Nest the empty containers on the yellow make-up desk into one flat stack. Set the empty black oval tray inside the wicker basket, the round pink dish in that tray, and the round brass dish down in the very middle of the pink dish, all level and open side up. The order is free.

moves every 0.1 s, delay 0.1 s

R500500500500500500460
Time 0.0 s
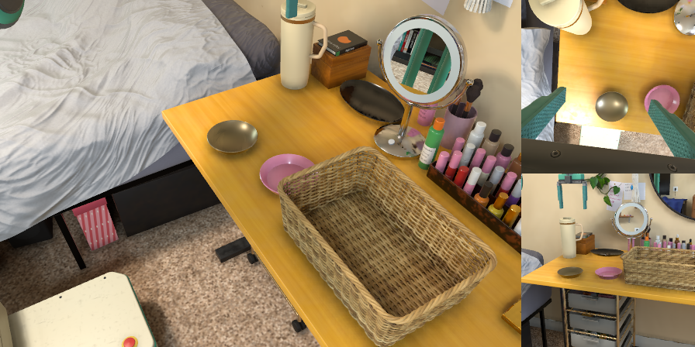C544 R508608503500600500550500413128e415543529

R505506501500501500460
R513515502501503500460
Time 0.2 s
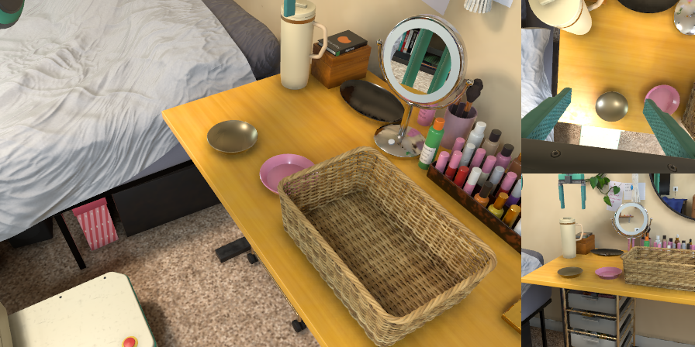C544 R508608503500600500549500413097e415543529

R519523504502507501460
R521525504504512502460
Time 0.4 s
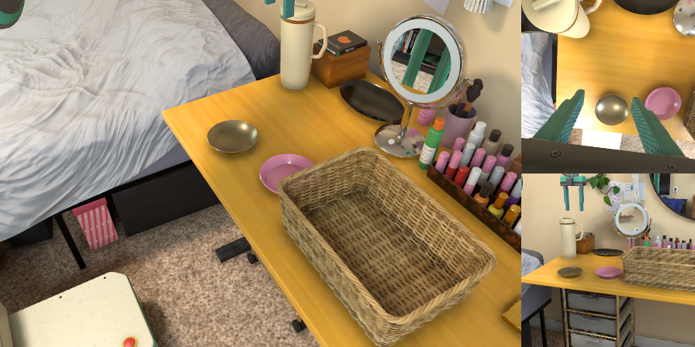C544 R512612503500600501547501412059e418545529

R522524505505515502466
R521521505506517502500e523505493
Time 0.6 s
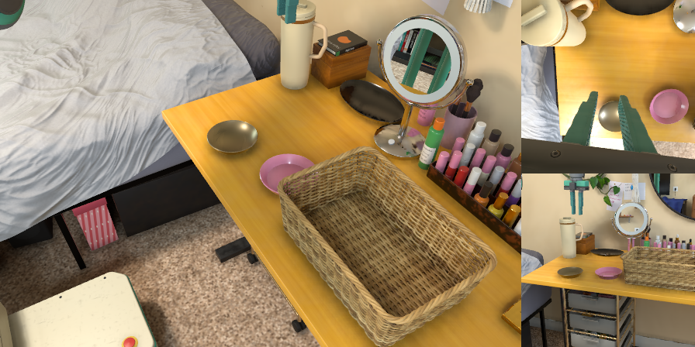C544 R515617504498600503540503409032e423548528

R520520505506517501500e521504493
R520519504506517501500e519506493
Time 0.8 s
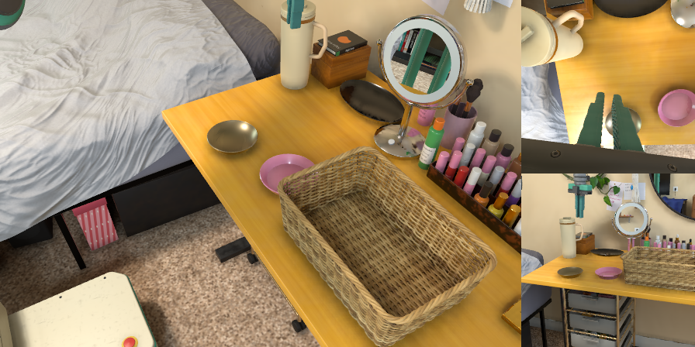C544 R521622505497600508525509404013e428549526

R520520504506517501500e518508494
R520520504506517500500e517508494
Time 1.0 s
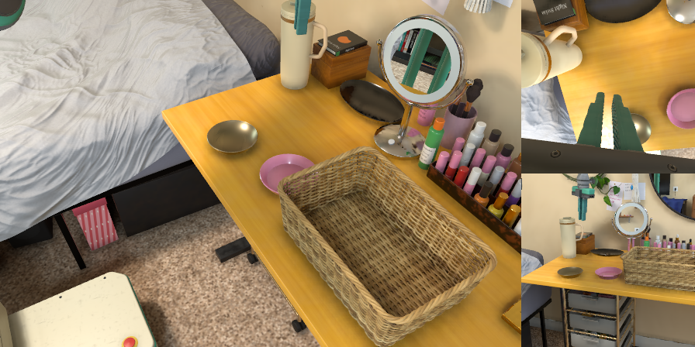C544 R525627506498599513513513402013e433551525

R521519504506518499500e514508494
R521519504506518499500e513508494
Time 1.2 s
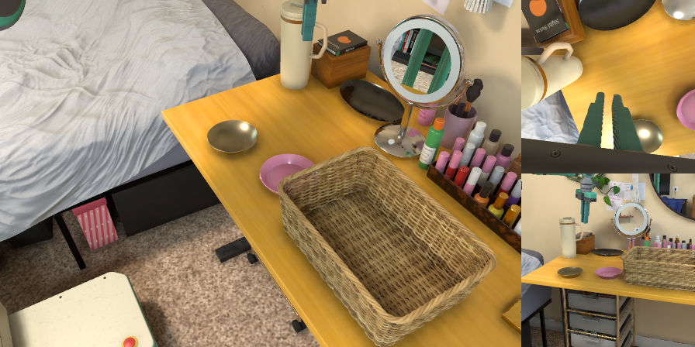C544 R529631507499599517500517401013e437553523

R521520503506517499500e513508495
R520520503506517499500
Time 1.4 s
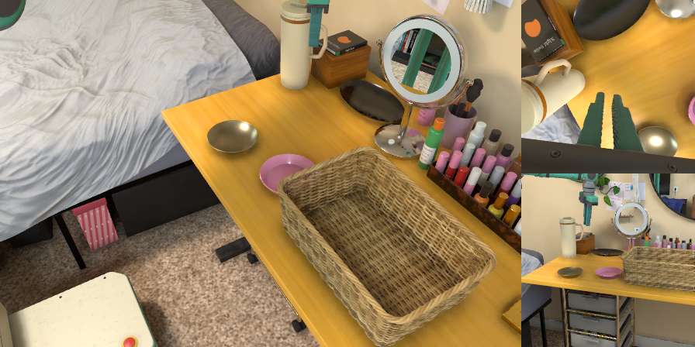C544 R534635508502598521487521403013e440554522

R520519503506517498500
R521520502506517498500
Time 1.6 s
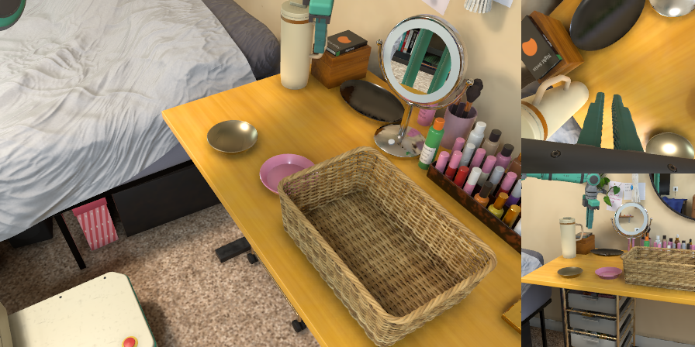C544 R537639508505597524478524405013e442556521

R520521501506517497500
R519521500505518497500
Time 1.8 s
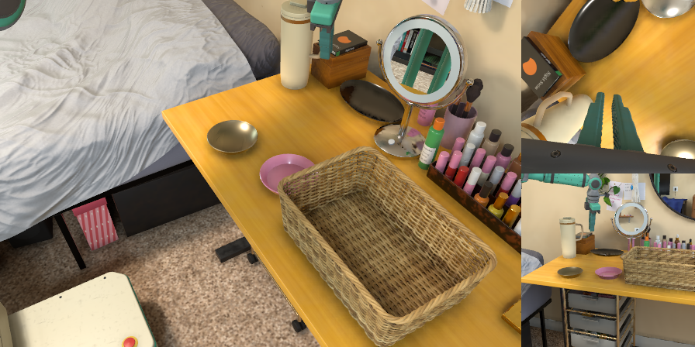C544 R543644508510596528464530411013e444559520

R519520500505518497500e503509498
R519522500505517497500e503509498
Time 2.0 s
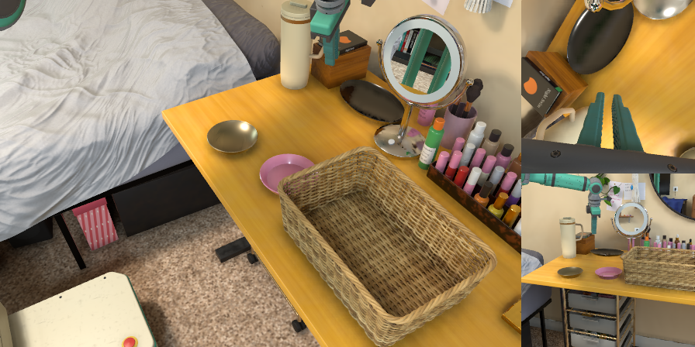C544 R546647509515595529456533416013e445561519

R518522500505517496500e501511500
R516523500504517496500
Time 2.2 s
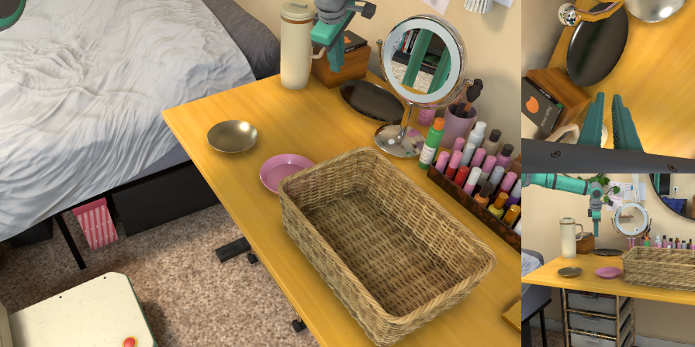C544 R551653508522593530444537426013e446563519

R516523500504517495500
R515524501504517495500
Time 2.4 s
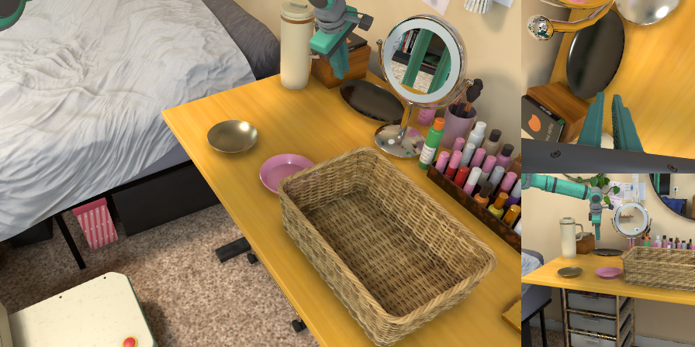C544 R554658508528591530436541435013e446566519

R514526501504517495500
R513530501503516496500e496518501
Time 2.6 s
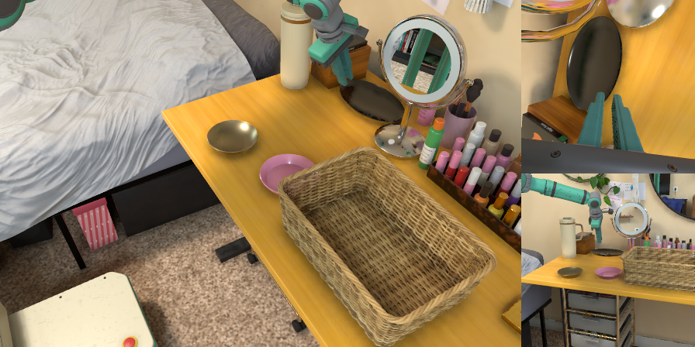C544 R557663509535589529430545444013e446570519

R512529502502512496500e499517499
R509526502501507497500
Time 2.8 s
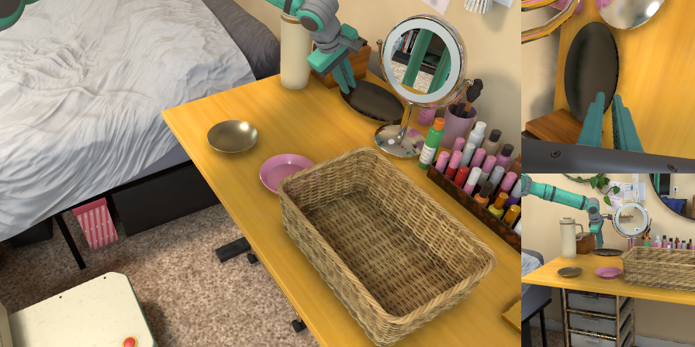C544 R560670509541588526426548453013e445574519

R505518502
R502509501
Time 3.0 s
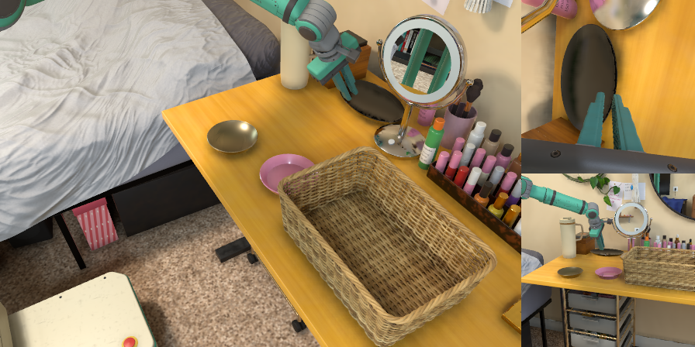C544 R562675509543587525425550457013e445577519

hold
R500499500500500500500
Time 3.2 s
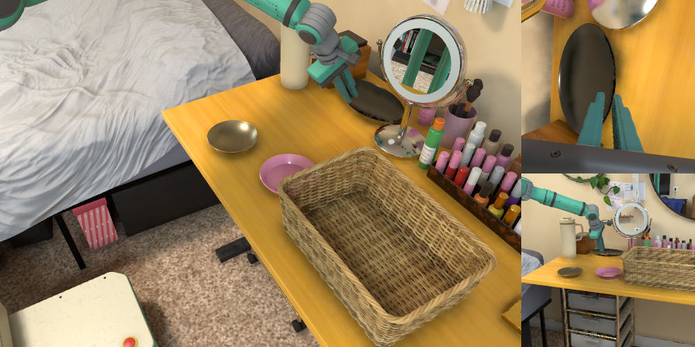C544 R562676509543587525425550457013e445579519

hold
R500505501
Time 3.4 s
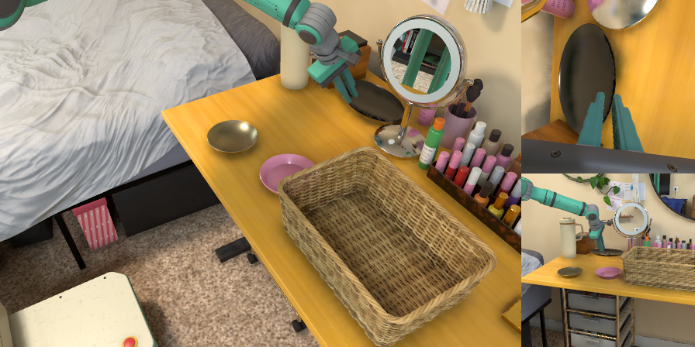C544 R562676509543587525425550457013e445579519

R501515501
R504521501
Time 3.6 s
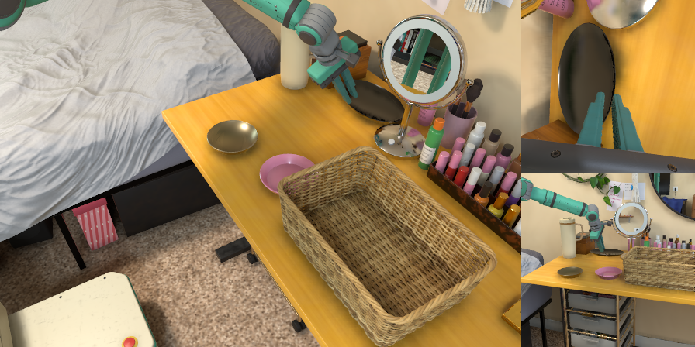C544 R562677509543587525425550457013e445580519

R506519502
R507515503
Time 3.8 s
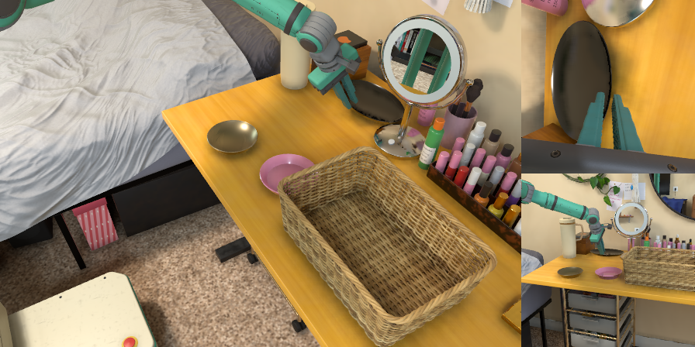C544 R563683510543587525425550457013e446583517

R505511502
R505506503
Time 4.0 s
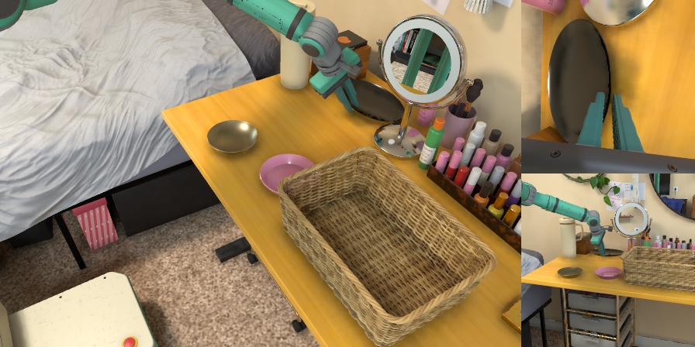C544 R565686510543587525425550457013e447586516

R505503504
R505502503
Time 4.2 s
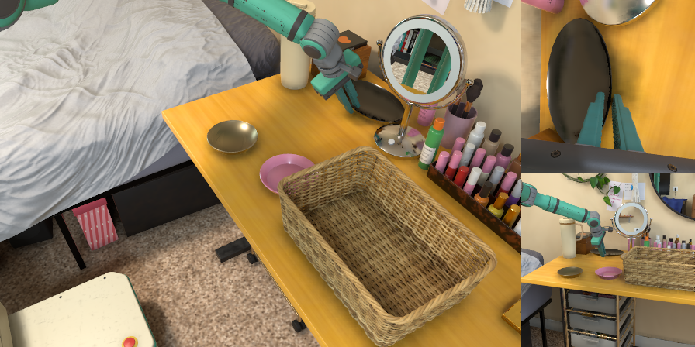C544 R566686511543587525425550457013e448587515

R503502501500500500487e503499498
Re502498499
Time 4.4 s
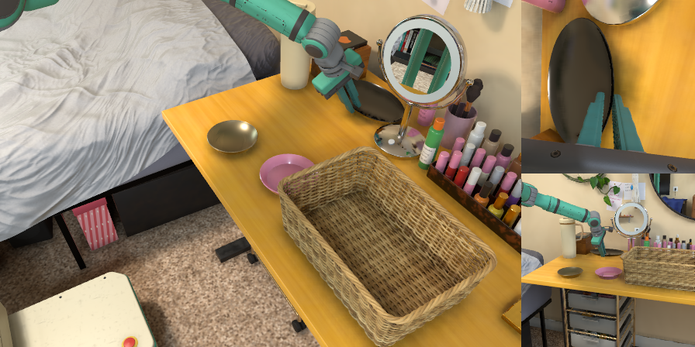C544 R566686511543587525425549457013e449587515

hold
R500501500
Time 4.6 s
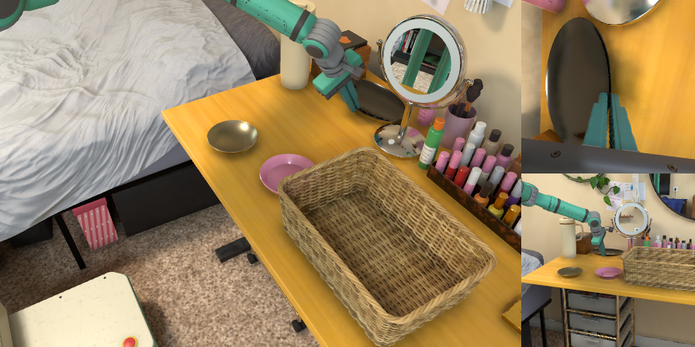C544 R566687512543587525425550457005e449586515

hold
R500500500500500500500
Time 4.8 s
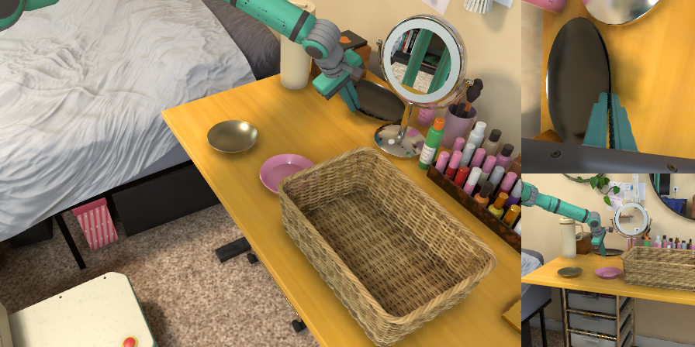C544 R566687512543587525425550457005e449586515

hold
hold
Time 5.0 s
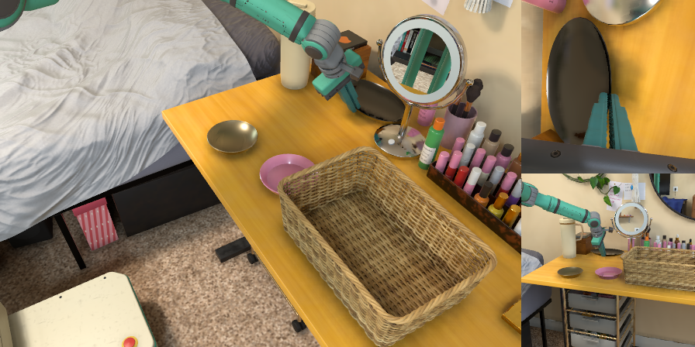C544 R566687512544586525425550457005e449586515

R500496499501500498500
R500490498503500495500
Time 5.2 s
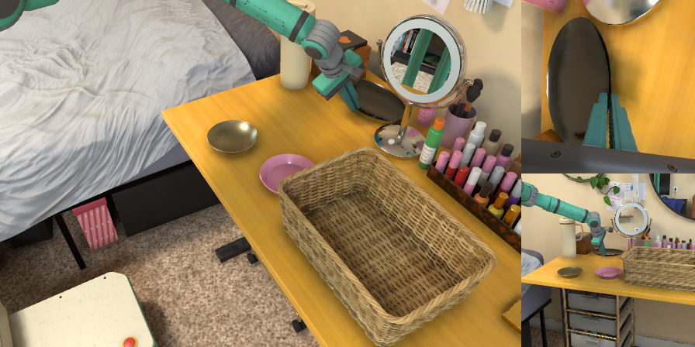C544 R566687512544586525426551457005e449586515

R499481496504500493500
R497474493504500493500
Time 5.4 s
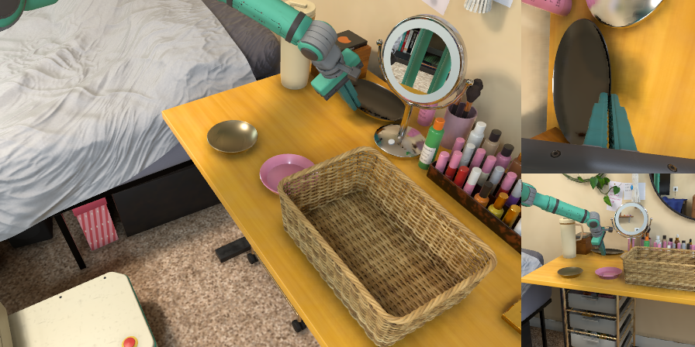C544 R566684511548583528428555458004e448586516

R489474487504500494500e485489511
R478479480
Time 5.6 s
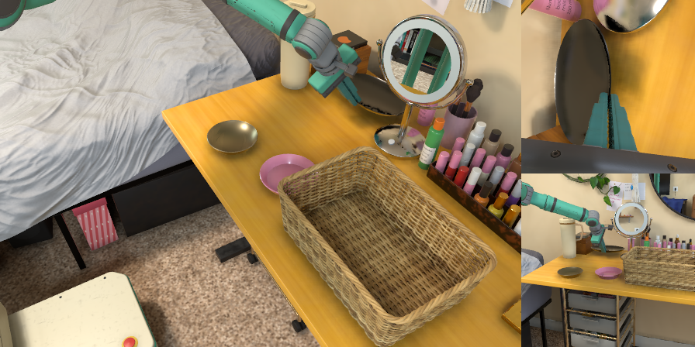C544 R565678509552580530431560460004e445585518

R466487473
R459492470
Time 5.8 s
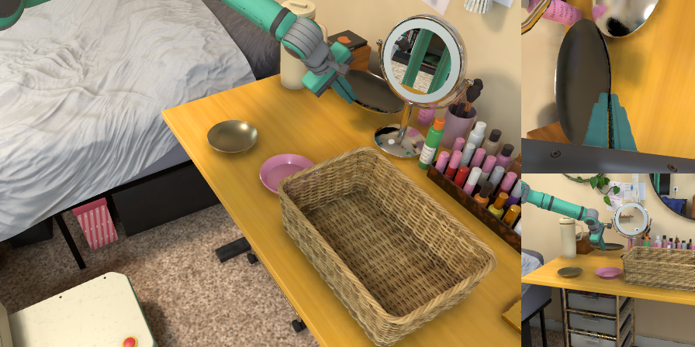C544 R560674504553579531432562461004e441583520

R462493471e481497509
R469492475e487495507
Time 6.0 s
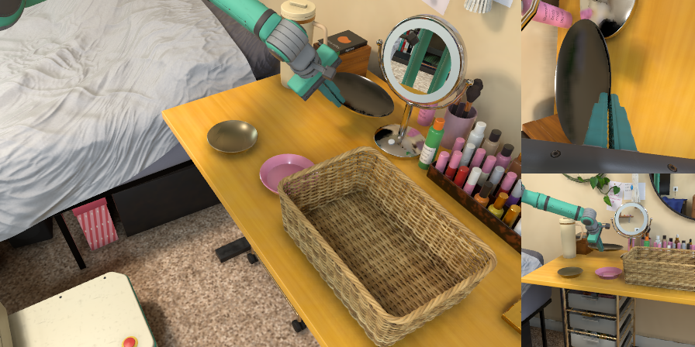C544 R553673499553579531432562460004e436583523

R482495485
R494498495
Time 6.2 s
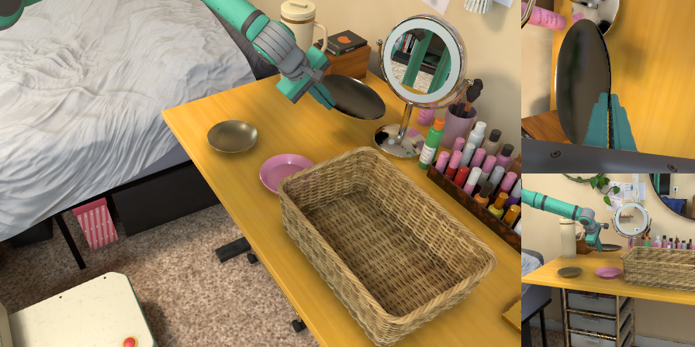C544 R545671493553579531432562461004e434582524

hold
R500499500
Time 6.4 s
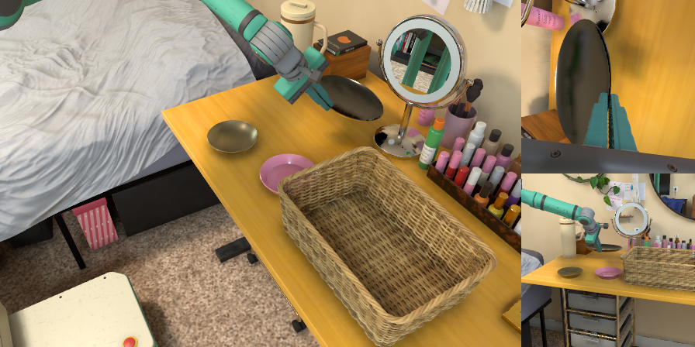C544 R544671493553579531432561460004e433582525

R499499499
R497498493
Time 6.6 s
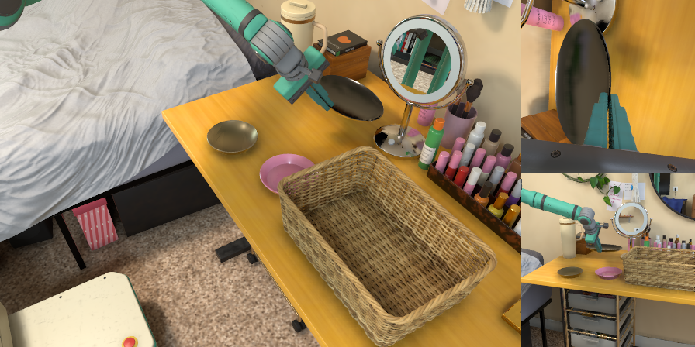C544 R544671493553579531432561460004e433581525

R492497485
R483493476
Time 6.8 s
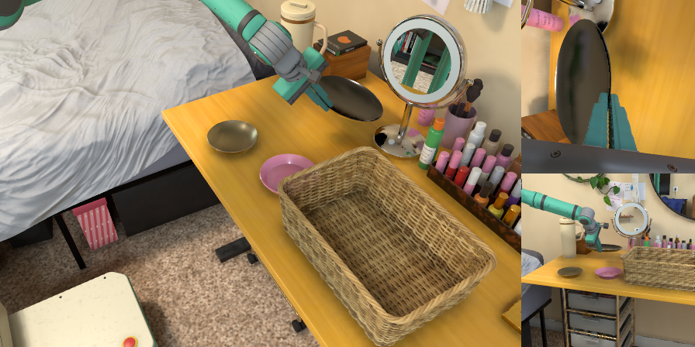C544 R543671491553579531432561460004e433582525

R475488469e498498501
R474481463e503493500
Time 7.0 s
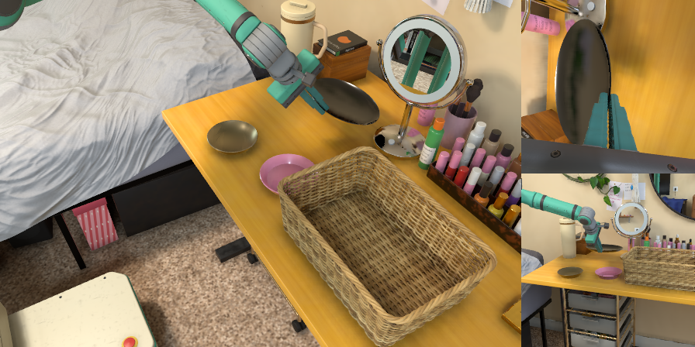C544 R539669485553579531432561460004e433582525

R477475460e509491497
R484470458e518490493
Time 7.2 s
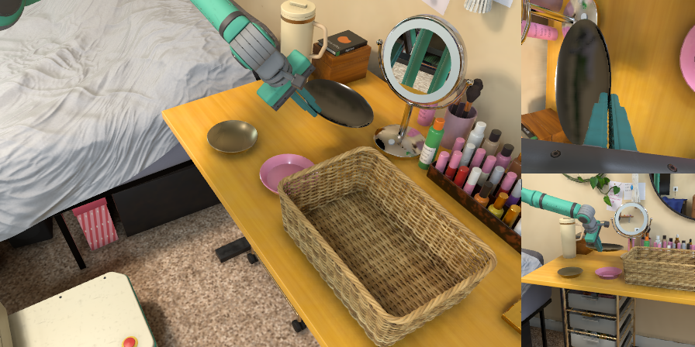C544 R533664477553579531432562460004e433581525

R492467456e526489489
R501466455e534488484
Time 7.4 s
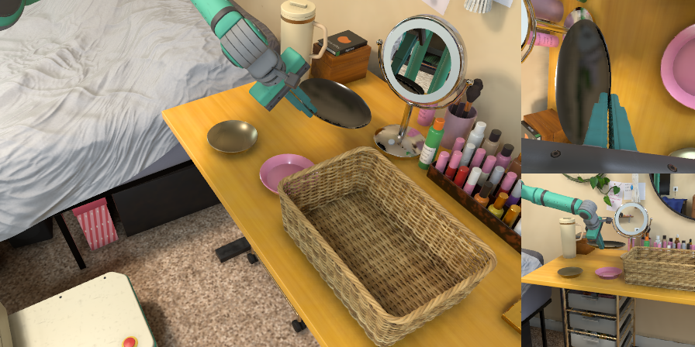C544 R530658468553579531432561460004e436579524

R507467454e538488479
R511470453e541490475
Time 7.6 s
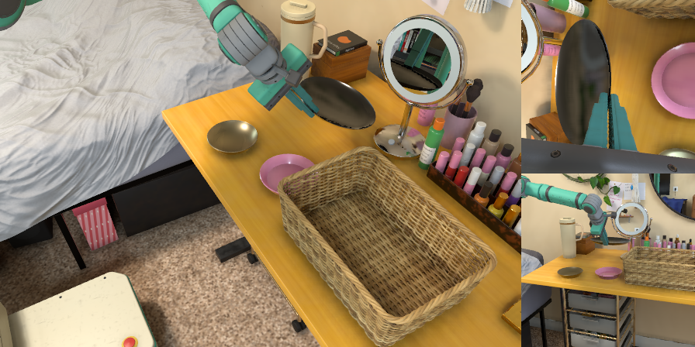C544 R530653461553579531432561460004e443576520

R514473452e542491471
R516476452e542492467
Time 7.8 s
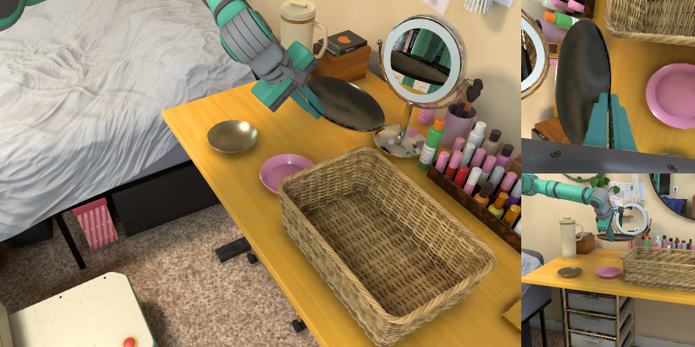C544 R532645449553579531432561460004e452574515

R517479451499500501500e541493464
R518484449498500502500e539496462
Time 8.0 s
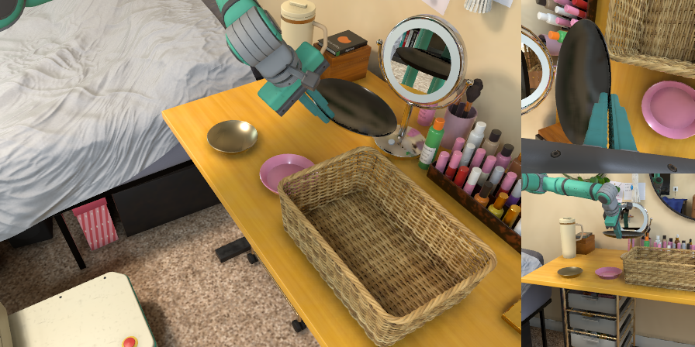C544 R536640438552579531431561460004e461572508

R517488448498501503500e537498460
R516493447498501503500e535500458
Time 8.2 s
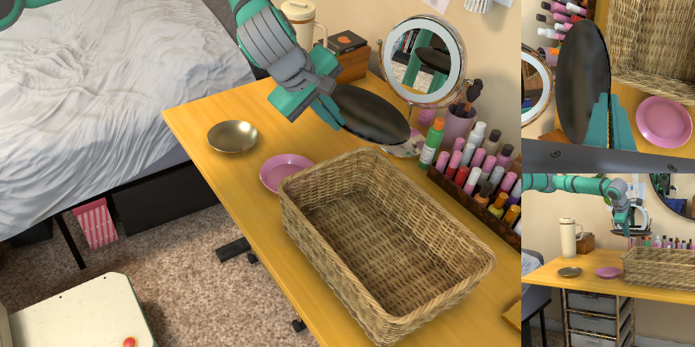C544 R539637427550581529430558459004e470571499

R515496447498500503500e532501456
R514500446498500503500e530503454
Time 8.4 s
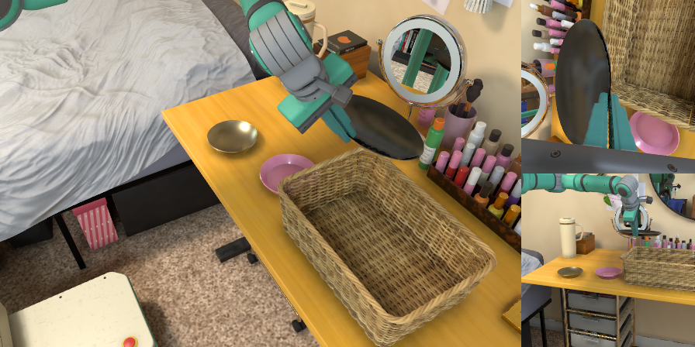C544 R543636416548583528428556458004e477571490

R513503446498500503500e526505454
R512507446497501503500e523507454
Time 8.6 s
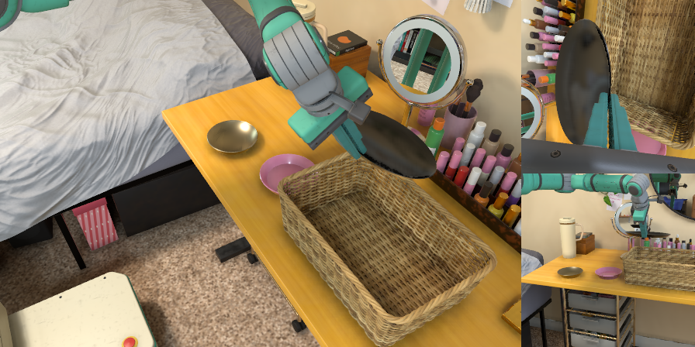C544 R545636404545585527426553457004e484572480

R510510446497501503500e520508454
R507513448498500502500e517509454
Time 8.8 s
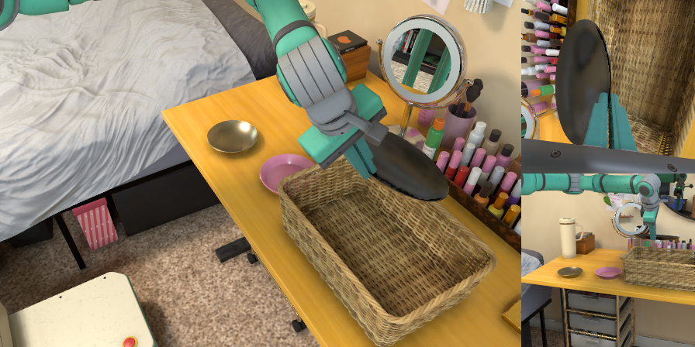C544 R548638393543587525425550457004e489573470

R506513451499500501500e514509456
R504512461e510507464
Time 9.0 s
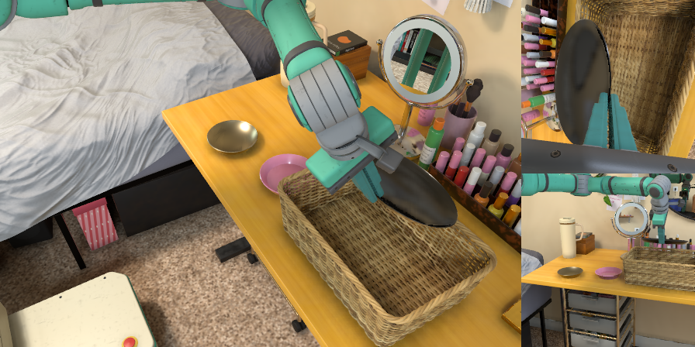C544 R549641382541588524424548456004e492575460

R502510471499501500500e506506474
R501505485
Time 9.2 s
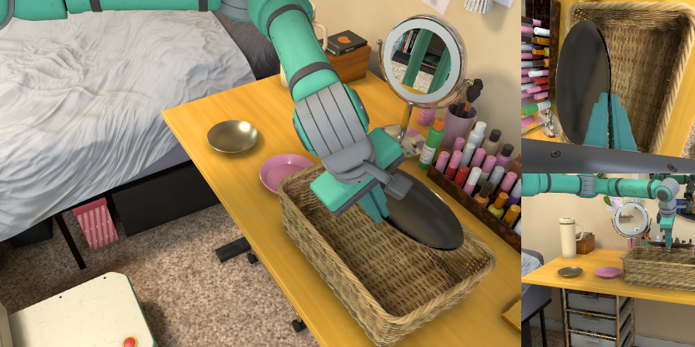C544 R550643374541588524424547456000e495577451

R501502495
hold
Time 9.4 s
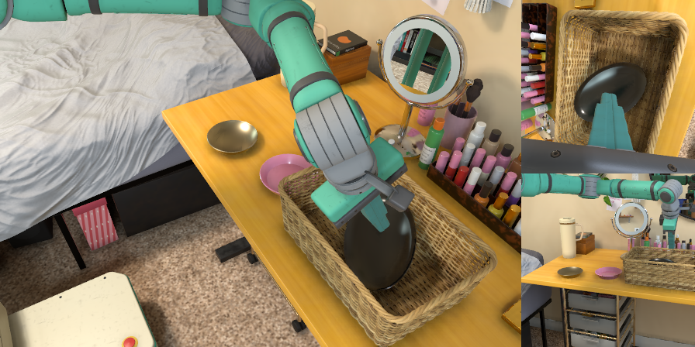C544 R550644371541588524424547456000e495578448

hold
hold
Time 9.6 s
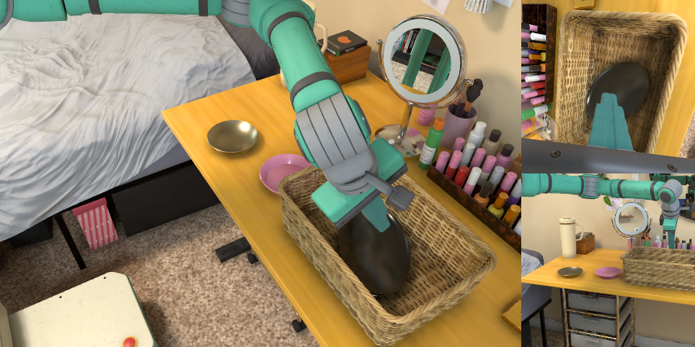C544 R550644371541588523424547456000e495578448

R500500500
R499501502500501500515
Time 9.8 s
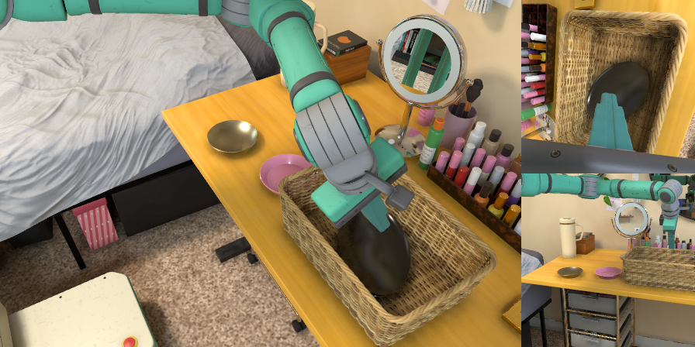C544 R550644371541588523424547456000e495578448

R497504508500503501500
R496506514499506501500
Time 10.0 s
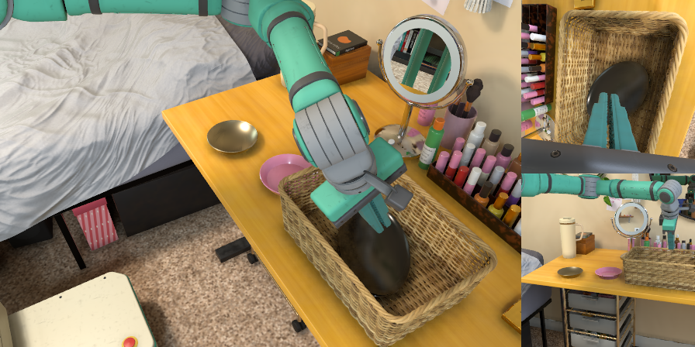C544 R549645372541588523423547457016e495578448

R496507515499511502500
R495506516499515503500
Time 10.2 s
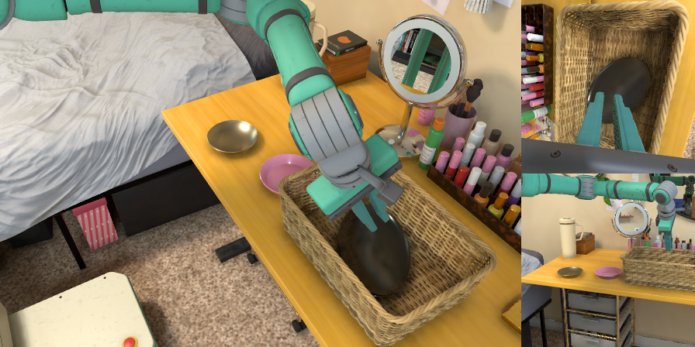C544 R549646375542589520420546461015e494579453

R494506516499517504500
R494506517499517504500e487499535
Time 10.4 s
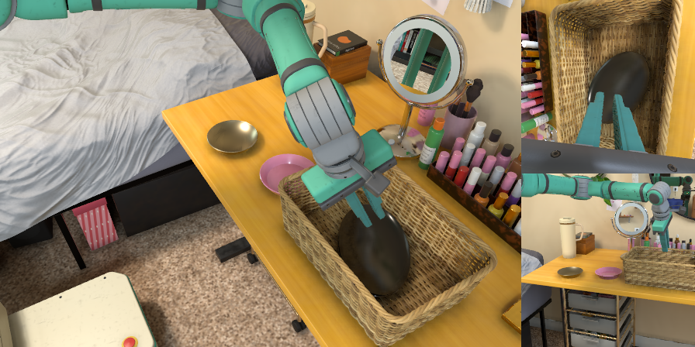C544 R548648378541590515415544471015e492579459

R495507517499517504500e486498534
R495506518499518504500e485499533
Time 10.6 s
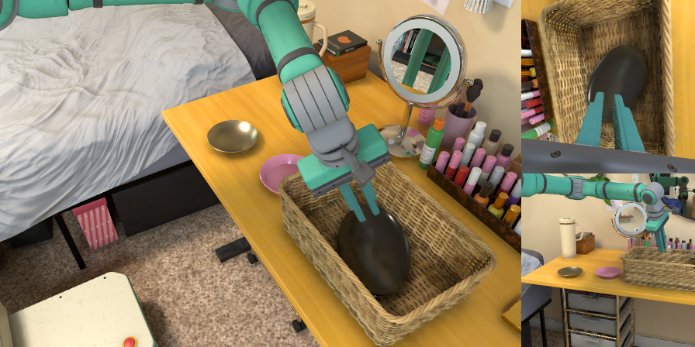C544 R547649381541591510412542479015e490579466

R494506518499518504500e484500531
R494506518500518503500e484499529
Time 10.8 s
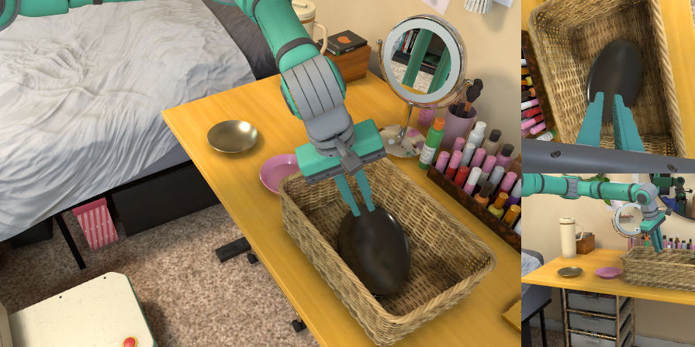C544 R545650386539592503408539494015e487579473

R494506518500518504500
R495506517500517504500
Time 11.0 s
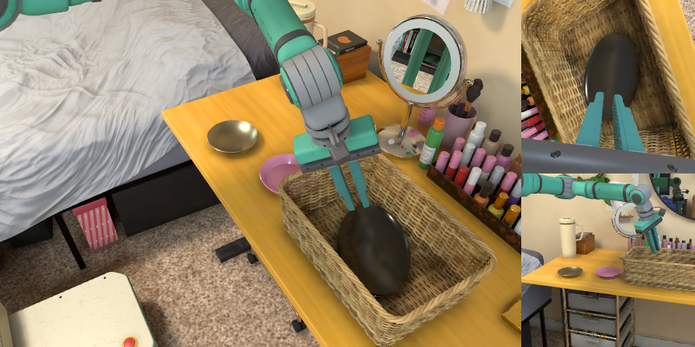C544 R544652390537593498407537506015e483579480

R496507516500516504500
R496510513501514503500
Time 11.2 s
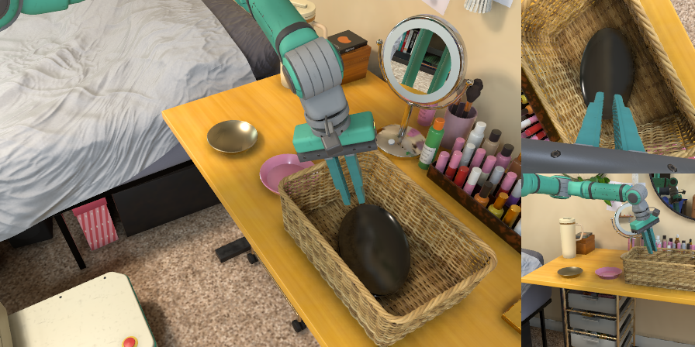C544 R543653393533594494408534518015e480579485

R497512510501510502500
R498512506500506501500
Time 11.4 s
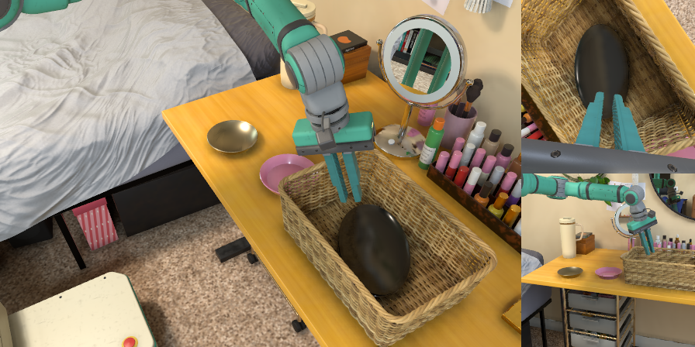C544 R542655396531595491409532527015e478579488

hold
R500502501
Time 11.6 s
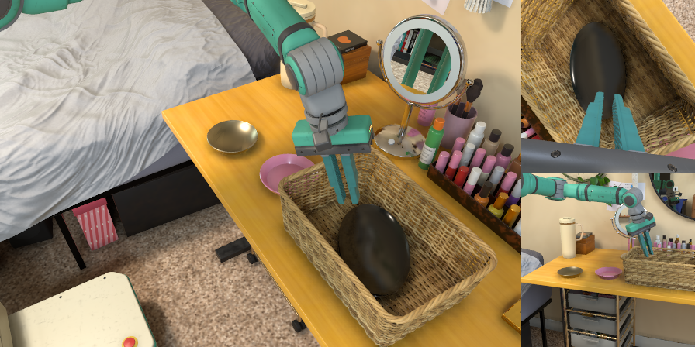C544 R542658397530595490410531530015e477581489

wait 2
R499509501500499501500
R497520502500498501500e499508499
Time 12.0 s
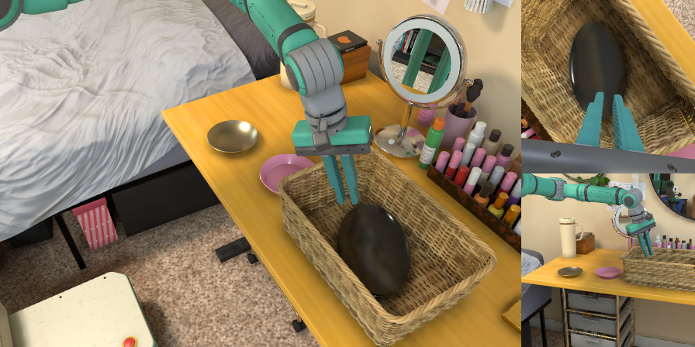C544 R542658397530595490410531530015e476581490

R497532502
R498538502500499500500
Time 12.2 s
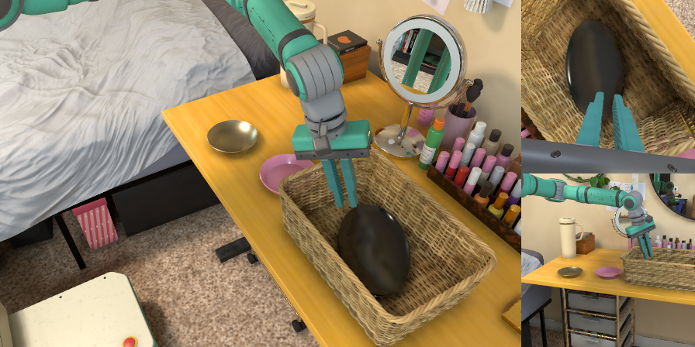C544 R541662398529595491409531529015e476583490

R499539501500499500500
R499534501
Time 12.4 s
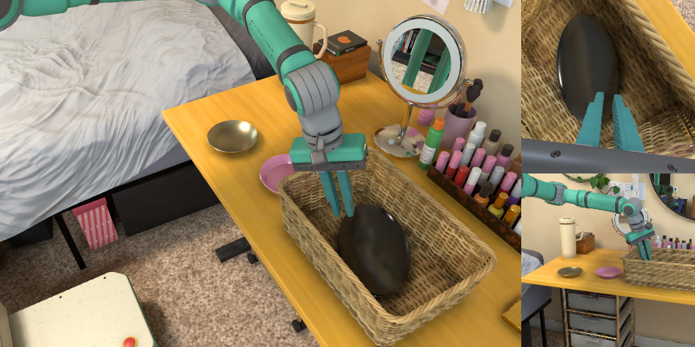C544 R541670398529595491409530528015e475588489

R499526500e499513496
R500519500
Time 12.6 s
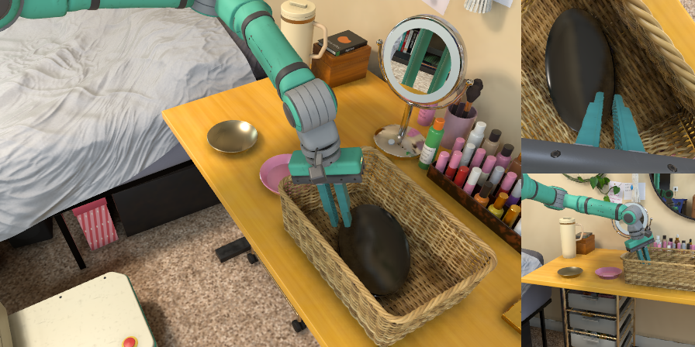C544 R541678398529595491409530528015e475592488

R501513500
R501509500
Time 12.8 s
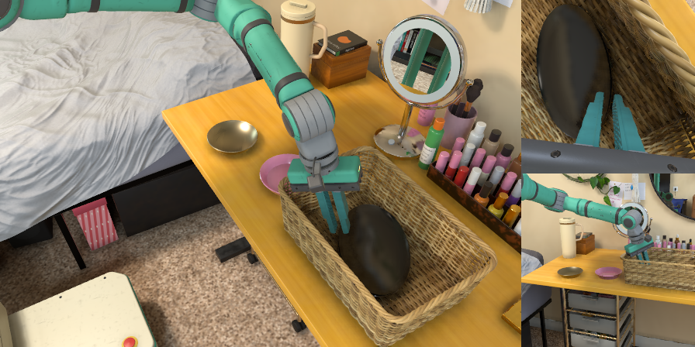C544 R541682398529595491409530528015e475594488

R503505499
R504503499
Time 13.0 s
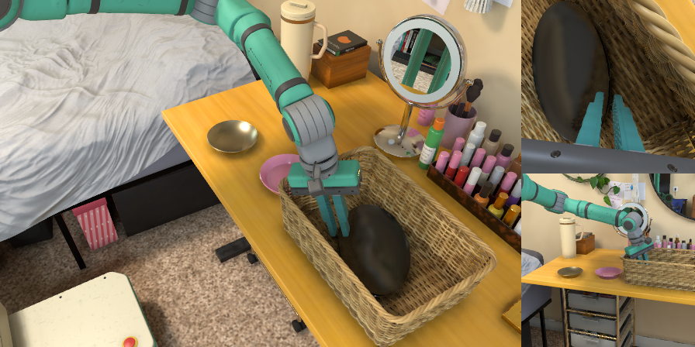C544 R541684398529595491409530528015e474595487

R503501499
hold
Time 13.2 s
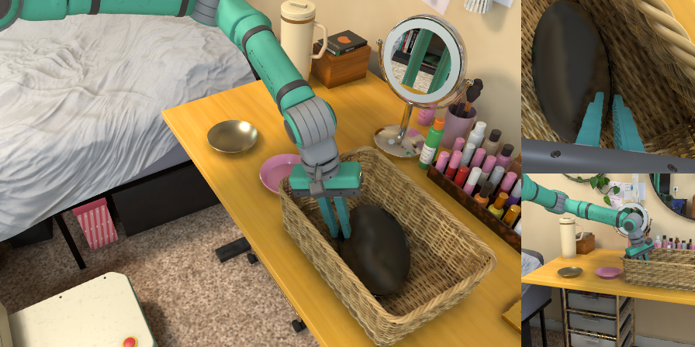C544 R542685398529595491409531528015e475596487

hold
R500500500500500500485
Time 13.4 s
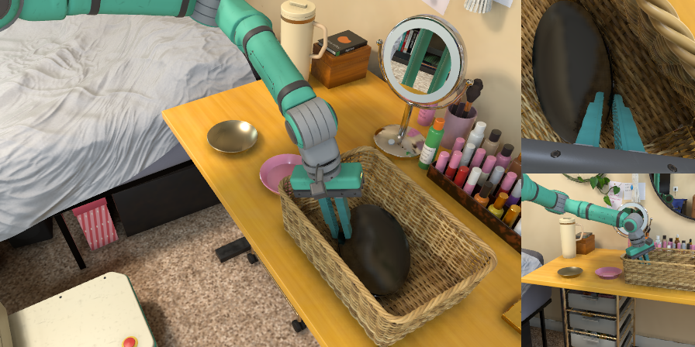C544 R542685398529595491409531528015e475596486

hold
hold
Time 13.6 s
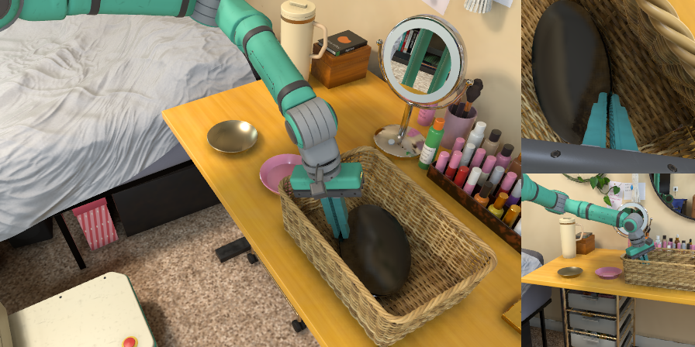C544 R542685398529595491409531528005e475596486

hold
hold
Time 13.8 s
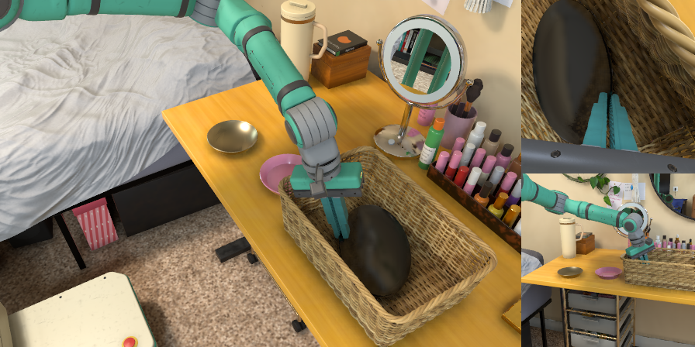C544 R542685398530595491409531527005e475596487

hold
R500494500500500499500
R500486500500499498500
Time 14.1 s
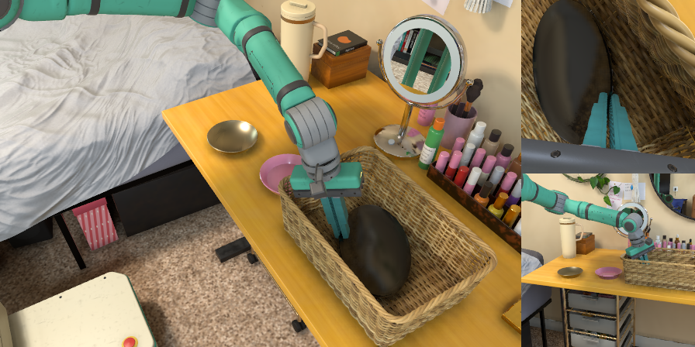C544 R542685398530595490409531527005e475596487

R500475498499498496500
R500468494499495494500
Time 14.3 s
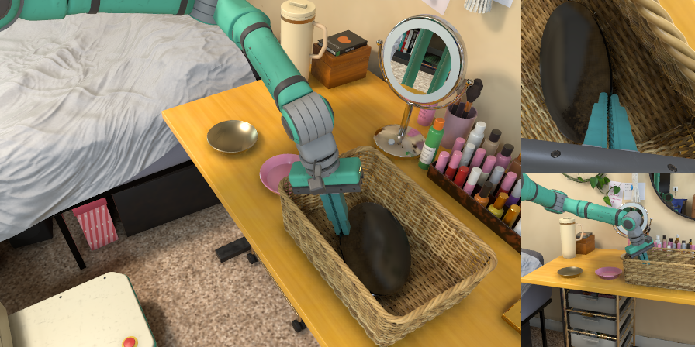C544 R542681398532594490410534526004e474595488

R502465489499490493500e506490497
R505467484499485493500e512492487
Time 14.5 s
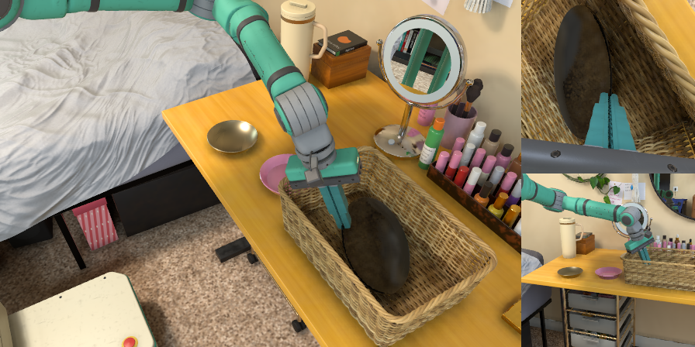C544 R542674396537592491410538521002e474594489

R505473482499483494500e515497479
R505481481499482496500e517500474
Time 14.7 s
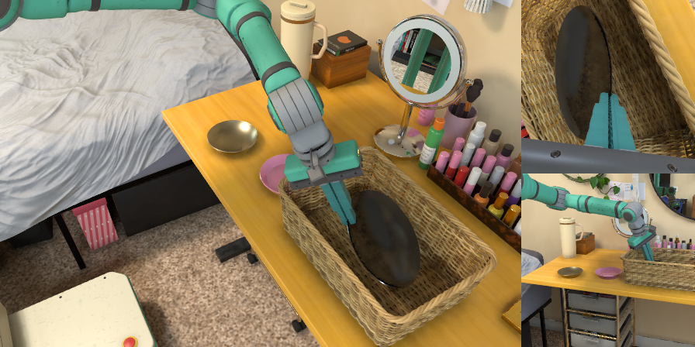C544 R543667392542590496410543510002e476592486

R505487481500482497500
R505491481500482498500
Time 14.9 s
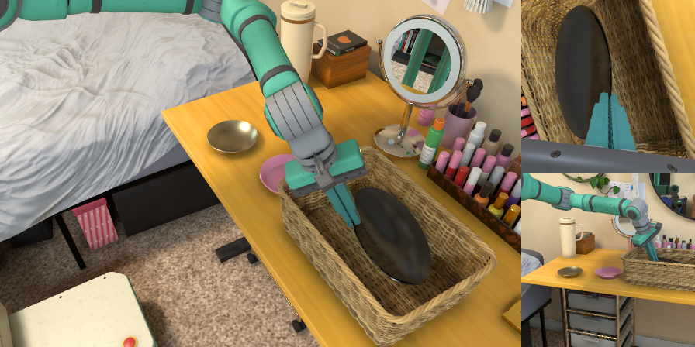C544 R544663388545589501411545498002e480592481

R505496482500482498500
R504500484500484499500
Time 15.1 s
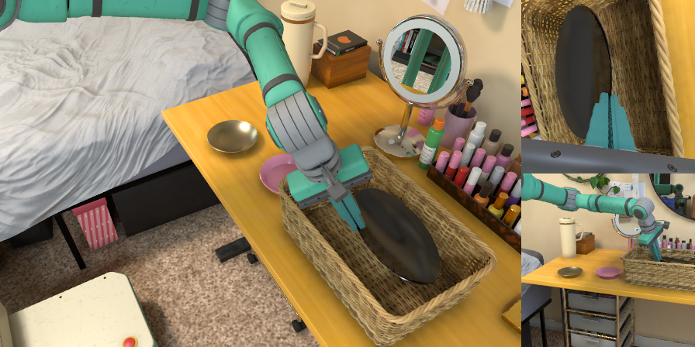C544 R545662385545589506412545489002e484592473

R503504487500488499500
R502506492500493499500
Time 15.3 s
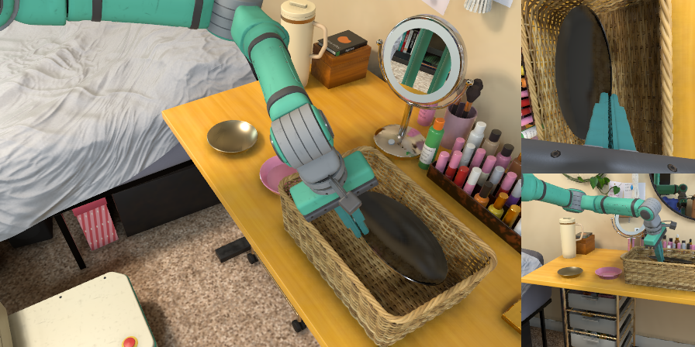C544 R546662381544589513415546476002e487594466

R501504496500497499500
R501501499
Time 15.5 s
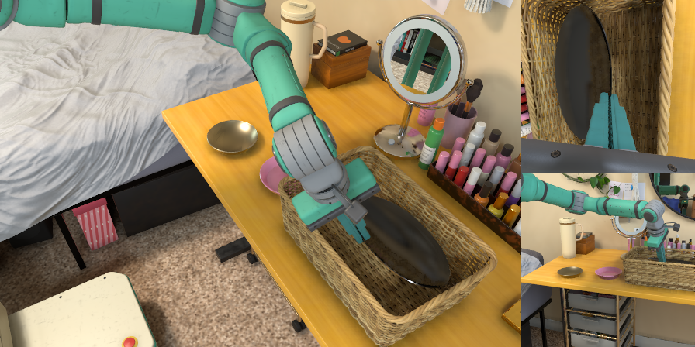C544 R546664380544589515416546472002e488596462

hold
hold
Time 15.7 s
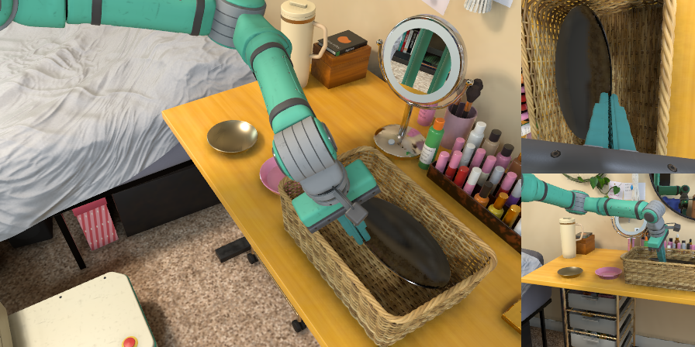C544 R546664380544589515416546472002e488596462

R498511500
R497522500e497510500
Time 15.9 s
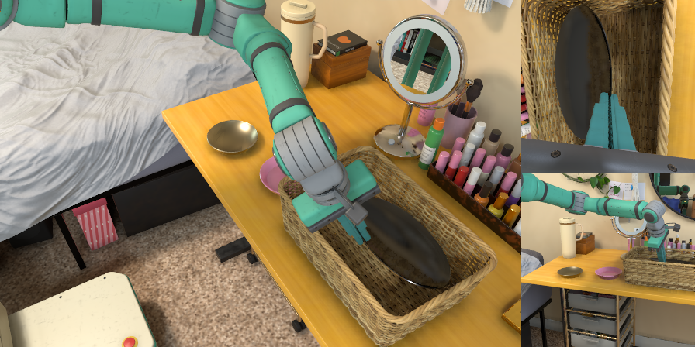C544 R546664380544589515416546472002e488596462

R497528500e496512499
R499528500e496513498
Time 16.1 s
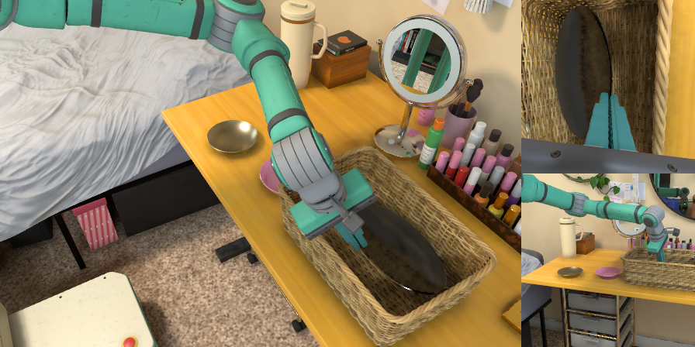C544 R546670380544589515416547472002e487598462

R499524499
R499516500
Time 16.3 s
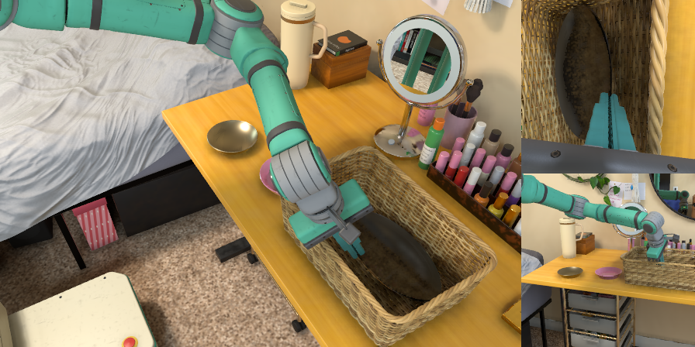C544 R545676380544589515416546472002e486601461

R499510500499501502500
R499507499498501505500
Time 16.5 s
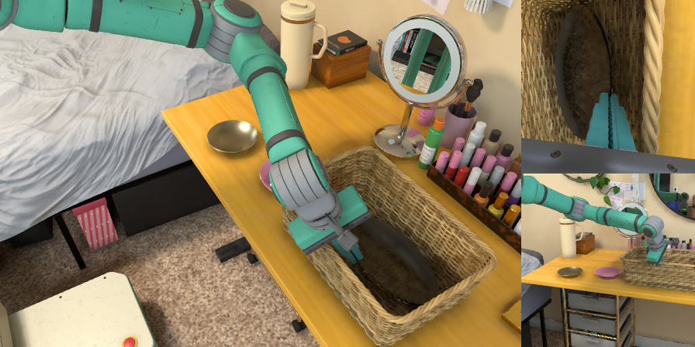C544 R545679380544589515416546472002e486603461

R499506499497500507500
R499506499498500507500
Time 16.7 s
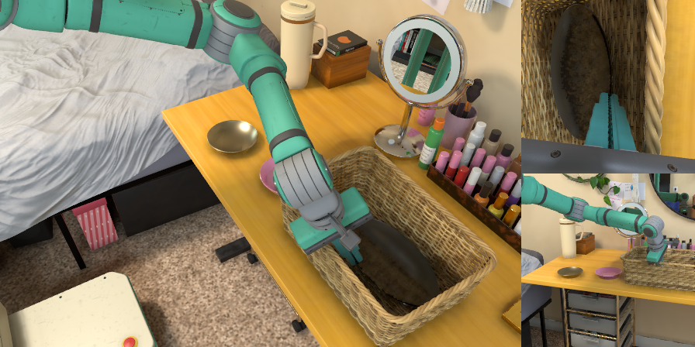C544 R545681379541590513414543472003e485604461

R499506500498500506500
R499506500498500506510
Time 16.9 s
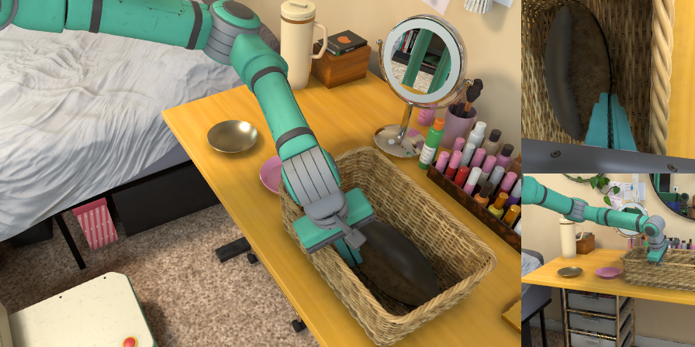C544 R545682379537592512412538471003e485604461

hold
hold
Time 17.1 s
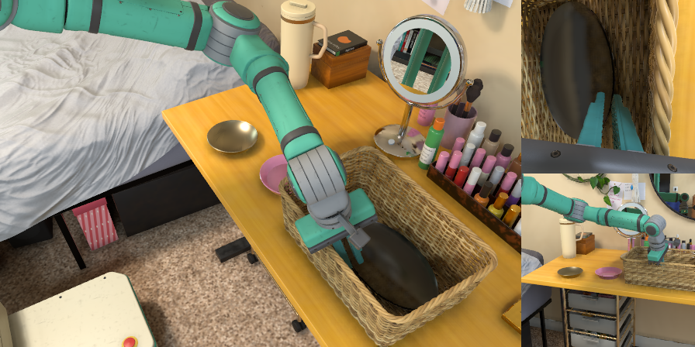C544 R545683379533594511411535471013e485605461

hold
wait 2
R499491500
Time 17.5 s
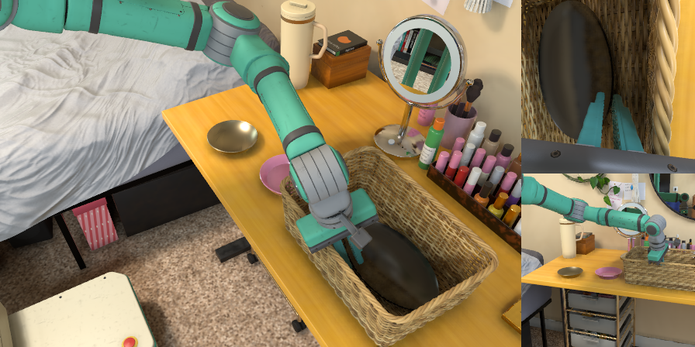C544 R545683379532594510411534471013e485605461

R497480502
R493468507499499502500e502483510
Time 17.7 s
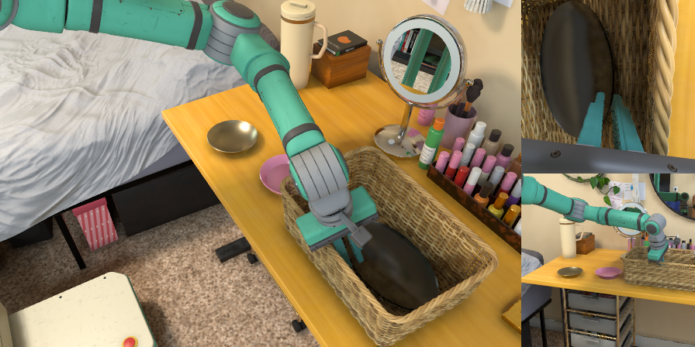C544 R544680379533594510411534471013e485604461

R489461513499497504503e501479516
R488458522498493507500e498480521
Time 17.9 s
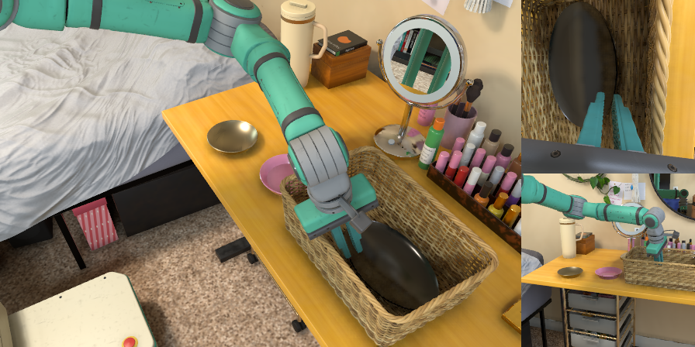C544 R543673381531595510411533469013e485601463

R487460530496490510500e494485525
R487465536495488512500e490489528
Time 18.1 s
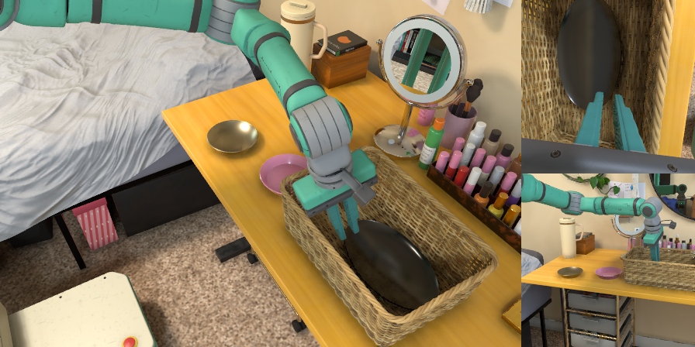C544 R540664387525596510411527464016e485597468

R487471540494488512500e487493530
R489477544493487512500e483496532
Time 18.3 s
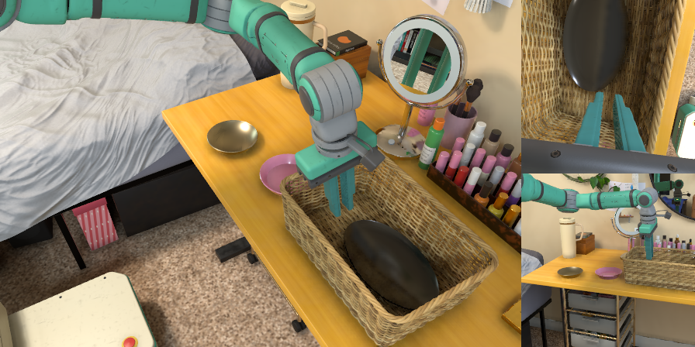C544 R537657394516598508412518455016e483595474

R489481546493487513500
R489485547492487512500e479492534
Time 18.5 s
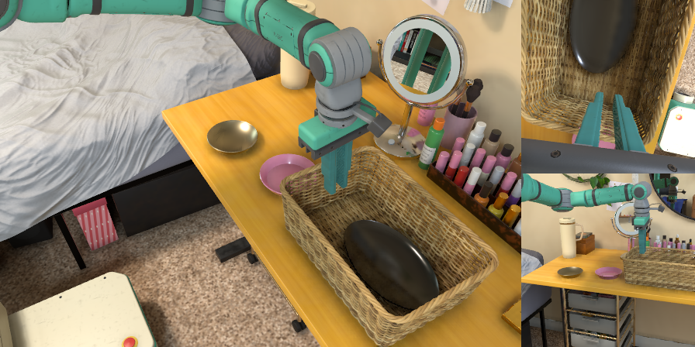C544 R535652404507600503416508446016e479594481

R490488548492487511500e477486536
R491492550492487511500e475493534
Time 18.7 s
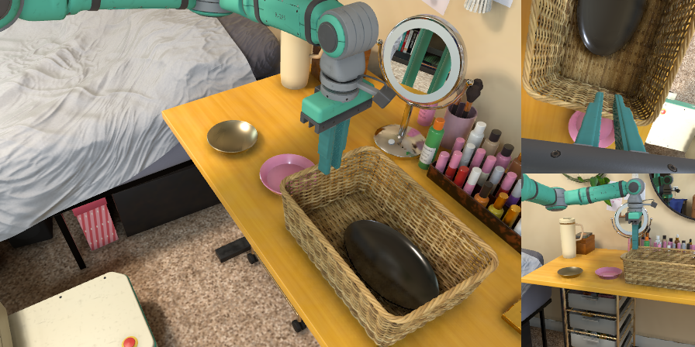C544 R533650411500600499420500440016e475593488

R491497549491488511500e473504529
R492501550490488510500e471511526
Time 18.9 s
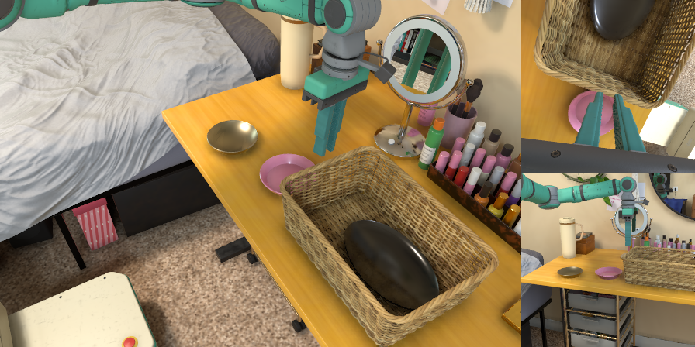C544 R531648425491599491428487432016e469591496

R493505550490487510500e471513523
R493510549489487509500e471515520
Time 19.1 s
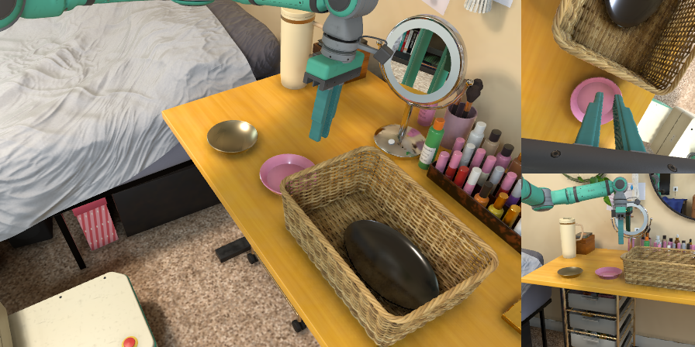C544 R529648435485597482436477427016e463593502

R494515547489487508500
R494523543489488507500
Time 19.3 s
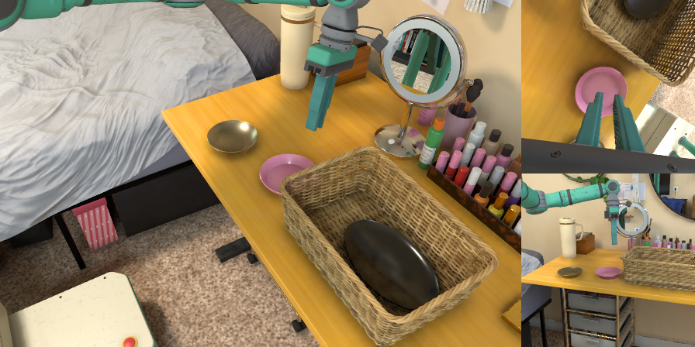C544 R528651446481594472445466424016e457596506

R494530537489488507500
R494537528491490506500
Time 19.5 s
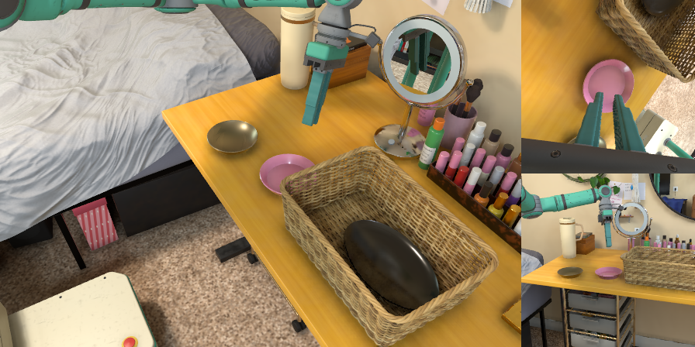C544 R527656455479590463454457422016e451601509

R495541518493492504500e486523499
R496538507496495502500e491518497
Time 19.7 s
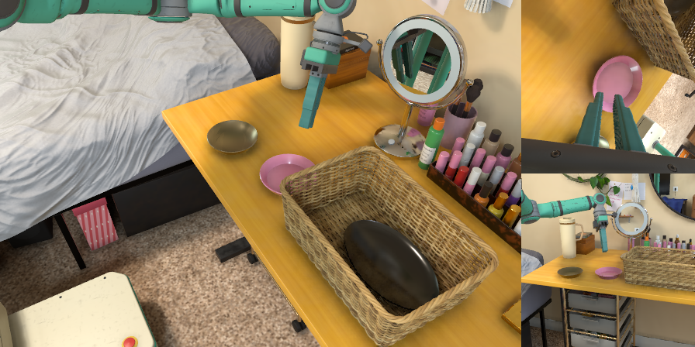C544 R526662459478587456460451422016e447607509

R497529500
R499515498
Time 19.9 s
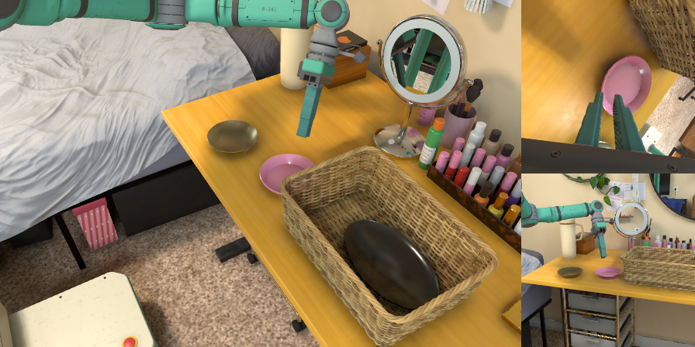C544 R525672461478585452465447423016e445611509

hold
R500500500
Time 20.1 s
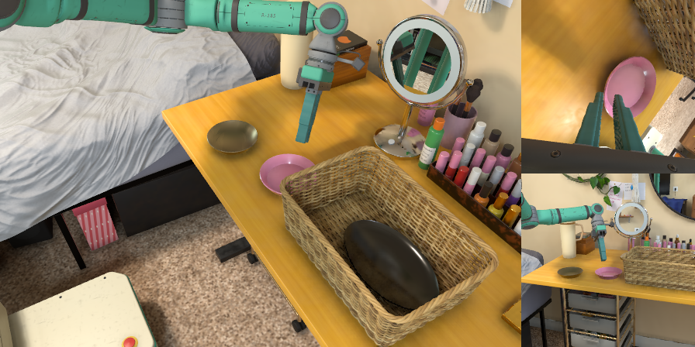C544 R525675460478585452465447423016e444613508

hold
R500502499
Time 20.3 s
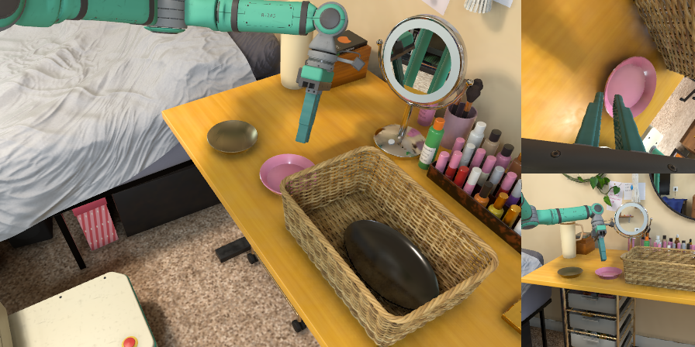C544 R525675460478585452465448422016e444613508

R499510497
R497519493
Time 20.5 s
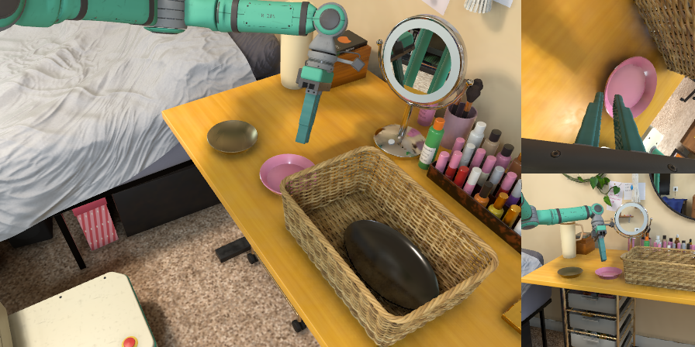C544 R525675460478585452465448422016e444613508

R496521491
R496519490
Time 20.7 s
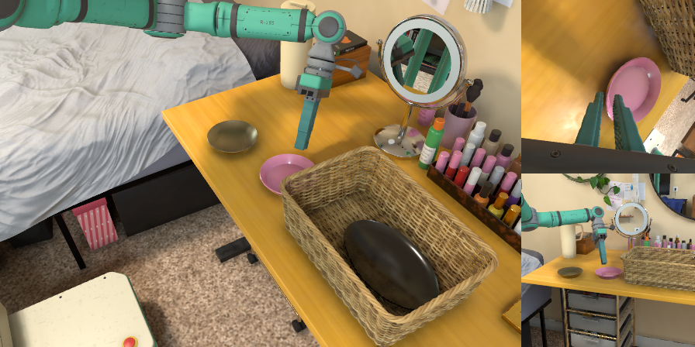C544 R524680458478585452465448422016e444615507

R497514493
R498510494
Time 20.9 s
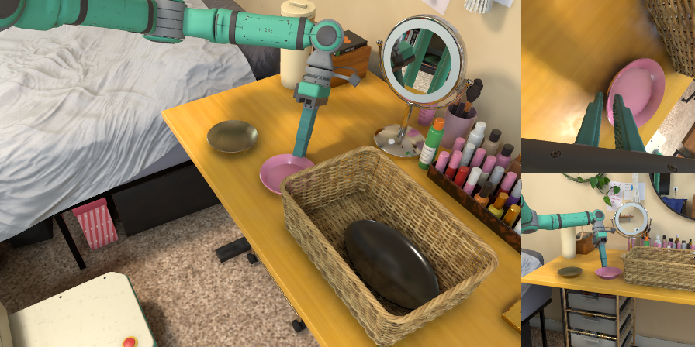C544 R523684457478585452465448422016e443618506

R499505497
hold
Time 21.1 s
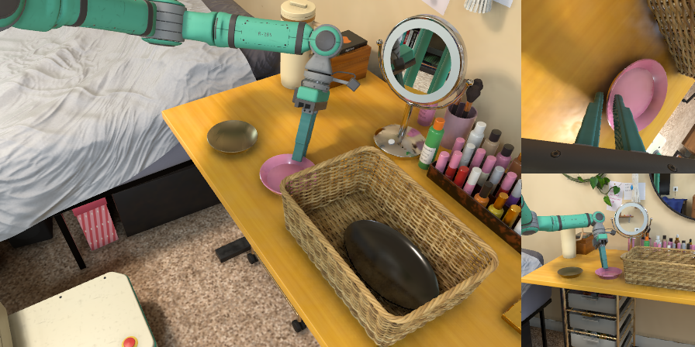C544 R523686456478585452465448422016e443619505

hold
R500499500500500500484
hold
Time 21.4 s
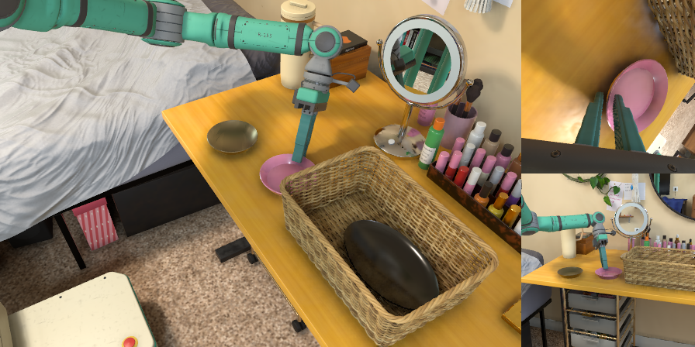C544 R523686455478585452465448422016e443619505

hold
R500501501
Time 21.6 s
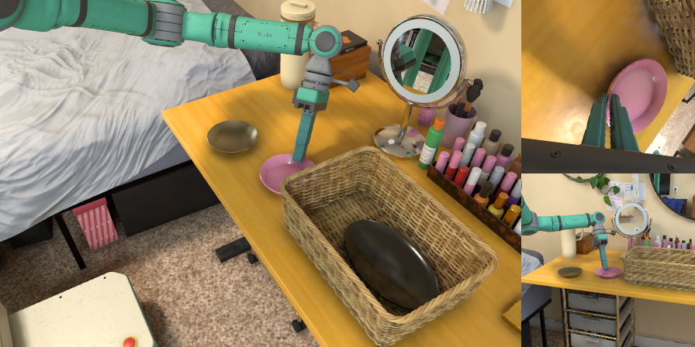C544 R523685455478585452465448422007e443619505

hold
hold
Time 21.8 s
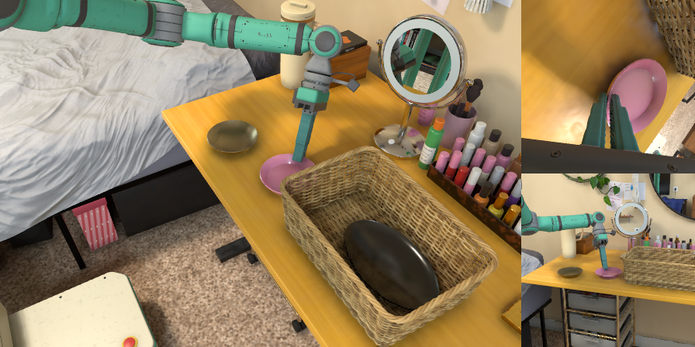C544 R523685455478585452464447423007e442619505

R500493501e500494504
R499483501e500491506
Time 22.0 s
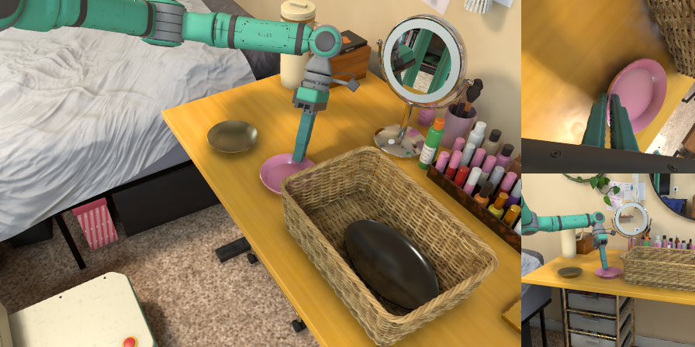C544 R523685455478585452464447423007e442619505

R499469501e499487509
R498459502499499501500e499484510
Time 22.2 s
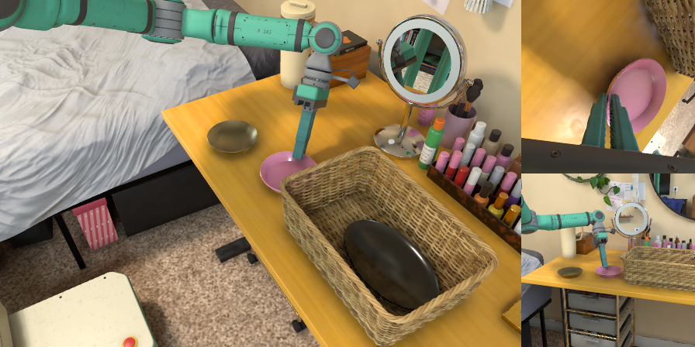C544 R522682456479586453465448422007e442617506

R497451504499498501500e497481513
R496447504499496500500e495481513
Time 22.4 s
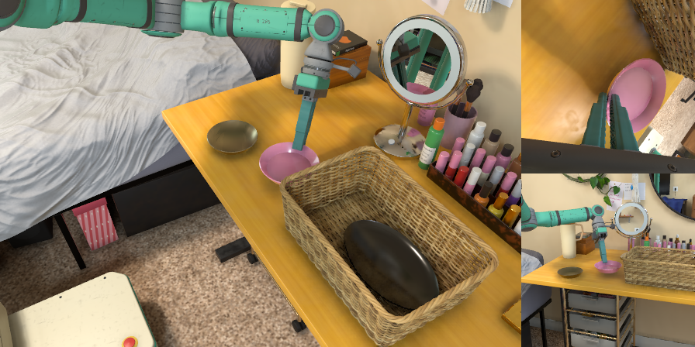C544 R522674456479586453465448422007e442614508

R499449500499491500500e493483512
R503454492499487500500e495487509
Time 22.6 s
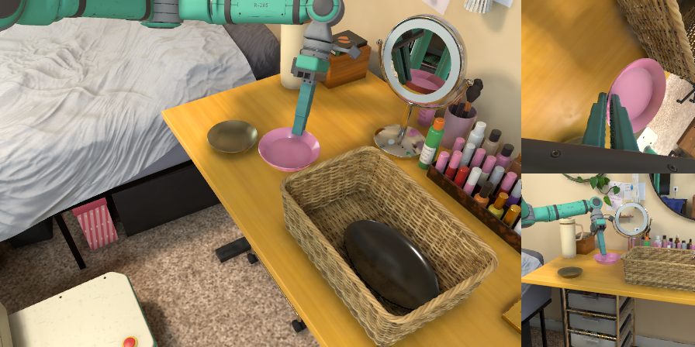C544 R521666457480585452466448421007e441610511

R511462480500485501500e501491504
R517471469500484501500e508494498
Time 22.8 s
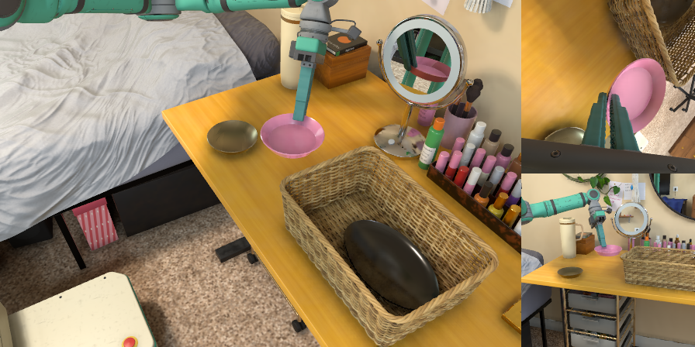C544 R522653456485586450475448418007e439607514

R522480459499483500500e513498493
R524487455499482500500e515501490
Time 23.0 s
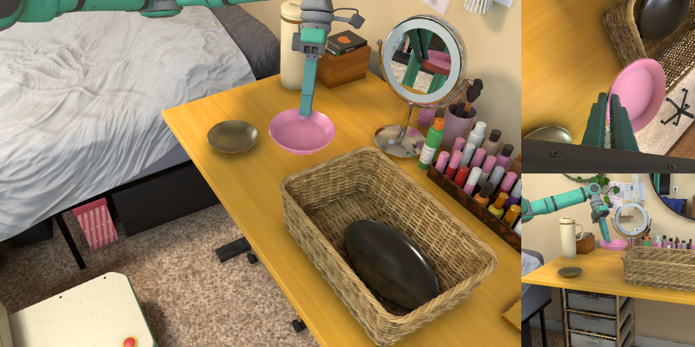C544 R525647449491586450485449415007e441605513

R526493452500481500500e517503488
R526496451500481499500e518504486
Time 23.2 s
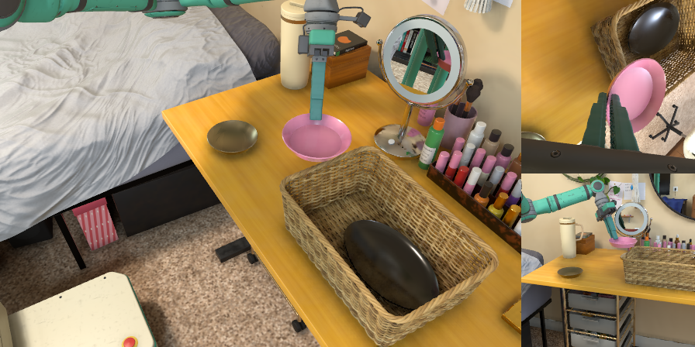C544 R530644440497586449497449414007e445605511

R526499451499482499500e519505484
R526501452499482500500e521504482
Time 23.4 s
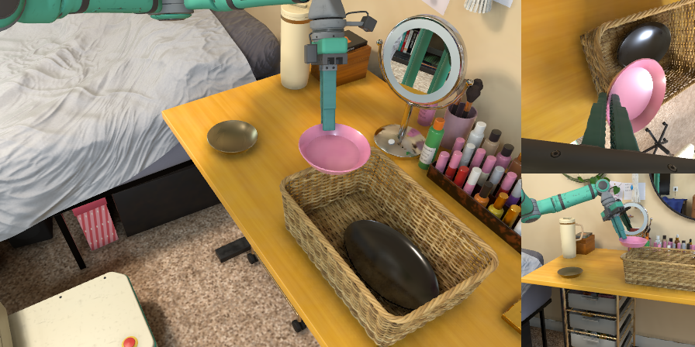C544 R536643430505586450509449414007e449606508

R526503452500481500500e523504479
R526504452500481499500e524503477
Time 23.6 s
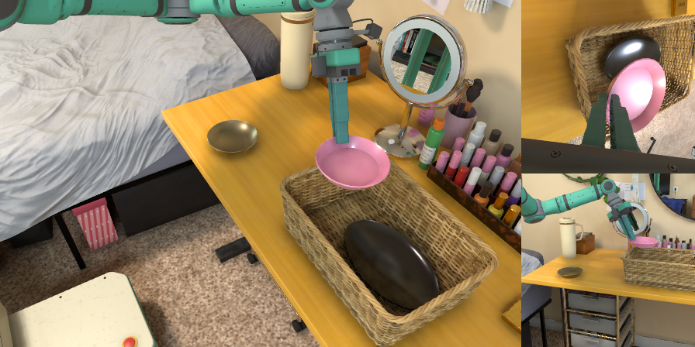C544 R540643422510586450517449416007e453606504

R525505453499484499500e525503475
R524505456499487499500e525501474
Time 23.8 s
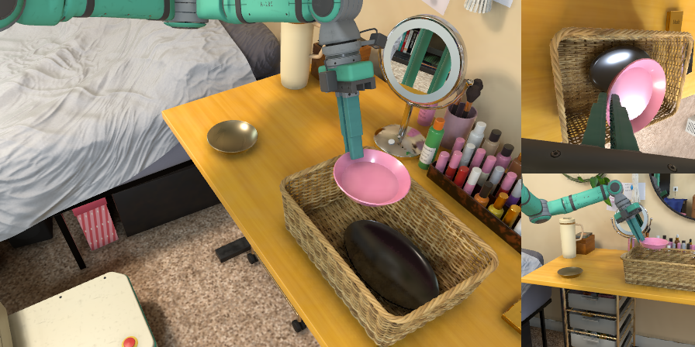C544 R545643412517586453529450419007e459606500

R520505464500491499500
R514504473
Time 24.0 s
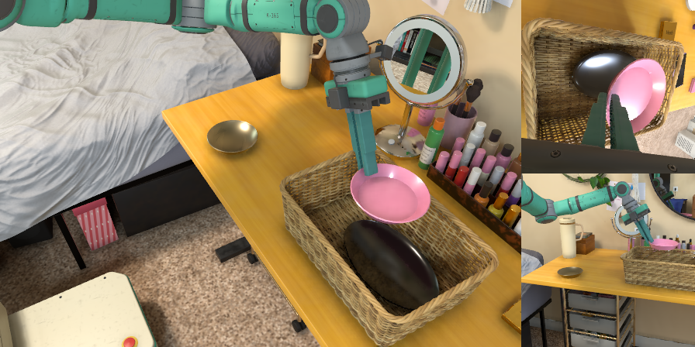C544 R550645402522586454538450423007e464606494

R508502486
R503500495499500500500
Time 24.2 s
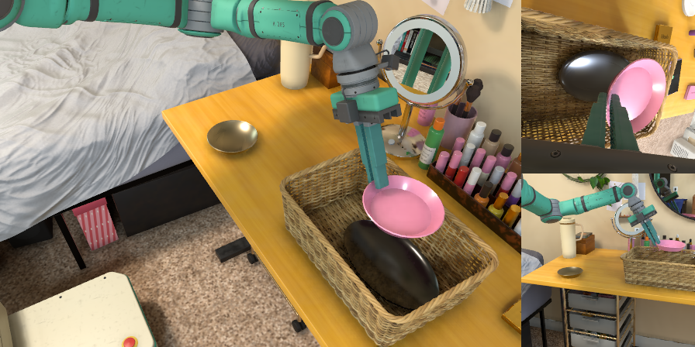C544 R554646393525587456542450425007e468606490

hold
hold
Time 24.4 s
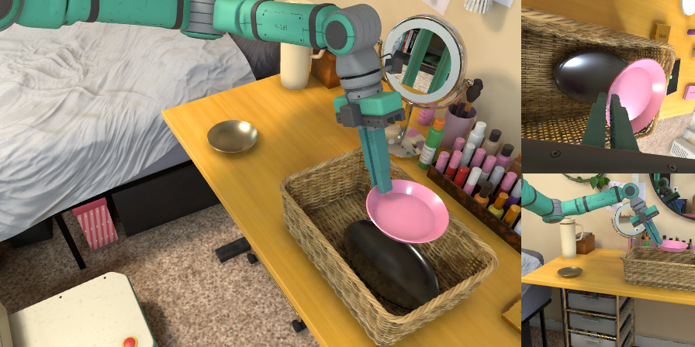C544 R555646392525586456542450425007e469606488

R500510500
R499522499
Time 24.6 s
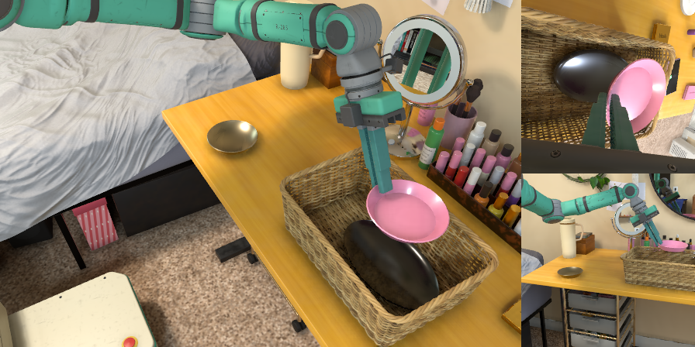C544 R555646392525586456542449425007e469606488

R499533499e493516498
R499540500e492518497
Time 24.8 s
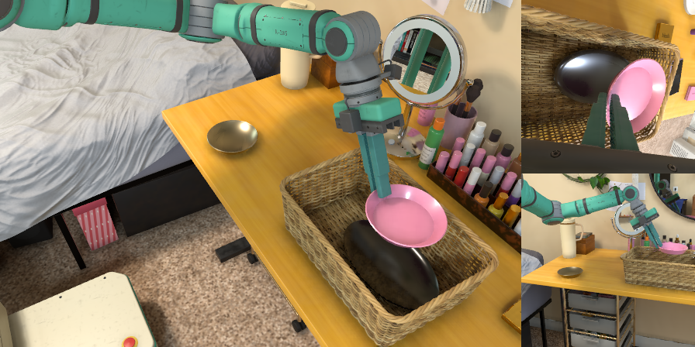C544 R555650392525586456543449425007e468609488

R500544500e491521495
R500544500e491522494
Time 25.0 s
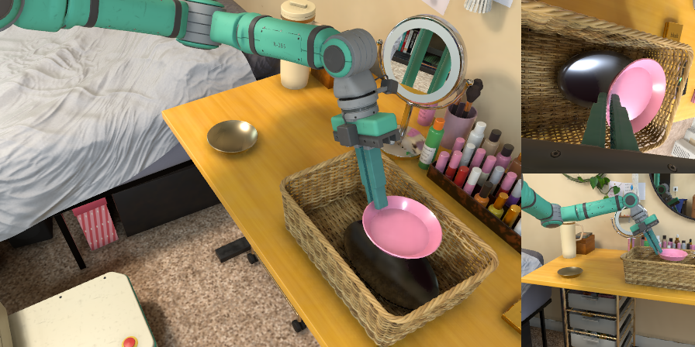C544 R555659392524586456543450425007e466613487

R499538500
R499530500
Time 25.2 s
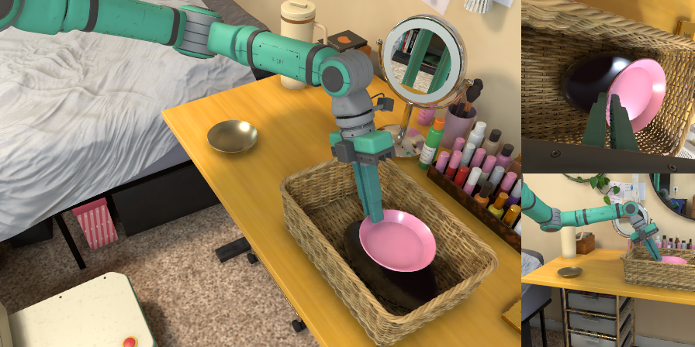C544 R555668392524586456543449425007e464617486

R500522500
R500516500
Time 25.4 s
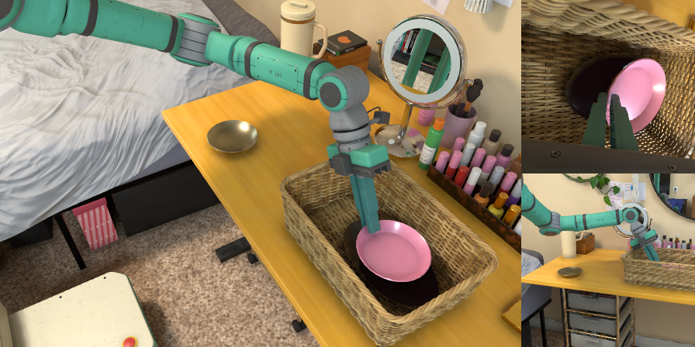C544 R555674392524586456542449425007e463621485

R500511500
R500507500
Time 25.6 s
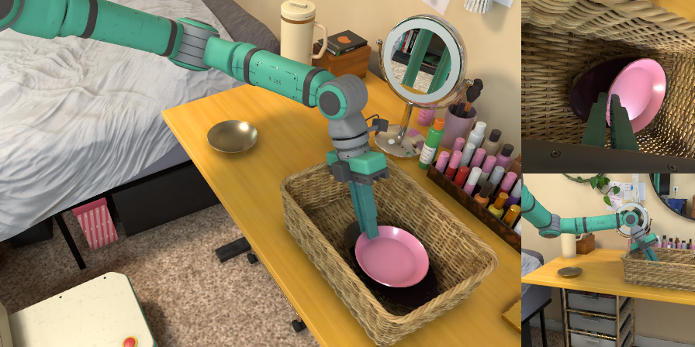C544 R555679392525586456542449425007e462623484

R500506500
R500506500500500500510
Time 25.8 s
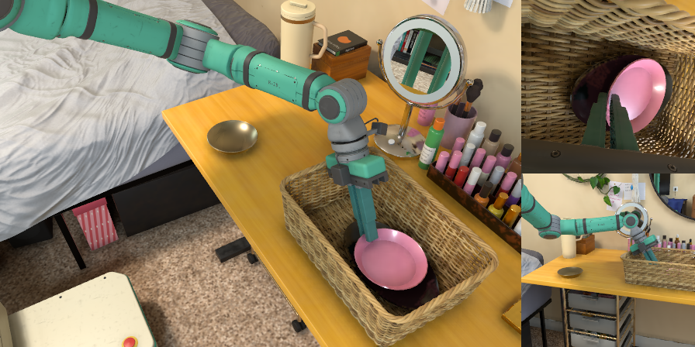C544 R555681392525586456542450425007e461624484

R500505500501500500506
hold
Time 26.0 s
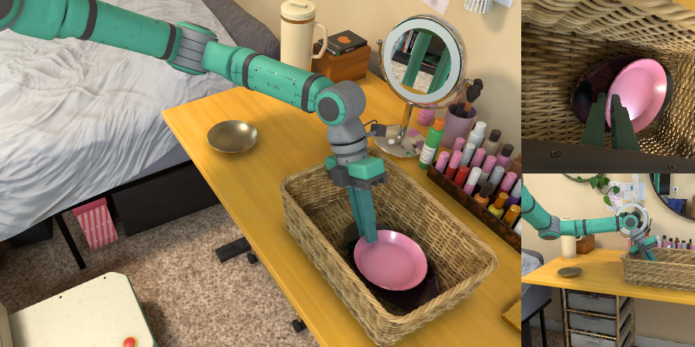C544 R555682392525586455542449425009e461625483

R500499500
hold
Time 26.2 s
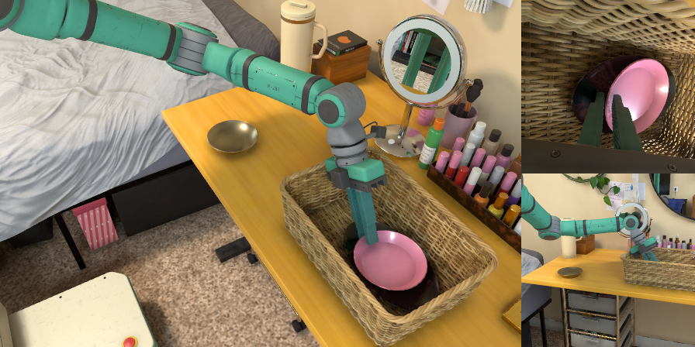C544 R555683392525586456542450425013e461625483

hold
hold
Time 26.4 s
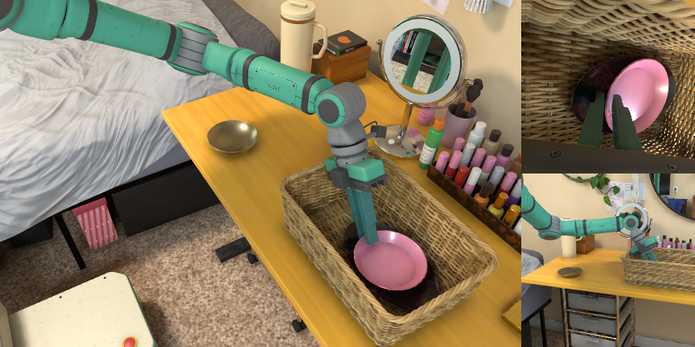C544 R555683392525586456542450425013e461625483

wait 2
R498491504e500494506
R496481507e499490511
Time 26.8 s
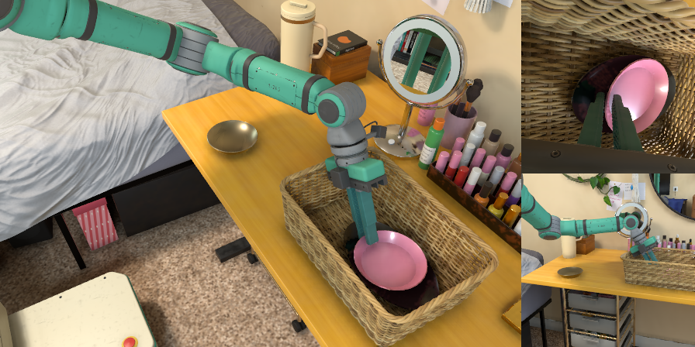C544 R554682392525586456542450425013e461625483

R494469511e498487514
R492461513500500500503e498484516
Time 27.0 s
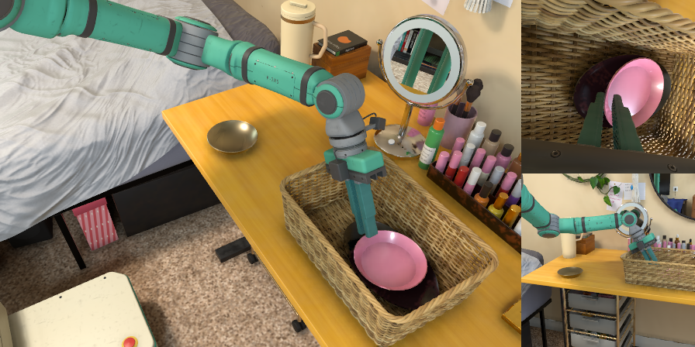C544 R553677394525586456542450425013e461623485

R489454517e496481520
R485454521500500501500e493481522
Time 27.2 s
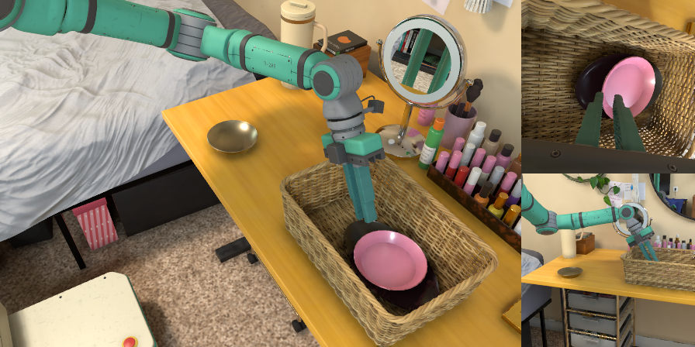C544 R552668397525586456542450425016e460619489

R481457526e487483525
R477463530e481486527
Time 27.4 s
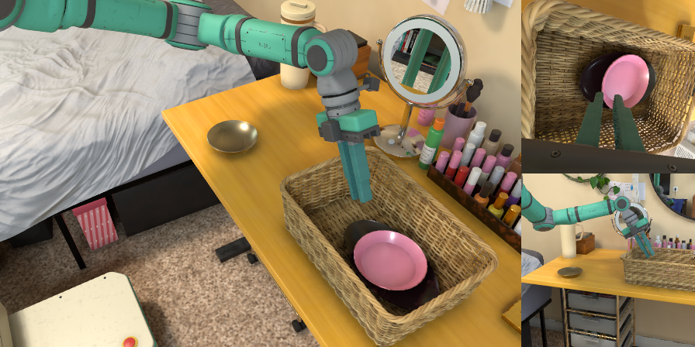C544 R548658402525586457543450425016e459615494

R473471534499501500500e473492528
R470479538e466497528
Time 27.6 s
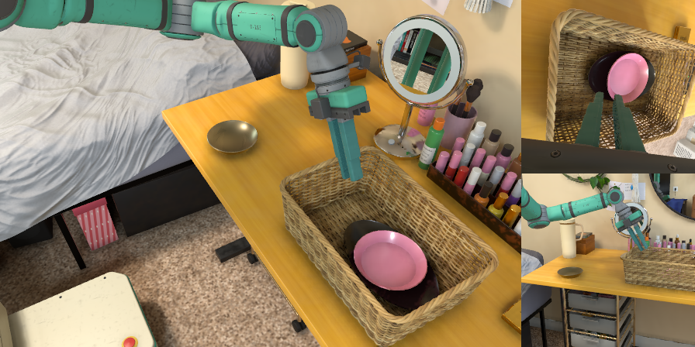C544 R543651408525586456542450425016e455612500

R467489540499502500500e460503527
R466497541499502500500e455507524
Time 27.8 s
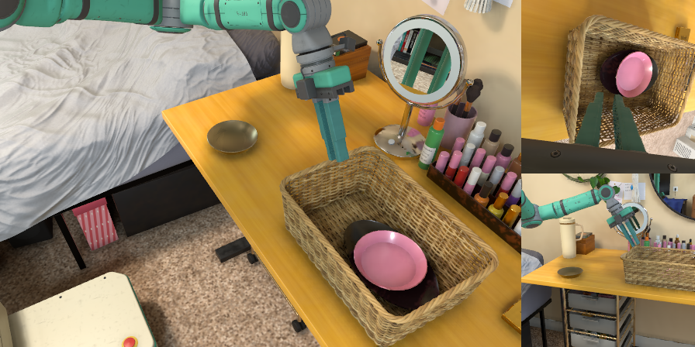C544 R537647417526586456542449425016e448612506

R466504542498502500500e452510521
R466508542498502500500e451511518
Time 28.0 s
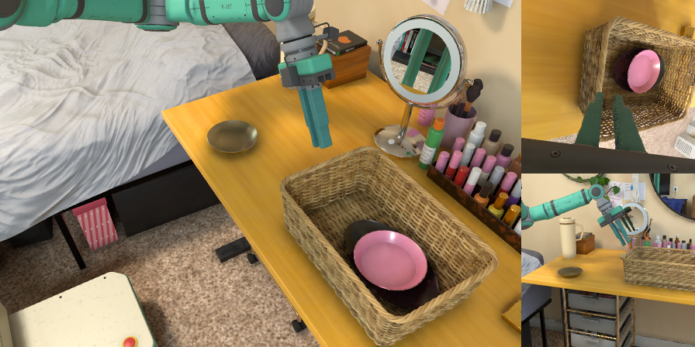C544 R529647426526585455540448425016e438613511

R466511541499502500500e450511514
R466513540499502500500e451511511
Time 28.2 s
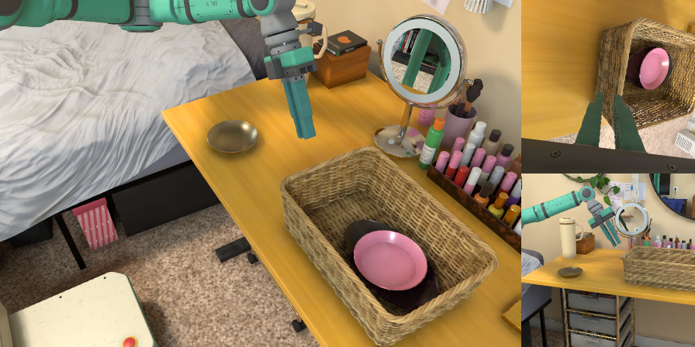C544 R522648435525584453539446425016e427616515

R466514540
R467515540499502501500
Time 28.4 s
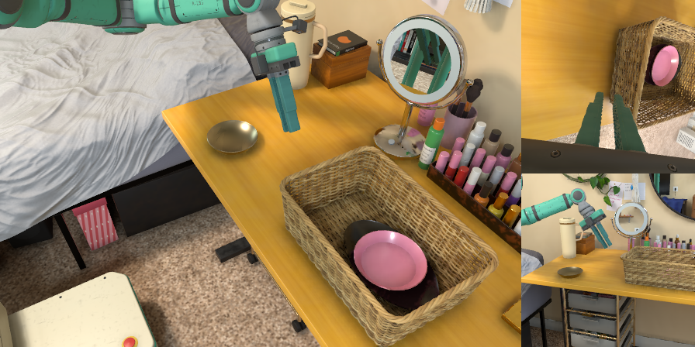C544 R515651443525584452538446425016e416618518

R467516540499502500500
R468516540499502500500e453507501
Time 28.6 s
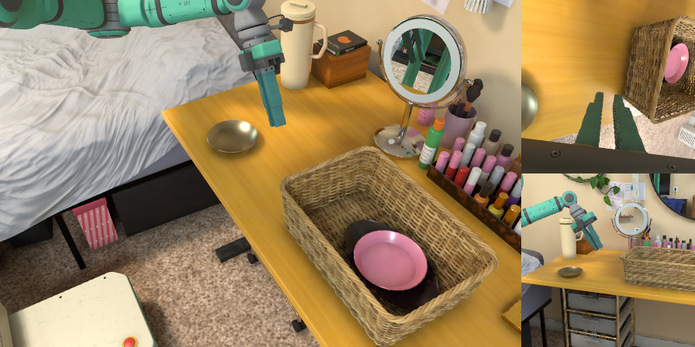C544 R508655452525584451537445425016e406621519

R467516540499502500500e455503500
R467517540
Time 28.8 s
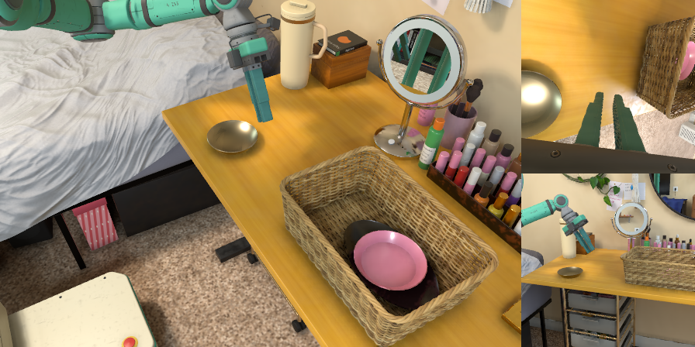C544 R501658461525583450536444425016e395623519

R467517540499502500500
R468516540
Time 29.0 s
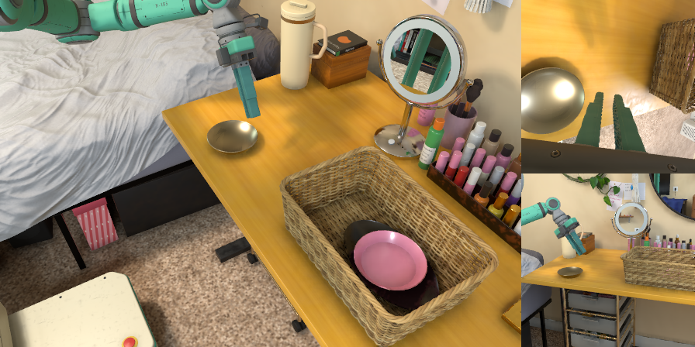C544 R494662469525582449535443425016e385624518

R468515541e466498496
R468515541500501501500e469496497
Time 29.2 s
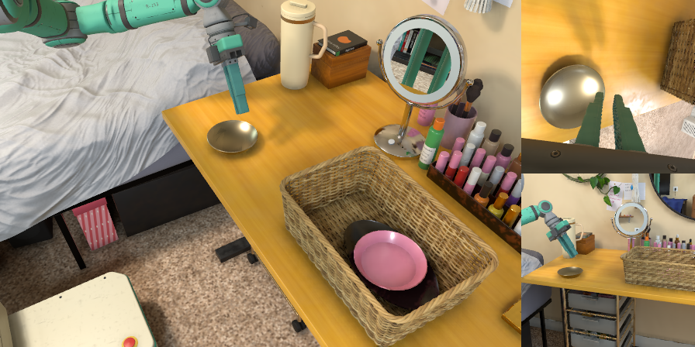C544 R487665478524582448534442426016e377626517

R470514539e473497496
R473514534500501500500e478499495
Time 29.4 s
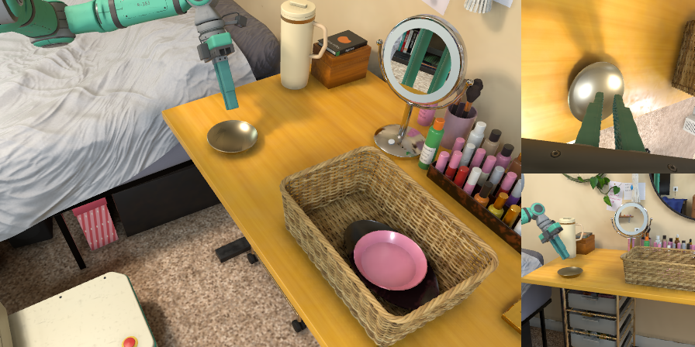C544 R482667485524582448533442425016e370625516

R481515523e485501495
R488515513
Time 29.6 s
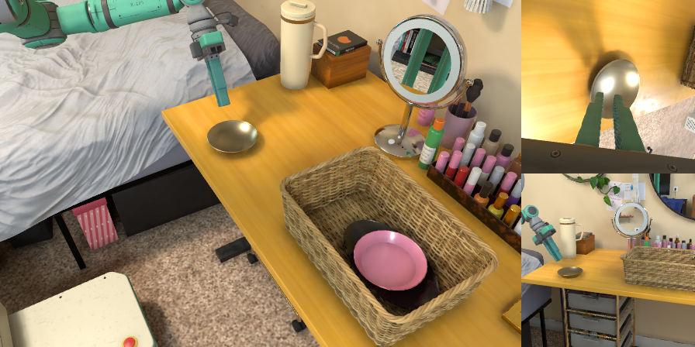C544 R475671494524581447533442425016e365625515

R495510505
hold
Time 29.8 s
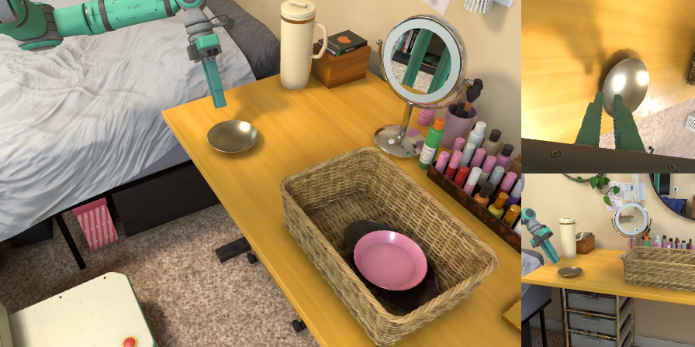C544 R473674495524581447533442425016e362626513

hold
hold
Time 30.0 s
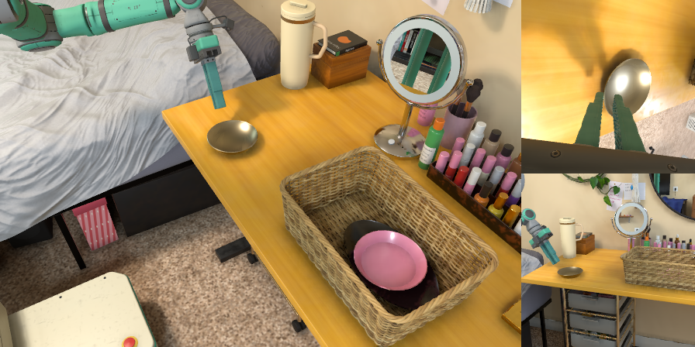C544 R473675496524582447533442425016e362626513

hold
R502510496
R504519492
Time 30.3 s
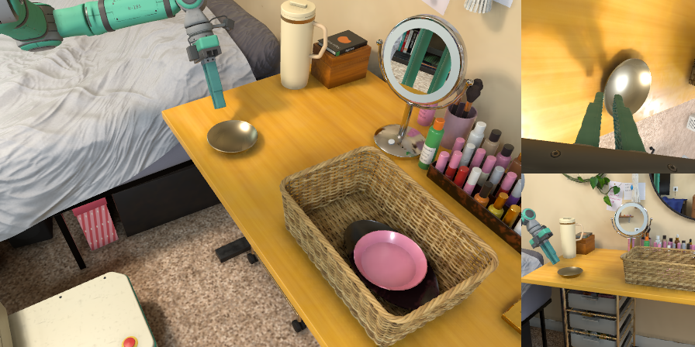C544 R473675496524582447533442425016e362626513

R505522489
R505519489
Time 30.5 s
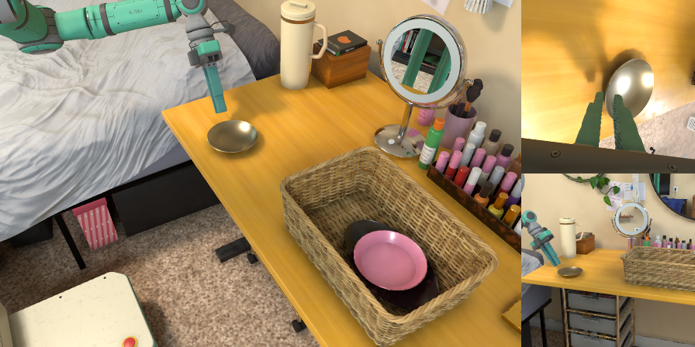C544 R474679494523582447533442425016e363628512

R504514492
R503509494
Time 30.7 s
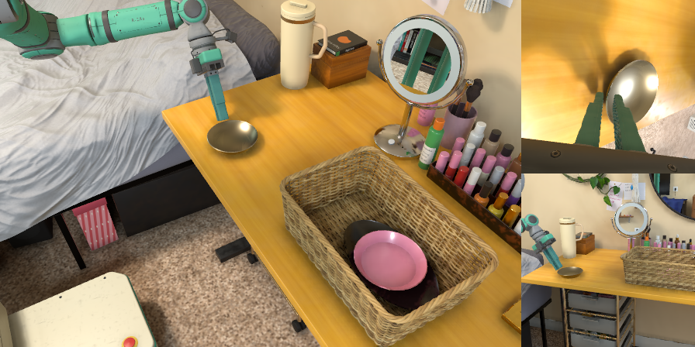C544 R475683492523582447533442425016e364631510

R502504497
hold
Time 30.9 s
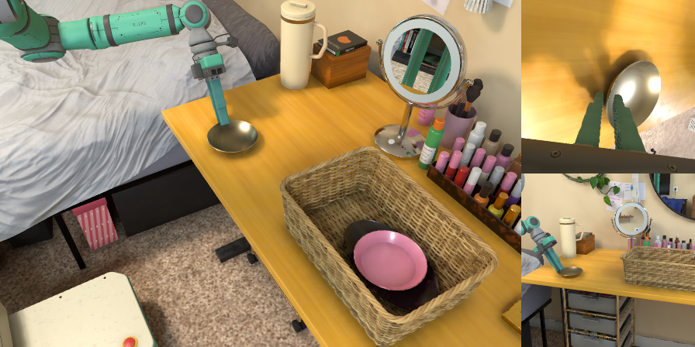C544 R476685491523582447533442425016e364632509

R500500500
R500500500500500500484
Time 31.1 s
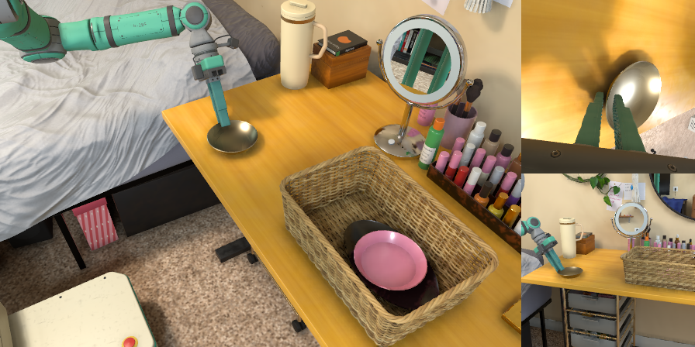C544 R476685490523582447533442425016e364632509

hold
hold
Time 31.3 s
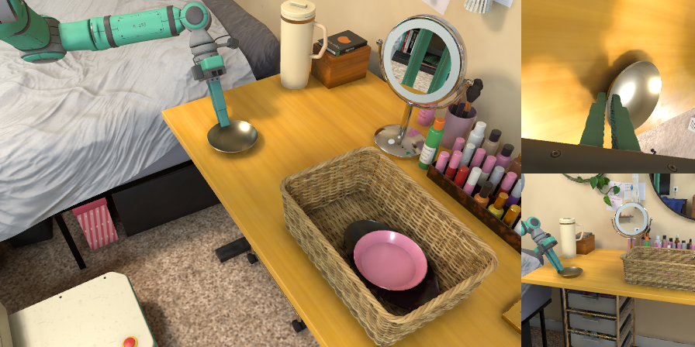C544 R476685490523582447533442425006e364632509

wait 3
R500492500
R502483498e501491507
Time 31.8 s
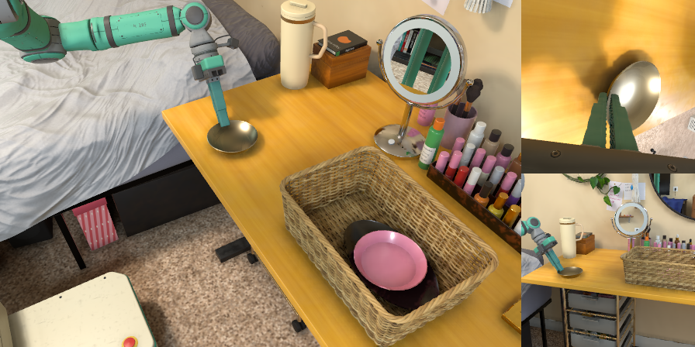C544 R476685490523581447533442425006e364632509

R506473492e504488510
R511466486
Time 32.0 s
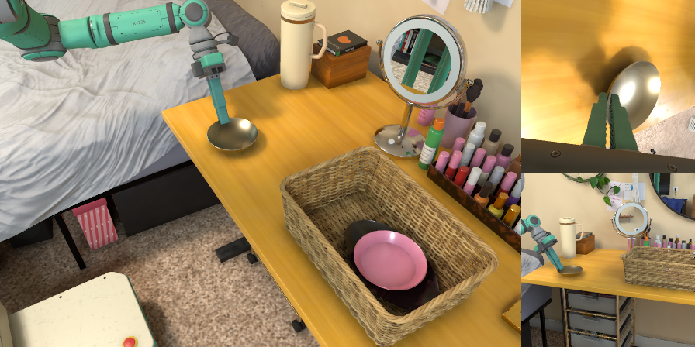C544 R476682490523582448533443425006e364630511

R517462479500499500500
R523462473
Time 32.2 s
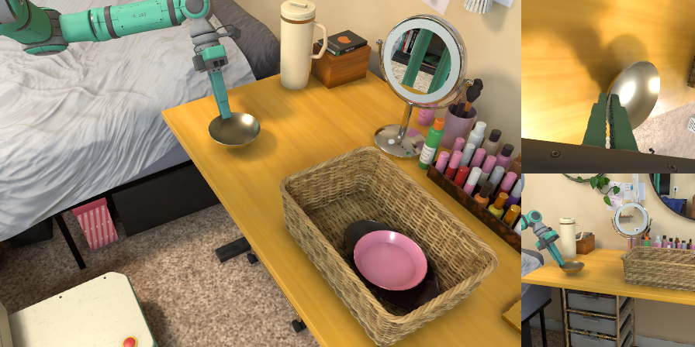C544 R478675487523582448533443425006e366628513

R527466468500499500500
R528470466500499500500e532490512
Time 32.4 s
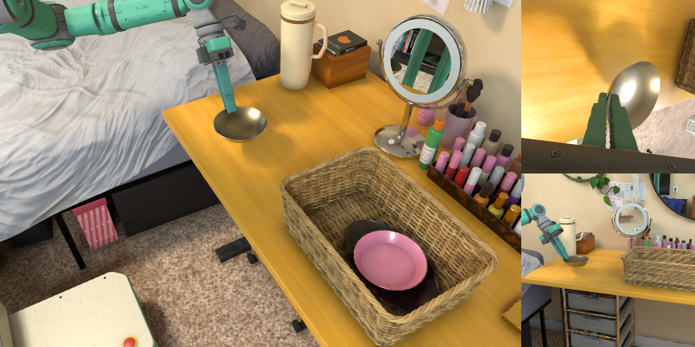C544 R483667481523583449534444425006e371626515

R529473464500498500500e535490510
R530476463e539492508
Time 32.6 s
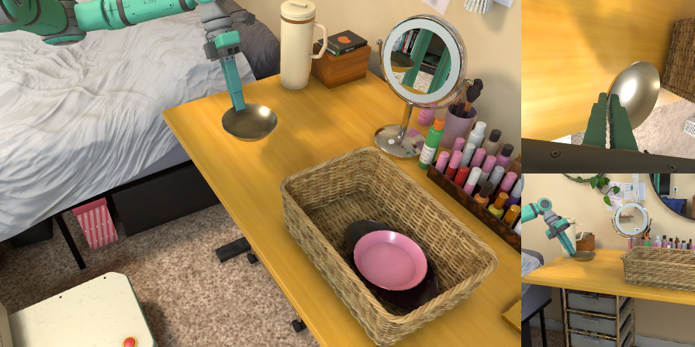C544 R487662476523583449534444425006e378624518

R532478462500499500500e542492506
R532480462500499500500e544492504
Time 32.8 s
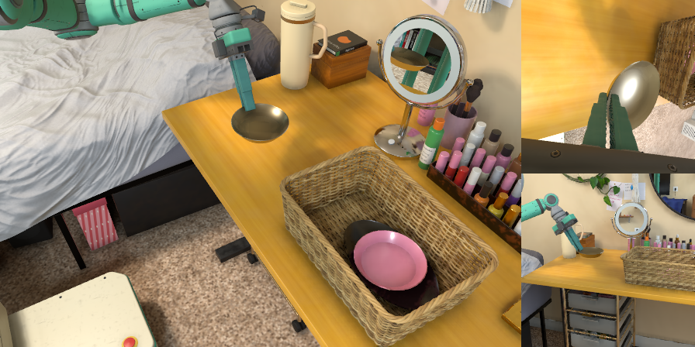C544 R495655466524583450536445425006e387621520

R532482461500498500500e545492501
R532483460e546492499
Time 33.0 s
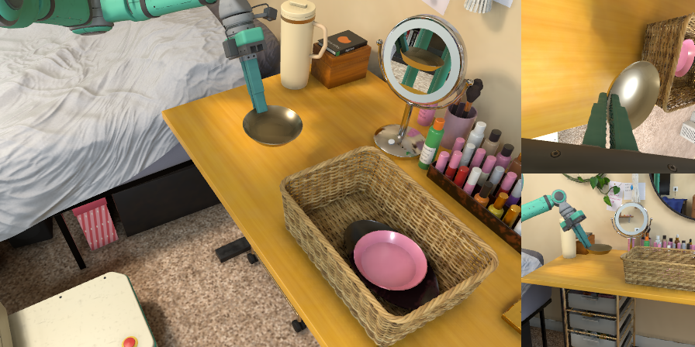C544 R502651458523584451537445425006e397619521

R533485460500499499500e548491496
R533487460500499500500e549491493
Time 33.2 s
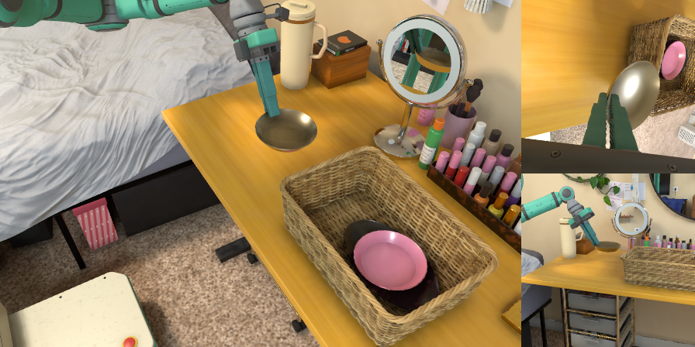C544 R509647449524584451538446425006e407617521

R533489460500498500500e549490490
R533490460501498500500e548490487
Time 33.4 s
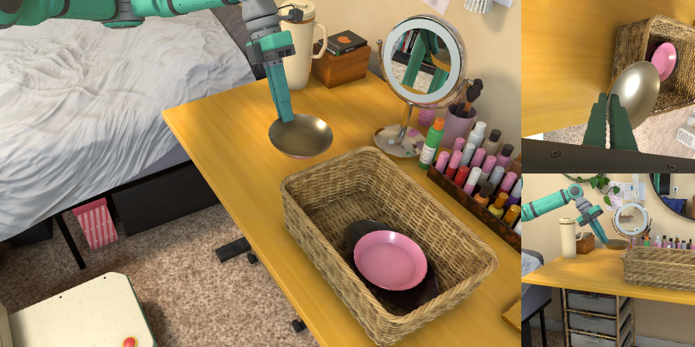C544 R516645441524584452539446425006e418615519

R533491459e548491484
R534494459500499499500e547491481
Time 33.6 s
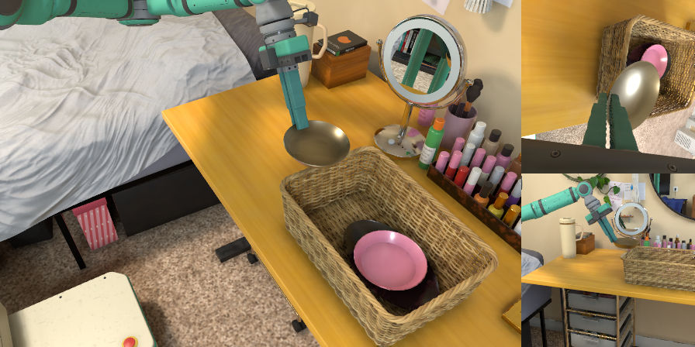C544 R523643432524585453540447425006e429612517

R534496459500498499500e545492479
R534497459e543492476
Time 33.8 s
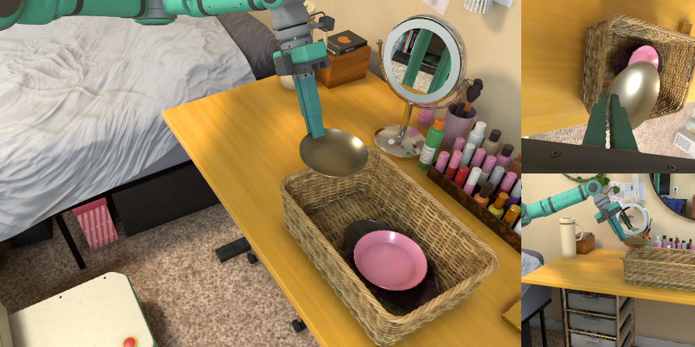C544 R530641423524585454540448425006e439610512

R534500459500499500500e542493473
R534503460500499500500e539494471
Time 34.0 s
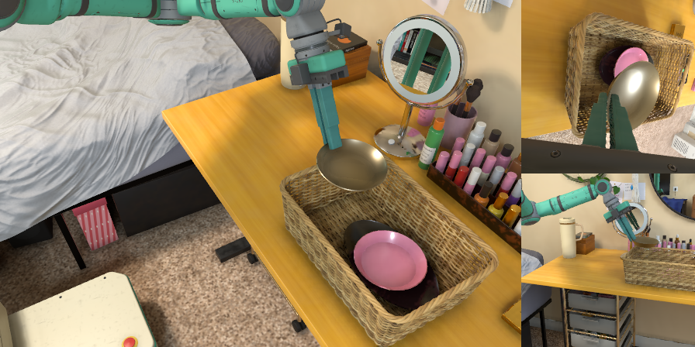C544 R537641414525585454541448425006e449608507

R532506461e535496470
R530507464e530498471
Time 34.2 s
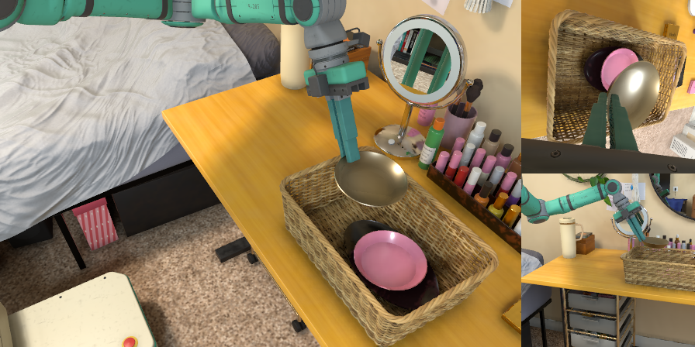C544 R542641407524586455542449425006e458606501

R525508471e523499476
R518506479
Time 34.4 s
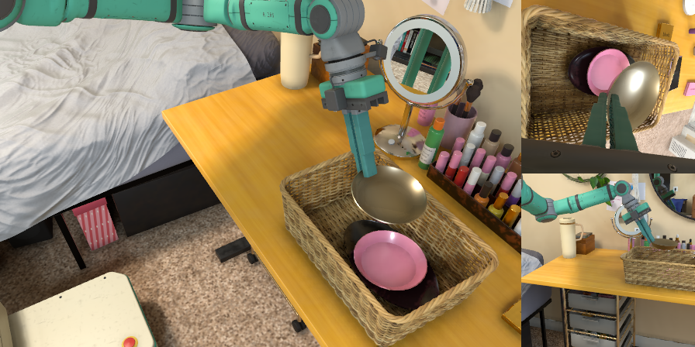C544 R549643399524586455542449425006e465605494

R509504490
hold
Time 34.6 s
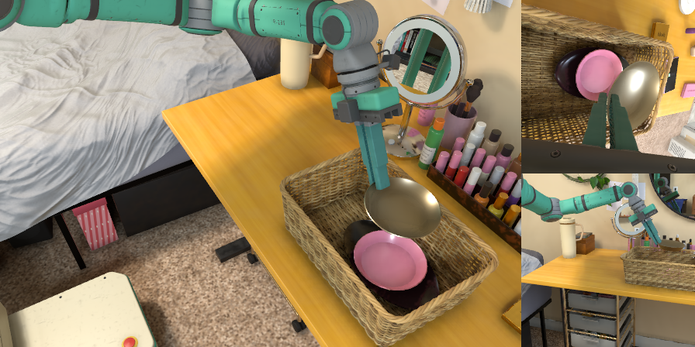C544 R554644392525586455542449425006e469605490

hold
hold
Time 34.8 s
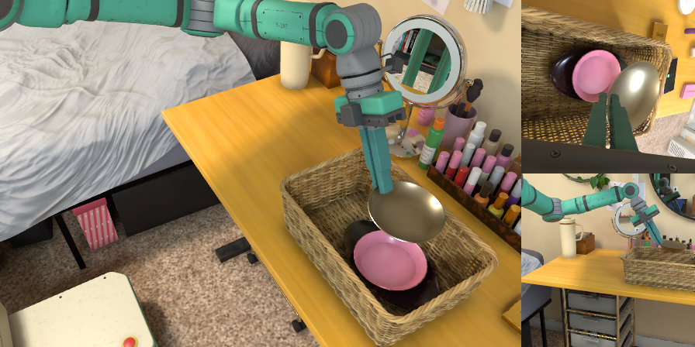C544 R555645391525586455542448425006e469605489

R501509500499500499500
R502521500498500499500
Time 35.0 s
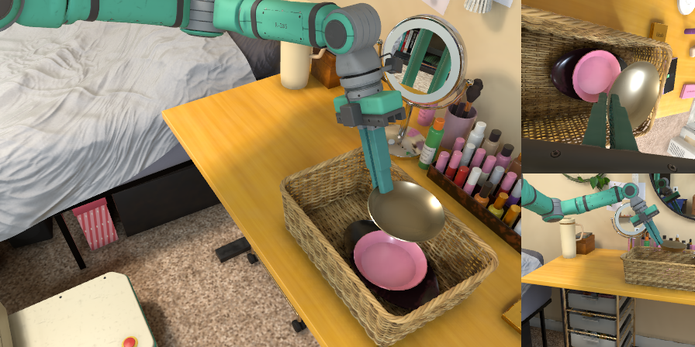C544 R555645391525586455542448425006e469605489

R501533499498500499500
R500540500e489522497
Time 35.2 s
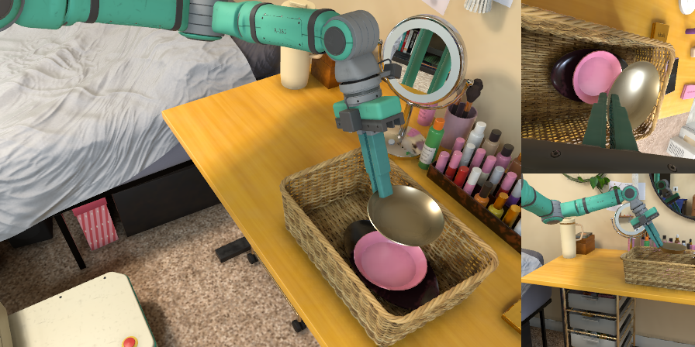C544 R555649391526585454542447426006e468608489

R500542499499500499500e490521497
R501541500e491520495
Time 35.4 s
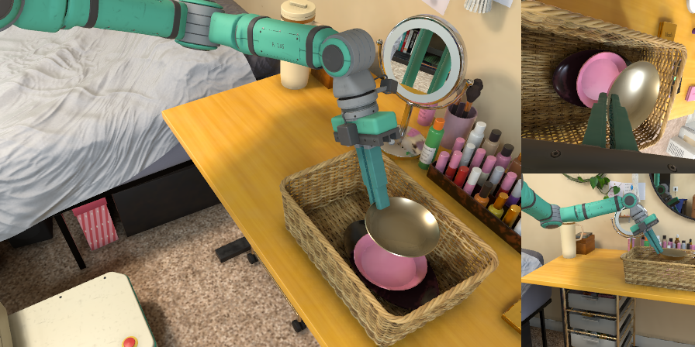C544 R555655391526584453542446426006e466613488

R500535500e492517495
R499527500
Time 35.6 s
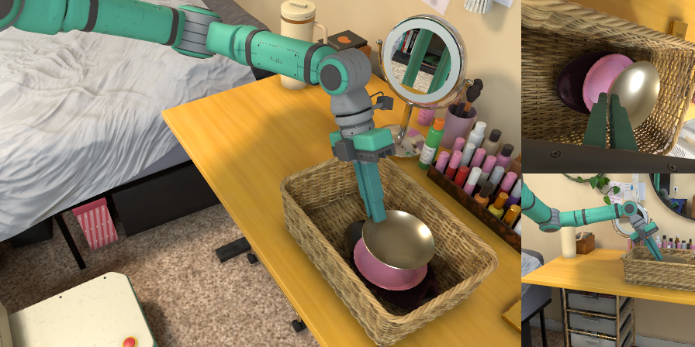C544 R556665391526584453541446427006e464618487

R500518501
R500514500
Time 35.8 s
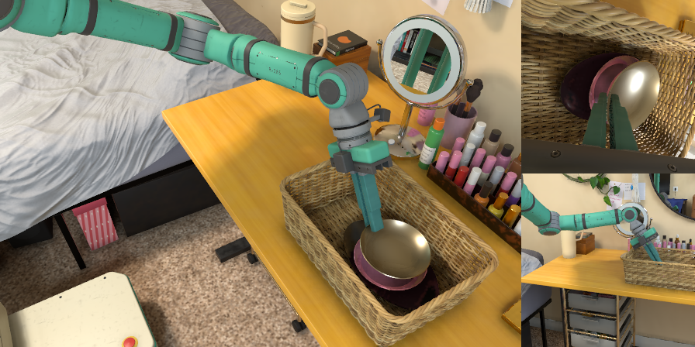C544 R556673391527584453541446427006e462621486

R500509501
R500506500
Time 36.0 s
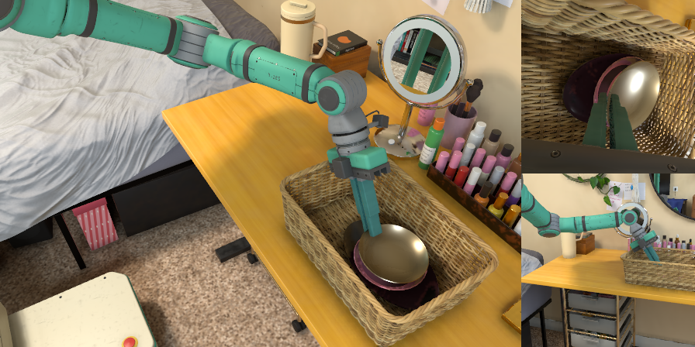C544 R556676391526584453541446427006e461622485

hold
R500501500500500500510
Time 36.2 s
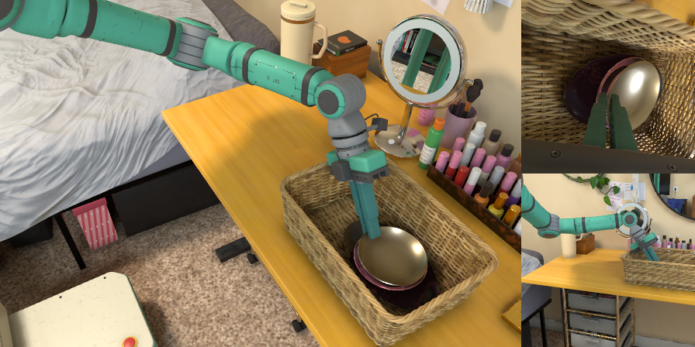C544 R555678391527584453541446427006e461623485

R500499500500500500507
R500498500500500500503
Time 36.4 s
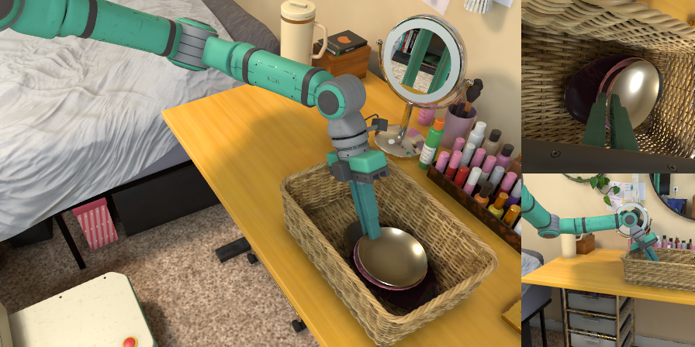C544 R555678391527584453541446427017e461623485

R499497501
R498498503
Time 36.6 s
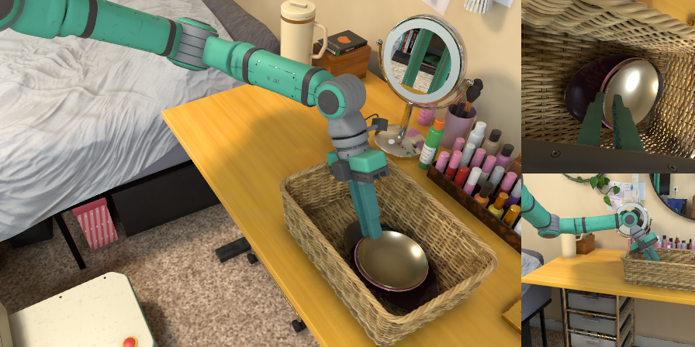C544 R555677391526584453541446427020e461623485

hold
hold
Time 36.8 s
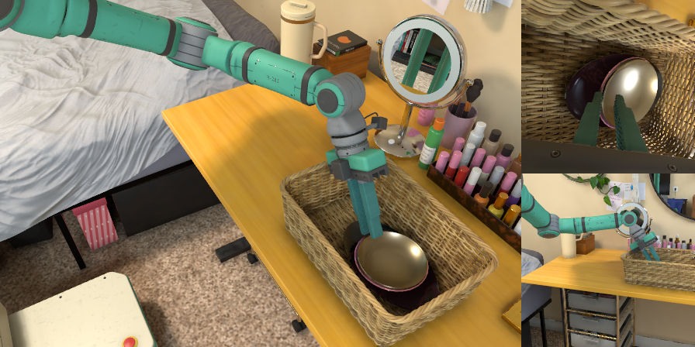C544 R555677391527584453541446427020e461623485

hold
R499490502
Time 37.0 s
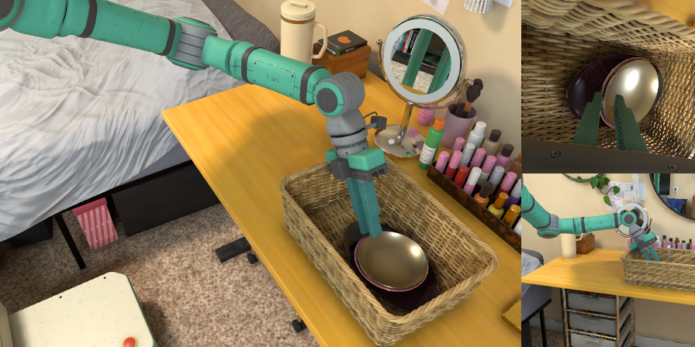C544 R555677392527584453541446427020e461623486

R498478504e502489508
R498465504e505482510
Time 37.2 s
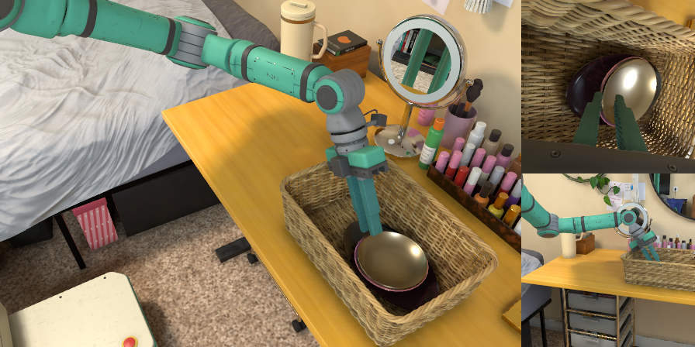C544 R555674392527584453541446427020e461622486

R499456502500501500540e508478509
R499450500500501500540e510476508
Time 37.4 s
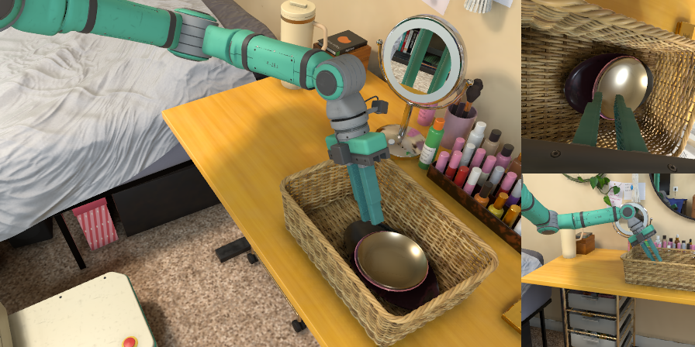C544 R554668393527584453541446427020e462619488

R500448500500500500540e511474506
R500448500500500500540e511473505
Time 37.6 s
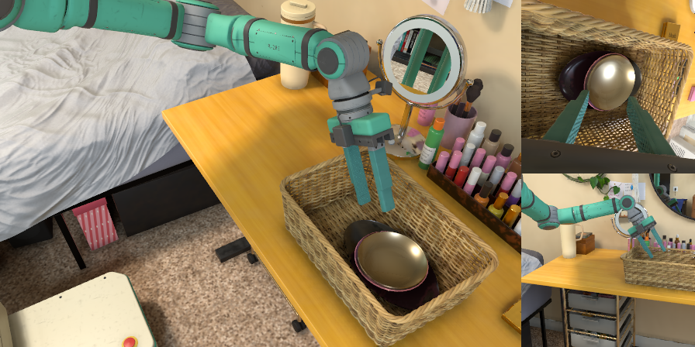C544 R554655393527584453541446426069e464614490

R500451500499500501540e511473504
R500459500499500501530e509477503
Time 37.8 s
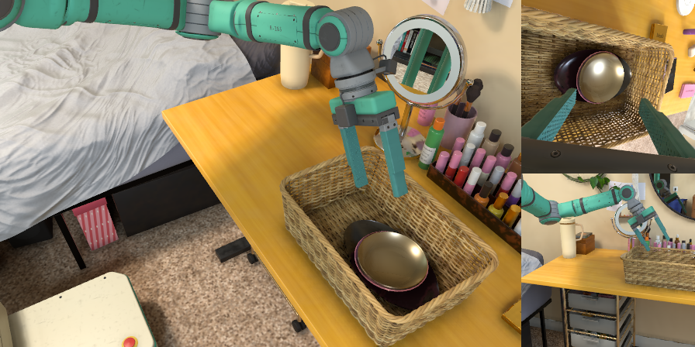C544 R554644393527584453541446426109e466608491

R501469500500500500500
R500483500
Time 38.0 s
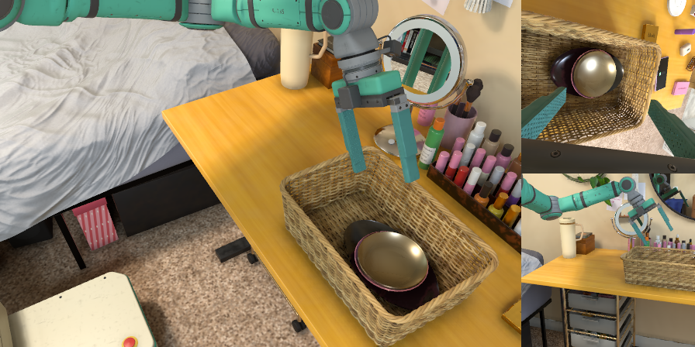C544 R554636393526584453541446427128e468603492

hold
hold
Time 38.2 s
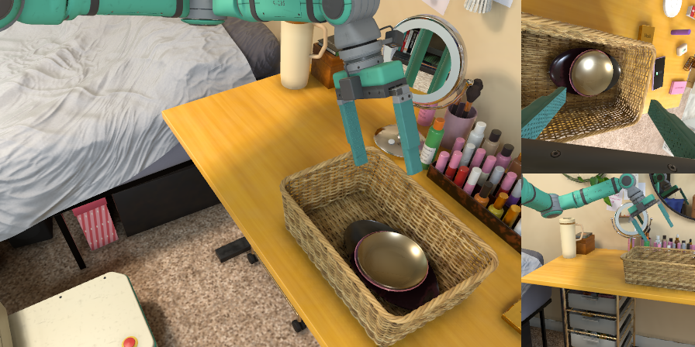C544 R554633393527584453541446427128e469600492

hold
hold
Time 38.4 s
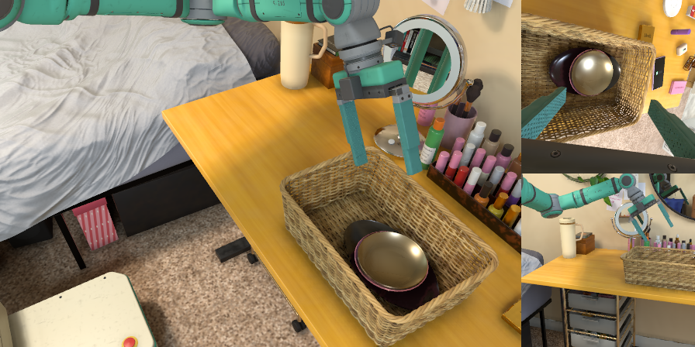C544 R554633393527584453541446427128e469600492

hold
hold
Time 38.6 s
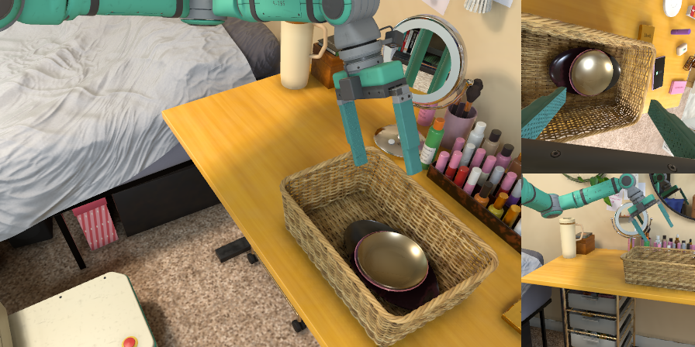C544 R554633393527584453541446427128e469600492

hold
hold
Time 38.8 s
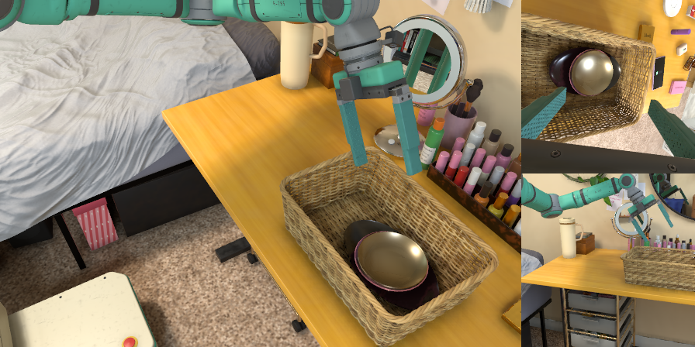C544 R554633393527584453541446427128e469600492

hold
hold
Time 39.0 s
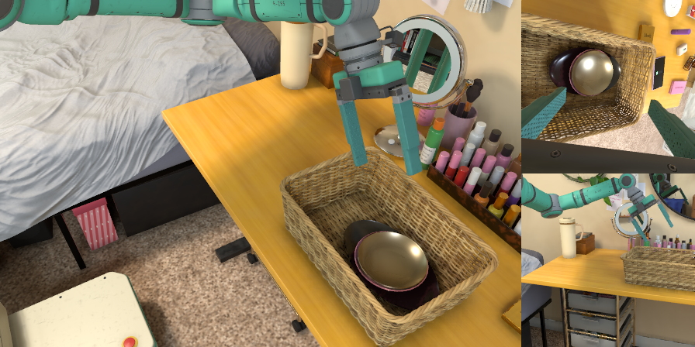C544 R554633393527584453541446427128e469600492

done
